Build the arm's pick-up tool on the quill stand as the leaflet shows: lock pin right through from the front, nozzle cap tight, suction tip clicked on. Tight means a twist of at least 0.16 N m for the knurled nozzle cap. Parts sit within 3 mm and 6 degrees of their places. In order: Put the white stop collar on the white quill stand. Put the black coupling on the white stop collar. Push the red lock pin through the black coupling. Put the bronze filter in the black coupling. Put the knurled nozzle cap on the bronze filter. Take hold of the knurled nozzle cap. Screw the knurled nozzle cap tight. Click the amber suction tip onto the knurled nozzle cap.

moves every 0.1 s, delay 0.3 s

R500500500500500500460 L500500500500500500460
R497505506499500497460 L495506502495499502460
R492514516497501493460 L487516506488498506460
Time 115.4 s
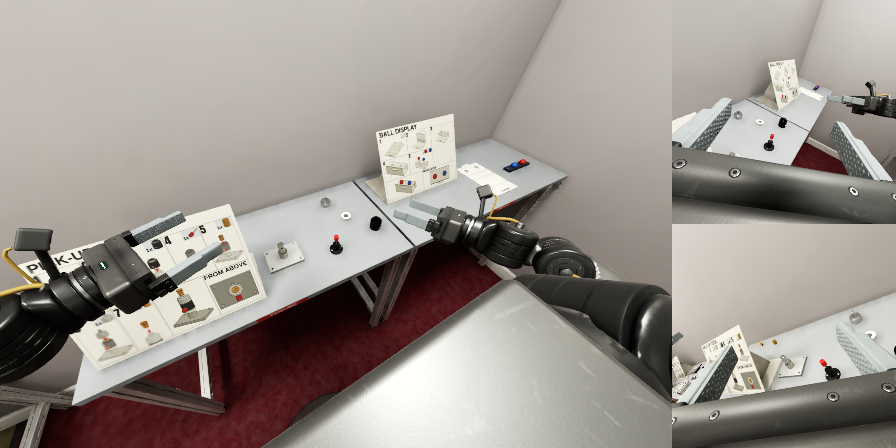C545 R539592354418507557554540574110e639598268 L443570314560507579580496440110e360599224

R486524528495501488460 L477527512480496511460
R481533537493501485500 L468538516472494514460
R481536540492501483500 L463541516470492516469
R482534538492501483500e494464572 L463539514471491516500
R484530533493501484500e490458568 L467534511473491515500e501451533
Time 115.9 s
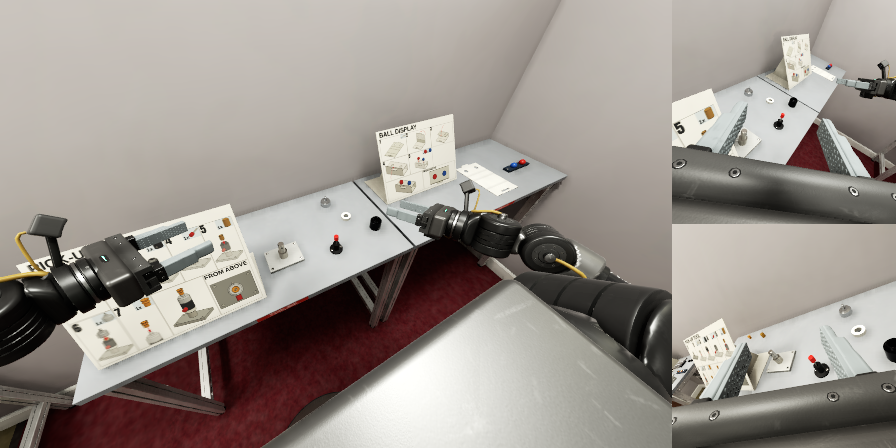C545 R535599362420519557559537571070e639596279 L436578317556529578583492444071e357590227

R487525528494501487500e486467556 L472527508478492513500e504453527
R491521523495501489500e483490538 L478521506484493511500e504462521
R492519521496501490500 L482518505487494510500e506470519
R491518519496500491500 L483516505488494509500e508472520
R489521523495500489500 L483515505488494509500e508474519
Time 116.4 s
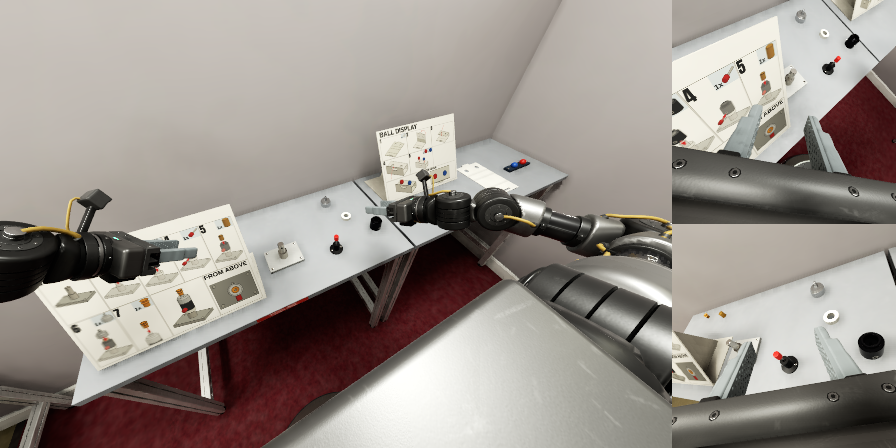C545 R527614379429546554569528566066e634580312 L420596323533572561592491461047e355566240

R487526529493501487500 L484515505489495508500
R484528534493501485500 L486513505491495507500e509481515
R481533538492500483500 L491510502494497505500e506487510
R480535541491500481500 Le503491504
R481535540491500480500 L499500499
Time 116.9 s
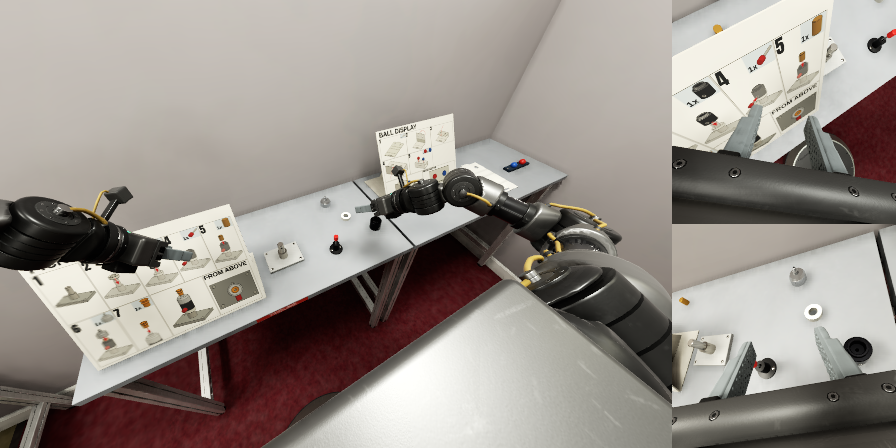C545 R521626392441563550575520563066e620590327 L411604326516587547596498472047e358553250

R482533538492501481500
R486525531494501485500
R490519522496500489500
R496510512498500494500
hold
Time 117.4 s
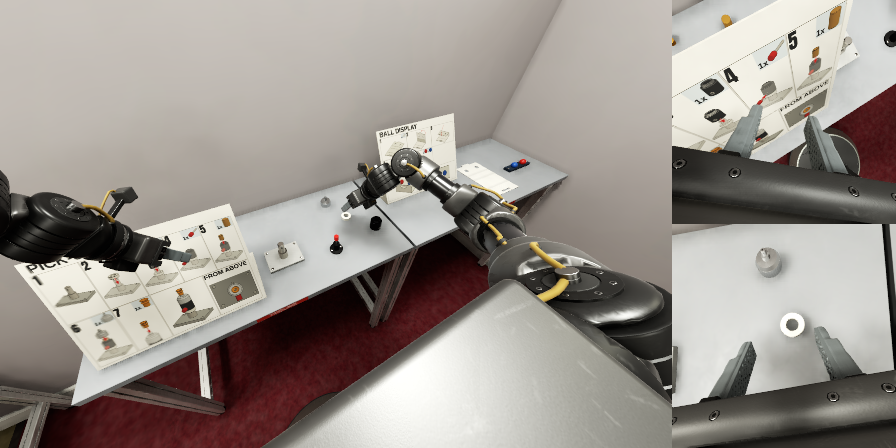C545 R511643411465585539579504562066e587595347 L409606326512589544596500474047e360549252

R501500500500501500500
hold
hold
R499510502
R498520503 L500500500
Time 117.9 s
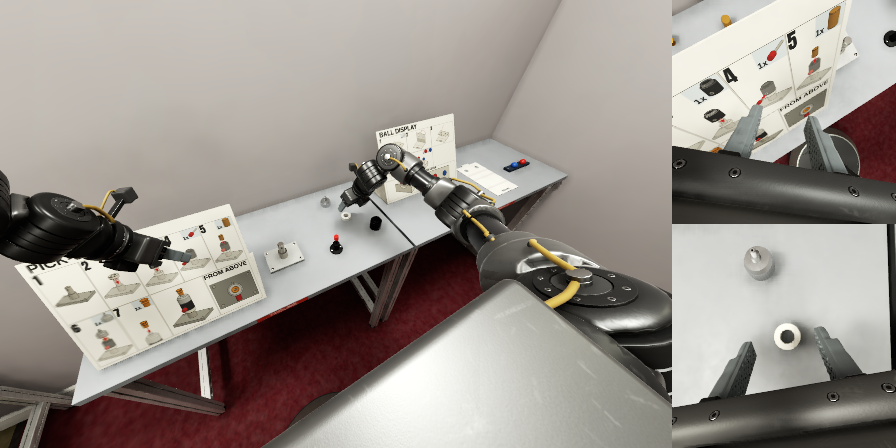C545 R509647416471588537579500562066e576594352 L409606326512589544596500474047e360549252

R498527503
R497526503
R497525503
R498520503
R499512502
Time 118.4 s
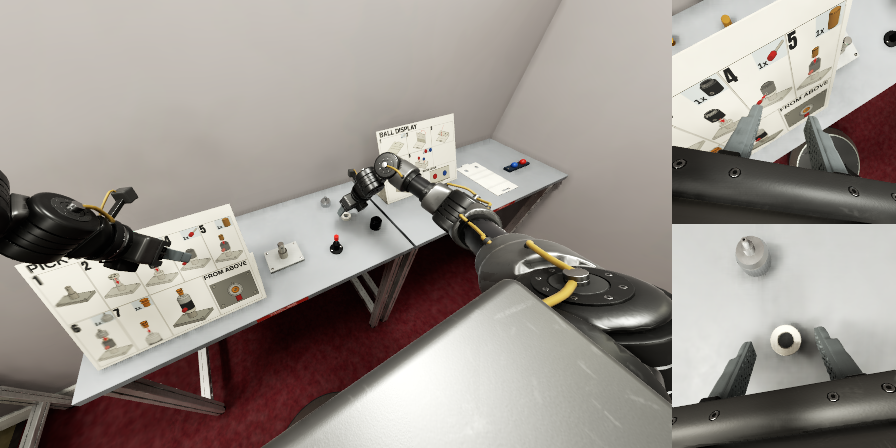C545 R509655417471589537579500561066e575596351 L409606326512589544596500474047e360549252

hold
hold
hold
hold
R500500500500500500460
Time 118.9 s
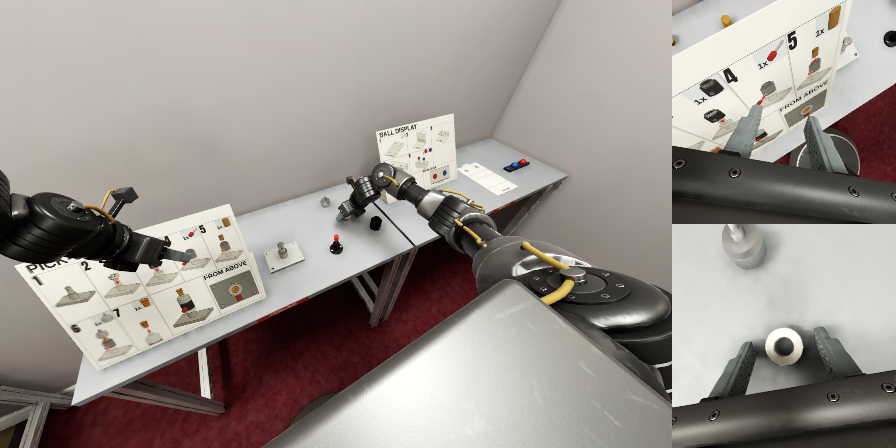C545 R508662418471588537579500561066e573599350 L409606326512589544596500474047e360549252

R500500500500500500460
R500499500500500500460
R500499499500500500460
R500499499500500500460
R501500500500500500490
R500498500500500500490
R498486498500500500490
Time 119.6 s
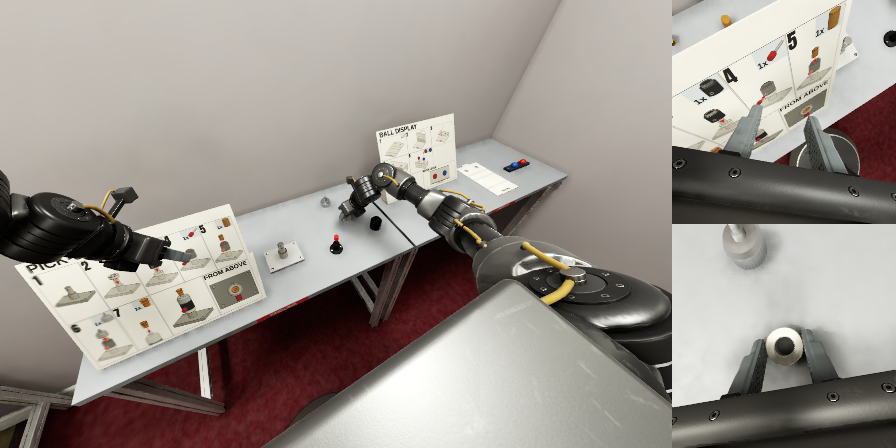C545 R508662418471588537579500561039e573599350 L409606326512589544596500474047e360549252

R493473494500499500500
R481469483500496499500
R468473471499493499500
R458479463499492499500e483495506
R454482461499491500500e483486510
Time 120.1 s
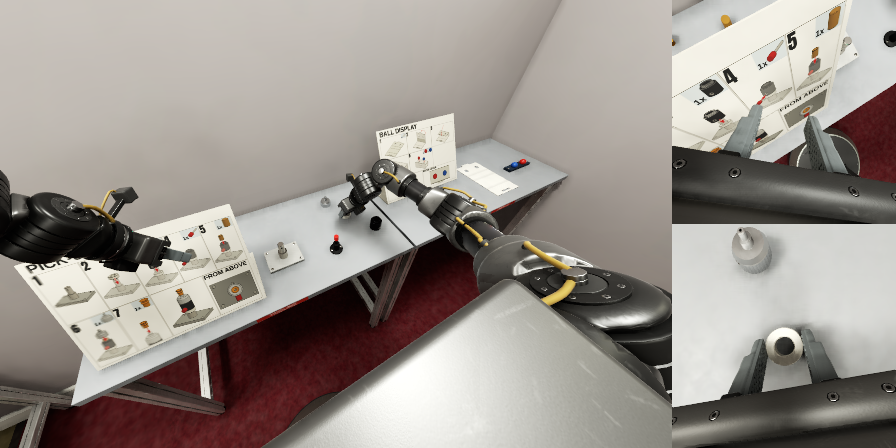C545 R507657417471588537579500562039e573598351 L409606326512589544596500474047e360549252

R454484460499491500500e483477513
R455484459499491500500e481470515
R455484458499491500500e476468515
R455484458500491500500e471469513
R455484459500491500500e466472510
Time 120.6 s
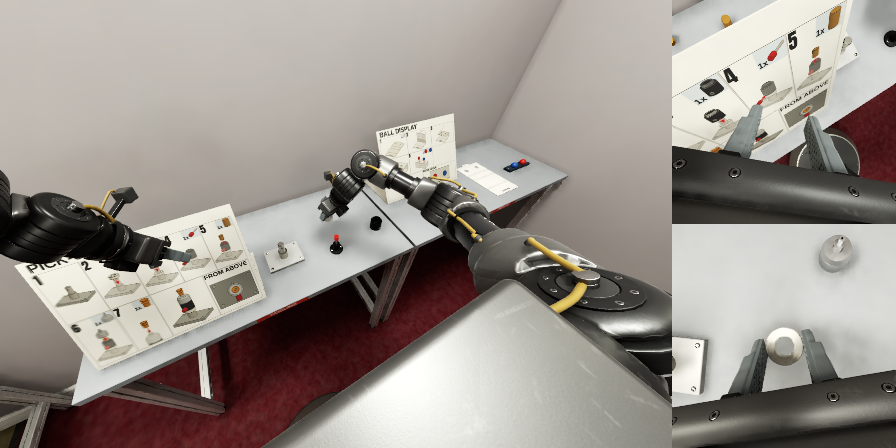C545 R487646399467589532570500572039e566592355 L409606326512589544596500474047e360549252

R455484460499491500500e464476507
R457486461499491500500e463476505
R461490465500492500500e464480502
R472502475500494501500e476494499
R484512485
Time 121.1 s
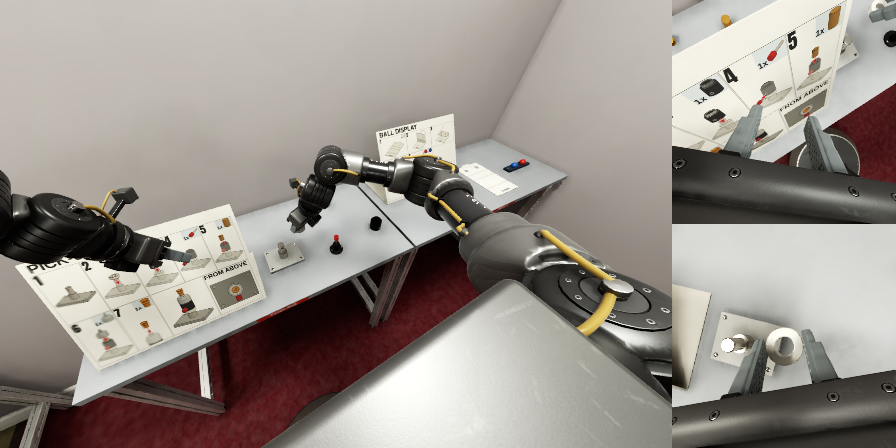C545 R465638378462589527558500582039e551577361 L409606326512589544596500474047e360549252

R495512495500499500500
R499505499
hold
hold
hold
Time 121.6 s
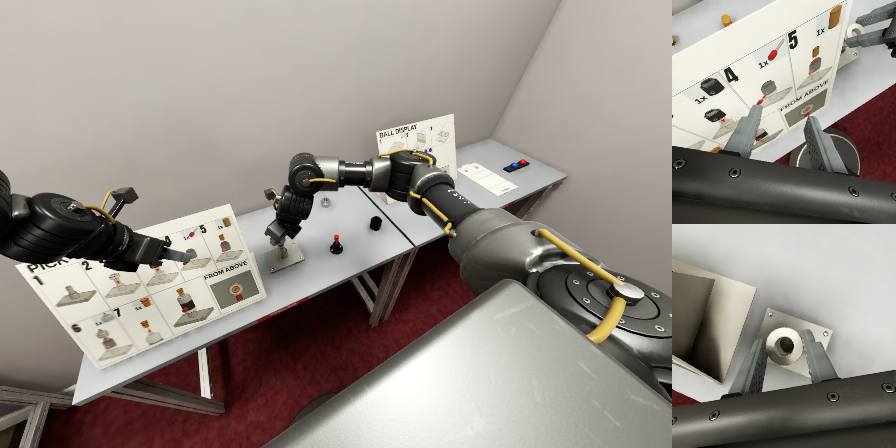C545 R452639367460589523551500586039e540574360 L409606326512589544596500474047e360549252

hold
R501504500
R501508500500500501500
R501511500
R500512500
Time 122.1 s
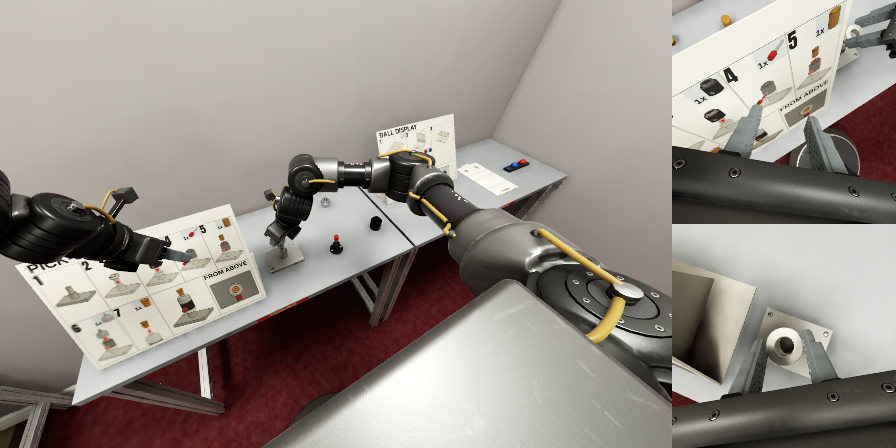C545 R452639367460589524550500586039e540575360 L409606326512589544596500474047e360549252

R500515500
R500518500
R500521500
R500520500
R500513499
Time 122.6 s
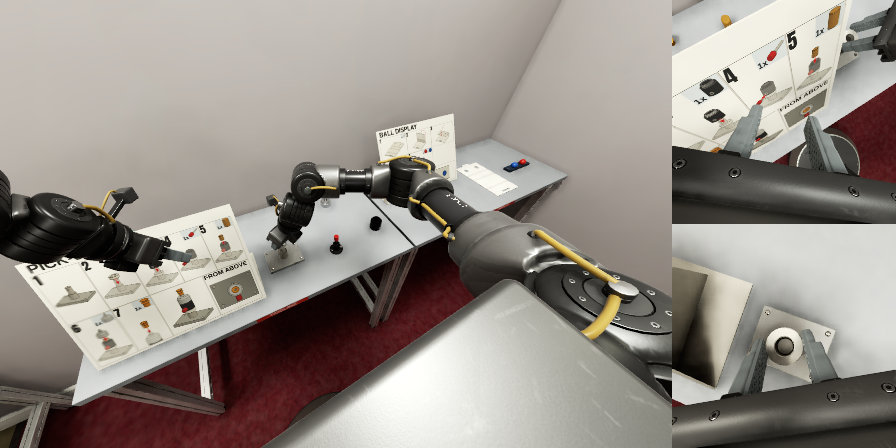C545 R452645367459588523550500586039e541578359 L409606326512589544596500474047e360549252

hold
R500501500
hold
hold
R500501500500500500517
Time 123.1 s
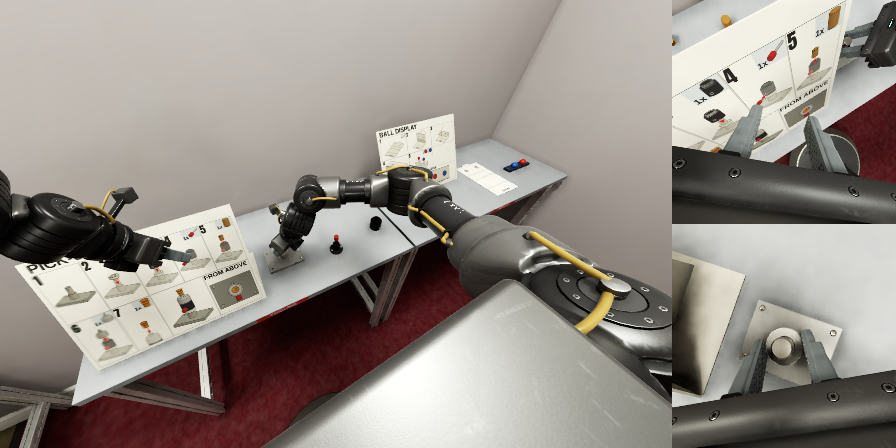C545 R452652367459588524550500586039e541583358 L409606326512589544596500474047e360549252

hold
hold
hold
hold
hold
hold
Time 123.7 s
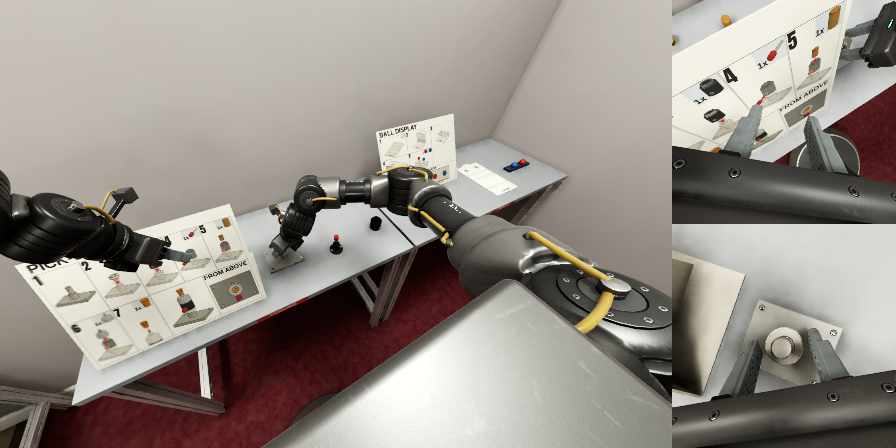C545 R452652367459588524550500586056e541583358 L409606326512589544596500474047e360549252

hold
R503485499
R507471498500501500534
R520467499502504500500
R535474500503508500500
R549481503505513501500e533481506
R558489505506516501500e536473506
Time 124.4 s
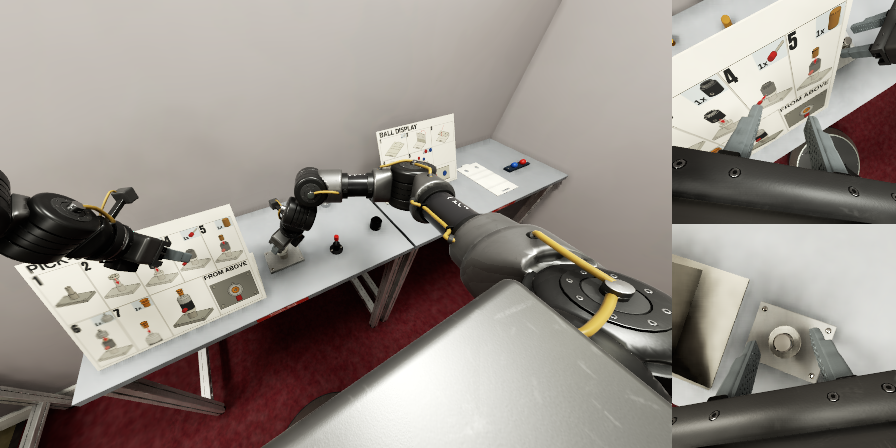C545 R454645366459588524551500586061e542580359 L409606326512589544596500474047e360549252

R563494505507516501500e538473504
R563495504507516502500e538475502
R563494504507517503500e535472501
R564494505508517504500e532471498
R564498508509517505500e535482495
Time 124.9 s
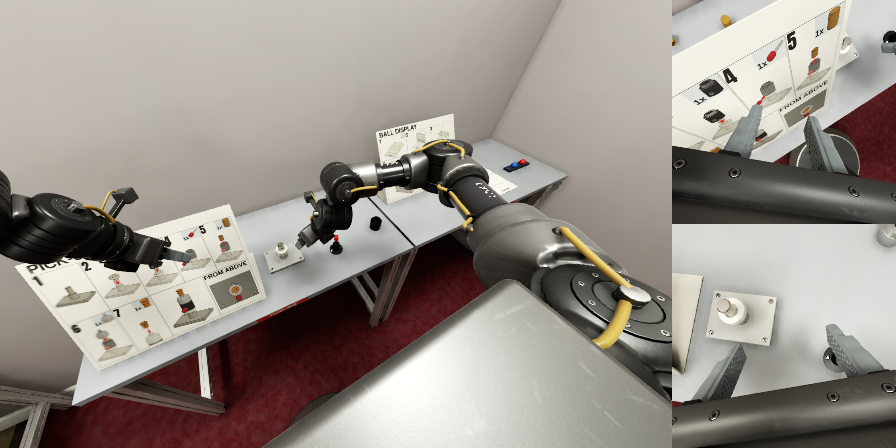C545 R481638368465584542570493571090e558569362 L409606326512589544596500474047e360549252

R562503511509516505500e541498490
R554508514508515506500e549512485
R544512516507513506500e557522477
R535515515507511506500e564530467
R526513514506508504500e558531464
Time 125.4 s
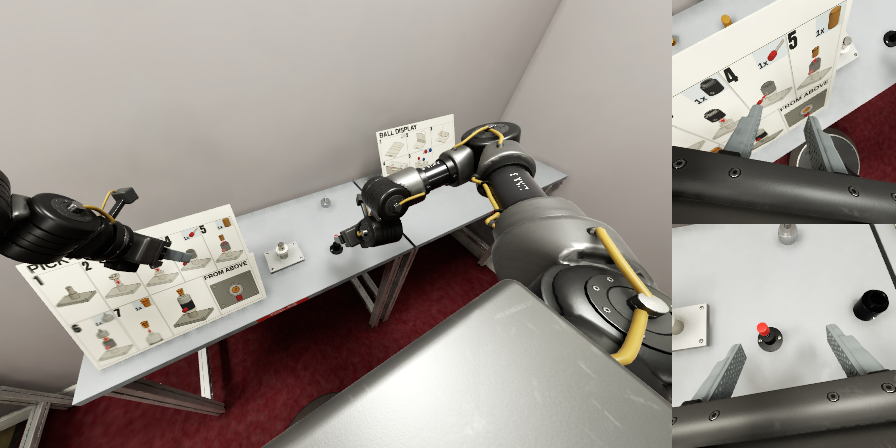C545 R512637373473573563588492547090e578560360 L409606326512589544596500474047e360549252

R519511513505506503500e545527467
R512509513504504503500e531522473
R511510513504504503500e520520479
R511509514505504504500e512517485
R513512516505505504500e504517491
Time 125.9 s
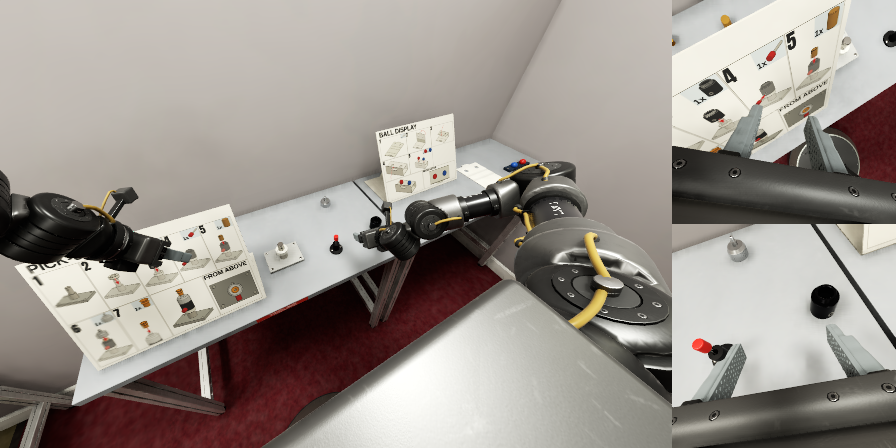C545 R527644380479565573595496531090e605573346 L409606326512589544596500474047e360549252

R513513517505505504500
R508509511504503503500
hold
R499500501
hold
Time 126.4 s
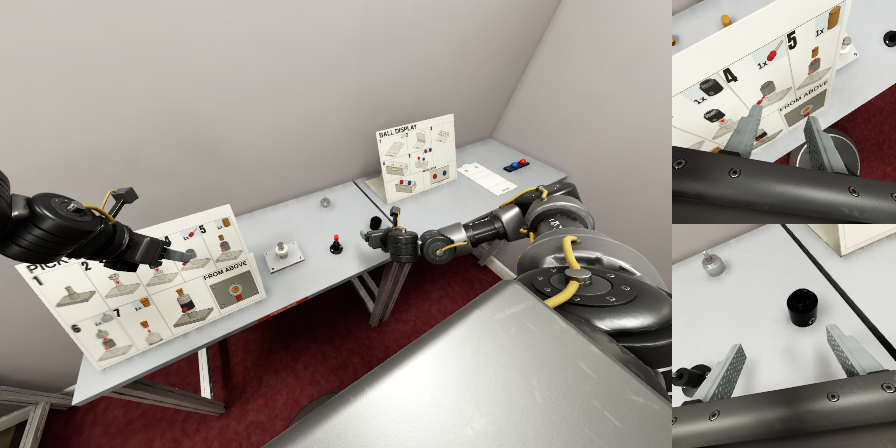C545 R534650387482559579597500522090e611582340 L409606326512589544596500474047e360549252

hold
R499500504497496498500
R499501508494493496500
R502501512491490493500
R503503514488486491500
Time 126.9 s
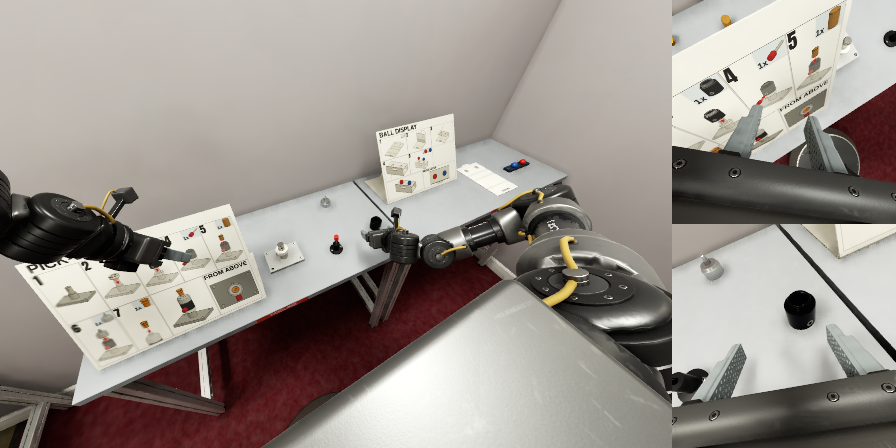C545 R534651388481558579597500523090e611583339 L409606326512589544596500474047e360549252

R506503518486483490500e498476508
R506504518485481490500
R505503518485479491500
R504503517485478492500
R503503517486479495480
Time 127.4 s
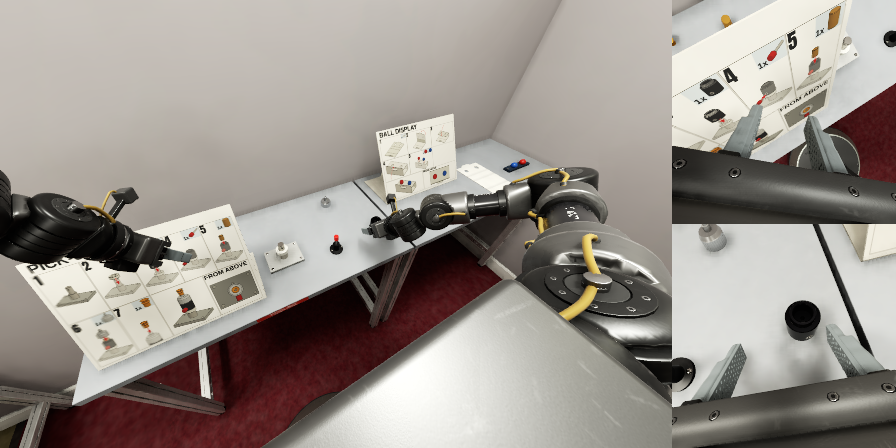C545 R535652395474574562589493545090e612573342 L409606326512589544596500474047e360549252

R502506517488480496500
R501512513491484498500
R499520508495491499500
R498520503
R498510501
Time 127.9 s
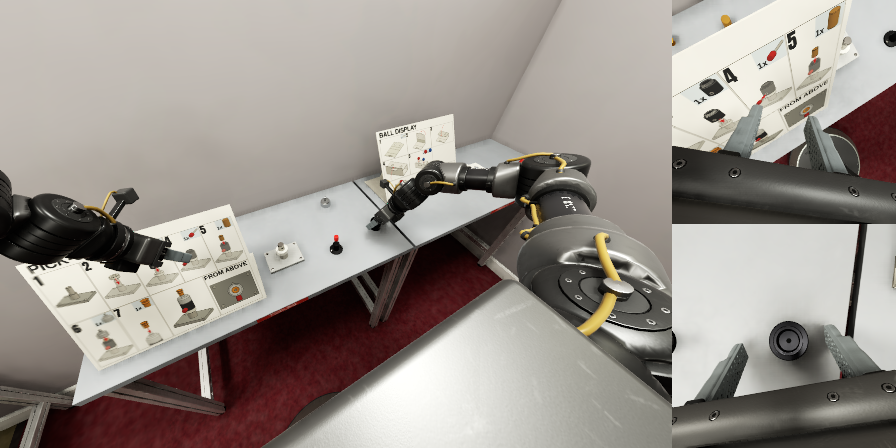C545 R536655405465588532566498575078e606568347 L409606326512589544596500474047e360550252

R500502500
hold
hold
R500500500500500500460
R500500500500500500460
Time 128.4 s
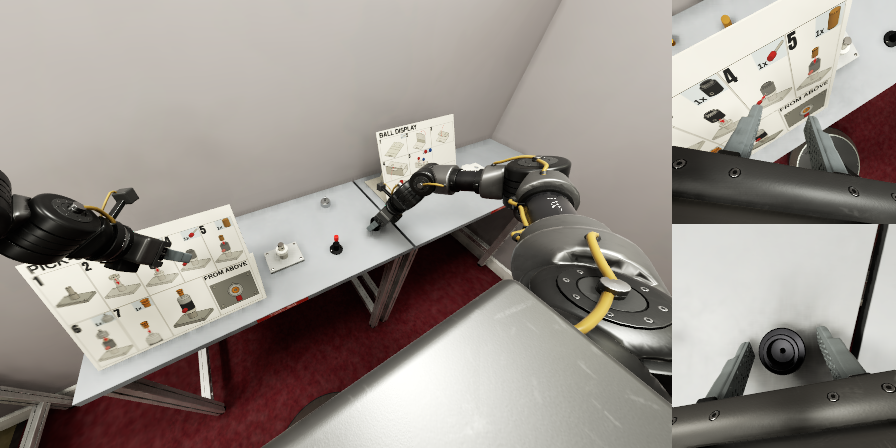C545 R536661406464589528562500579070e602571349 L409606326512589544596500474047e360549252

R500500500500500500460
hold
R500499500500500500460
R500499500500500500460
R499497500500500500490
R496484499500500500490
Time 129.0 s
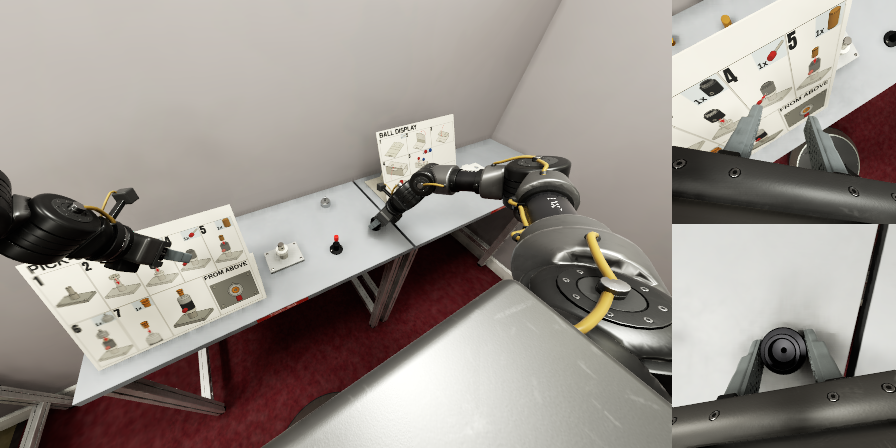C545 R536661406464589528562500579043e602571349 L409606326512589544596500474047e360550252

R489471498500500500490
R471470495500502500500
R453477491500503500500
R440483489500504500500e463496520
R437486489500504500500
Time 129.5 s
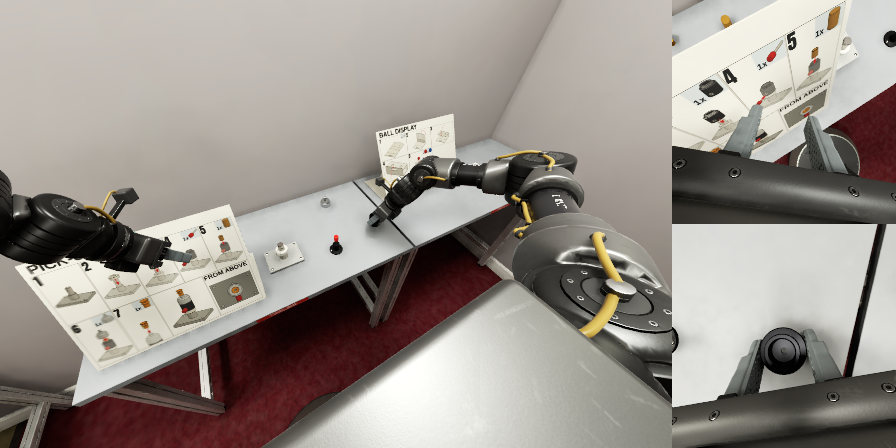C545 R533654405464589528562500578043e602569349 L409606326512589544596500474047e360549252

R437487486500504500500
R439487483500504500500
R440486479500504500500
R441486476500504500500
R444487472500504499500
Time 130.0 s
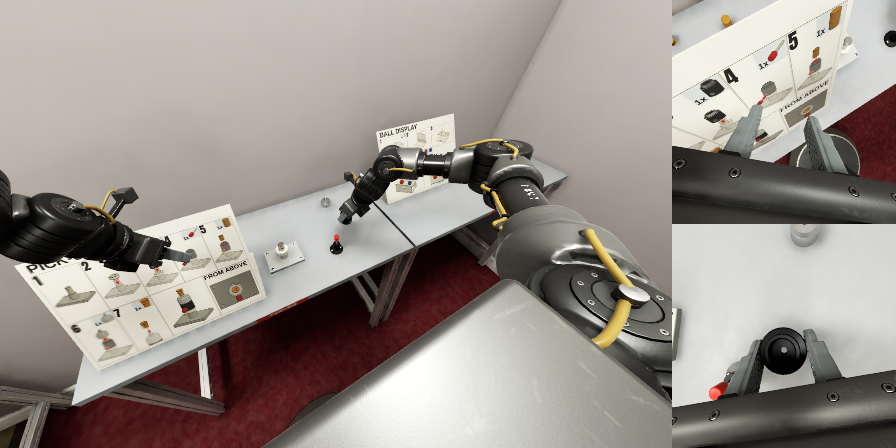C545 R503645399466589530568501574043e585567357 L409606326512589544596500474047e360549252

R444487469500504500500
R447487465500504500500e444493503
R449487462500504500500e443491500
R452488463501503500500e442489496
R456493466500503500500e445485493
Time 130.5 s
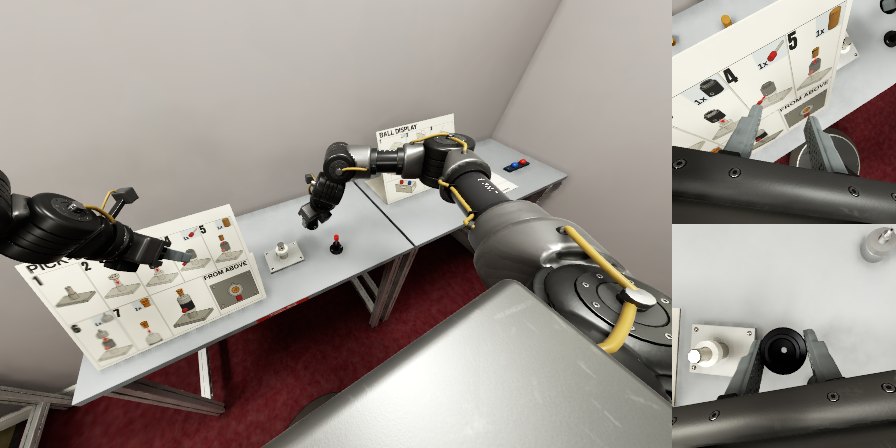C545 R474639385469589533573501568043e558566363 L409606326512589544596500474047e360549252

R468504475500503500500e459493493
R482513486e476504494
R494513494
hold
hold
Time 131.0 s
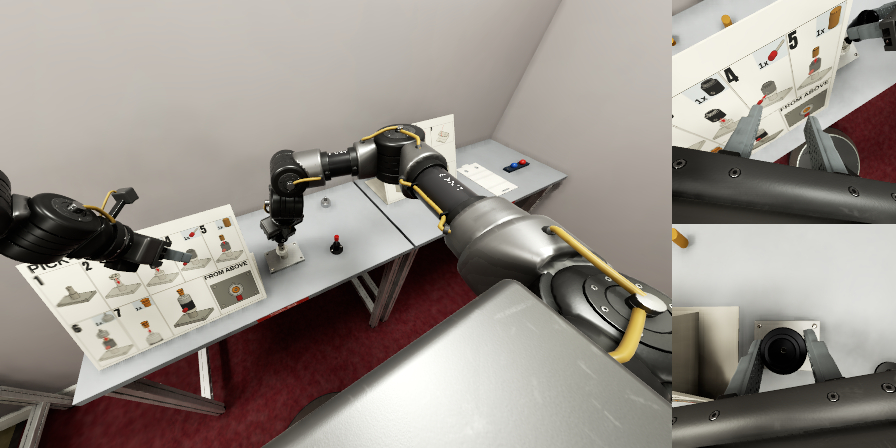C545 R453637369471589535577500564043e532561361 L410606326512589544596500474047e361549253

hold
hold
hold
R501503500
R501507500500501500500
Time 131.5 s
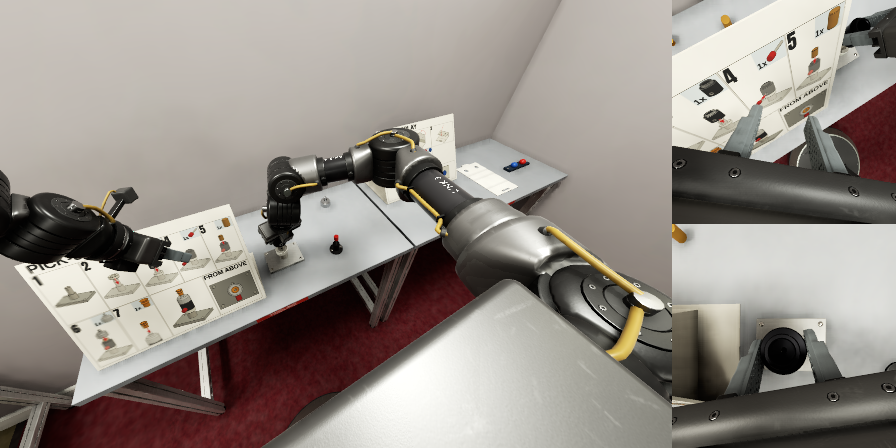C545 R452639368471589535577500564043e529563360 L409606326512589544596500474047e360549252

R500510500
R500512499
R500514500
R500516500
R500510500
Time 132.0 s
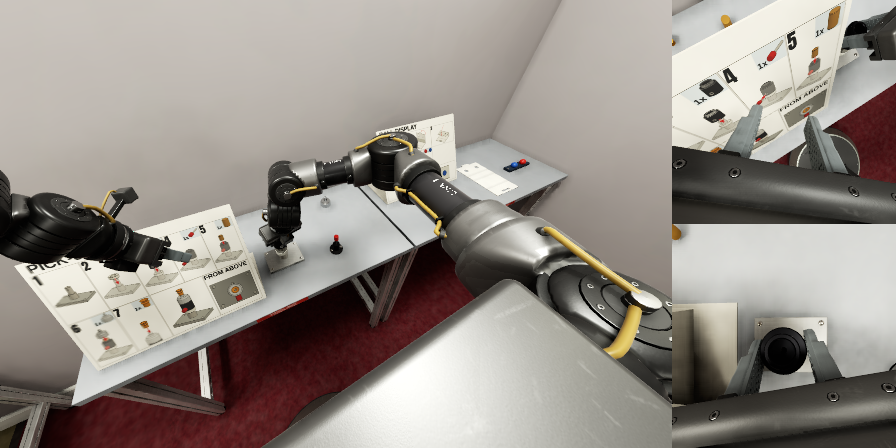C545 R452642368471589535577500564043e529565359 L409606326512589544596500474047e360549252

hold
hold
R500500500500500499517
hold
R500500500500500500500
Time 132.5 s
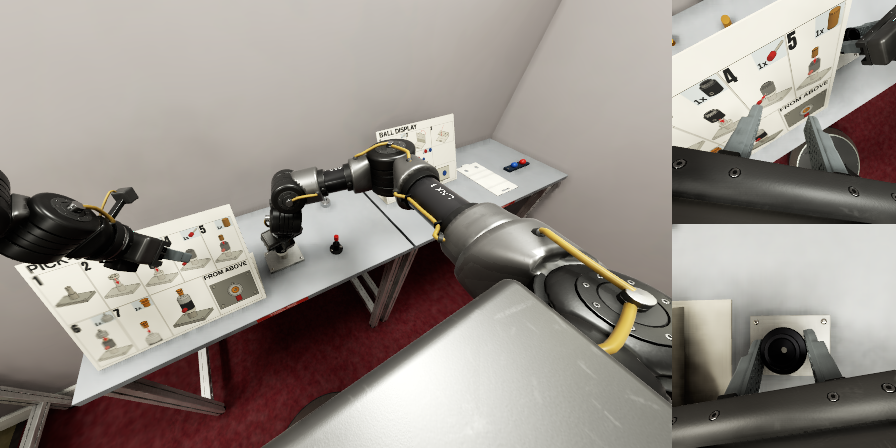C545 R452647368471589535577500564043e529568359 L409606326512589544596500474047e360549252

R500500500
hold
hold
R502486499500501501500
R504472499499504502484
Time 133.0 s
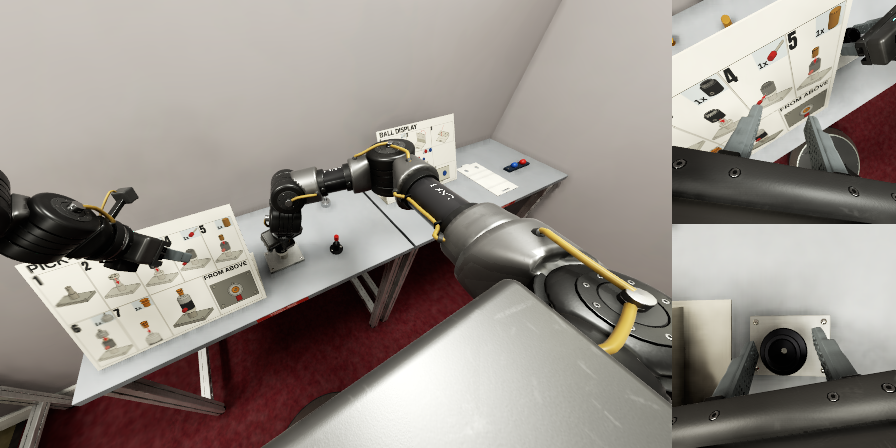C545 R452647368471589535577500564060e529568359 L409606326512589544596500474047e360549252

R508465504495513508500
R511468510491523513500
R513472515489529517500
R513477517488531517500
R515482515487531518500
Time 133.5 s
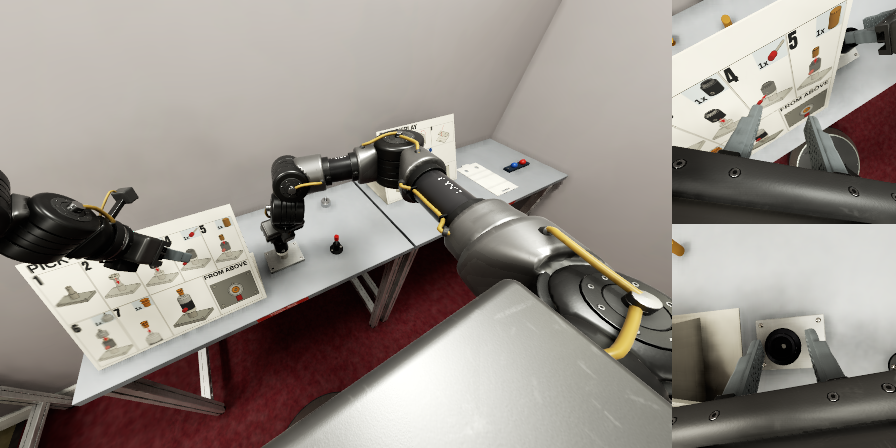C545 R455637369469588535584509553044e532564360 L409606326512589544596500474047e360549252

R517485512486531518500
R520490508486531518500e535503502
R523494505485531518500e536506500
R525499502485530518500
R527502500484530518500
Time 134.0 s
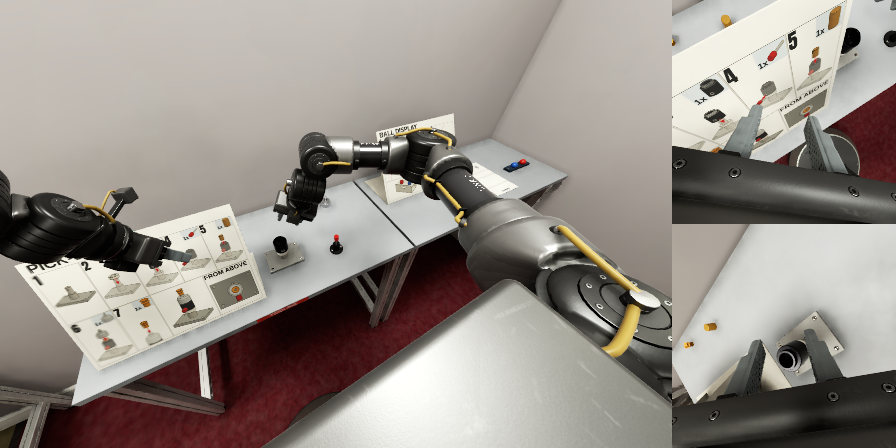C545 R462626376461585534590543497044e547563363 L409606326512589544596500474047e360549252

R528505498483529518500
R530507497483529518500
R531508496482529518500
R531508496481529518500
R530508496481528518500
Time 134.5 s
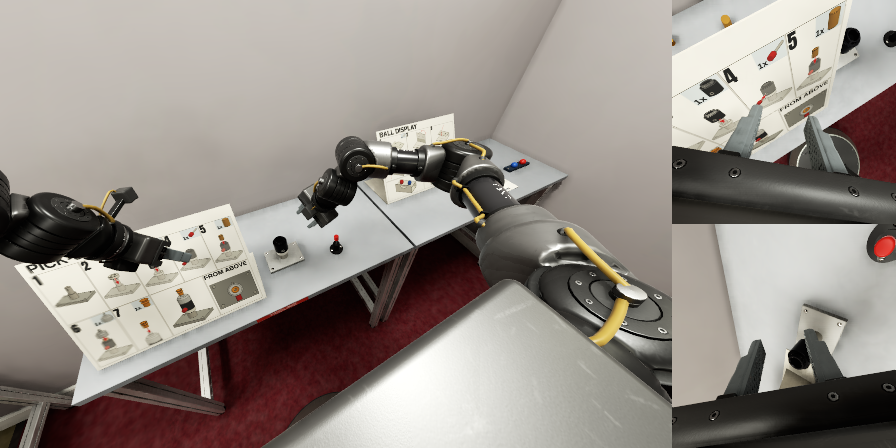C545 R475627377452581533557558441044e567569361 L409606326512589544596500474047e360549252

R530508496481527518500
R530508496480527518500
R530508497479527518500e542502478
R529508496480525517500
R526507497481522516500
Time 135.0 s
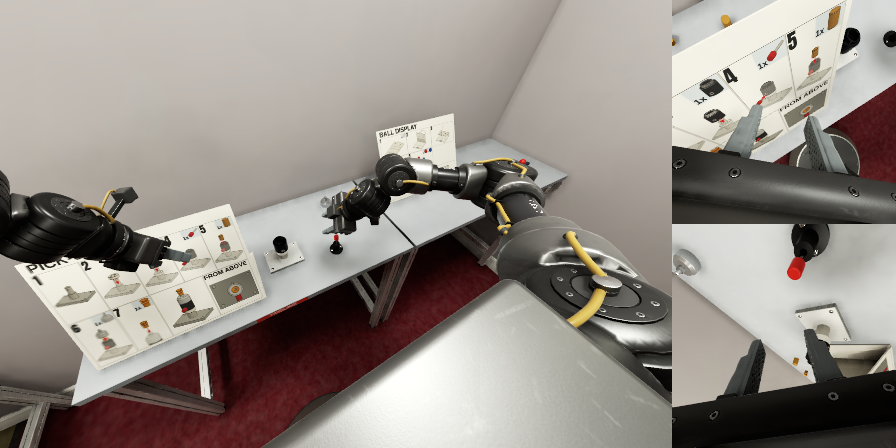C545 R491631375444576533501540409044e590576354 L409606326512589544596500474047e360549252

R521505497485517512500
R515504498489512509500
R507502499494507505500
R503501500
R500500500
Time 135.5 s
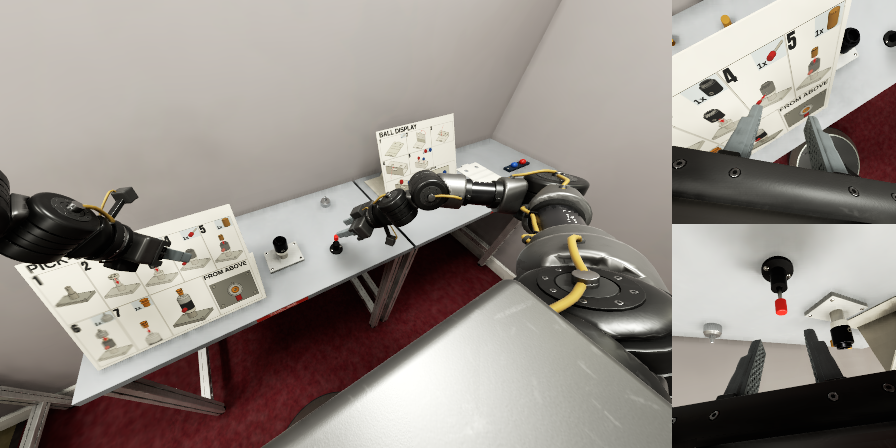C545 R504634374438571532458505409044e608576343 L409606326512589544596500474047e360549252

hold
hold
R495509502
R490518504
R486524506
R486524506
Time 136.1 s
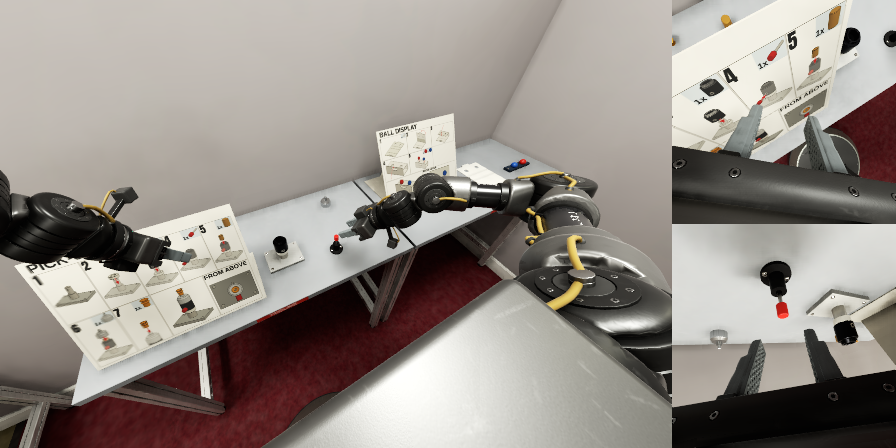C545 R505635374437571532454500411044e611576342 L409606326512589544596500474047e360549252

R487522505
R490518504
R494510502
R498503501
hold
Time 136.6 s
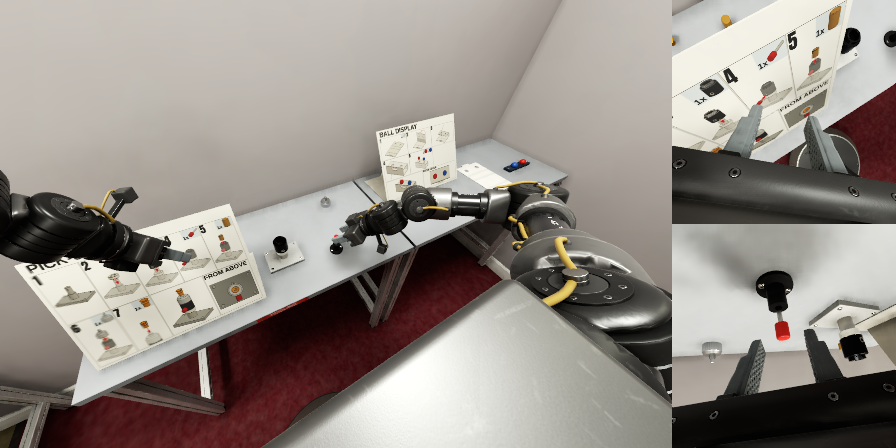C545 R499645376437571532454500411044e604584343 L409606326512589544596500474047e360549252

hold
R500500500500500500460
R500500500500500500460
R500500500500500500460
R500500500500500500471
hold
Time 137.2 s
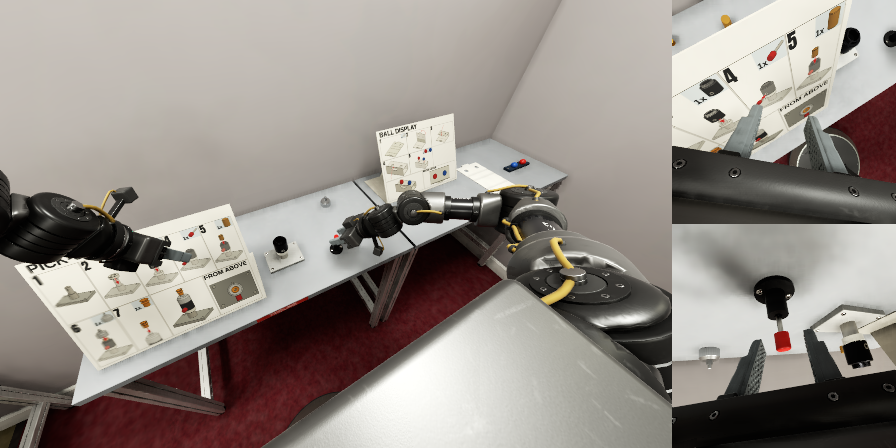C545 R498648377437571532454500411036e603586344 L409606326512589544596500474047e360549252

hold
R500492500
R500478500
R497472497504496499500
R491478491511489496500
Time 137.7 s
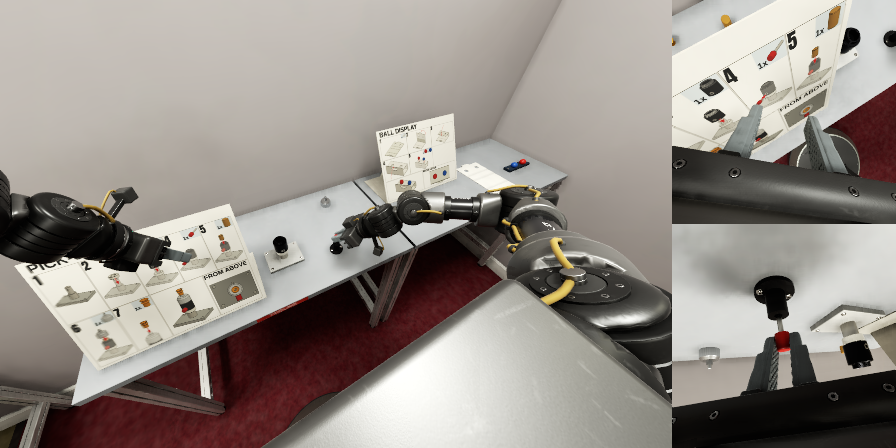C545 R498648377437571532454500411014e603586344 L409606326512589544596500474047e360549252

R486489486518482493500e493497505
R481498482523477491500
R479503481527474490500
R479505479528473489500
R480503480528474489500
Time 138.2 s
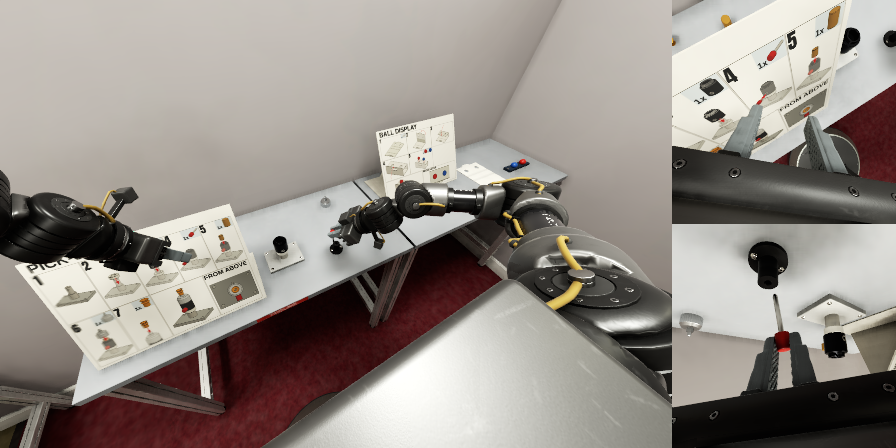C545 R494639373436569534472519406014e602583346 L409606326512589544596500474047e360549252

R479503479529475489500
R479504479530475488500
R479504479529476488500
R479505479529476488500
R479504479530476488500e484518498
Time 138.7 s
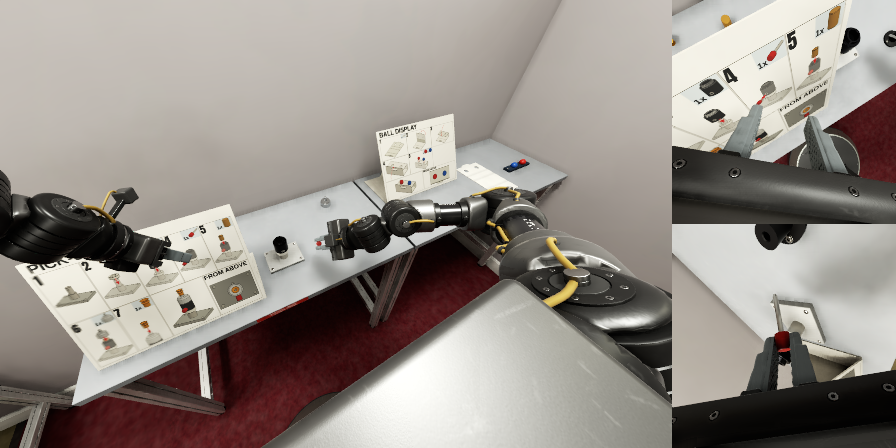C545 R483641362432564537521564426014e595589347 L409606326512589544596500474047e360549252

R479504480530476488500
R479504480531477487500
R479505480531478487500
R480505481530479487500
R481508487525482489500
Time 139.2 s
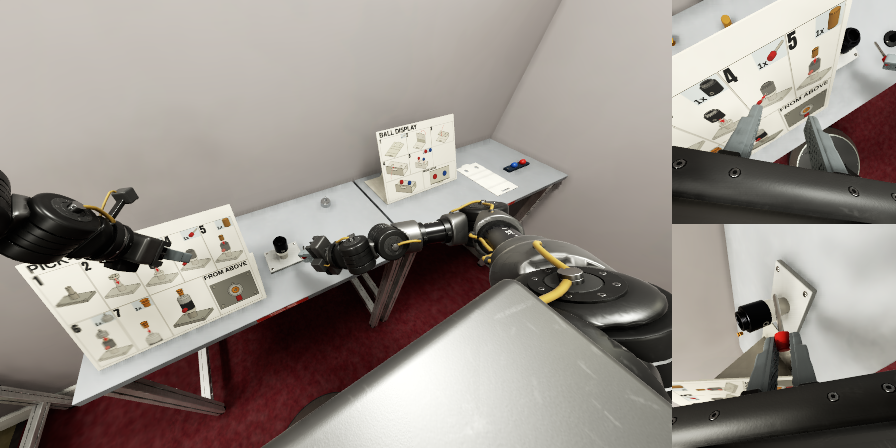C545 R472643352429559539557580483014e587598346 L409606326512589544596500474047e360549252

R485513498517488493500
R490512504509494497500
R496507503
R499502500501499500500
hold
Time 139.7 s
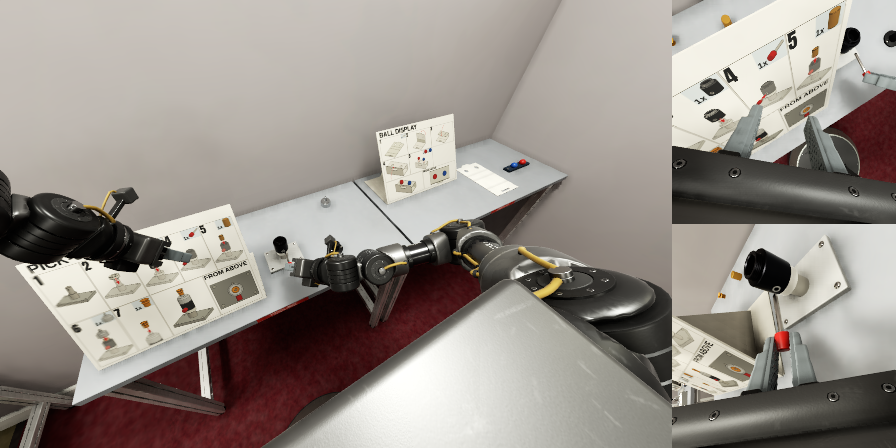C545 R463648346427554542568565533014e579610342 L409606326512589544596500474047e360549252

hold
R499499503
R498500507500499499500
R497500509
R497500508
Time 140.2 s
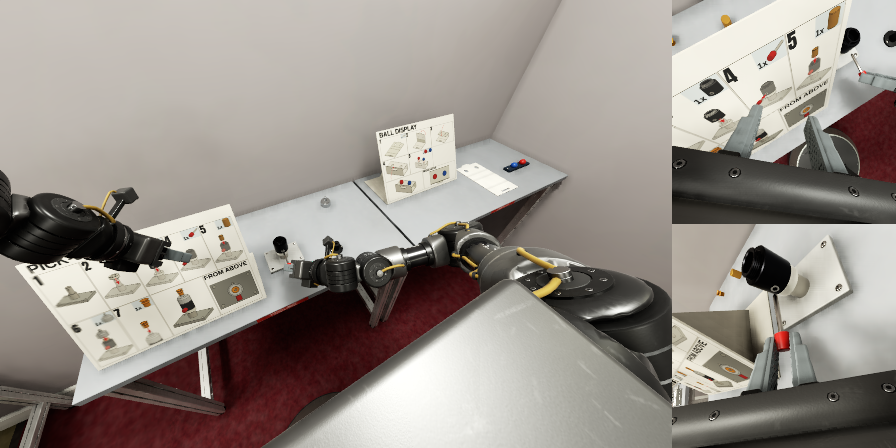C545 R462649347427554542568565535014e578611341 L409606326512589544596500474047e360549252

hold
R499499501
hold
hold
R498500504
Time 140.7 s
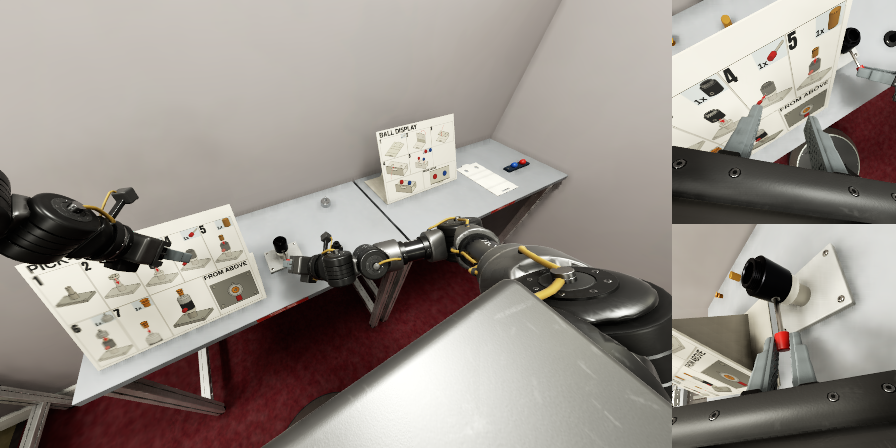C545 R461649350427555541568564536014e577609343 L409606326512589544596500474047e360549252

R496500509
R493499514
R491499517
R490499520e491492508
R491500518e491492508
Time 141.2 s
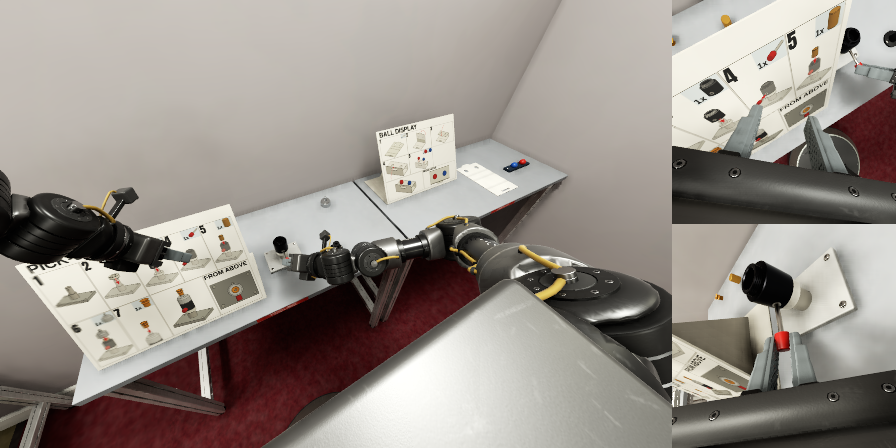C545 R460649352427554541568564536014e576608343 L409606326512589544596500474047e360549252

R494500511
R498500504
hold
hold
hold
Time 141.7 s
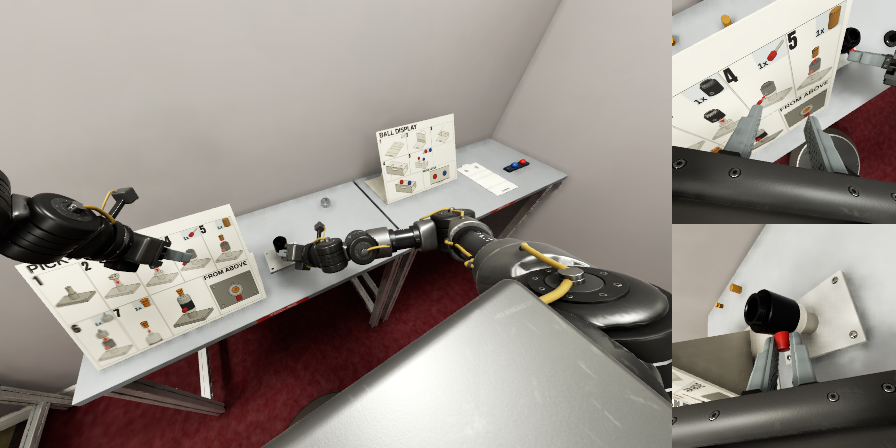C545 R456649360427555541568564536014e572605347 L409606326512589544596500474047e360549252

R500499501500501500518
hold
hold
hold
hold
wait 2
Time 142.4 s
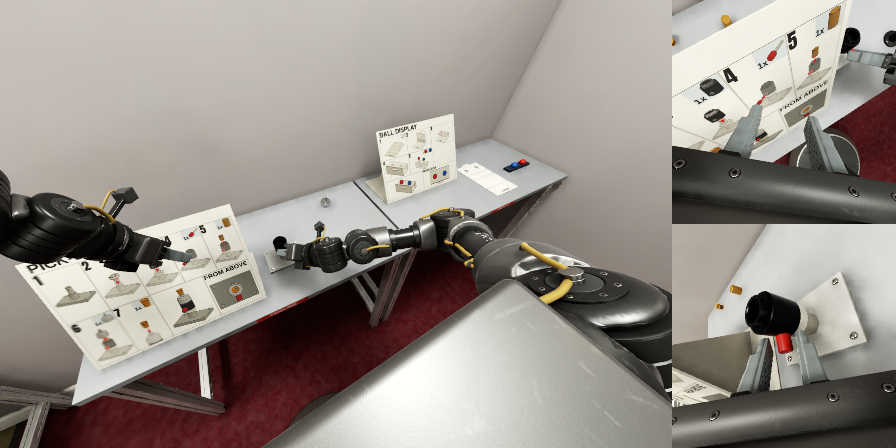C545 R456649360427555541568564535032e572605347 L409606326512589544596500474047e360549252

hold
R505491492500499499500 L504492492500500500512e499490497
R511483486502497497516 L508484484e498477493
R515478494506490490500 L512477476e498464489
R518482508510483483500 L514475472e500461488
R519484521511477478500 L512477476e502462488
R520488526511475477500 L509484483e502470490
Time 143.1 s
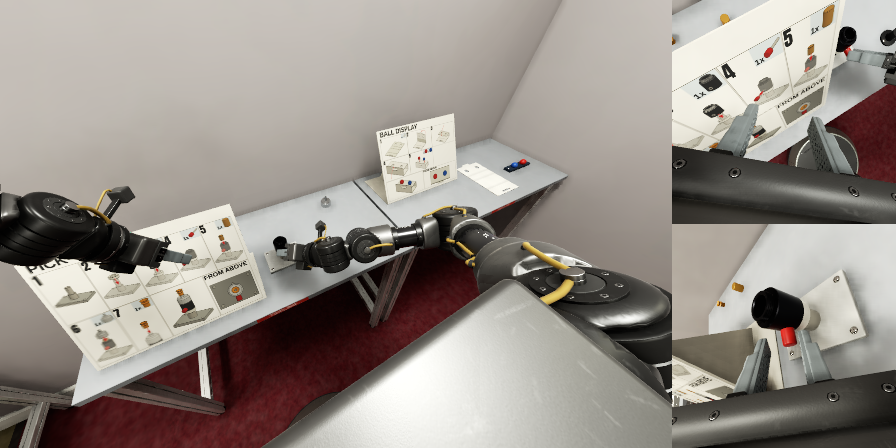C545 R458645357427555541569563537032e574603347 L411603323512589544596500474059e360545250

R520487529510473477500 L505491491e502482494
R520488527510472478500 L502497496
R519487526509471480500
R519486525508470482500
R518487523506471484500
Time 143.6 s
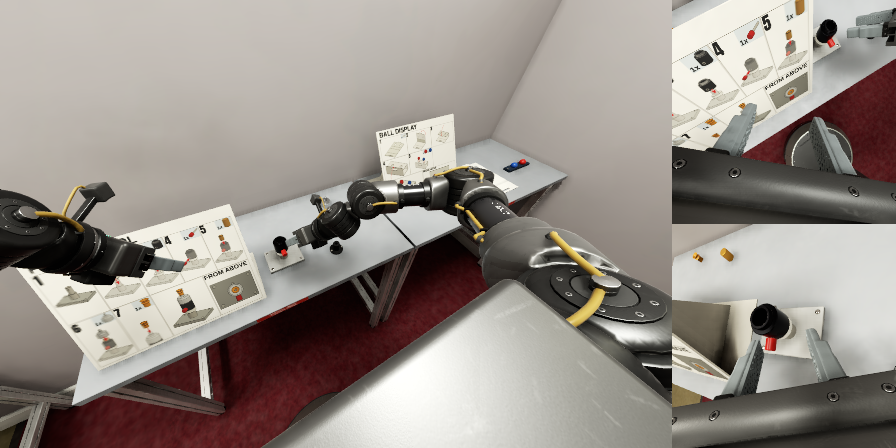C545 R467638366436572527563529573048e574580358 L416593313512589544596500474059e360529246

R516488521505473486500
R513490517503478490500
R510492512502484493500
R505496506501491496500
hold
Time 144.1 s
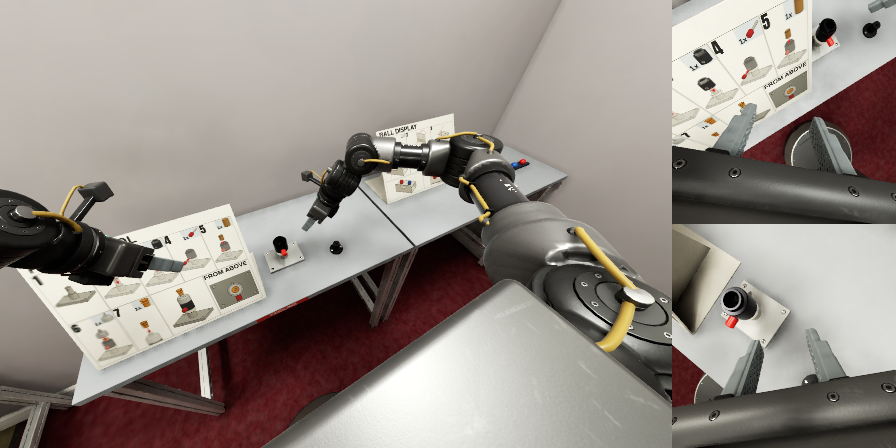C545 R476631379451587509522503597048e570564362 L416593313512589544596500474059e360529246

hold
hold
B504500504
B516500516
B531501532
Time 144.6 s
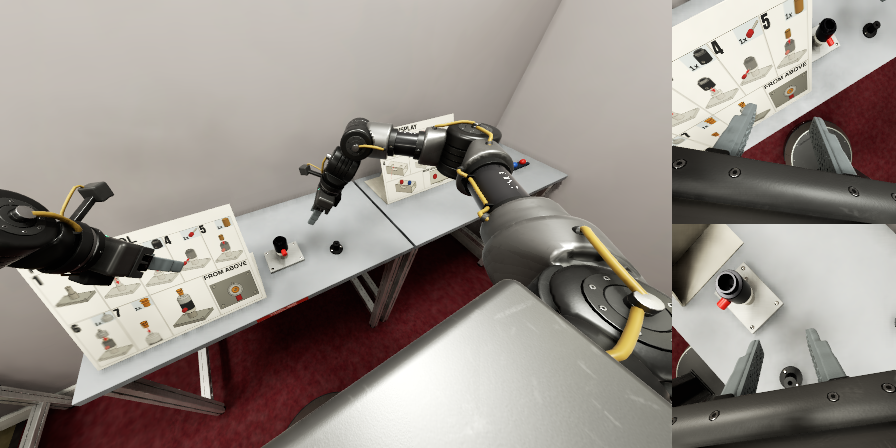C545 R479629382456590503507500600048e567560362 L416593313512589544596500474059e360529246

R495503504 L495503504 B543502546
L492504505499499499500 B549502551
R495502502 B549502549
B542502543
B528501530
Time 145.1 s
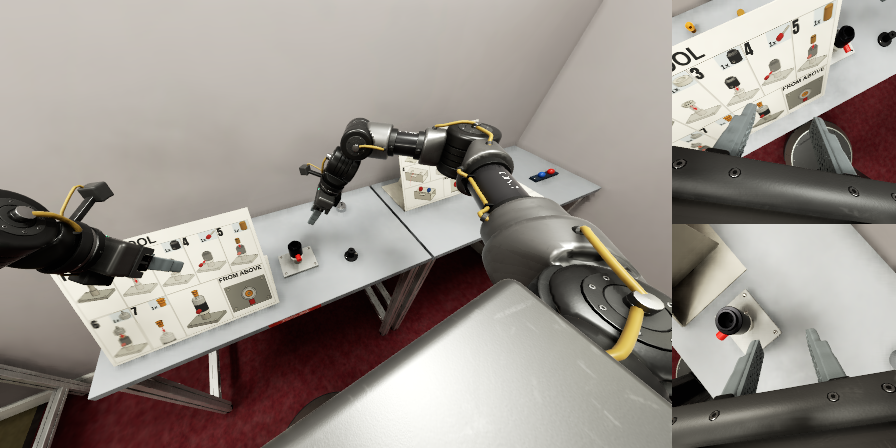C545 R478628382456590503507500600048e566560363 L416593313511589544596501474059e359529246

R505496495 B513500513
R506497496 L506497495
hold
hold
hold
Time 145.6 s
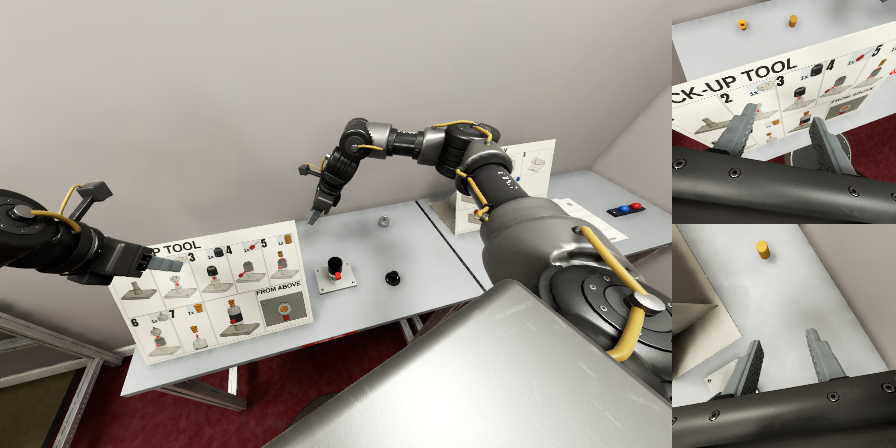C545 R479629382457590503507500600048e568560361 L416594312512589543597499474059e362529244

hold
hold
hold
hold
hold
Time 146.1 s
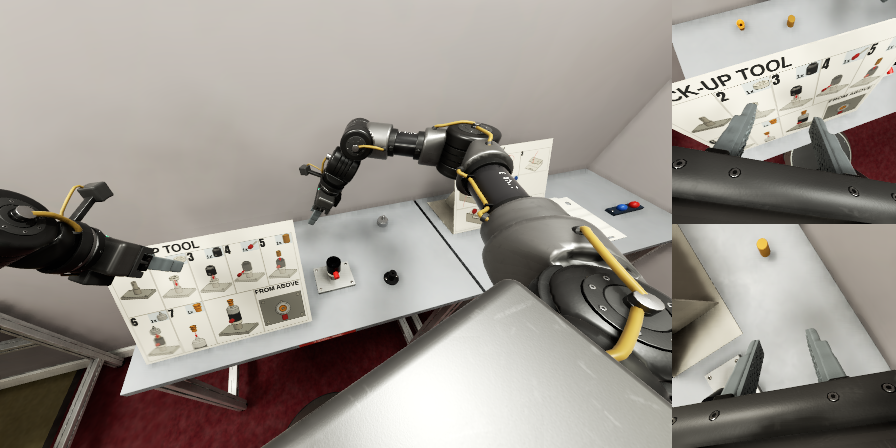C545 R479629382456590503507500600048e568560362 L416593312512589544597500474059e361529245

hold
R484503501
R469506500
R453510499
R445512500
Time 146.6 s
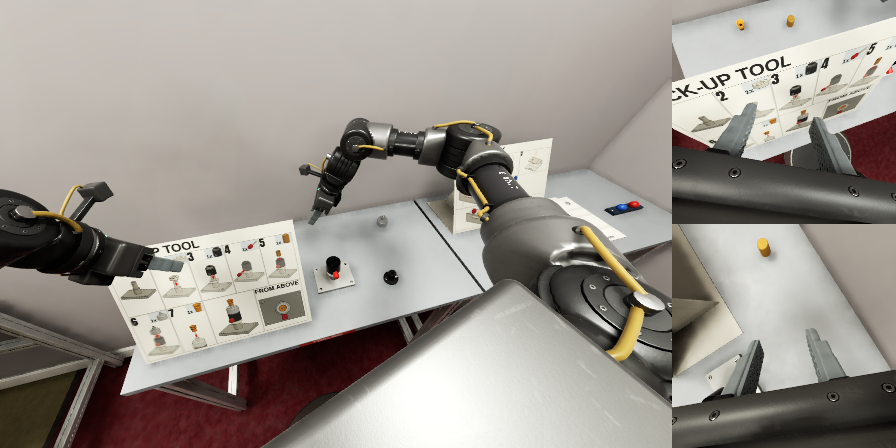C545 R479629382456590503507500600048e567560362 L416593312512589544597500474059e360529246

R440512501
R440512501
R443512501
R450514500
R465517500
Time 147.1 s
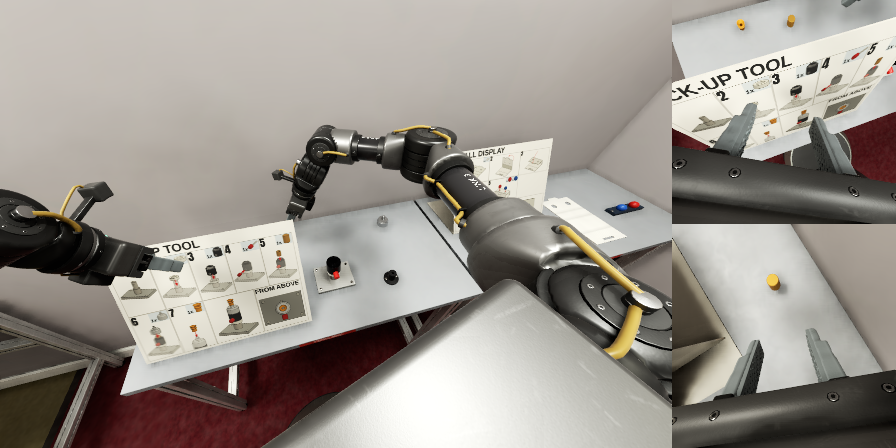C545 R456634382456590503507501600048e544563362 L416593312512589544597500474059e360529246

R480520500
R493515501
hold
hold
hold
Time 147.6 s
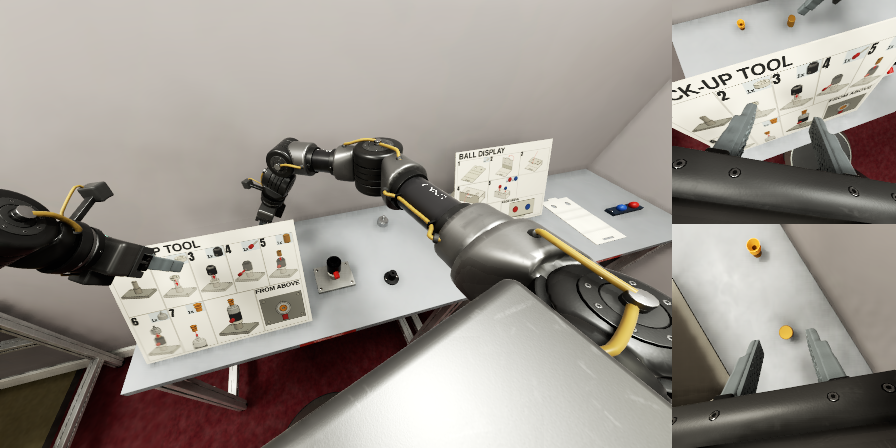C545 R435642382457590503507501600048e520567356 L416593313512589544597500474059e361529246

hold
hold
R498510500
R496520500
R495526499
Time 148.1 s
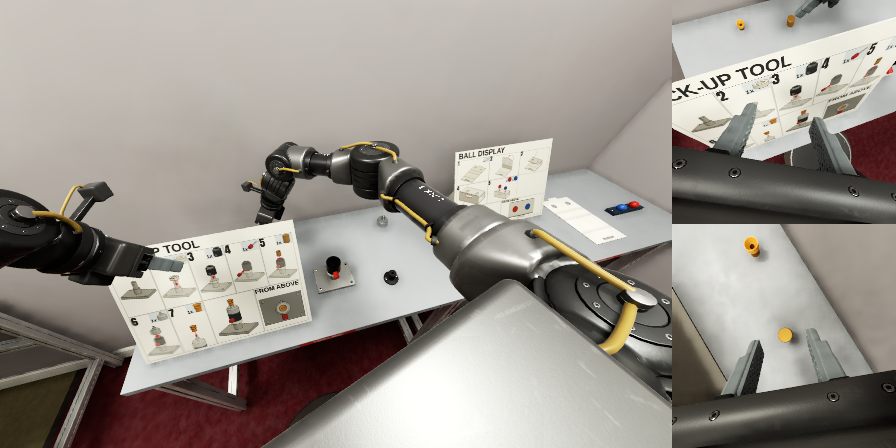C545 R434644382456590503507500600048e519568356 L416593313512589544597500474059e360529246

R495526500
R495524499
R496520499
R498512500
R500505500
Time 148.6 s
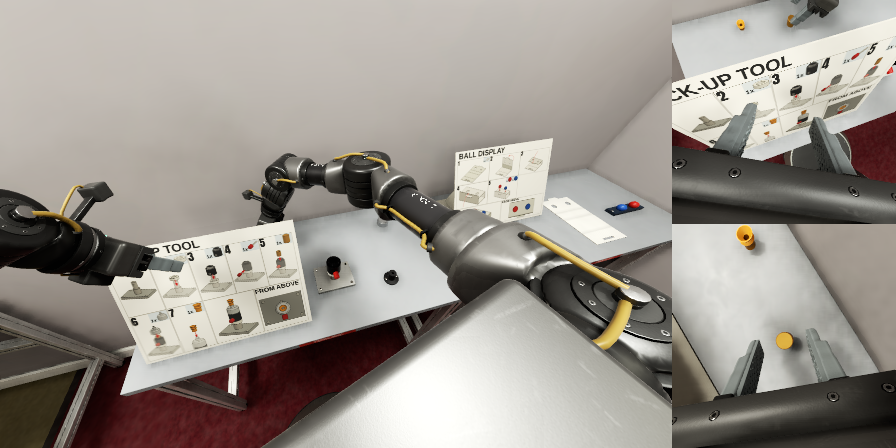C545 R432653382456590503507500600048e515573353 L416593312512589544597500474059e360529246

hold
hold
hold
R500500500500500500460
R500500500500500500460
R500500500500500500460
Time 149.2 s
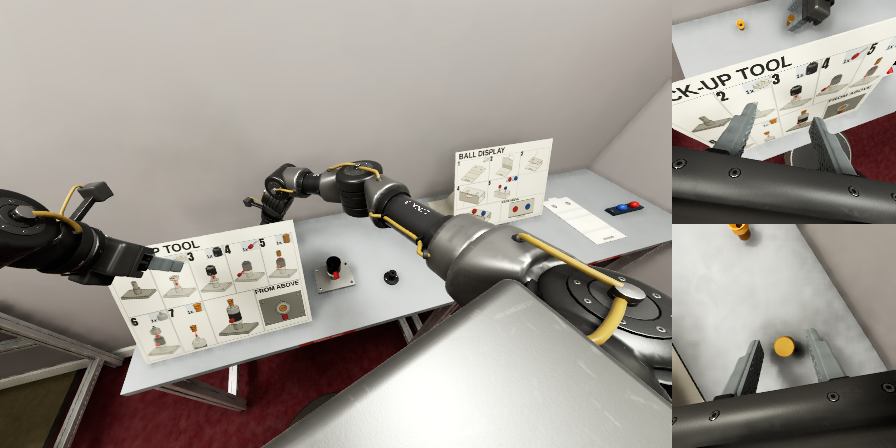C545 R431659382456590503507500600048e513576351 L416593312512589544597500474059e360529246

hold
R500499500500500500468
hold
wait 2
R501492500
R503479499
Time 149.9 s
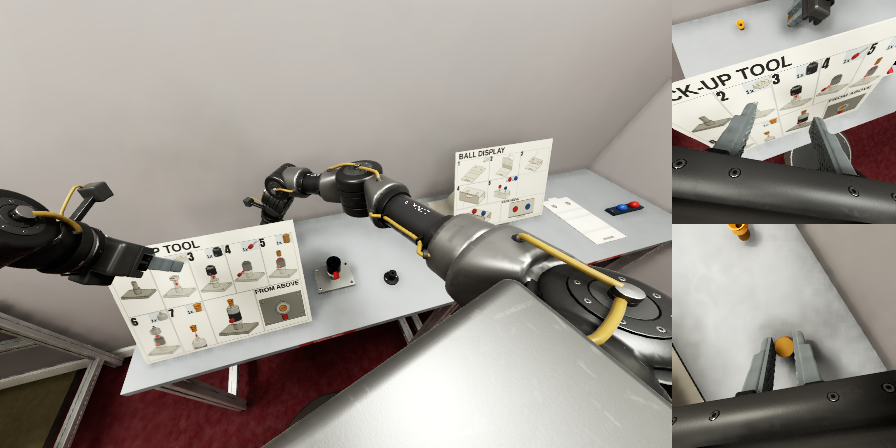C545 R431659382456590503507500600020e513576351 L416593312512589544597500474059e360529246

R513468499
R528465497500499500500
R541465496
R549467495499498500500
R552469493
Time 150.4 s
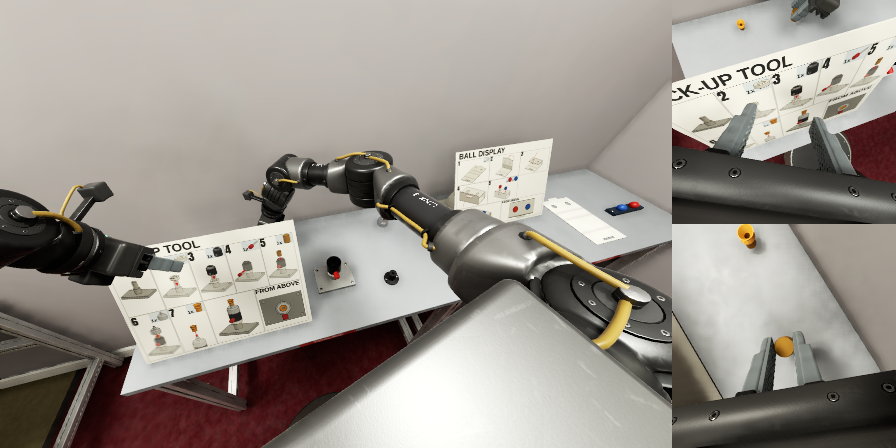C545 R435650382456590504508500600020e518572354 L416593313512589544597500474059e361529246

R552470491499498500500
R551473488
R551475483499498499500
R550480476499498499500
R548485469
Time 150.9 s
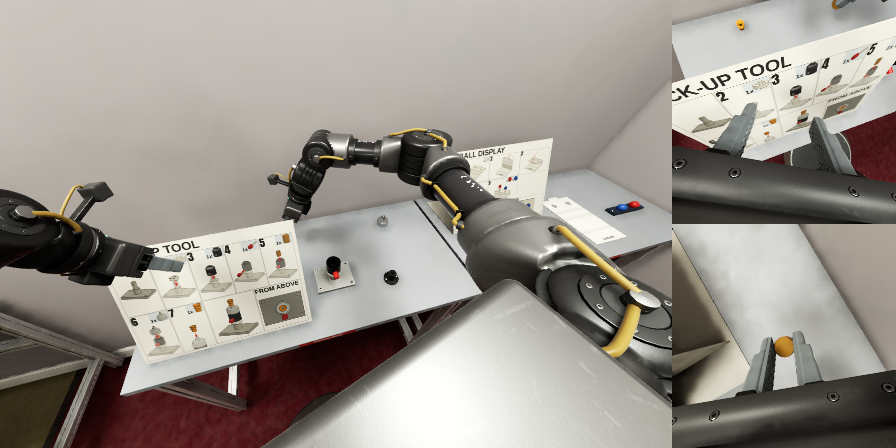C545 R459633379456590503505499600020e546564362 L416593312512589544597500474059e360529245

R545491462499498500500
R541496457
R536502455499498500500e534499491
R532506455
R524511465
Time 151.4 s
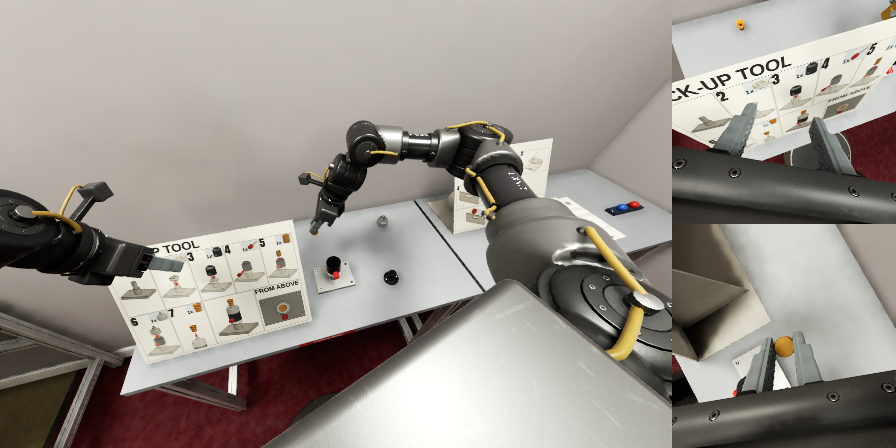C545 R483625364456590502502499600020e572560362 L416593312512589544597500474059e360529246

R515518478499499499500
R507517490
R502510496
R500503499
hold
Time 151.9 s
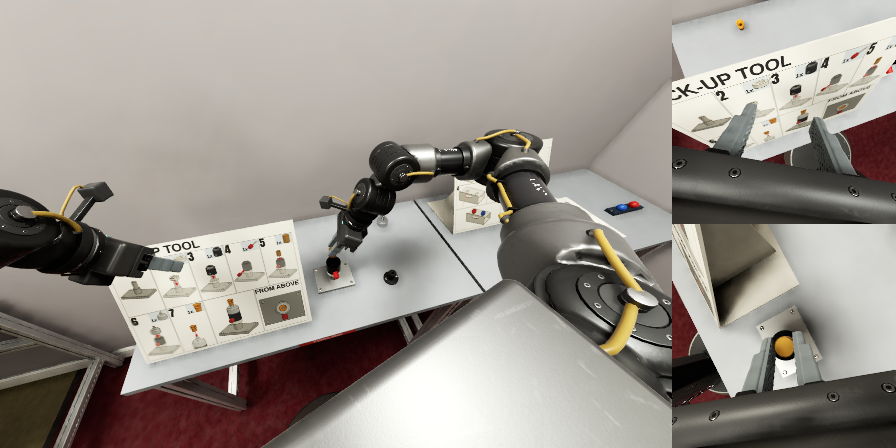C545 R496630348456590500500500600020e585562358 L416593313512589544597500474059e360529246

hold
R500503500
R500508500
R500510500
R500510500501500501500
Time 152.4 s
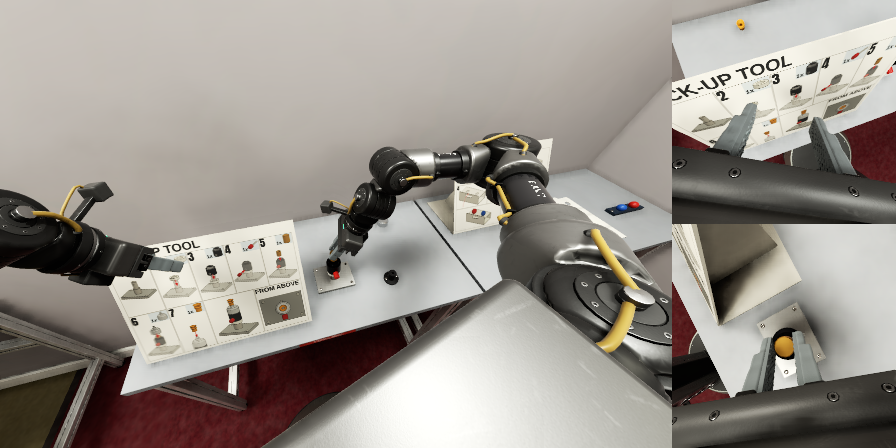C545 R496632347456590500500500600020e586564358 L416593313512589544597500474059e360529246

R500509499
R501509500
R500506500
hold
hold
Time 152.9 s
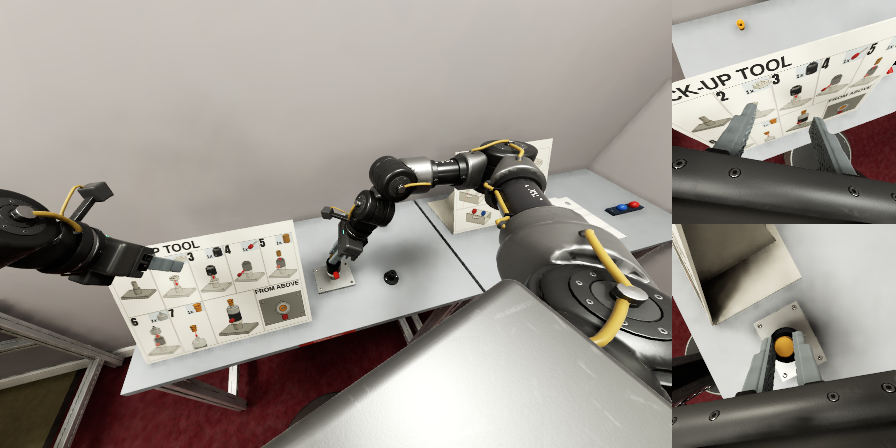C545 R496637347456590501500499600020e586567357 L416593313512589544597500474059e360529246

R500500500500500500517
hold
hold
hold
hold
hold
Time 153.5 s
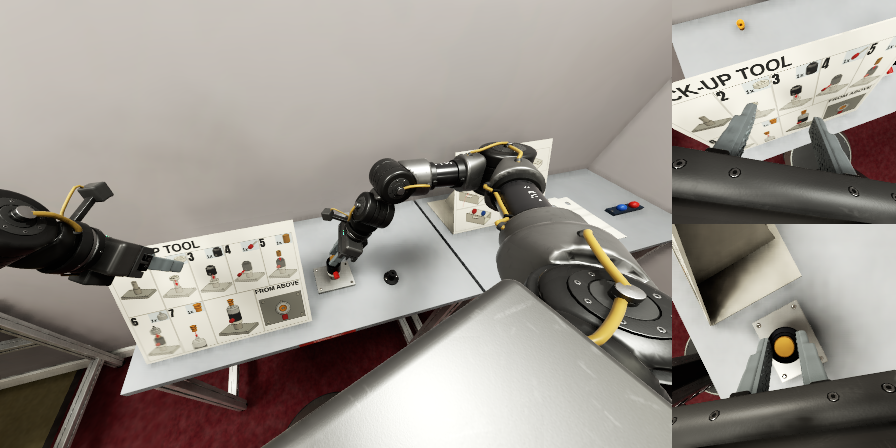C545 R496638347456590501500499600034e586568357 L416593312512589544597500474059e360529246

R504487502500500499500
R511476507500499498532
R521480522501498495500
R531494536501497492500
R536505545501496490500
R538510549501495490500e508492497
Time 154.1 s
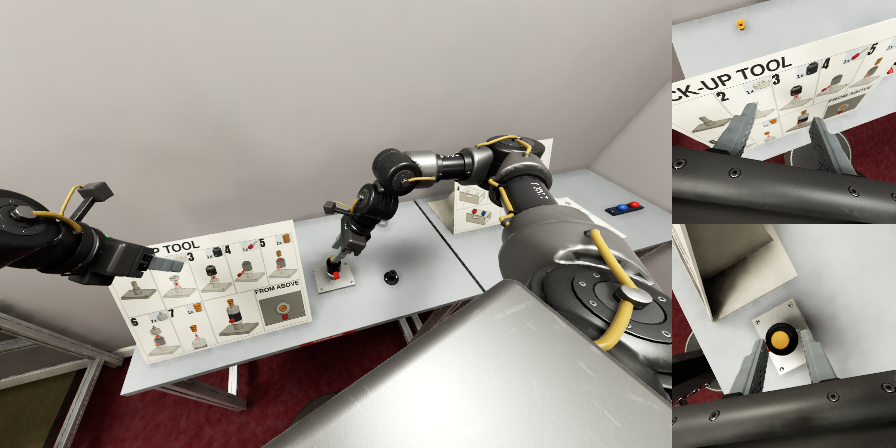C545 R499632349457590500499499600038e588564357 L416593312512589544597500474059e360529246

R538511550501495490500e502491500
R538510549502495489500e497491502
R538509549502495489500e492487504
R538509548501495489500e486484506 Le500499500
R538510549501495489500e482485509
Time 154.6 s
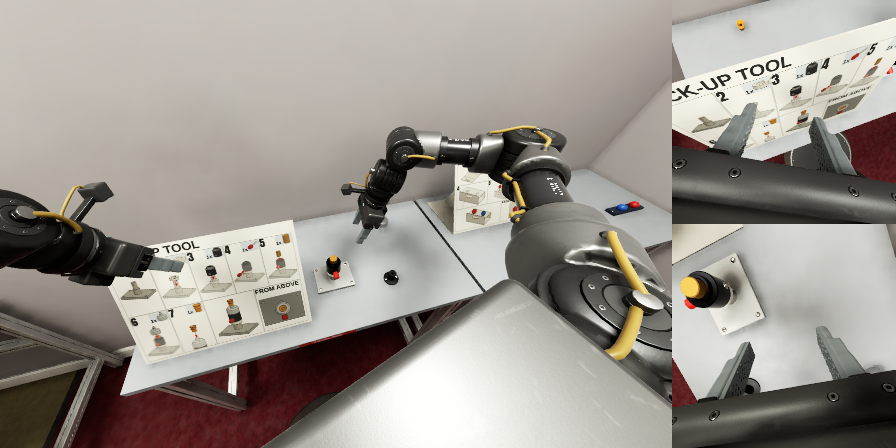C545 R517635373473596499491498600069e593559355 L416593312512589544597500474059e360529245

R538511549501495489500e476488509
R536511548501495489500e471491511
R532511543501496490500e469497511
R523516530501497493500e474504508
R513520516501498496500
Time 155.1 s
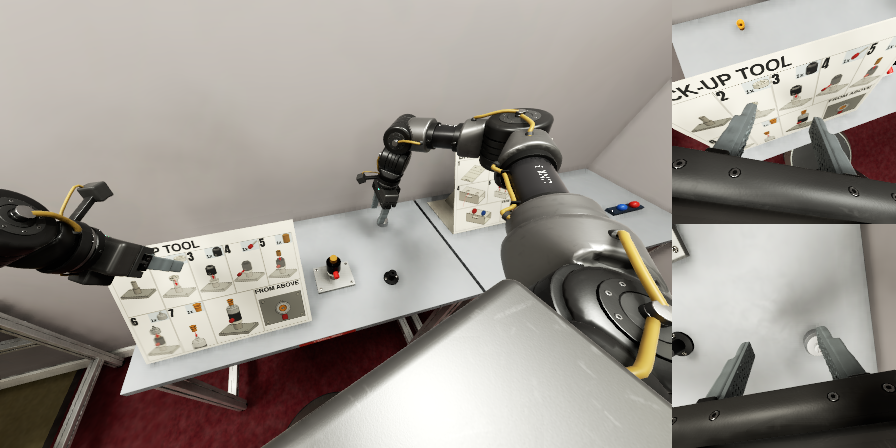C545 R537640398491600499482500598069e585553358 L416593312512589544597500474059e360528246

R505515506
hold
R500501500501500499500
hold
hold
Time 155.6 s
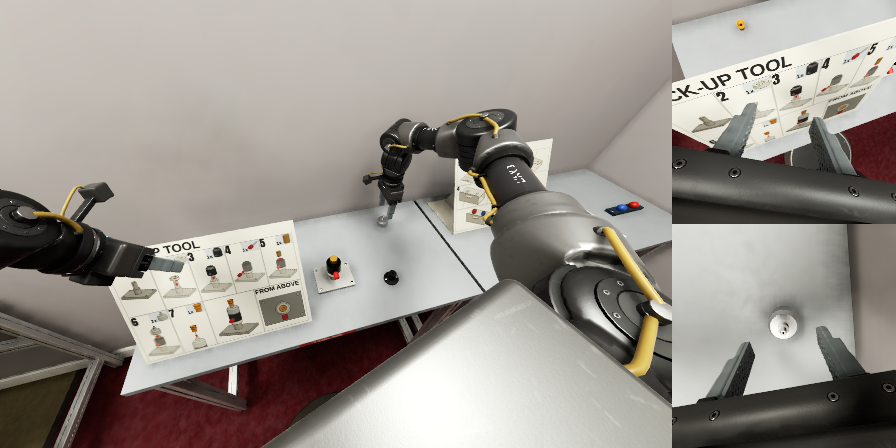C545 R545648409500600499478501597069e574555361 L416594312512589544597500474059e360529246

R499510500
R499520500
R499527499
R499527499
R499526499
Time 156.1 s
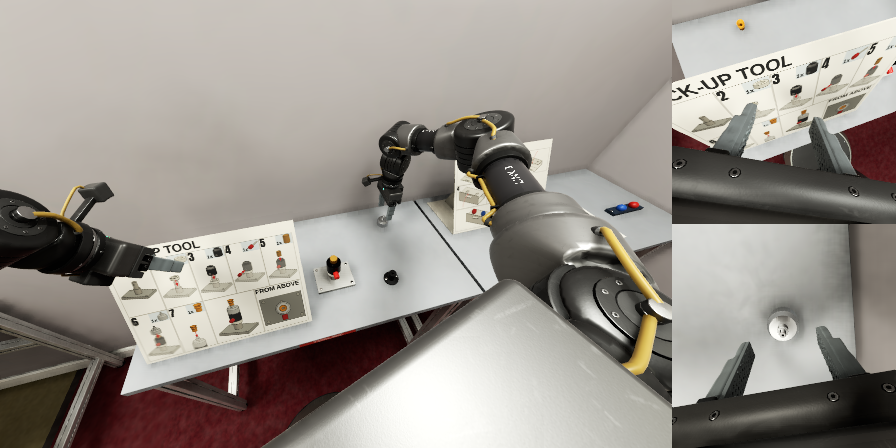C545 R545650410500600500478500597069e574556362 L416593313512589544597500474059e360529246

R499521499
R500512499
R500504500
hold
R500500500
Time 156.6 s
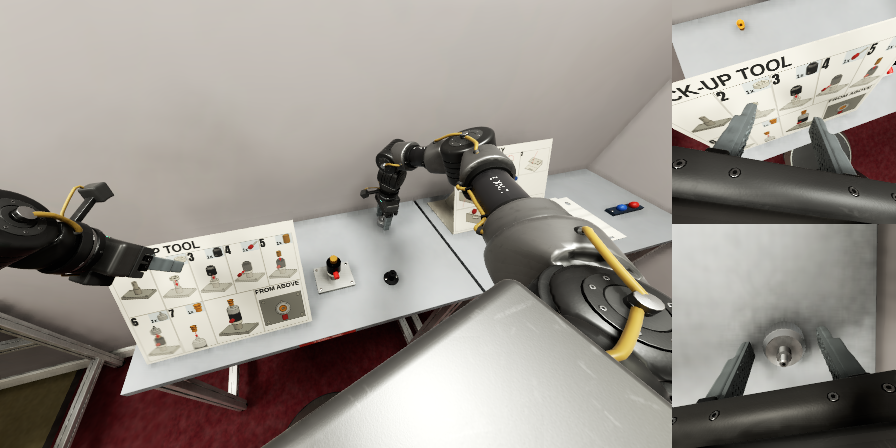C545 R544663409500600500478500597069e570564362 L416593312512589544597500474059e360529246

hold
R500500500500500500460
R500500500500500500460
R500500500500500500460
R500499499500500500460
R500499499500500500460
R500499500500500500490
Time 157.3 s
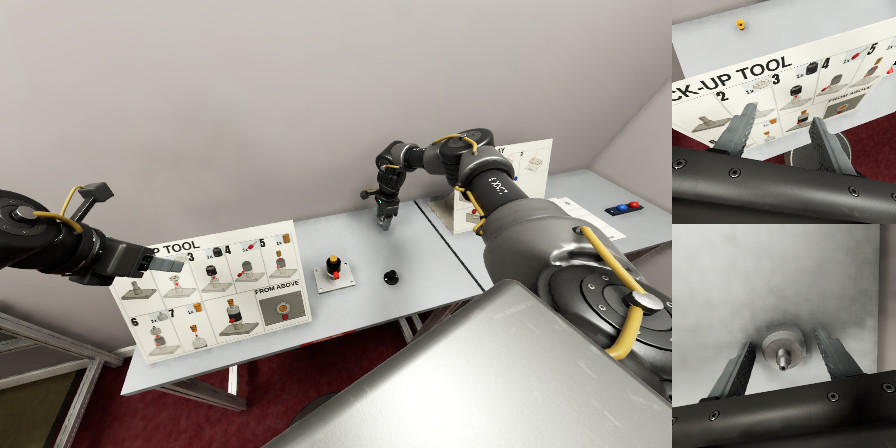C545 R545663409500600500478500597059e570564362 L416593312512589544597500474059e360529246

R499492499500500500490
R497477496500501500490
R488467486500505500500
R477467471500509500500
R468473458500512500500
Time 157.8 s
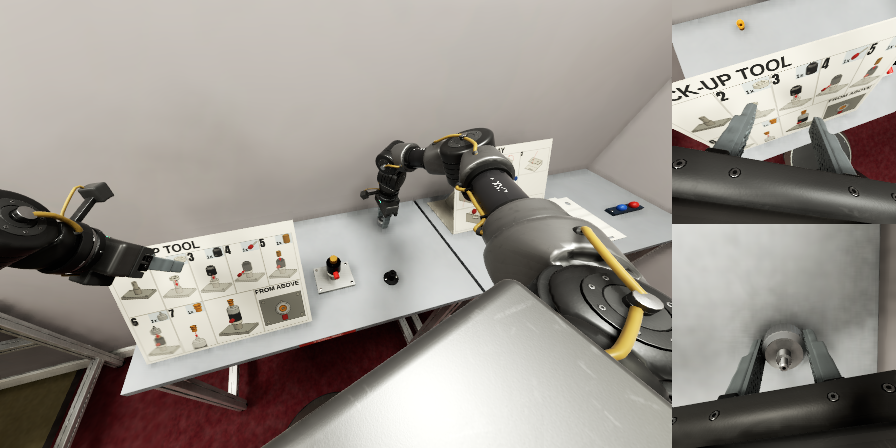C545 R544662409500600500478500597042e570564362 L416593312512589544597500474059e360529246

R463476453500514500500e507486499
R462478452499514500500e497482501
R462479451499514500500e488478502
R462479451499515500500e483478503
R462479451499515500500e477478503
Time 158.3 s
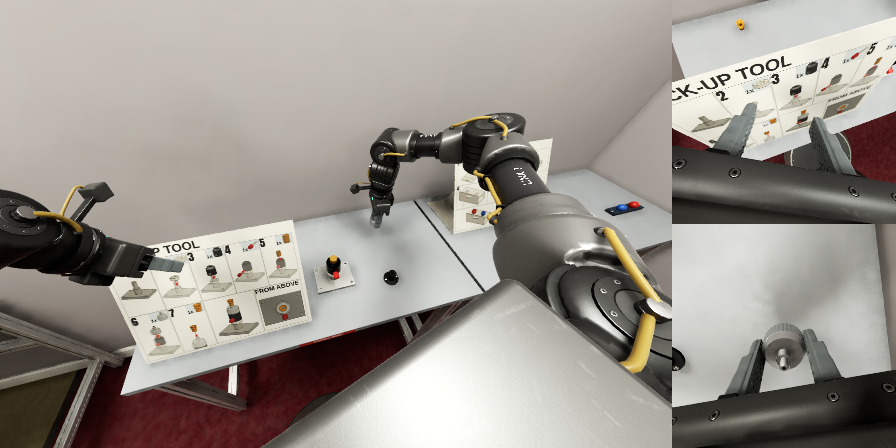C545 R532647394500600501494499600042e577555361 L416593313512589544597500474059e360529246

R462478451499514500500e472478503
R462479451499514500500e469480503
R462480452499514500500e462476501
R463482454499514500500
R470491462499512500500
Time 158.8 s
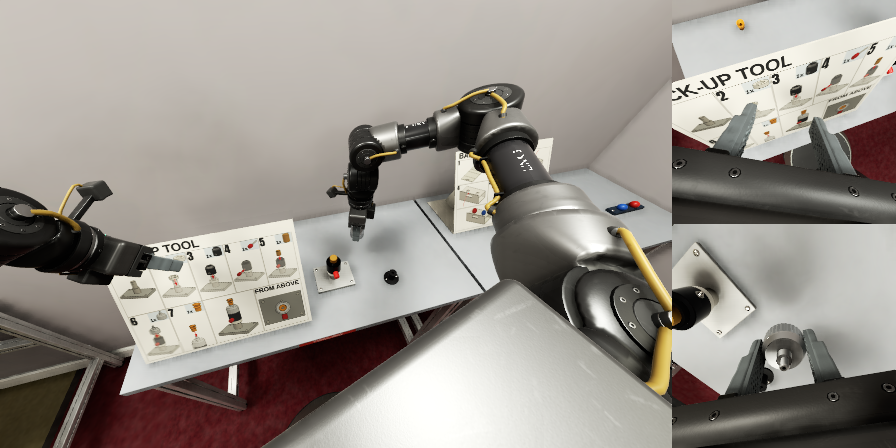C545 R513636369500600501519499598042e568543362 L416593312512589544597500474059e360528246

R480506475499508500500
R490513486
R497509495
hold
hold
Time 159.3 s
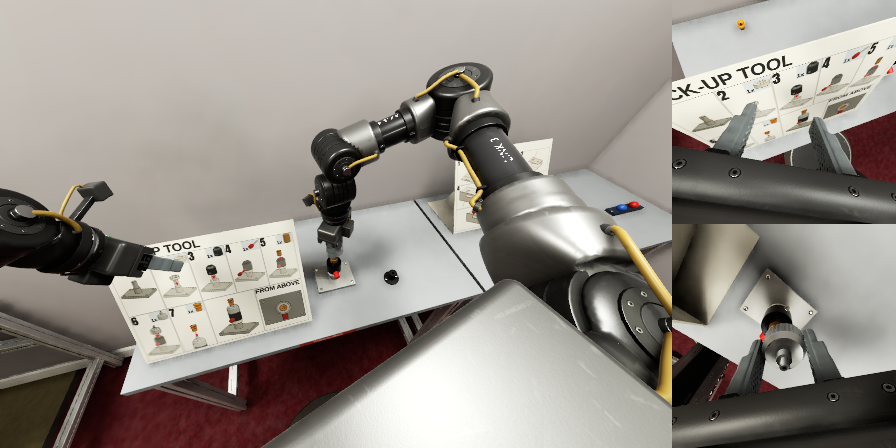C545 R498631349500600500540500592042e552538362 L416593313512589544597500474059e361528246

hold
hold
hold
R500504501
R500507501500500499500
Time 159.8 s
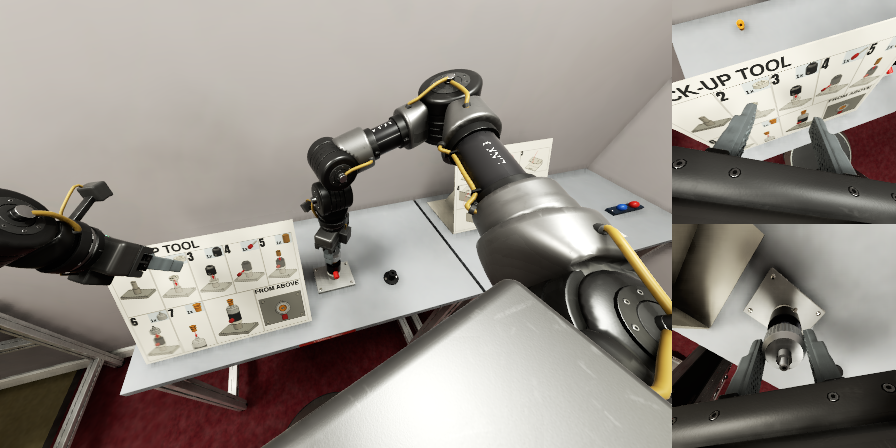C545 R497633347500600500540500592042e550539362 L416593313512589544597500474059e360528246

R500509501
R500509500
R500509500
R500509500501504500500
R500505500501522500500
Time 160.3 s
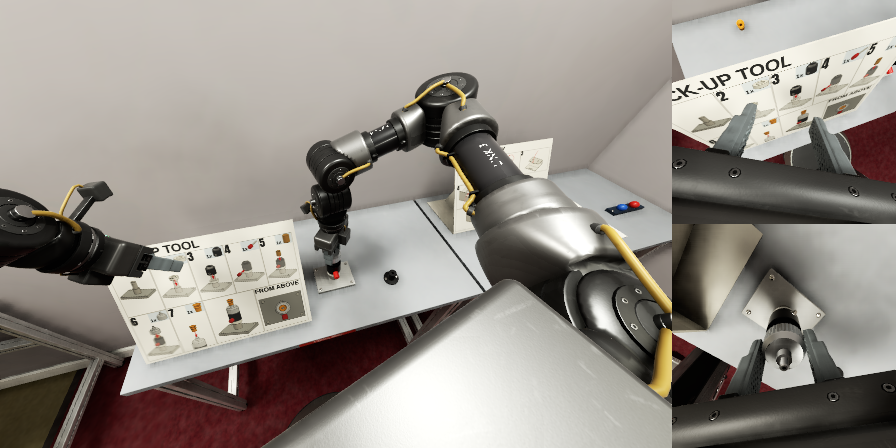C545 R497635347501600499540500592042e549541362 L416593312512589544597500474059e360528246

R499502500501542500500e501503501
R499501501501554500500
R499501501501556500500
R499501501501556500500e499502500
R499501501501556500500e496494499
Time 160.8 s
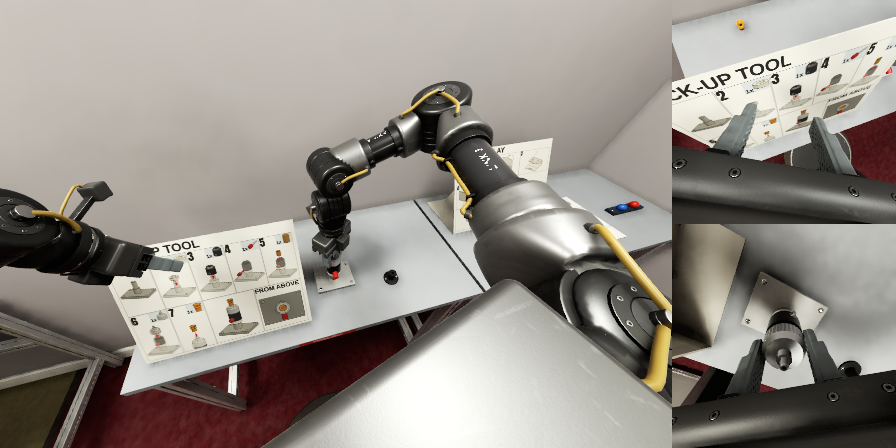C545 R497639347501600500565499576042e548544363 L416593313512589544597500474059e360528246

R499501500501557500500
R499501500501556500500e500500500
R499501501501556500500
R499501501501556501500
R498501501501557501500e500503500
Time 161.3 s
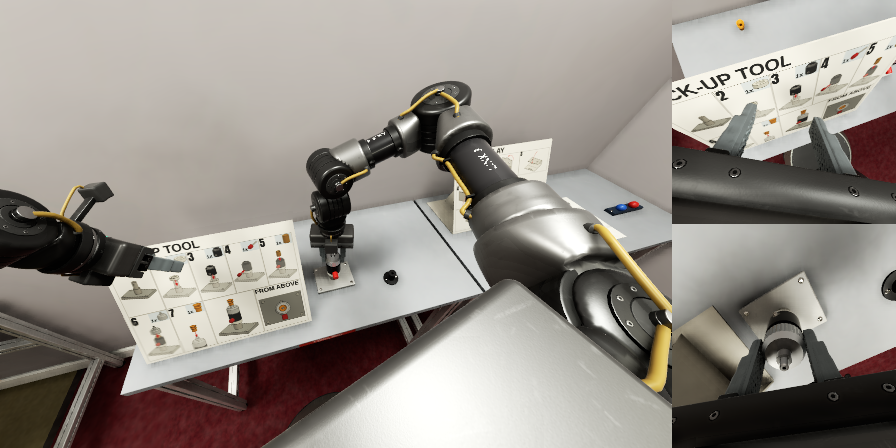C545 R497639347501600500599499487042e548544363 L416593313512589544597500474059e360529246

R498501501501556500500e498493500
R498500501501556500500
R498500501501556500500e500500500
R498500501501556501500
R498500501501556501500
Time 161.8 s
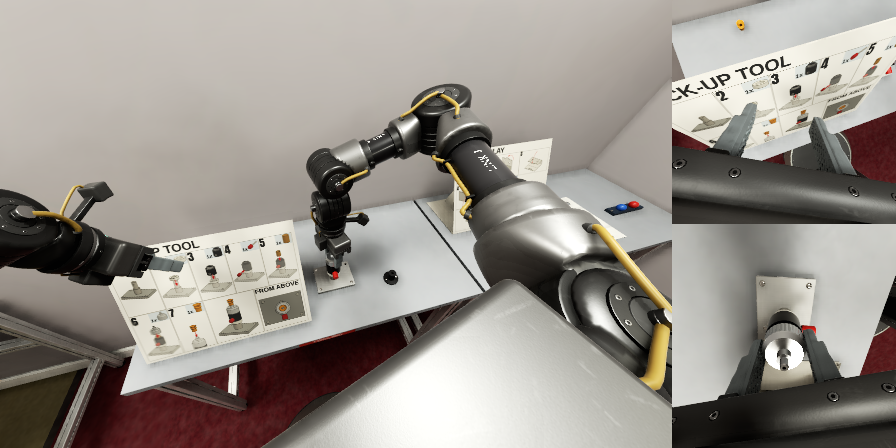C545 R497639347501600500543499410042e548544363 L416593313512589544597500474059e360529246

R498500501501556501500e501505500
R498500501501553501500
R498500501501534501500
hold
hold
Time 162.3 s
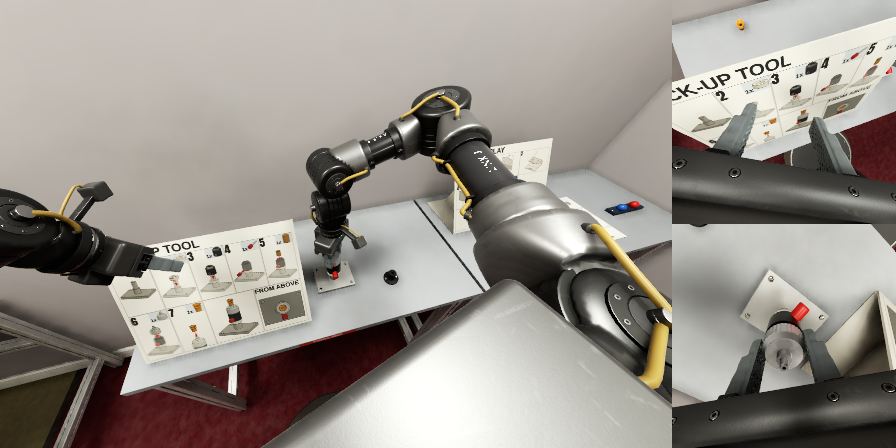C545 R497639347502600500448501414042e548546363 L416593313512589544597500474059e360528246

hold
R498500502500500501514
hold
hold
R500500500501500500500
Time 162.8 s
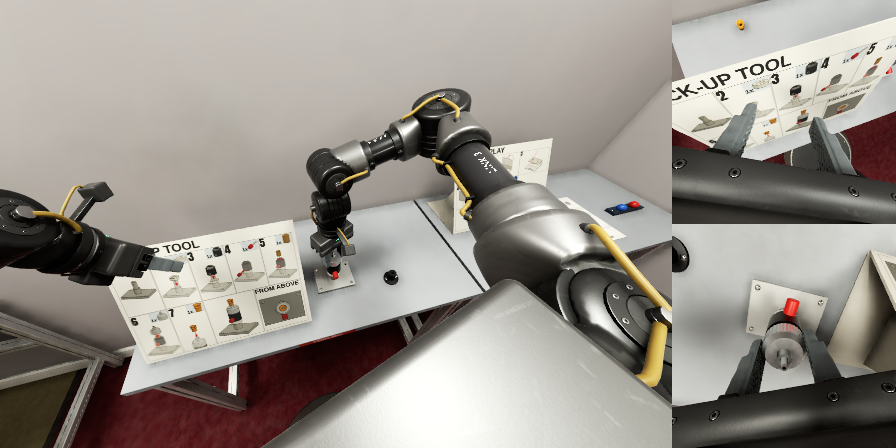C545 R497639347502600500425501433042e549547363 L416593313512589544597500474059e360529246

R501500499501488500500
R501500499500467500500
R500499500499452500500e498494499
R499499500499446500500
R499500500499445500500
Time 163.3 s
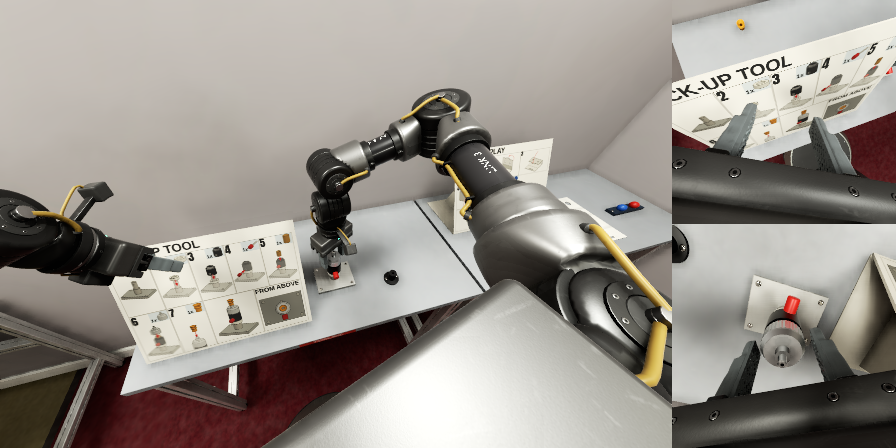C545 R497639347501600500434501425056e549547363 L416593312512589544597500474059e360529246

R500500500500445500500e499494500
R500500500500444500500
R500499500499444500500
R501500500499445500500e499493499
R500500500499445500500
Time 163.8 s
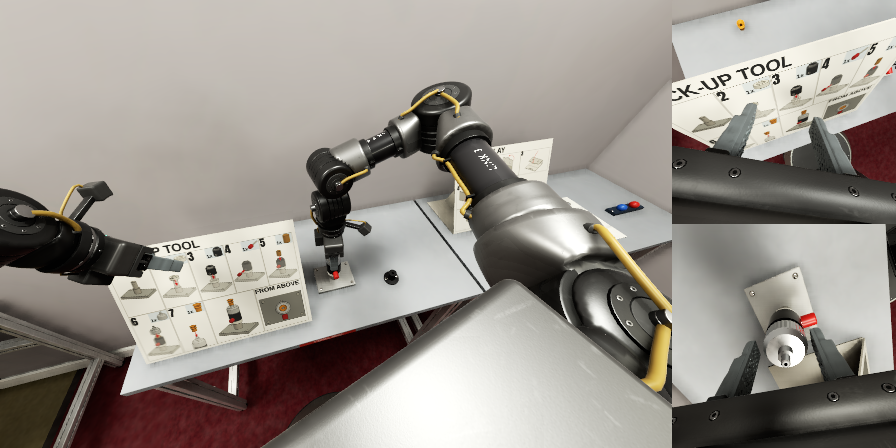C545 R497639347501600500523500403056e548544363 L416593313512589544597500474059e360529246

R500500499500444500500
R500499500500445500500
R501500500499444500500e498494499
R500500500499445500500
R500499500499445500500
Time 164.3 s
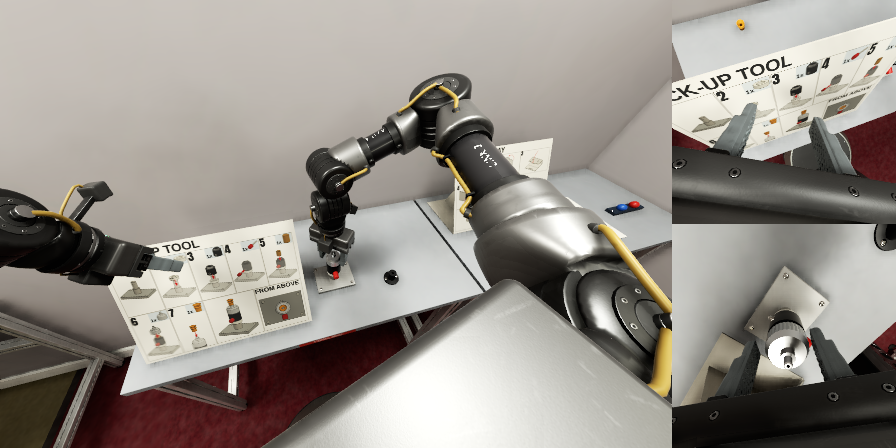C545 R497639347501600500594499466056e547541362 L416593312512589544597500474059e360528246

R500499500499445500500
R500500500499456500500e498494499
R500500500500477501500
hold
R500500500500499500500
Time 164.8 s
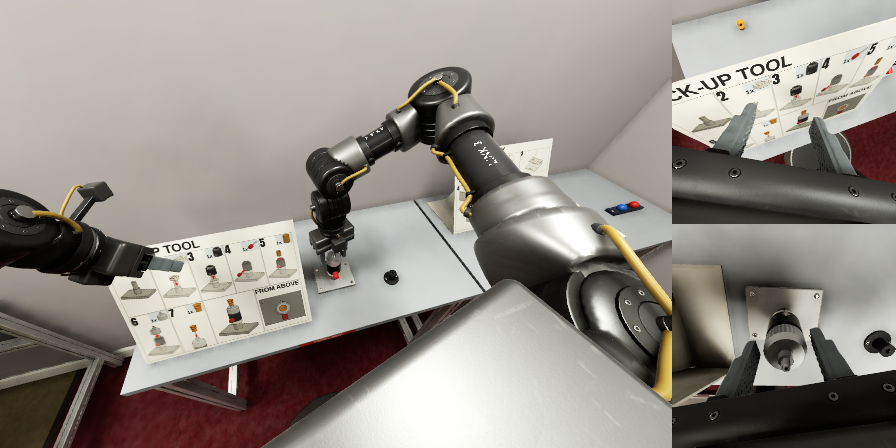C545 R497639347502600500582499558056e546539362 L416593312512589544597500474059e360529246

R500500500500500500460
R500500500500500500460
R500500500500500500460
R500500499500500500460
R500500499500500500490
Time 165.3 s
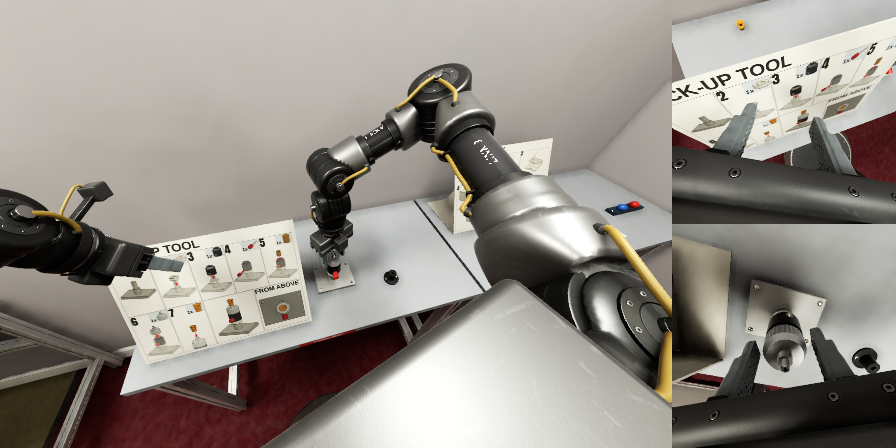C545 R497639347501600500574499567056e546538362 L416593312512589544597500474059e360528246

R500500500500500500490
R500500500500512500490
R500500500500533500500
R500500500501549500500
R500500500501555500500e502504501
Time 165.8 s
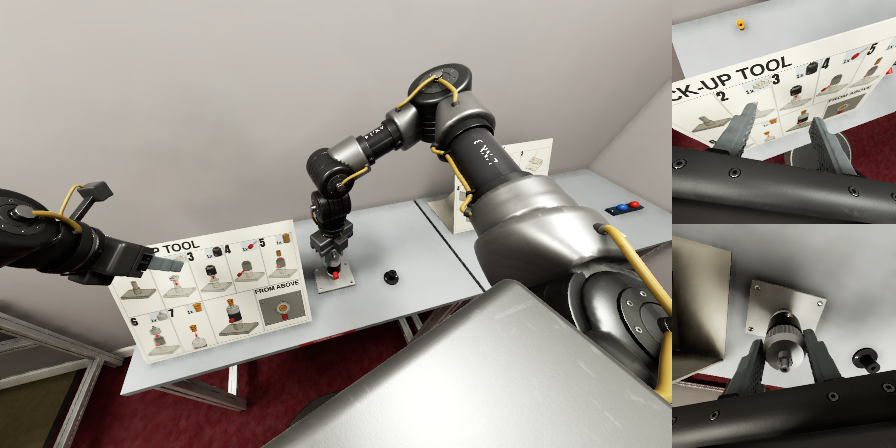C545 R497639347501600500575499567042e546538362 L416593312512589544597500474059e360528246

R499500499501556500500
R499500499501556500500
R498500499501556500500e501505501
R498500500500556501500
R498500500501556501500
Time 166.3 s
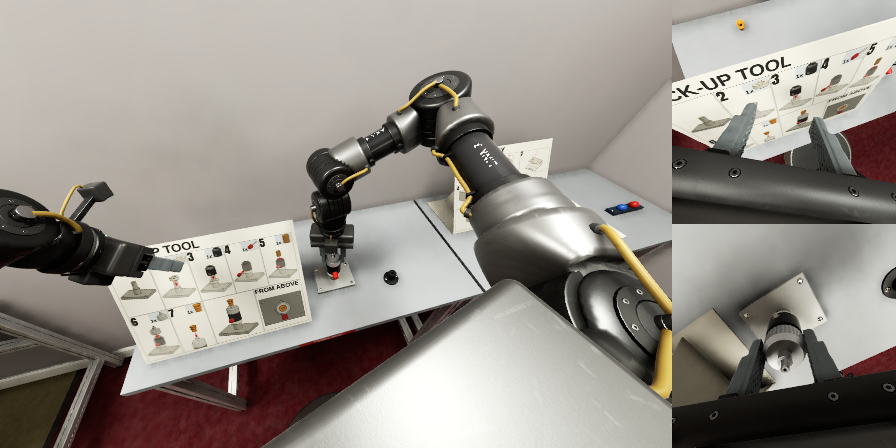C545 R497639347502600500599498485042e546540362 L416593312512589544597500474059e360529246

R497500500501556501500e503505501
R497500500501556501500
R497500500501556501500
R497500501501556501500e501504500
R497500501501556501500
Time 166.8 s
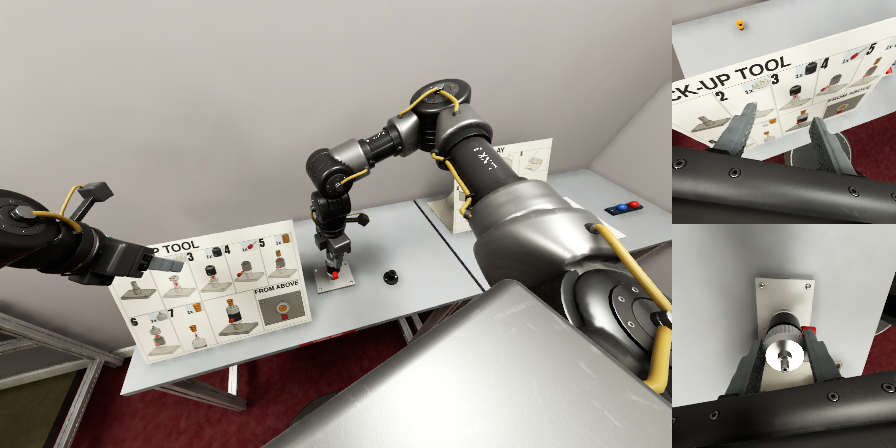C545 R497639347502600500541499409042e547543363 L416593313512589544597500474059e360529246

R497500502501556501500
R497500502502556501500
R497500502502544501500
R497500503501523501500
hold
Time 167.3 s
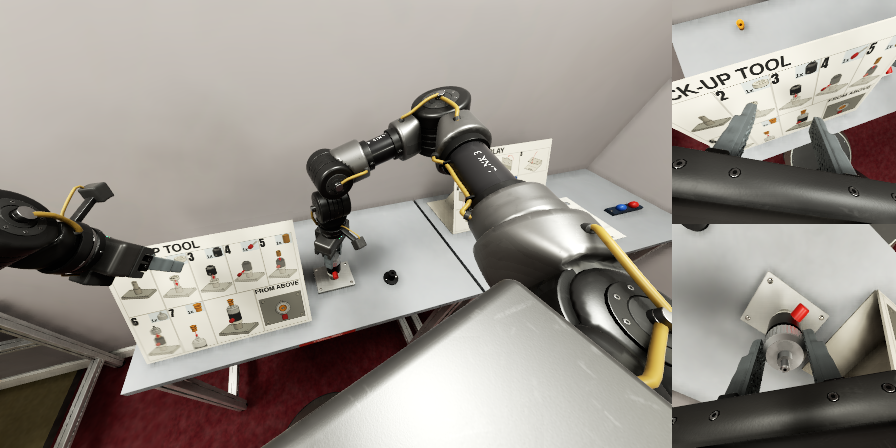C545 R497639347502600499447500415042e548546363 L416593313512589544597500474059e360529246

R497500503501501501500
hold
hold
R497500503501499501514
hold
hold
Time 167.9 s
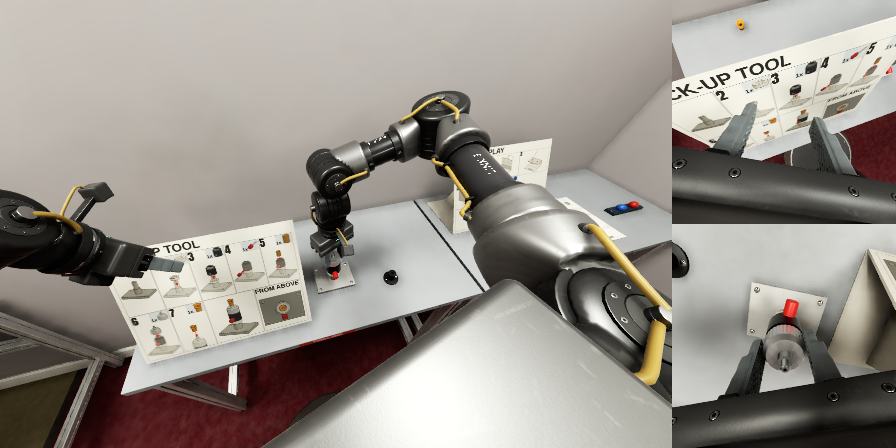C545 R497639347502600499423501436042e549548364 L416593313512589544597500474059e360529246

hold
R501500500501496500500
R501499499500478500500e500494500
R501499499500458500500
R500500500500447500500
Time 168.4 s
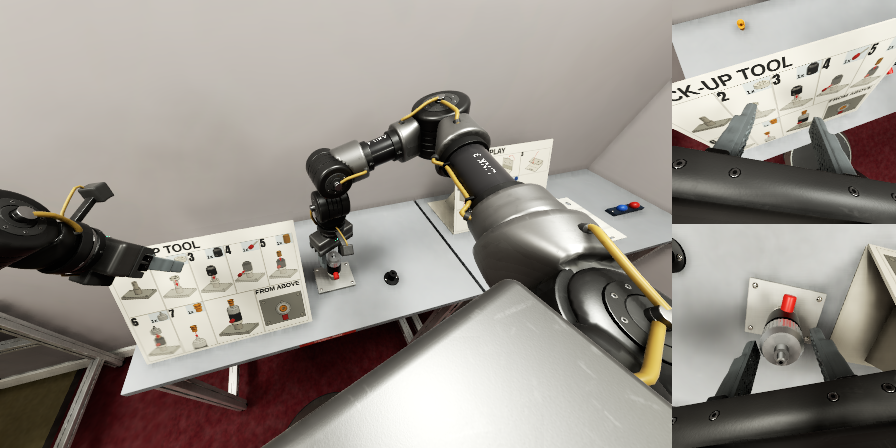C545 R497639347501600500424501435056e549548363 L416594312512589544597500474059e360529245

R499500500499444500500e499494500
R500500500499444500500
R500500500499444500500
R500500500499444500500e497494499
R500500500499445500500
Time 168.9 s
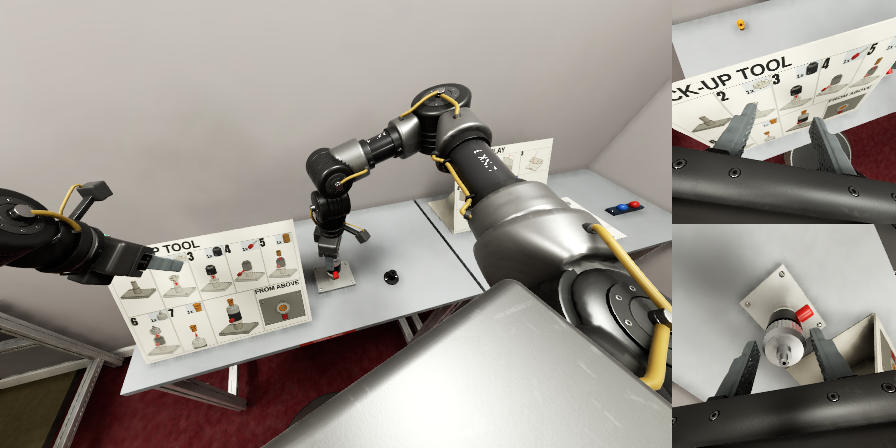C545 R497639347501600500492500400056e548545363 L416593312512589544597500474059e360528245

R501500500500444500500
R501500499499444501500e499494499
R500499500499445500500
R500499500500445500500
R500500500500444500500
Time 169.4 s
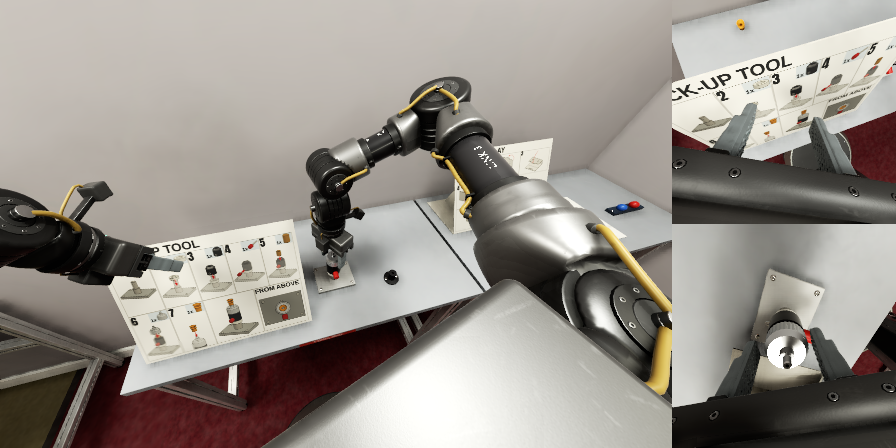C545 R497639347501600500580499439056e547542363 L416593312512589544597500474059e360528246

R500500500499444500500e498494499
R500500500499444500500
R500500500499448500500
R500500500500467500500
R500500500500486500500
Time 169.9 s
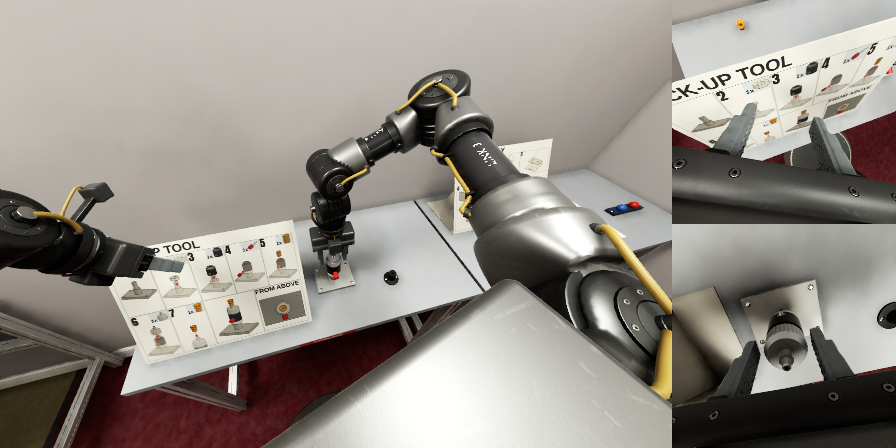C545 R497639347501600500594499533056e546540362 L416594312512589544597500474059e360529246

hold
R501500500500500500460
R501500500500501500460
R500500500500501500460
R500500500500500500460
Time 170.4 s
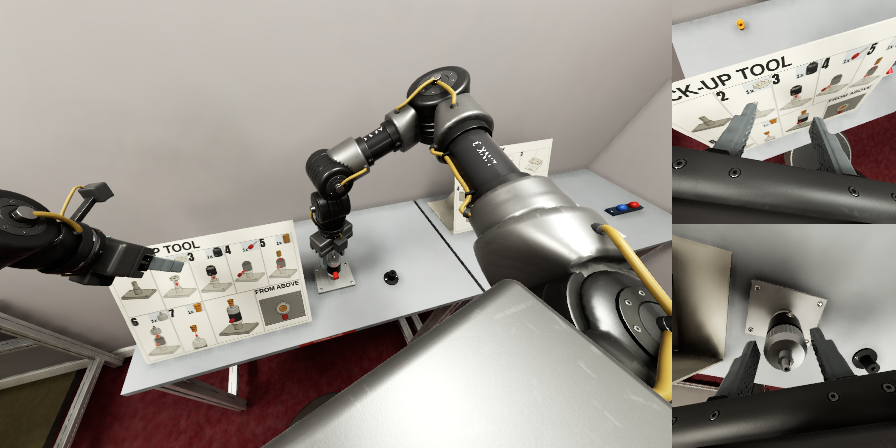C545 R497639347501600500574499568056e546539362 L416593312512589544597500474059e360529246

R500500500500500500490
R500500500500500500490
R500500500500504500490
R500500500500522500500e501500500
R500500500500542500500
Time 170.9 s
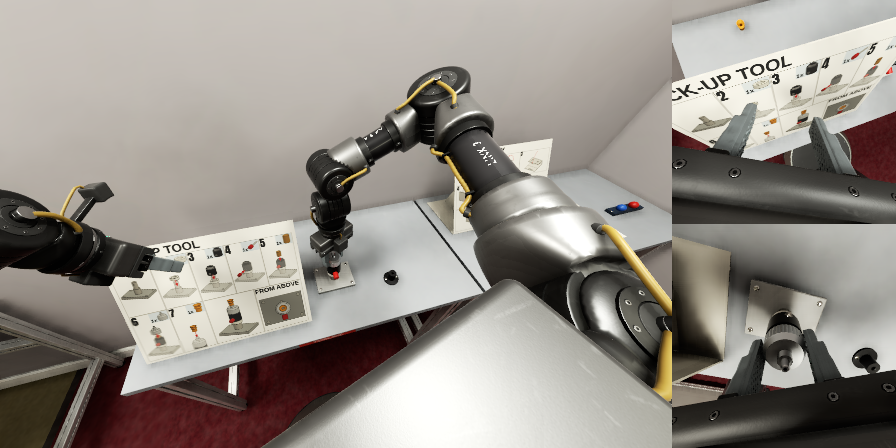C545 R497639347501600500574499567042e546539362 L416593313512589544597500474059e360529246

R500500500501553500500
R499500499501556500500e501506501
R499500499501556500500
R499500500501556501500
R498500500501556501500e501504500
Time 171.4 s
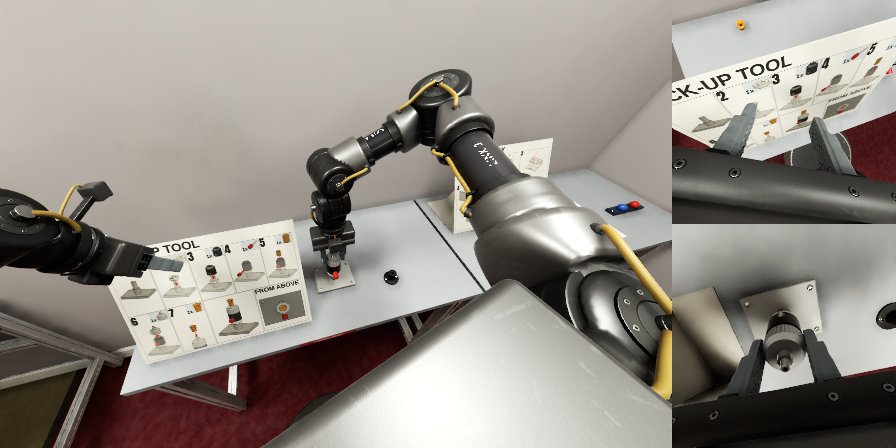C545 R497639347502600500599499515042e546540362 L416593312512589544597500474059e360528246

R498500500501556501500
R497500500501556500500
R497500500501556501500
R497500501501556501500e503504501
R497500501501556501500
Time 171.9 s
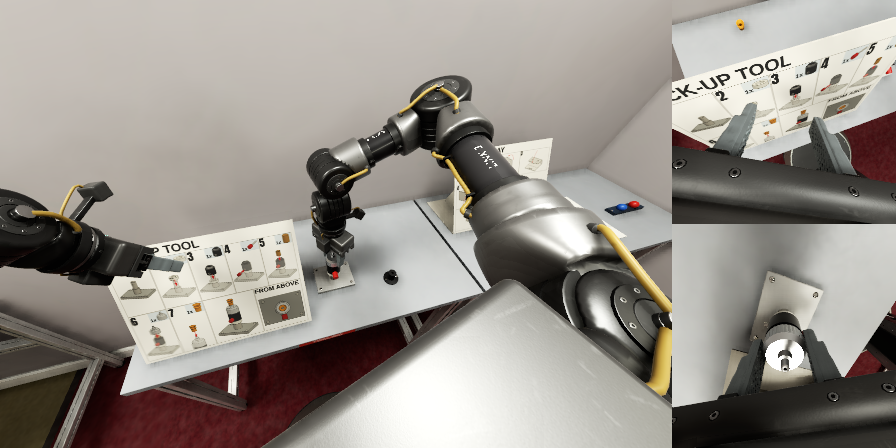C545 R497639347502600500566499425042e547542363 L416593313512589544597500474059e360529246

R497500501501556501500
R497500501502555501500
R497500502502556501500e501502500
R497500502501553501500
R497500503501534501500
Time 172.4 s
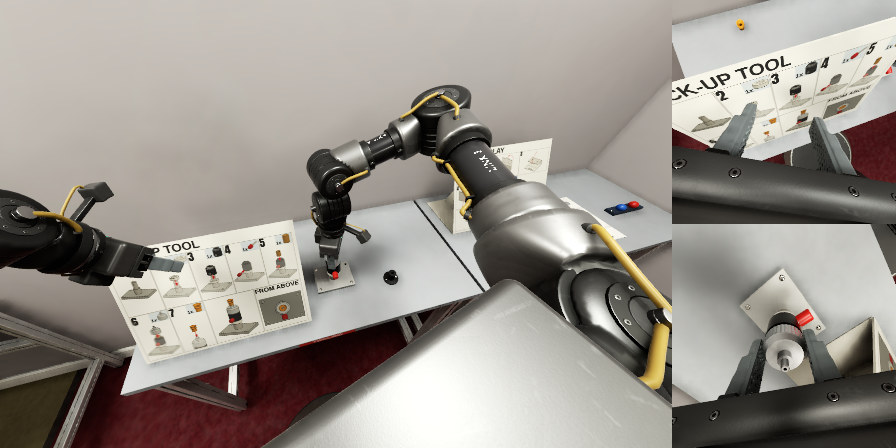C545 R497639347502600499474500403042e548545363 L416593313512589544597500474059e360529246

R497500503501514501500
hold
hold
R498500503501500500514
hold
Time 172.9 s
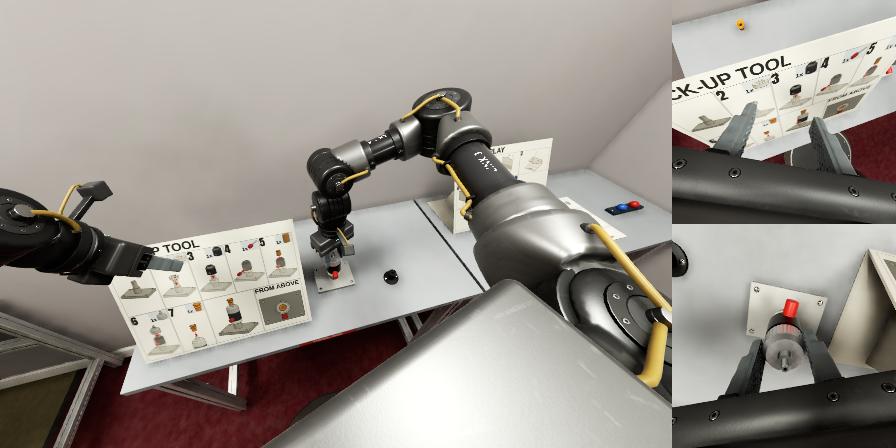C545 R497639347502600499423501436042e549546363 L416593313512589544597500474059e360528246

hold
hold
hold
hold
R500499499500496501500
R500500499500477501500
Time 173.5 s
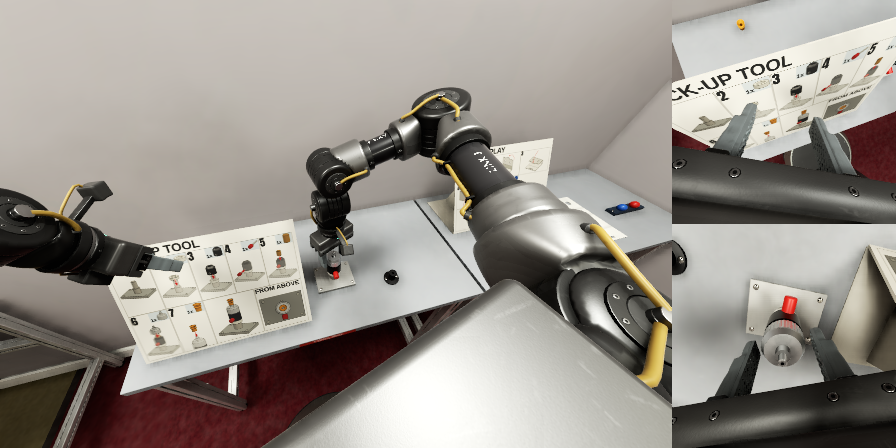C545 R497639347502600499423501436056e549546363 L416593312512589544597500474059e360528245

R500500500500457500500
R500500500500447500500e496494499
R500500500499445500500
R500500500499444500500
R500500500499443500500
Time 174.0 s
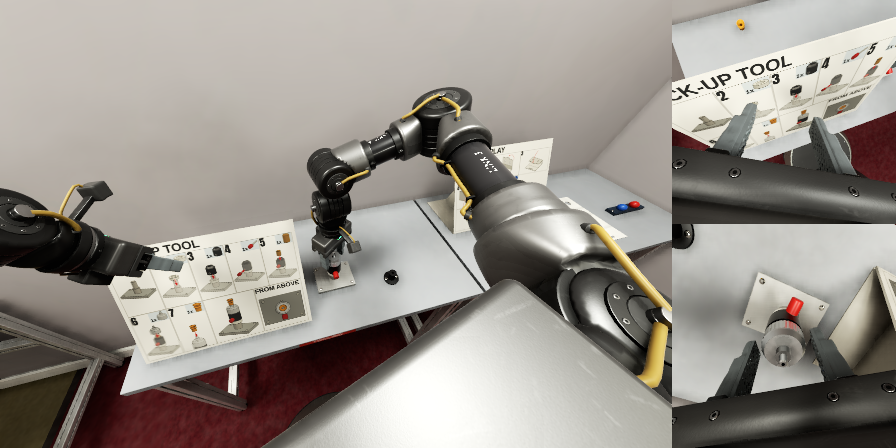C545 R497639347501600500446501416056e549546363 L416593312512589544597500474059e360528246

R500499500500444500500e497493499
R500500500500444500500
R500500500500445500500
R500500500499445500500e497492499
R500499500499444500500
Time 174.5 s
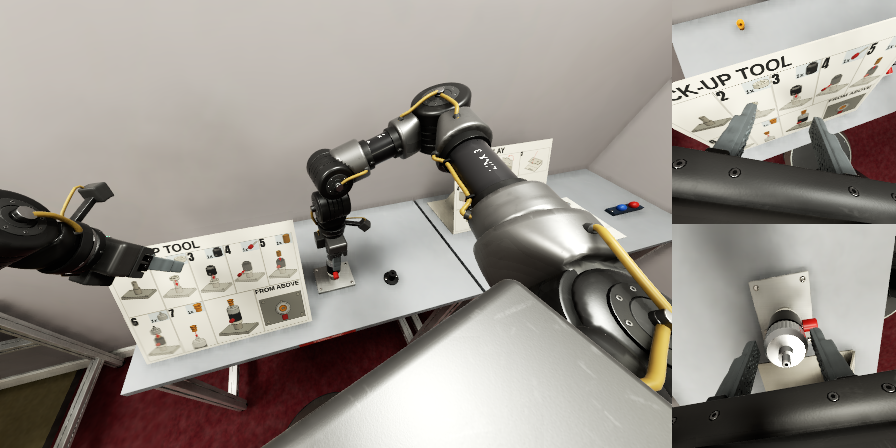C545 R497639347501600500541499409056e548544363 L416593312512589544597500474059e360529246

R500499500499444500500
R500500499499444500500
R500500500500444500500
R501500500500444500500e498493499
R501500500499448500500
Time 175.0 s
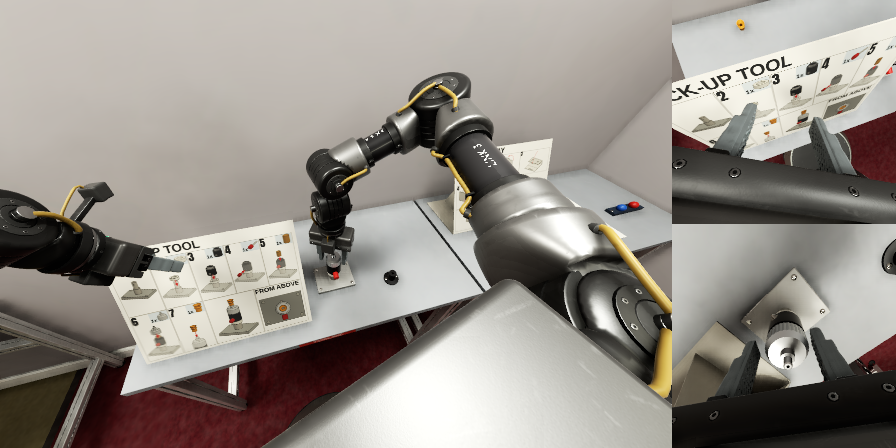C545 R497639347501600500599499484056e547541362 L416593313512589544597500474059e360529246

R500499500499466500500
R500500500
hold
R500500500500500500460
R500500500500500500460
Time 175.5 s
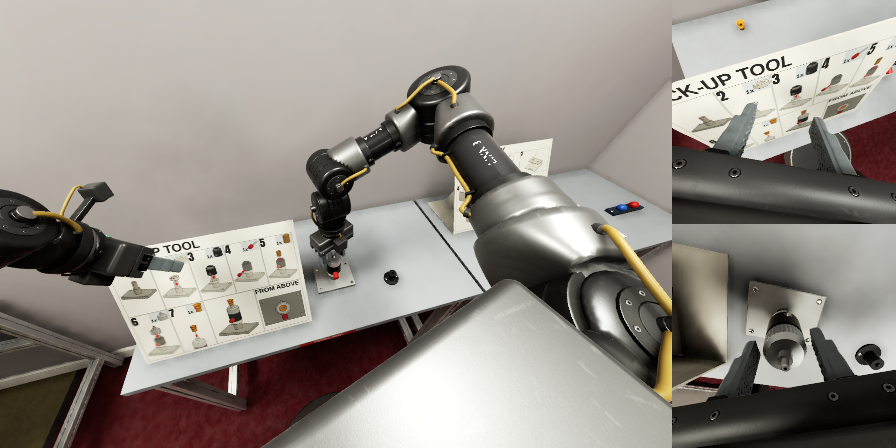C545 R497639347502600500575499566056e546538362 L416593313512589544597500474059e360529246

R500500500500500500460
hold
R500500500500500501460
R500500500500500501490
R500500499500504500490
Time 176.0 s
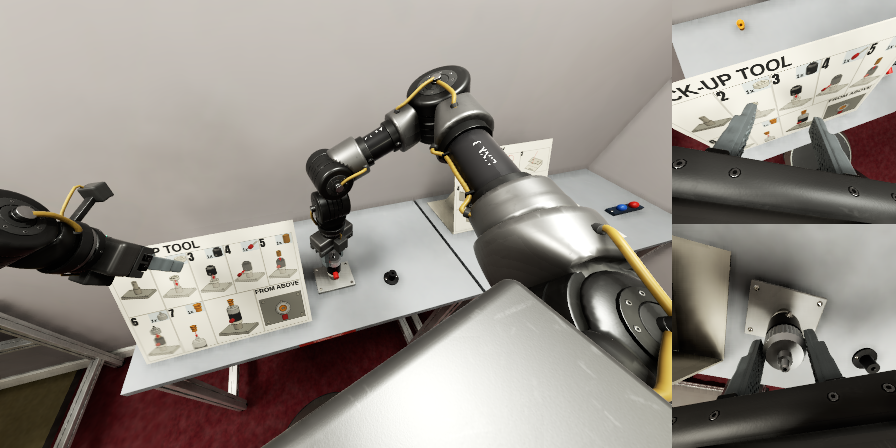C545 R497639347502600500574499568043e545538362 L416593312512589544597500474059e360529246

R500500499500522500490
R500500500501542500500e500502500
R500500500501553500500
R499500500501556500500
R499500500501556500500
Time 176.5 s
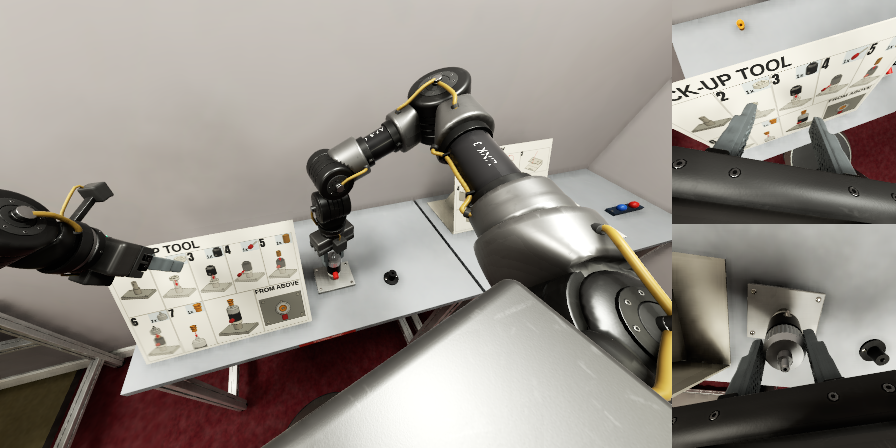C545 R497639347501600500586499551042e546539362 L416593312512589544597500474059e360529246

R498500500501556501500e502505501
R498500499501556501500
R498500500501556501500
R498500500501556501500e501505500
R497500500501556501500
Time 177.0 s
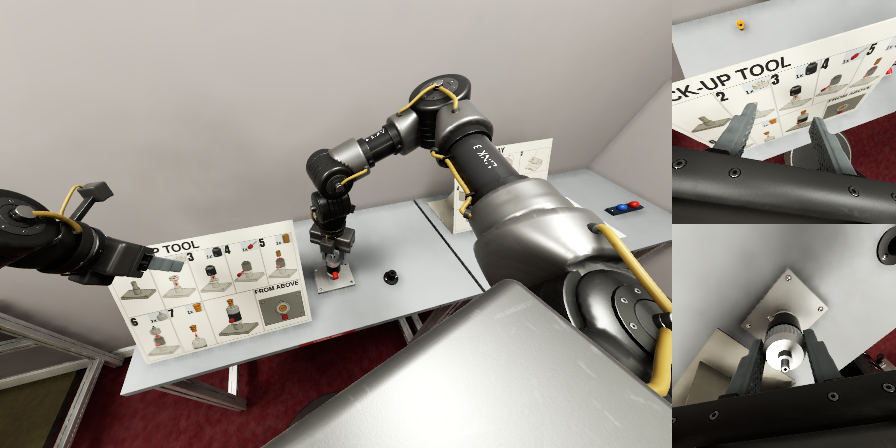C545 R497640347502600500590499457042e547542362 L416593313512589544597500474059e360529246

R497500500501556501500
R497500501501556501500
R497500501501556501500e501504500
R497500502501556501500
R497500502501556501500
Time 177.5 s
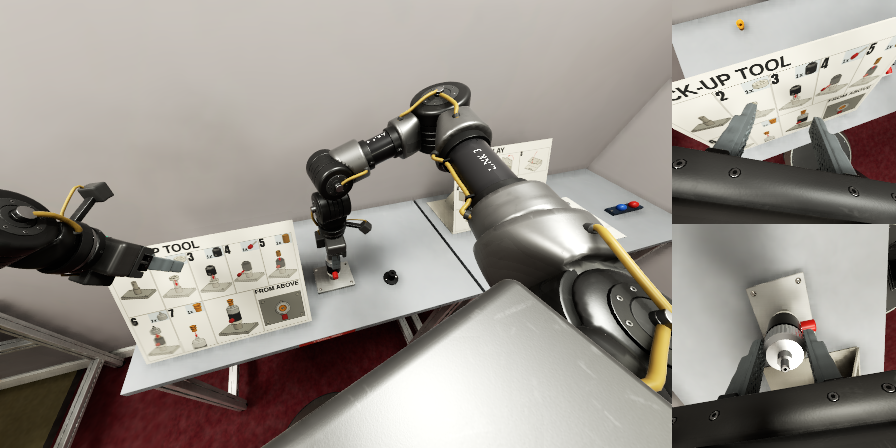C545 R497639347502600500513500401042e548544363 L416593313512589544597500474059e360529246

R497500502501552501500
R497500503502534501500
R497500503501514501500
hold
hold
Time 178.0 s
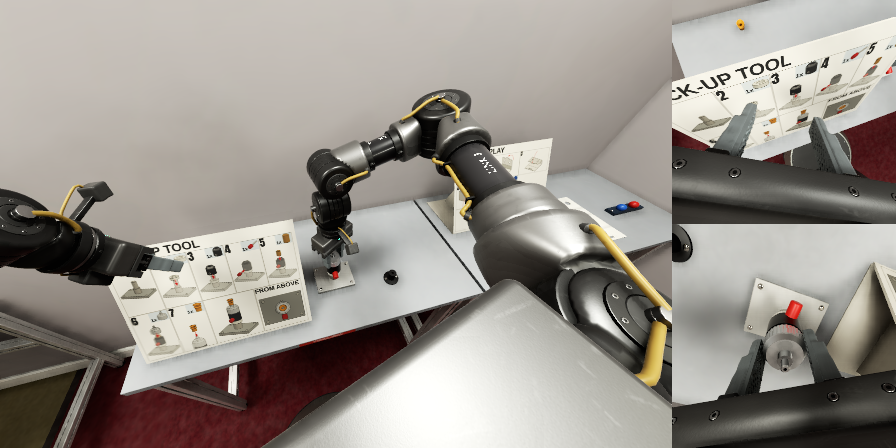C545 R497639347502600499428501431042e549547363 L416593313512589544597500474059e360529246

R497500503501500501514
hold
hold
hold
hold
hold
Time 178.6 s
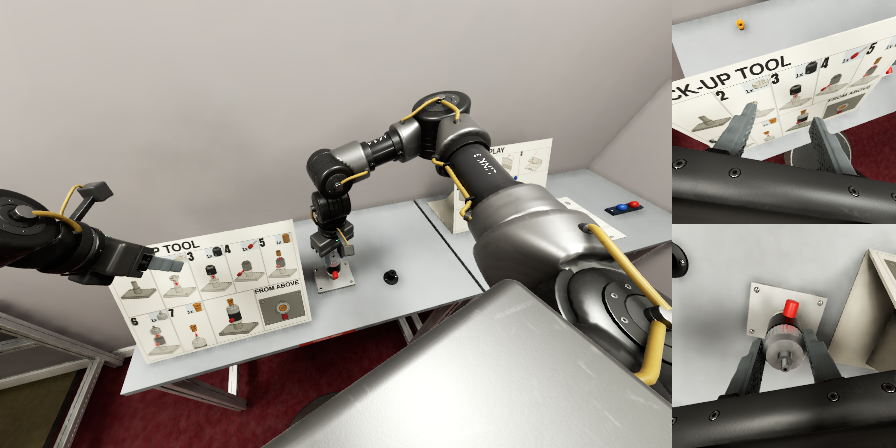C545 R497639347502600499423501436043e549548363 L416593313512589544597500474059e360529246

R501500499500496500500
R501500500500478500500e497495499
R500500500500458500500
R500499500500446500500
R500500499499444500500
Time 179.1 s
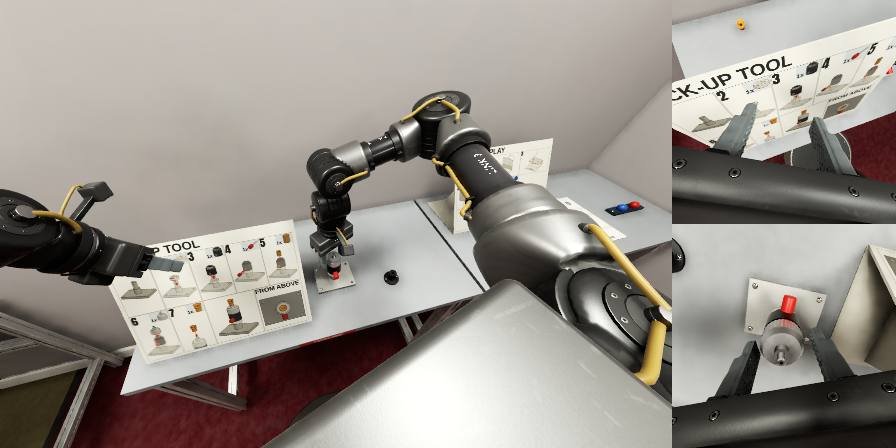C545 R496639347501600500425500434056e549548363 L416593313512589544597500474059e360529246

R500500500499444500500e497493499
R500500500499444500500
R500499500500444500500
R500500500500444500500
R500500500499445500500e497494499
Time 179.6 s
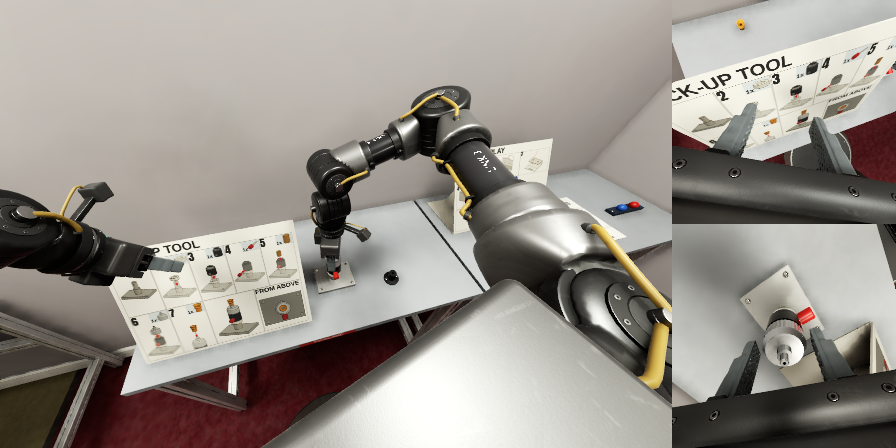C545 R497640347501600500502500400056e548545363 L416593312512589544597500474059e360529246

R500500500499444500500
R500500500499444500500
R501500500500444500500e498494499
R501500500500445501500
R500499499499444501500
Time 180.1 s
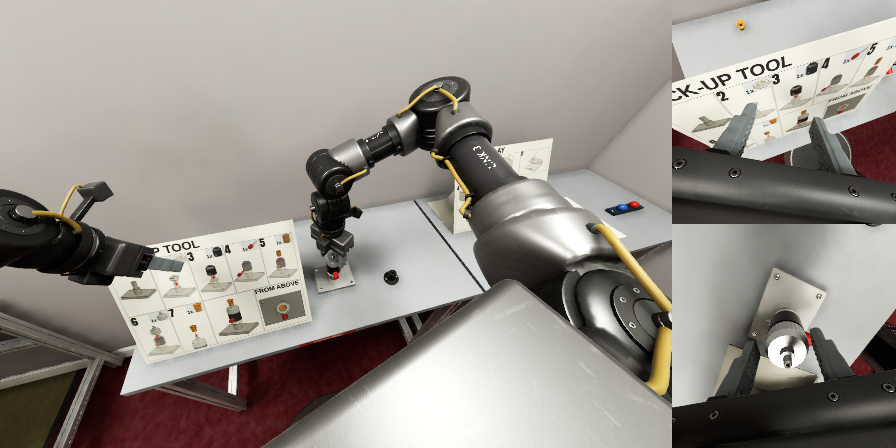C545 R497639347501600500585499447056e547542362 L416593312512589544597500474059e360529246

R500499500499445500500e498492499
R500500500499447500500
R500500500500466500500
R500500500500486500500
hold
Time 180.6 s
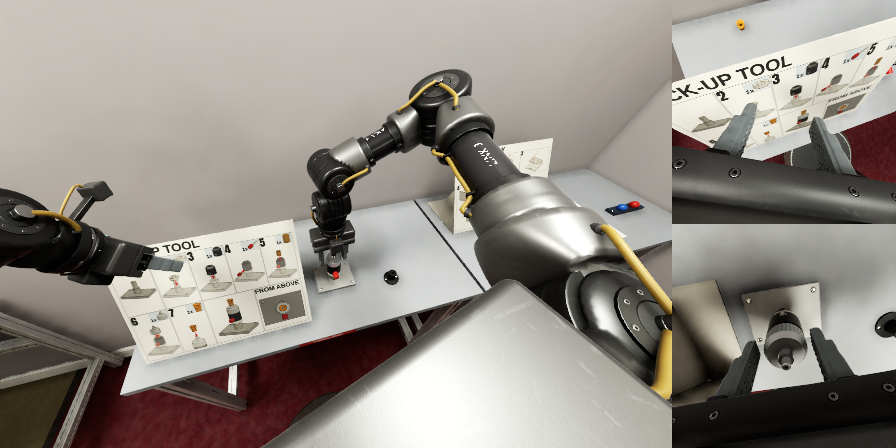C545 R497639347501600500591499542056e546539362 L416593313512589544597500474059e360528246

R500500500500500500460
R500500500500501500460
R500500500500501500460
R500500500500500500460
R500500500500500500490
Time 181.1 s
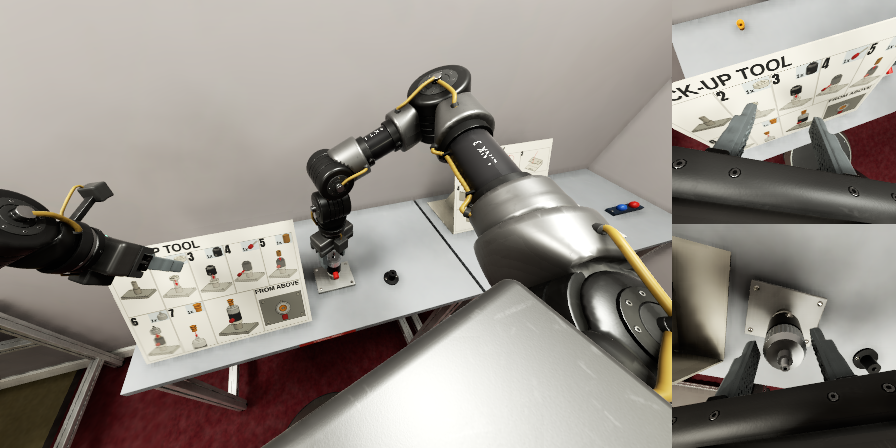C545 R497639347501600500574499567056e546538362 L416593312512589544597500474059e360529246

R500500500500500500490
R500500500500504500490
R500500500500522500500
R500500500501542500500
R500500499501553500500e502504501
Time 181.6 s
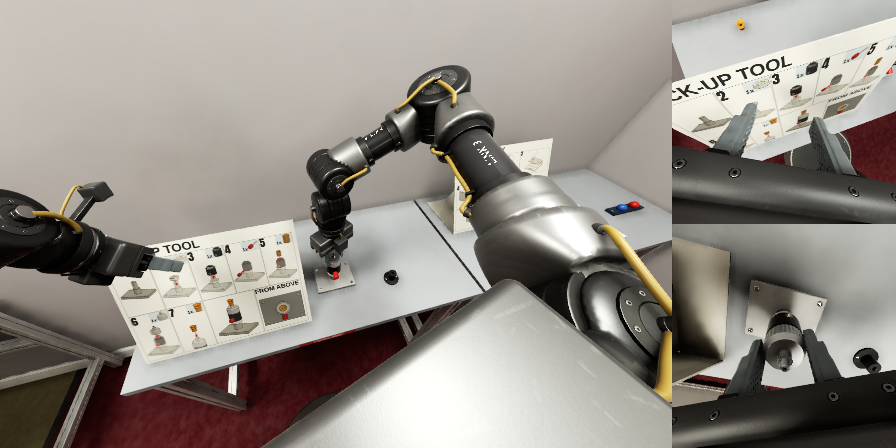C545 R497639347501600500574499567042e546538362 L416593312512589544597500474059e360529246

R499500499501556500500
R499500499501556500500
R499500499500556500500e503505501
R498500500500556501500
R498500500501555501500
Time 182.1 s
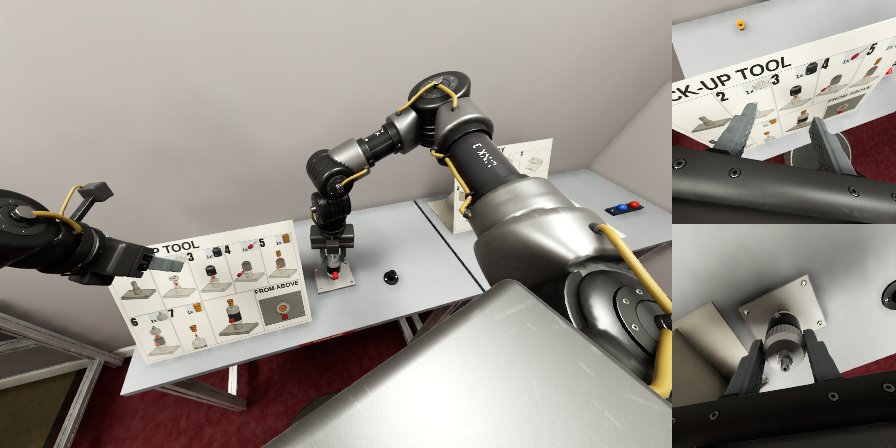C545 R497640347502600500600498494042e546540362 L416593312512589544597500474059e360529246

R498500500501556501500
R497500500501556501500e500504500
R497500500501556501500
R497500501501556501500
R497500501501556501500
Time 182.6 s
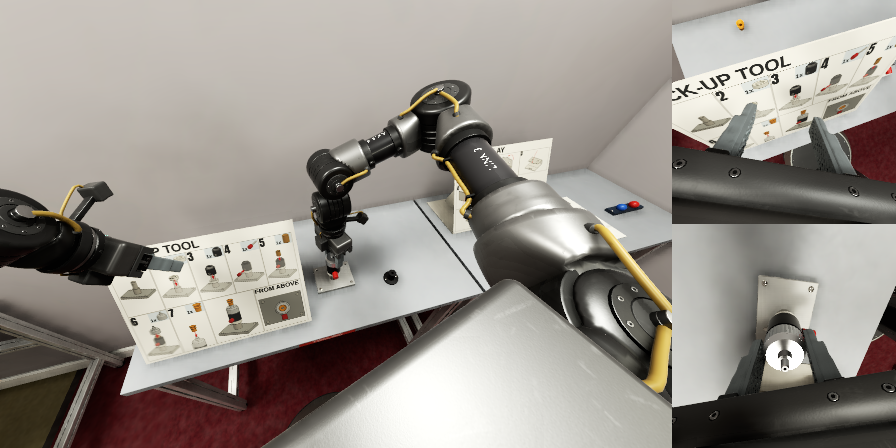C545 R497639347502600500550499413042e548544363 L416593313512589544597500474059e360529246

R497500501501556501500e501504500
R497500502502557501500
R497500502502553501500
R497500503501534501500
R497500503501513501500
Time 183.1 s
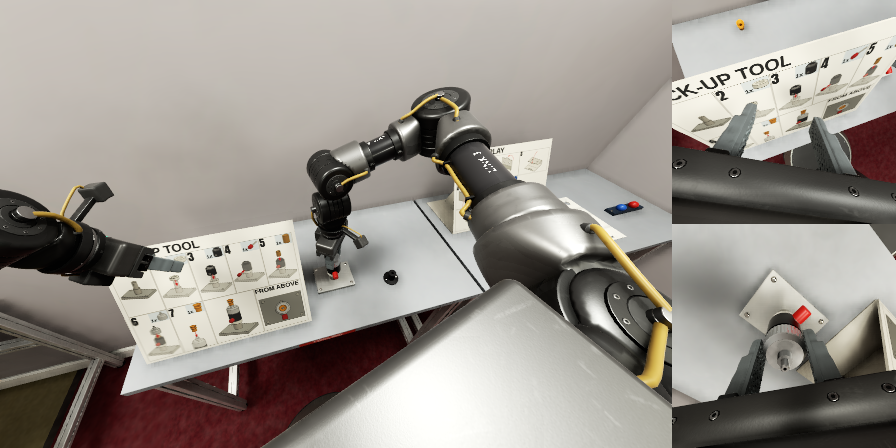C545 R497640347502600499455500411042e548546363 L416593313512589544597500474059e360529246

hold
R497500503501500501500
hold
R497500503501500501514
hold
hold
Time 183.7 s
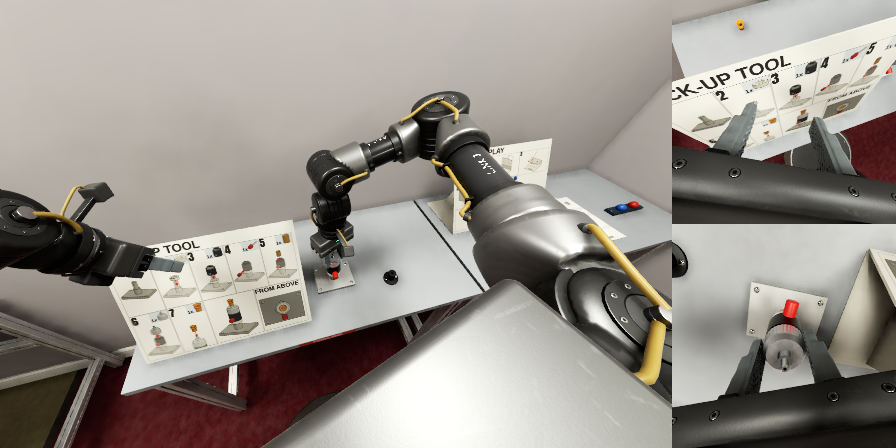C545 R497640347502600499423501436042e549548364 L416593313512589544597500474059e360529246

hold
R501500499500488500500
R501500499500467500500e499494500
R501500500500451500500
R500499500499445500500
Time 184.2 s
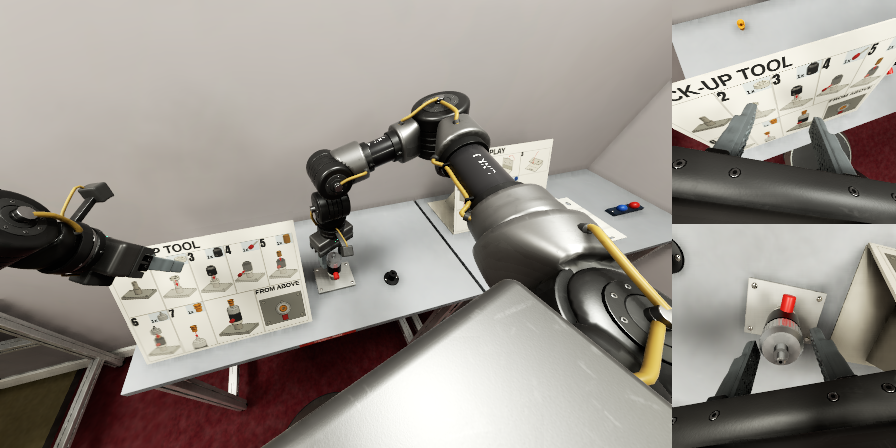C545 R497640347501600500423501436056e549548363 L416594312512589544597500474059e361529245

R500500500499444500500
R500500500499443500500e497494499
R500500500500444500500
R500499500500444500500
R500499500499445500500e498493499
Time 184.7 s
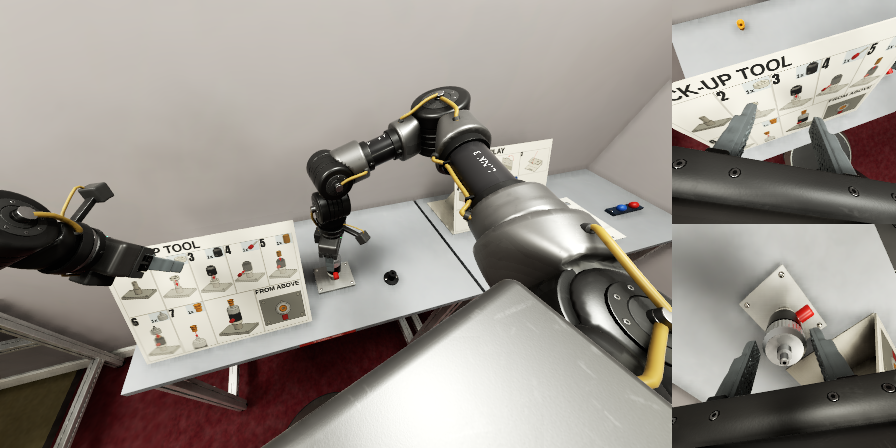C545 R497640347501600500491500400056e549546363 L416594312512589544597500474059e360529246

R500500500499444500500
R500500500499444500500
R500500500500443500500
R500500500500444500500e499493500
R500500499499444500500
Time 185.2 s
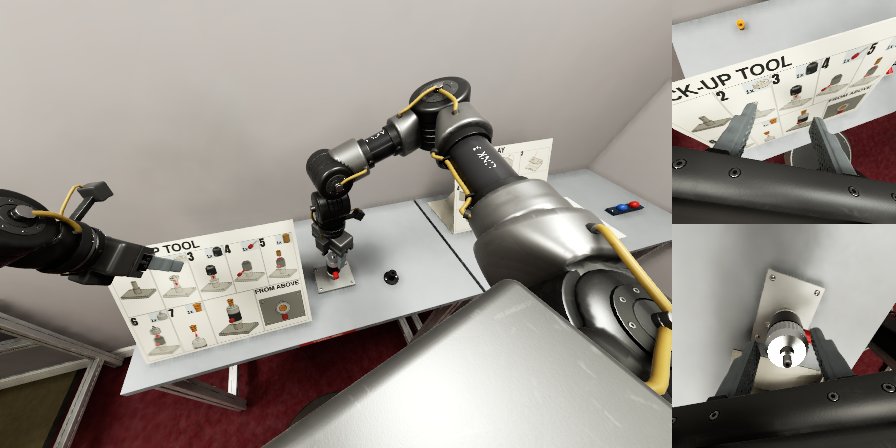C545 R497639347501600500579499438056e547542363 L416593312512589544597500474059e360528246

R500499500499445500500
R500500500499444500500e498494499
R500500500499456501500
R500500500500477500500
R501500500500493500500
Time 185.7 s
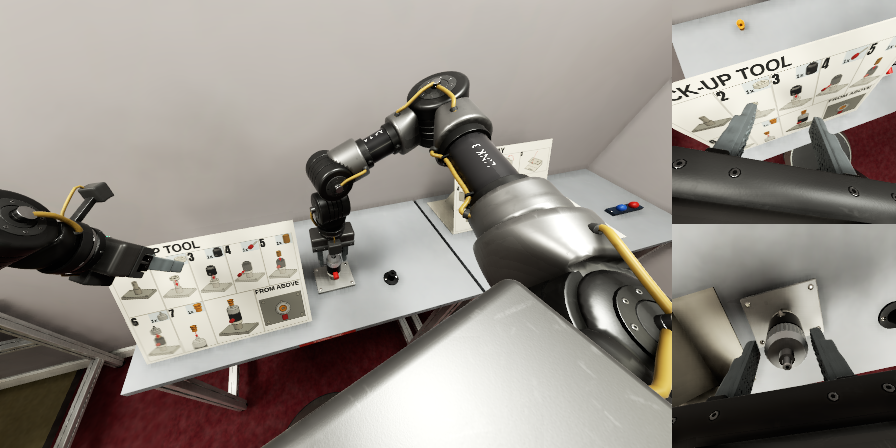C545 R497640347501600500595499533056e546540362 L416593313512589544597500474059e360529246

hold
R500500500500501500460
R500500500500501500460
R500500500500500500460
R500500499500500500460
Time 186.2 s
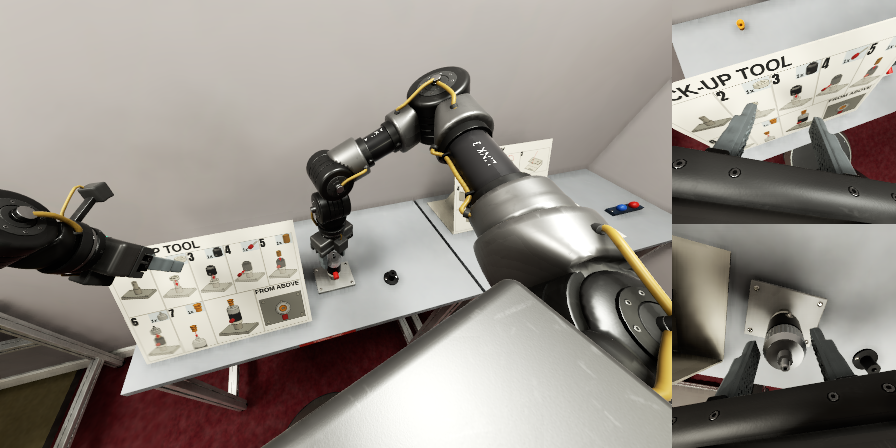C545 R497640347501600500574499568056e546539362 L416593312512589544597500474059e360529246

R500500499500500500490
R500500500500500500490
R500500500500511500490
R500500500500531500500
R500500500501546500500e503503501
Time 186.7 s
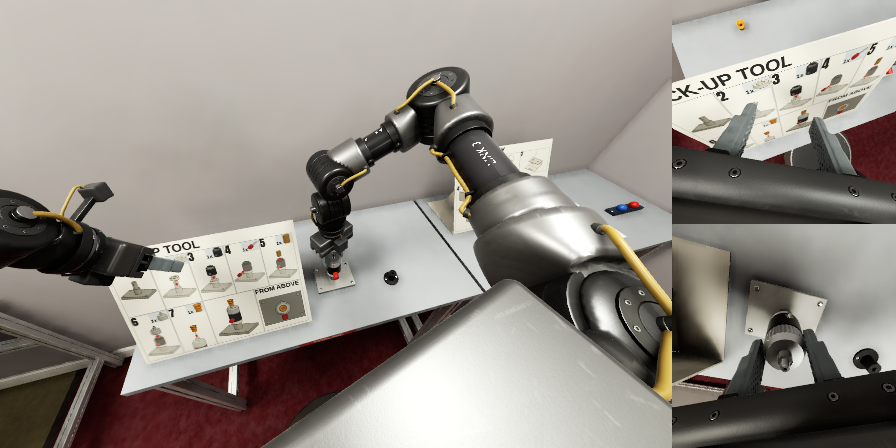C545 R497640347501600500574499567042e545539362 L416593312512589544597500474059e360529246

R500500500501551500500
R499500499501552500500
R499500499501552500500e501504501
R498500499501551501500
R498500499501552501500
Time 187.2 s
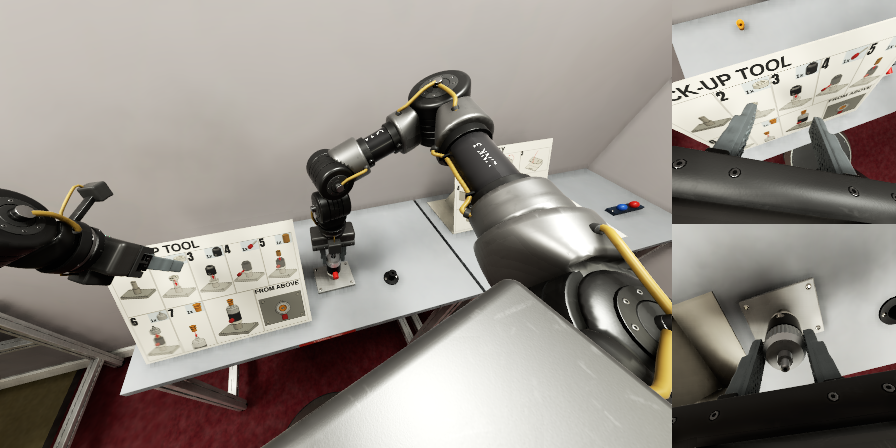C545 R497639347502600500600499509042e546540362 L416593312512589544597500474059e360528246

R498500500500552501500
R497500500500552501500e501504500
R497500500501552501500
R497500500501551501500
R497500500501552501500
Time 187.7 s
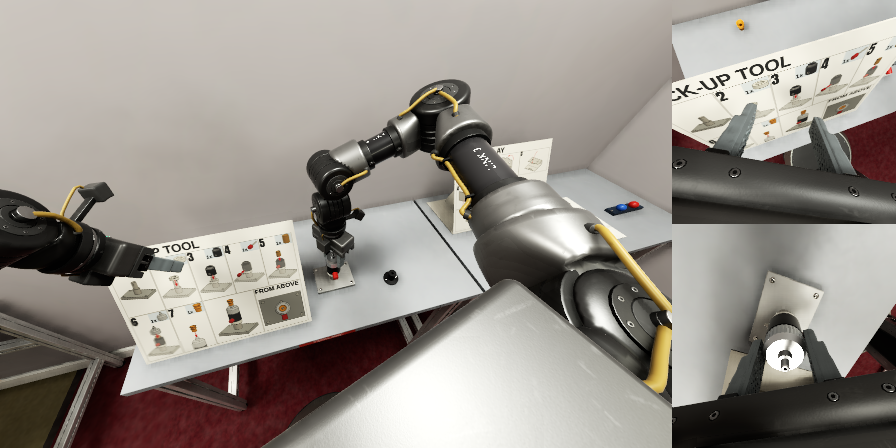C545 R497640347502600500567499426042e547543363 L416593312512589544597500474059e360529246

R496500501501552501500e500503500
R496500501501552501500
R496500502502551501500
R497500502502541501500
R497500502501522501500
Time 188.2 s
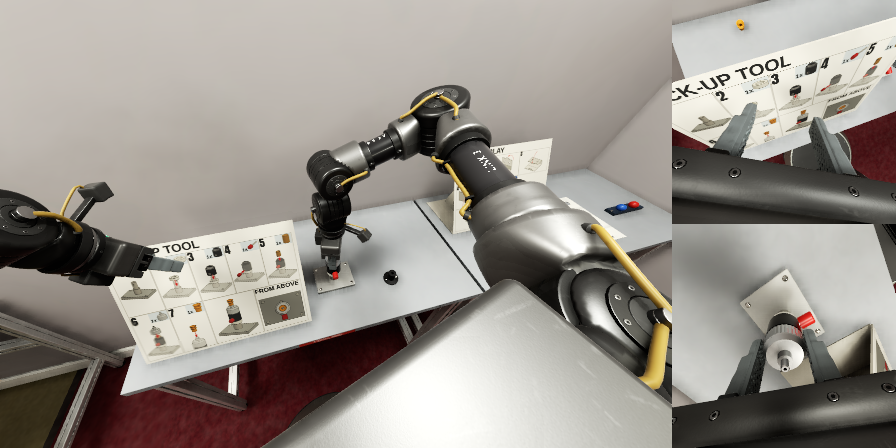C545 R497640347502600499482500402042e548546363 L416593313512589544597500474059e360529246

hold
hold
hold
R498500502500493501500
R498500502500486501517
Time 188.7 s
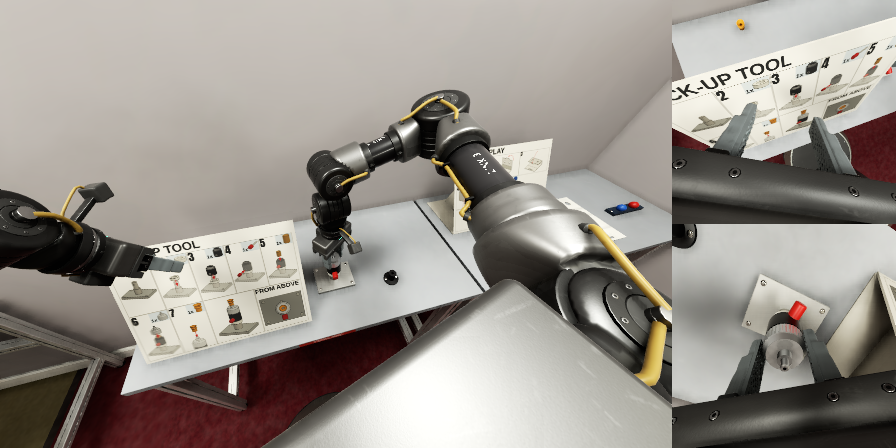C545 R497640347502600500441501420042e549547363 L416593313512589544597500474059e360529246

R498500502501488501500
hold
hold
hold
hold
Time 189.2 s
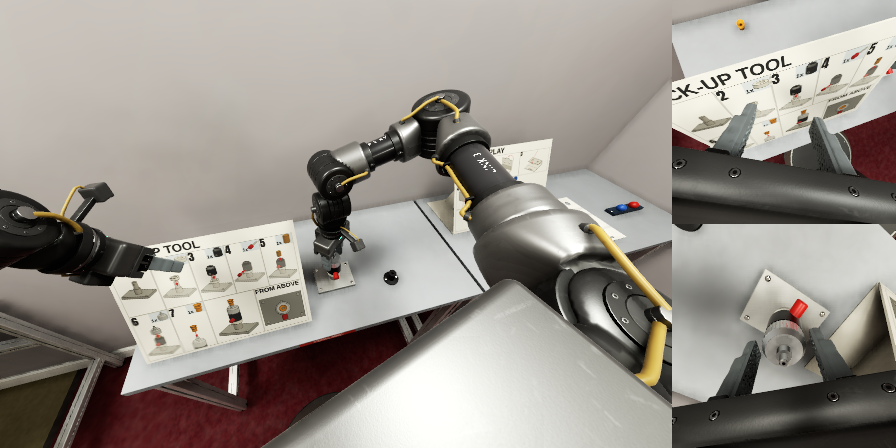C545 R497640347501600500452501412059e549547363 L416593312512589544597500474059e360529246

hold
R500488500e499482498
R502476499e500469496
R511472493e509470496
R523476486
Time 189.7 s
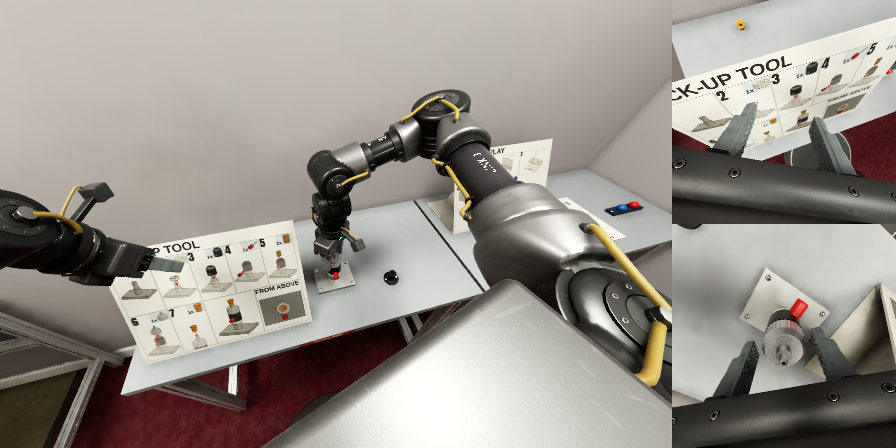C545 R497640347501600500452501412059e549547363 L416593313512589544597500474059e360529246

R533484481
R537491479
R533496482499500499500
R524497487
R512499492
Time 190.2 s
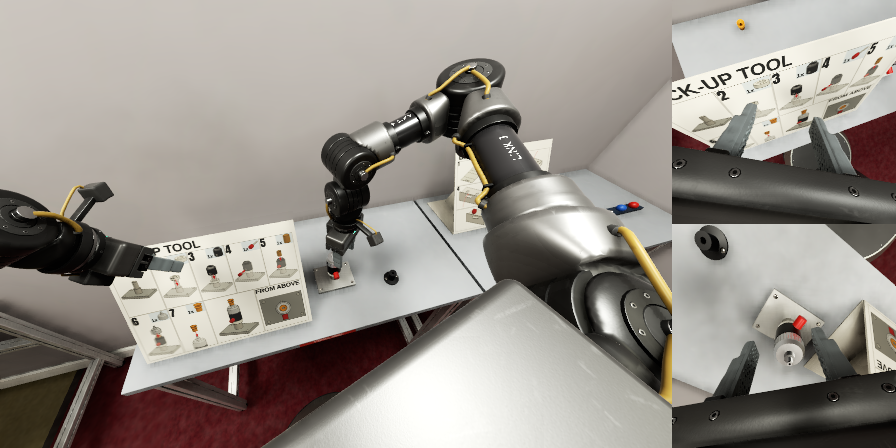C545 R507628342500600501452501412059e556535362 L416593313512589544597500474059e360529246

hold
hold
hold
hold
R501498500 L500498500
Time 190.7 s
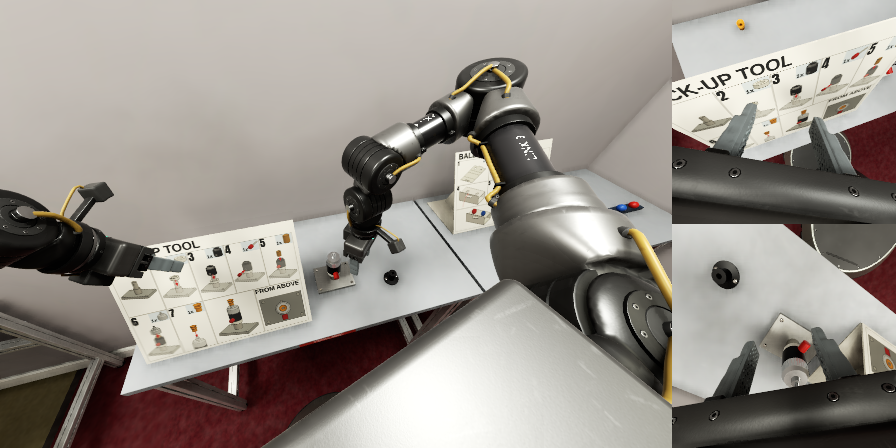C545 R515627337501600500452501412059e564535361 L416593313512589544597500474059e360529246

R500492500e500490499 L500492500e500493500
R500484500e500482499 L500484500e500485500
R499476500e500476499 L500476499e500478500
R500473499e501475499 L500473499e500475499
R500476499e501477500 L501476500e500477500
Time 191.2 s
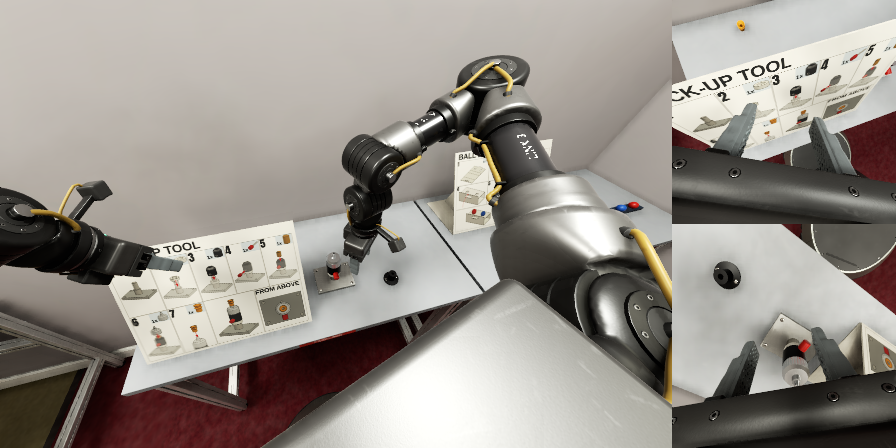C545 R515627337501600500452500412059e564535361 L416593313512589544597500474059e360529245

R500478500e500478500 L501478500e500478500
R500479500e500479500 L500479500e500479500
R500479500e500479500 L500479500e500479500
R500480499e500480500 L500480500e500480500
R500481500e500481500 L500481500e500481500
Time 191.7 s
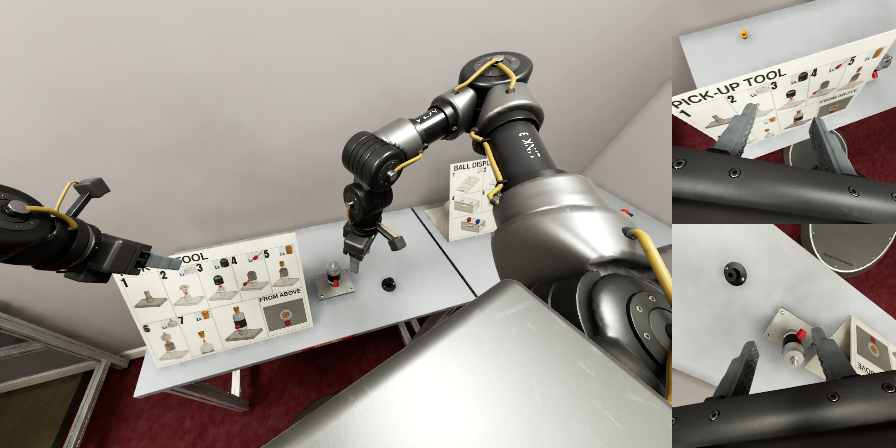C545 R515625337501600500452500412059e564534361 L416591312512589544597500474059e360529245

R500483500e500482500 L500482500e500482500
R500487500e499486501 L500487500e499485501
Re499493502 Le499492501
R500499500
hold
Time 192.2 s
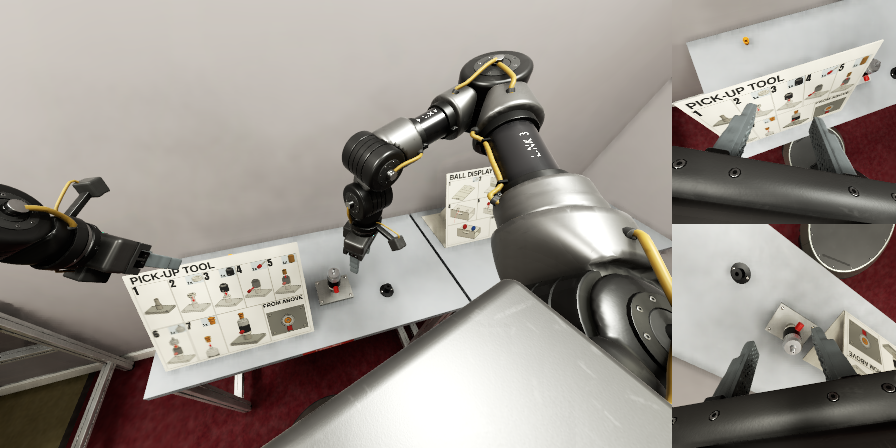C545 R515626337501600500452500412059e564533361 L416591313512589544597500474059e360528245

hold
hold
hold
B500500496
B501500488
B501500476
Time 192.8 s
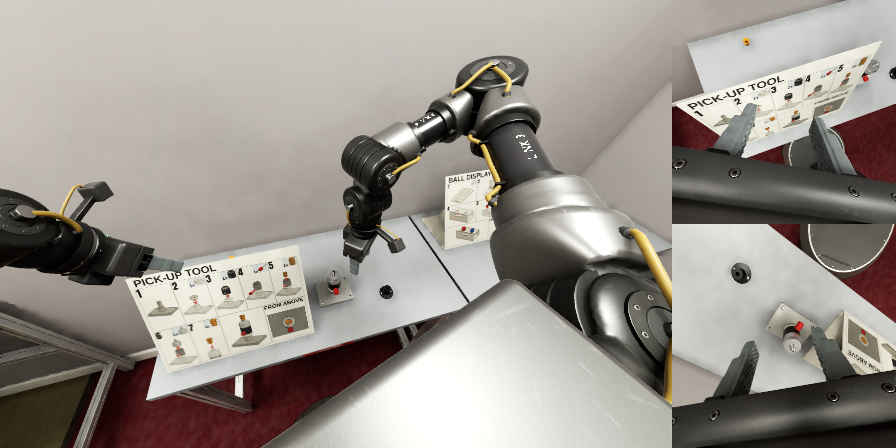C545 R515627337501600500452500412059e564534361 L416593313512589544597500474059e360529246

B501500465
R503500501 B502500455
L503499501 B502500446
B502500439
B503500432
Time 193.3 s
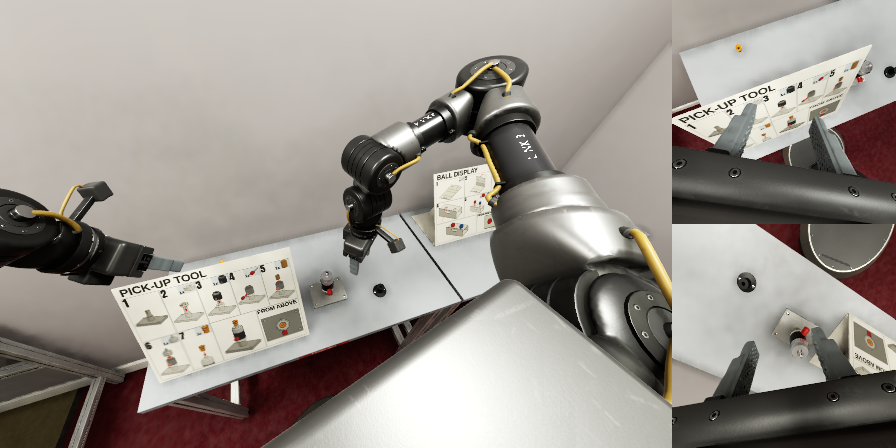C545 R515627337501600500452501412059e565534361 L416593313512589544597500474059e361529246

B503500427
L501500500 B503500423
R501500500 B503500421
B503500421
B503500422
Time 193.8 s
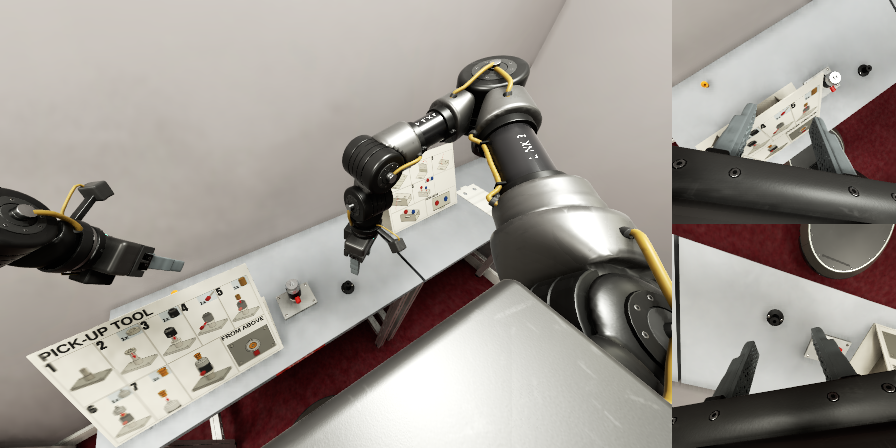C545 R515627337501600500452500412059e565534361 L417593313512589544597500474059e361528246

B503500425
B503500429
B503500437
B502500444
B502500452
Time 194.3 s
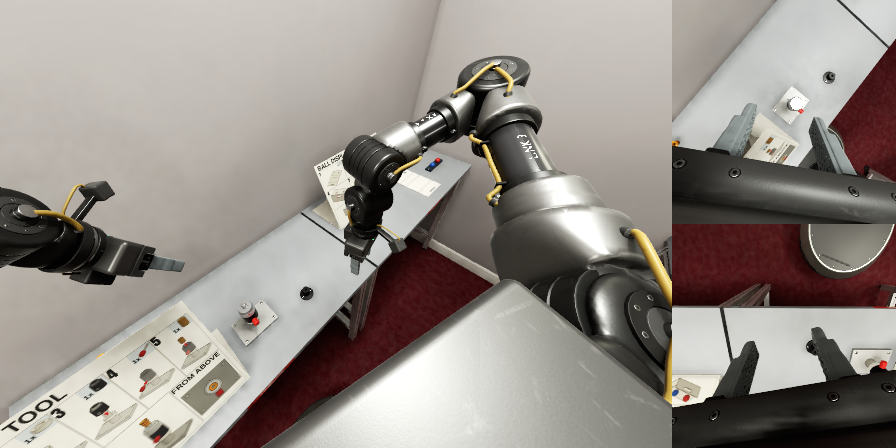C545 R516627337501600500452500412059e565534361 L417593313512589544597500474059e360528246

R499499499 B501500462
L499499499 B501500472
L498500499 B501500484
R498500499 L497500498
hold
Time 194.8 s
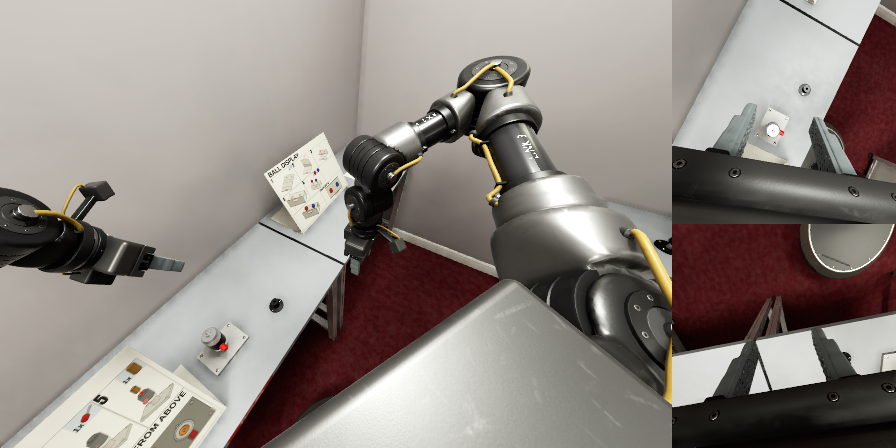C545 R515627337501600500452500412059e564534361 L417593313512589544597500474059e360528246

L499500499
hold
hold
hold
hold
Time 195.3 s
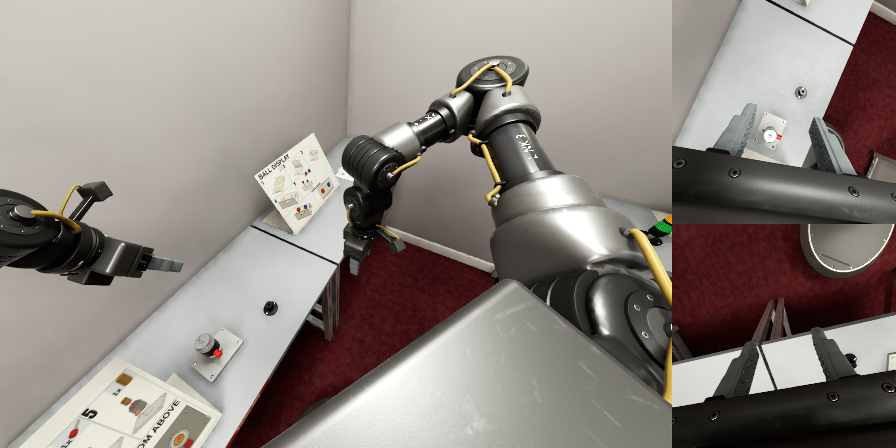C545 R515627337501600500452500412059e565534361 L416593312512589544597500474059e361529246

hold
L487508494500499500488
L475516487499499500500
L462525480498498500500
L454529478498497500500
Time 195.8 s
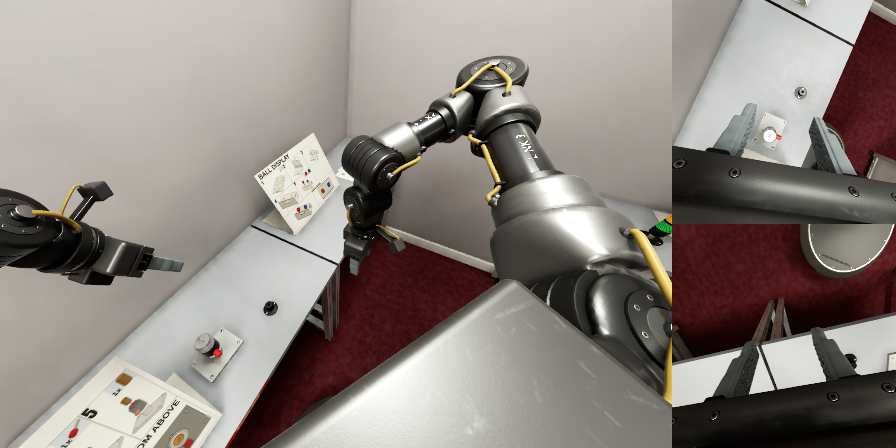C545 R515627337501600500452500412059e564534361 L416593313512589544597500474059e360529246

L450532476498497500500
L450532475498497500500
L451532475498497501500e487520454
L451532476498497501500
L452533475498497500500
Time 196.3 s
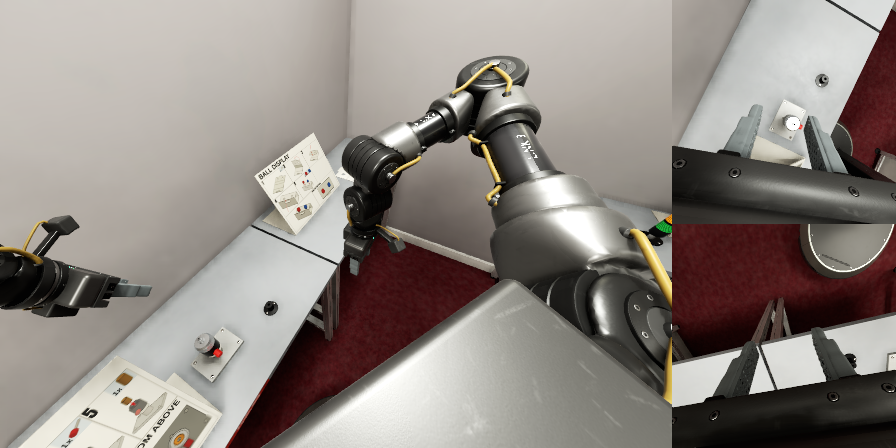C545 R515627337501600500452500412059e564534361 L398605303510590541598499478047e351540229

L451533474498497500500
L452533473498497501500
L453533472498496501500
L456534470498496501500
L457535468498497501500
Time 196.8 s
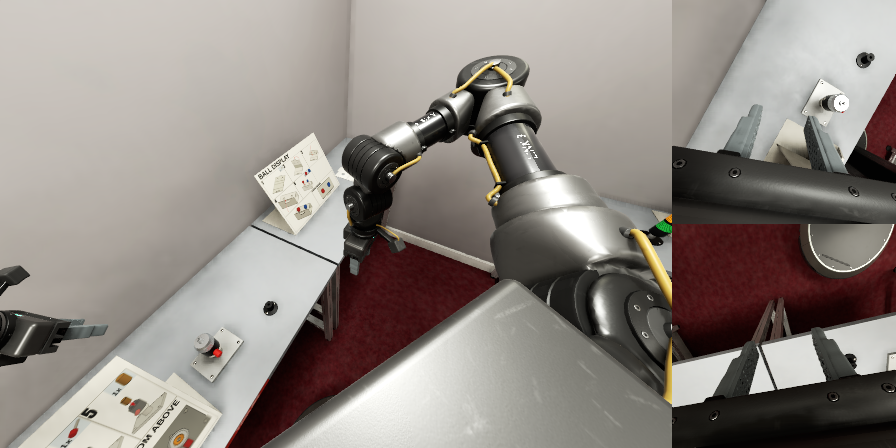C545 R515627337501600500452500412059e564534361 L372622290508592538599498483047e347551206

L459535467499497501500
L460535466499497500500e503508477
L461536464498497500500e504505479
L462536463498497501500
L463536463498496501500
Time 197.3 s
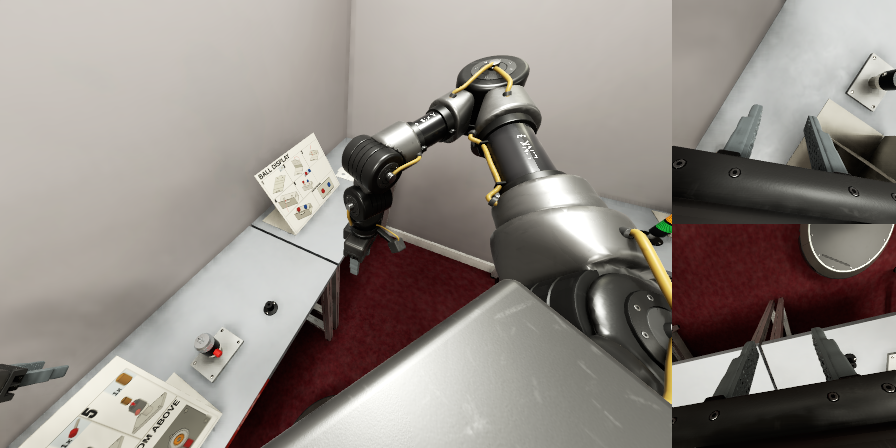C545 R515627337501600500452500412059e564534361 L350640274505593536599499489047e348558191

L463536463498496501500
L464535464499497501500
L466534465499497501500
L472527471499498501500
L480519479499498501500
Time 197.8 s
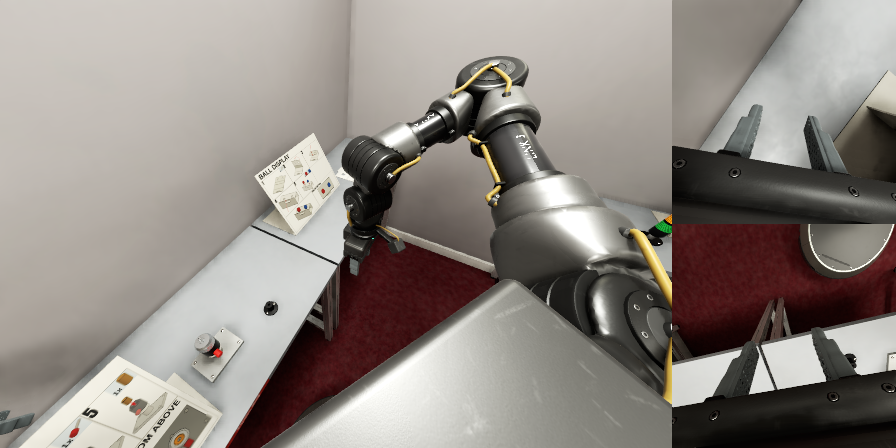C545 R515627337501600500452500412059e564534361 L331659255503595533600499494047e349562183

L489510489
hold
L500500501
hold
hold
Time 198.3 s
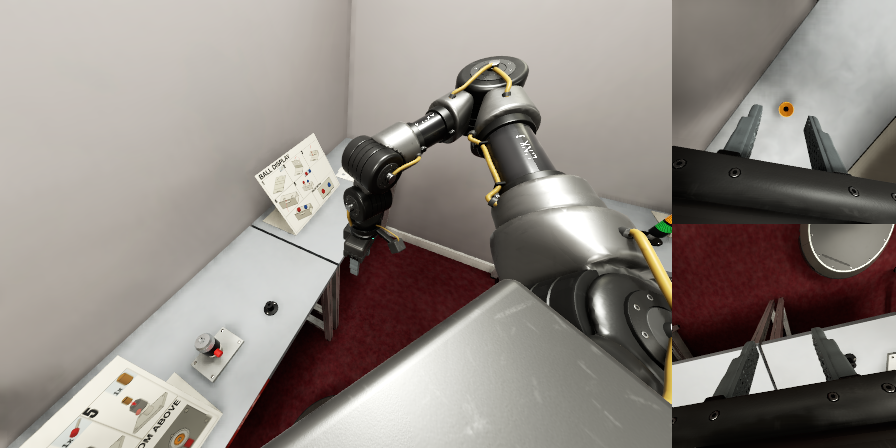C545 R515627337501600500452500412059e564534361 L318672242501595531600500498047e350566183

L502510502
L503520503
L504526504
L504526504
L504525503
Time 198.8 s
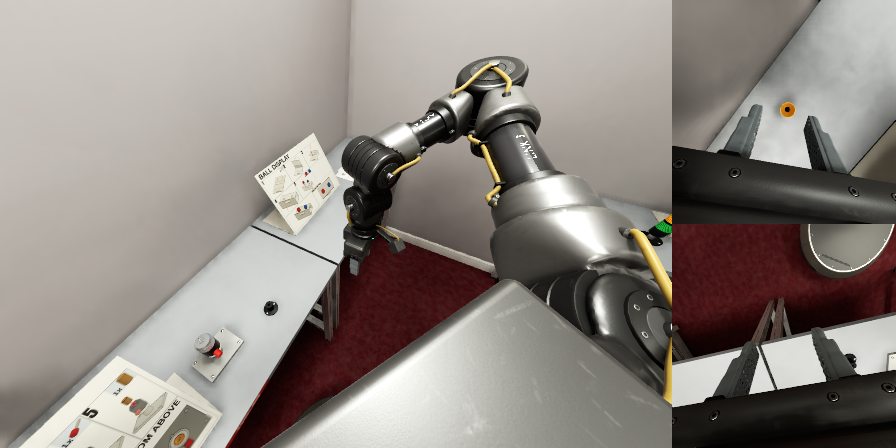C545 R515627337501600500452500412059e564534361 L318673243501595531600500498047e350567184

L503521502
L501512501
L501504501
hold
hold
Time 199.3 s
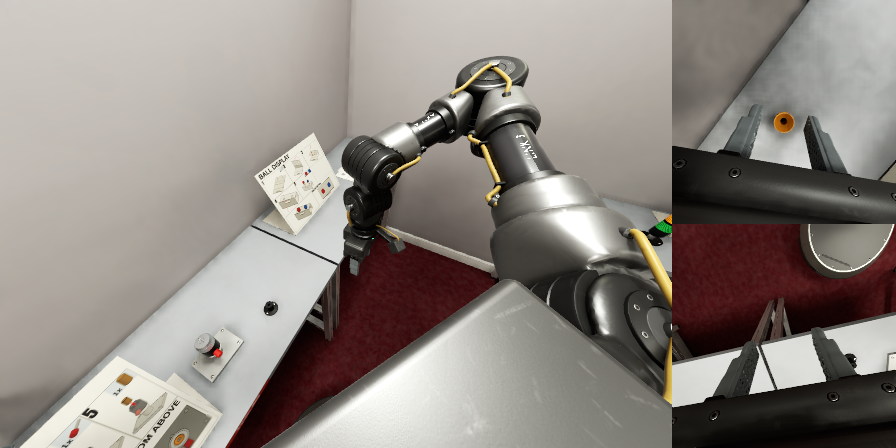C545 R515627337501600500452500412059e564534361 L320686244501595531600500498047e350575190

hold
L500500500500500500460
L499500500500500500460
L500500500500500500460
L500500500500500500460
L500499500500500500470
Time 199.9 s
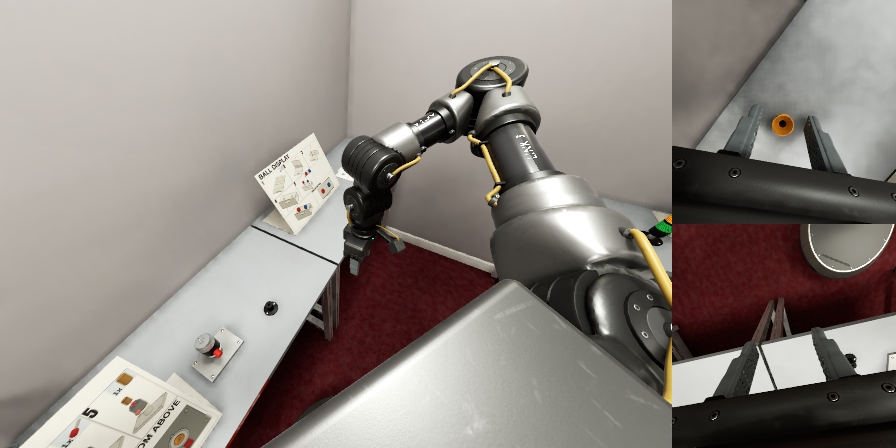C545 R515627337501600500452500412059e564534361 L320687244501595531600500498047e350575191

hold
L501491501
L502478502
L508465508e498477487
L519457518500501500500e497475490
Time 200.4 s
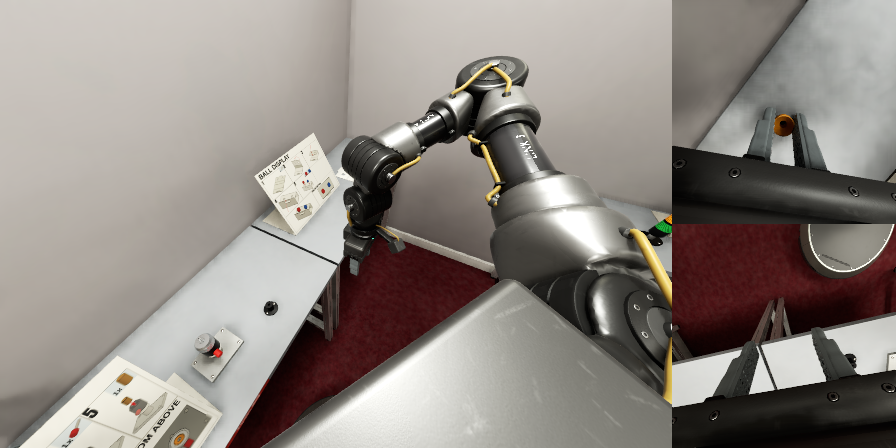C545 R515627337501600500452500412059e564534361 L320687245501595531600500498020e350575191

L527455526500502500500
L531456530499502499500
L532458532499502499500
L532458534500502499500
L532458533500502500500
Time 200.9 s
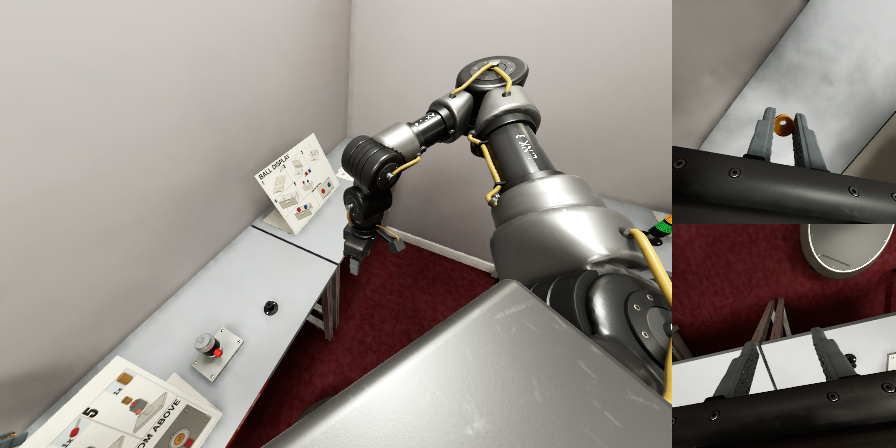C545 R515627337501600500452501412059e564534361 L326670251500595531600501497020e349565186

L533457533500502500500
L533458532499502500500
L533458533499503499500
L533459533
L534459533500502500500e499482532
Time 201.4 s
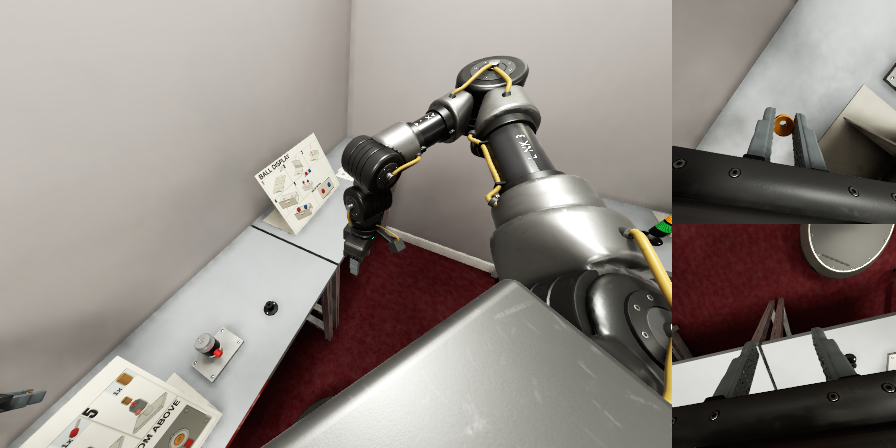C545 R515627337501600500452501412059e564534361 L342648268501595531600501494020e348559189

L537464532500502500500e499481534
L543470531500502500500e502484540
L550481528500503499500e505489543
L554495524500503500500e505495542
L556510517500503500500e507501542
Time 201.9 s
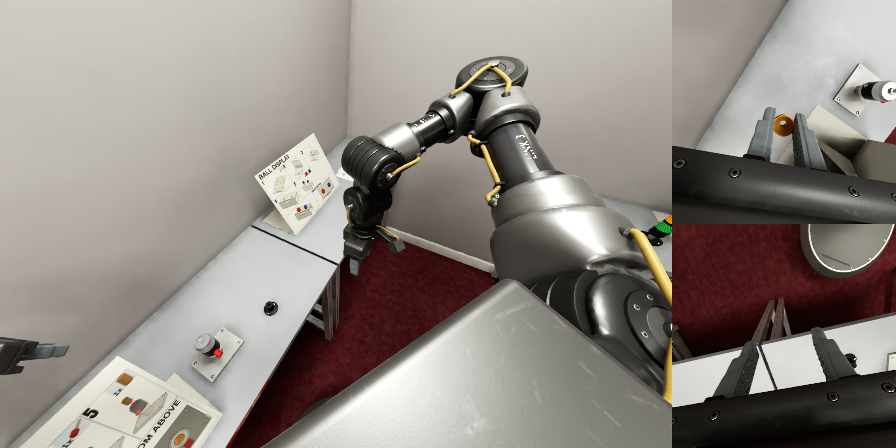C545 R515628337501600500452501412059e564535361 L360627284503595531600500490020e347552204

L556522511
L553532506500502499500
L550534504500502499500
L548536502500502499500
L544535502500502500500
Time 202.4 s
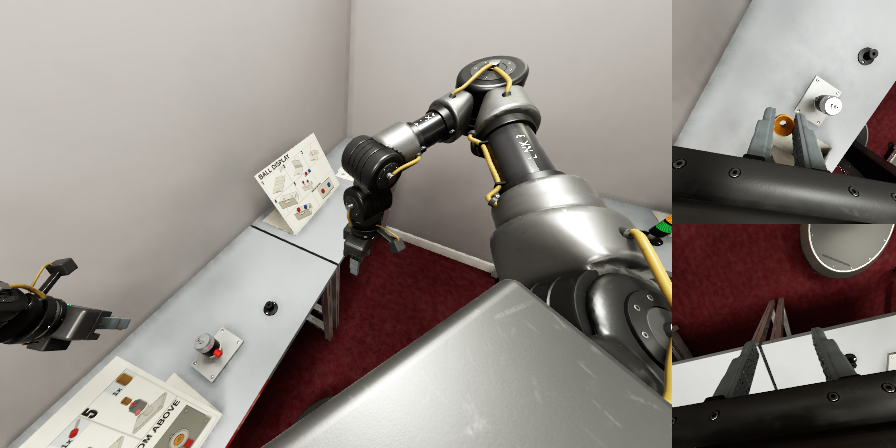C545 R515627337501600500452500412059e564534361 L387627296504595530599501486020e349550226

L534533502
L520530501
L509523499
L502511499
hold
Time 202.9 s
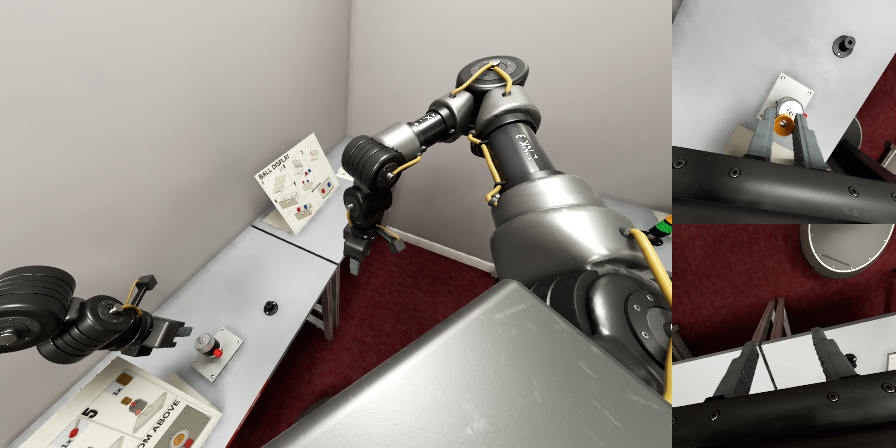C545 R515627337501600500452500412059e564534361 L409644298505595530599500483020e356562245

hold
hold
hold
hold
L501503500501500500500
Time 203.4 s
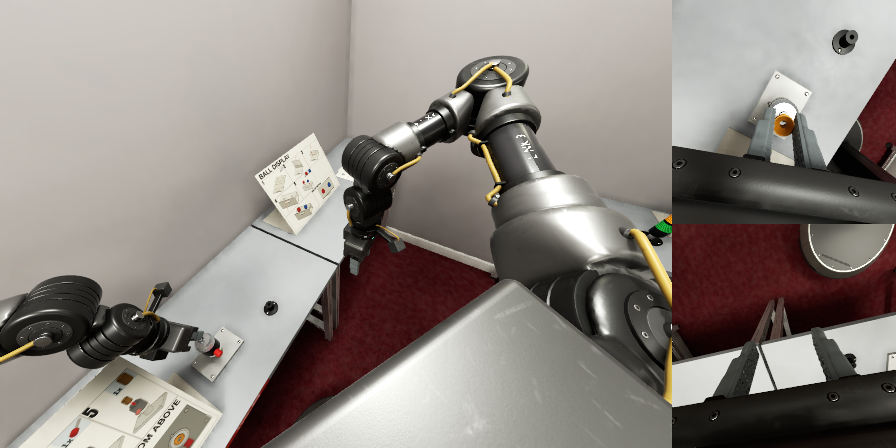C545 R515627337501600500452501412059e564534361 L412650298505595530599500483020e358568246

L503506500
L502509500
L501510500
L500512500
L500513499
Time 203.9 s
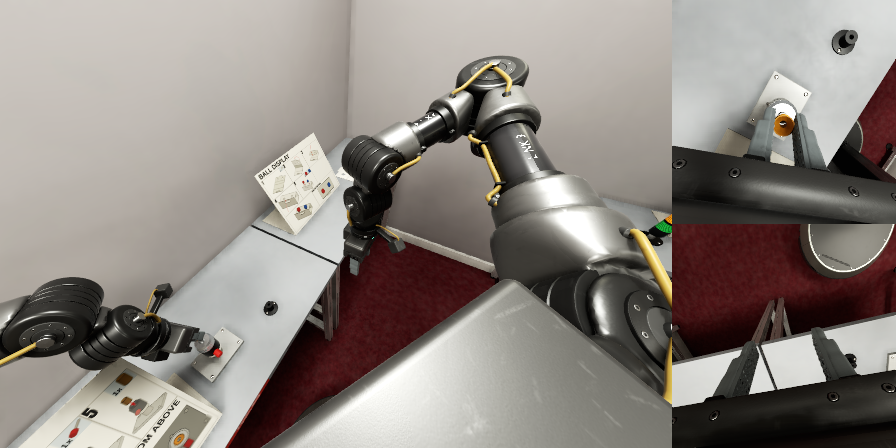C545 R515627337501600500452500412059e564534361 L412651298505595531599500483020e358569246

L500511499
hold
hold
L500504500
L500502500
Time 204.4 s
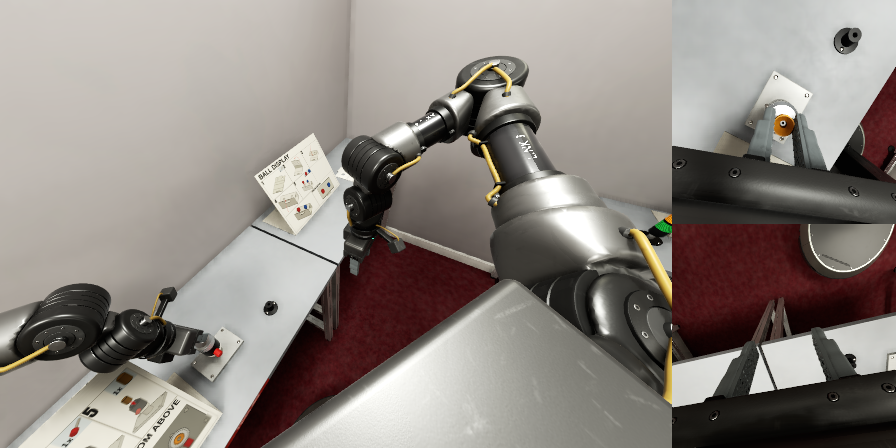C545 R515627337501600500452501412059e564534361 L412655298505595532599501483020e358572246

L500499500
L500497500
hold
hold
hold
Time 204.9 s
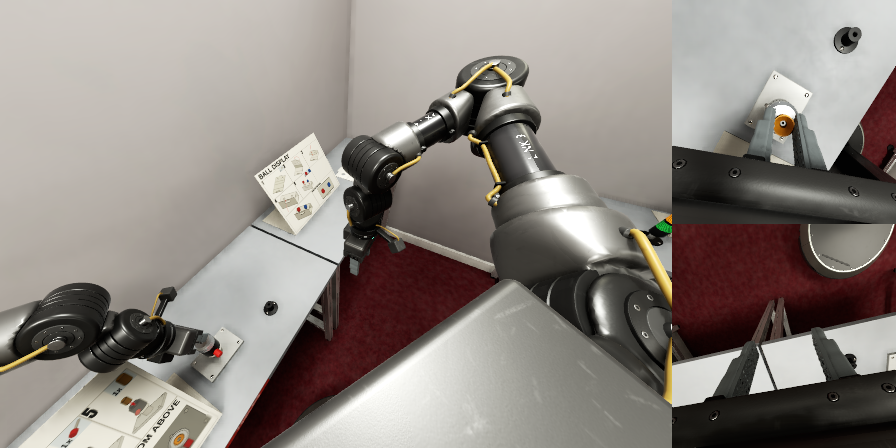C545 R515627337501600500452500412059e564534361 L412655298505595531599500483020e358571246

hold
hold
L500500500500500500518
hold
hold
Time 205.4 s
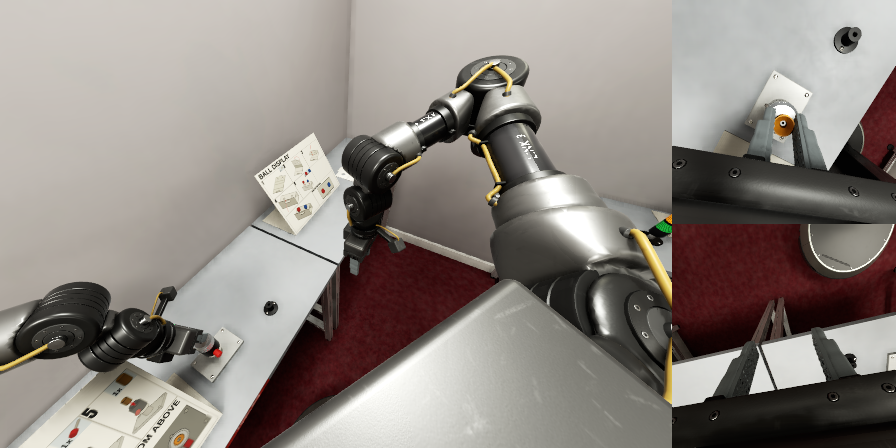C545 R515627337501600500452500412059e564534361 L412654298505595531598500483020e359571246

L500500499
L500498499
L500488500e499488503
L502476501500500500532e499479506
L507466501e501474510
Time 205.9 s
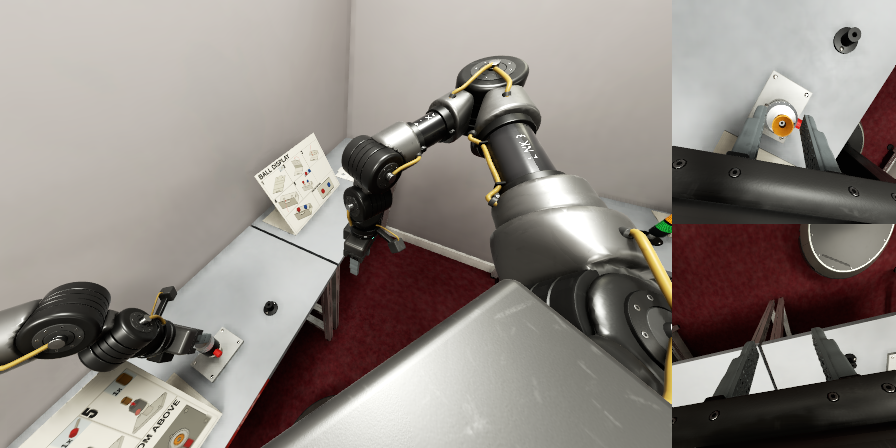C545 R515627337501600500452500412059e564534361 L412654298505595531599500483038e358571246

L511462501e504469514
L516460501e508463519
Re499499500 L518461501e512455520
L516467501e512460517
L512475500e509472511
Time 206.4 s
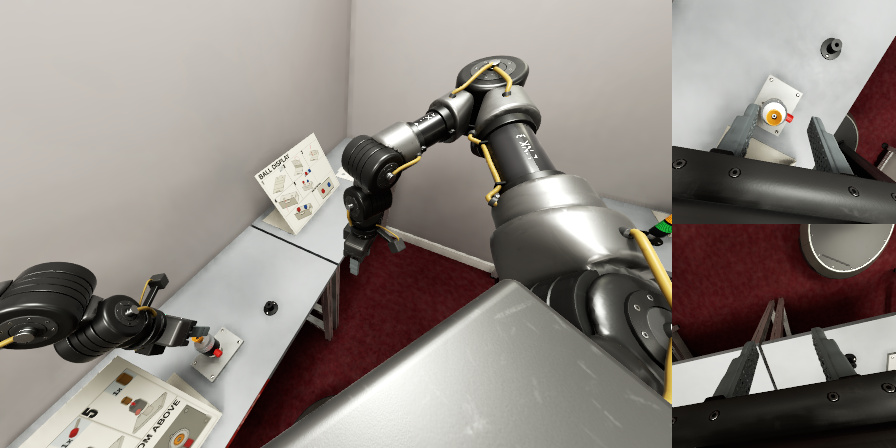C545 R515627337501600500452500412059e564534361 L415640298505595531599500483062e359561250

L506486500e505486505
hold
hold
hold
hold
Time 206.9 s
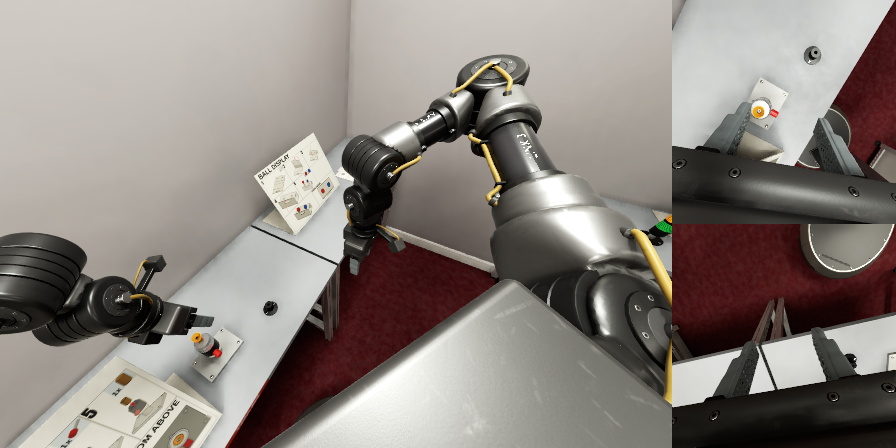C545 R515627337501600500452500412059e564534361 L421627299505595531599500483070e363544257

hold
hold
hold
hold
hold
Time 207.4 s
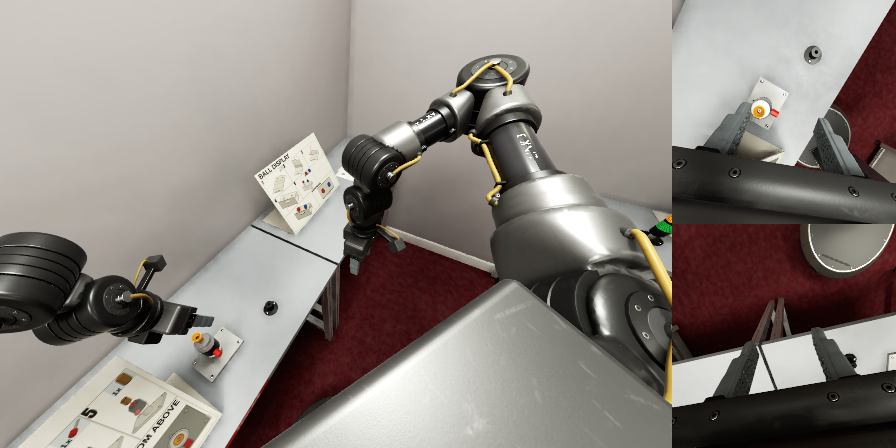C545 R515627337501600500452500412059e564534361 L421627299505595531598500483070e363544257

hold
hold
hold
hold
hold
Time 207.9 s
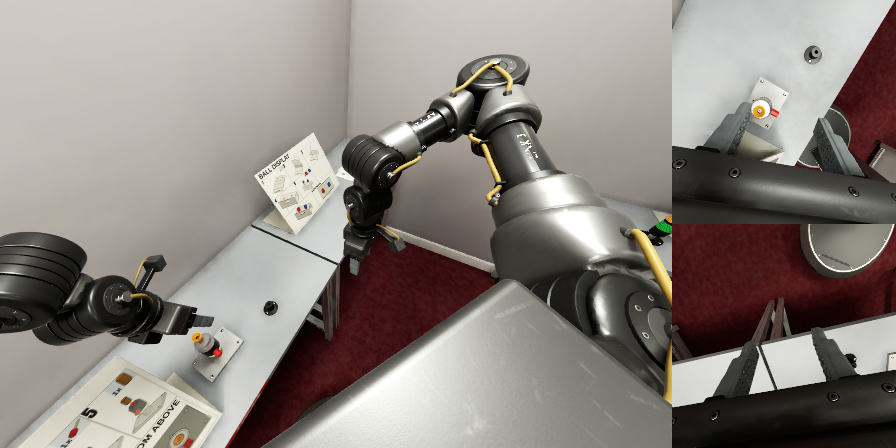C545 R515627337501600500452500412059e564534361 L421627299505595531598500483070e364544257

hold
hold
hold
hold
hold
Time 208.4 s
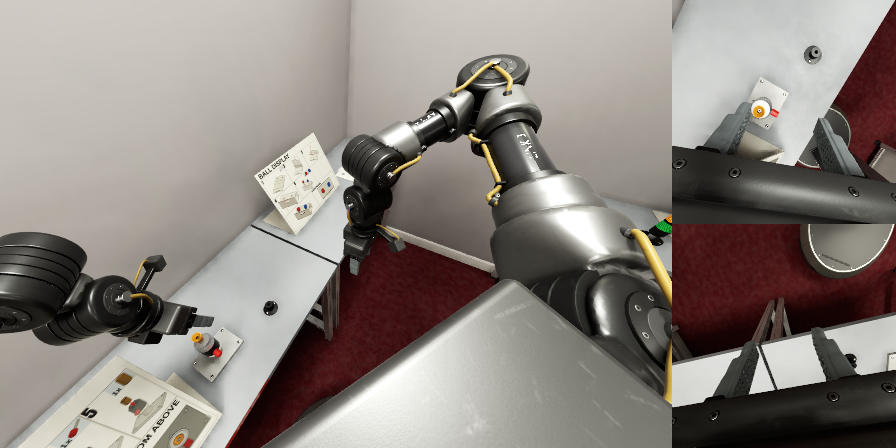C545 R515627337501600500452500412059e564534361 L421627299505595531598500483070e363544257

done
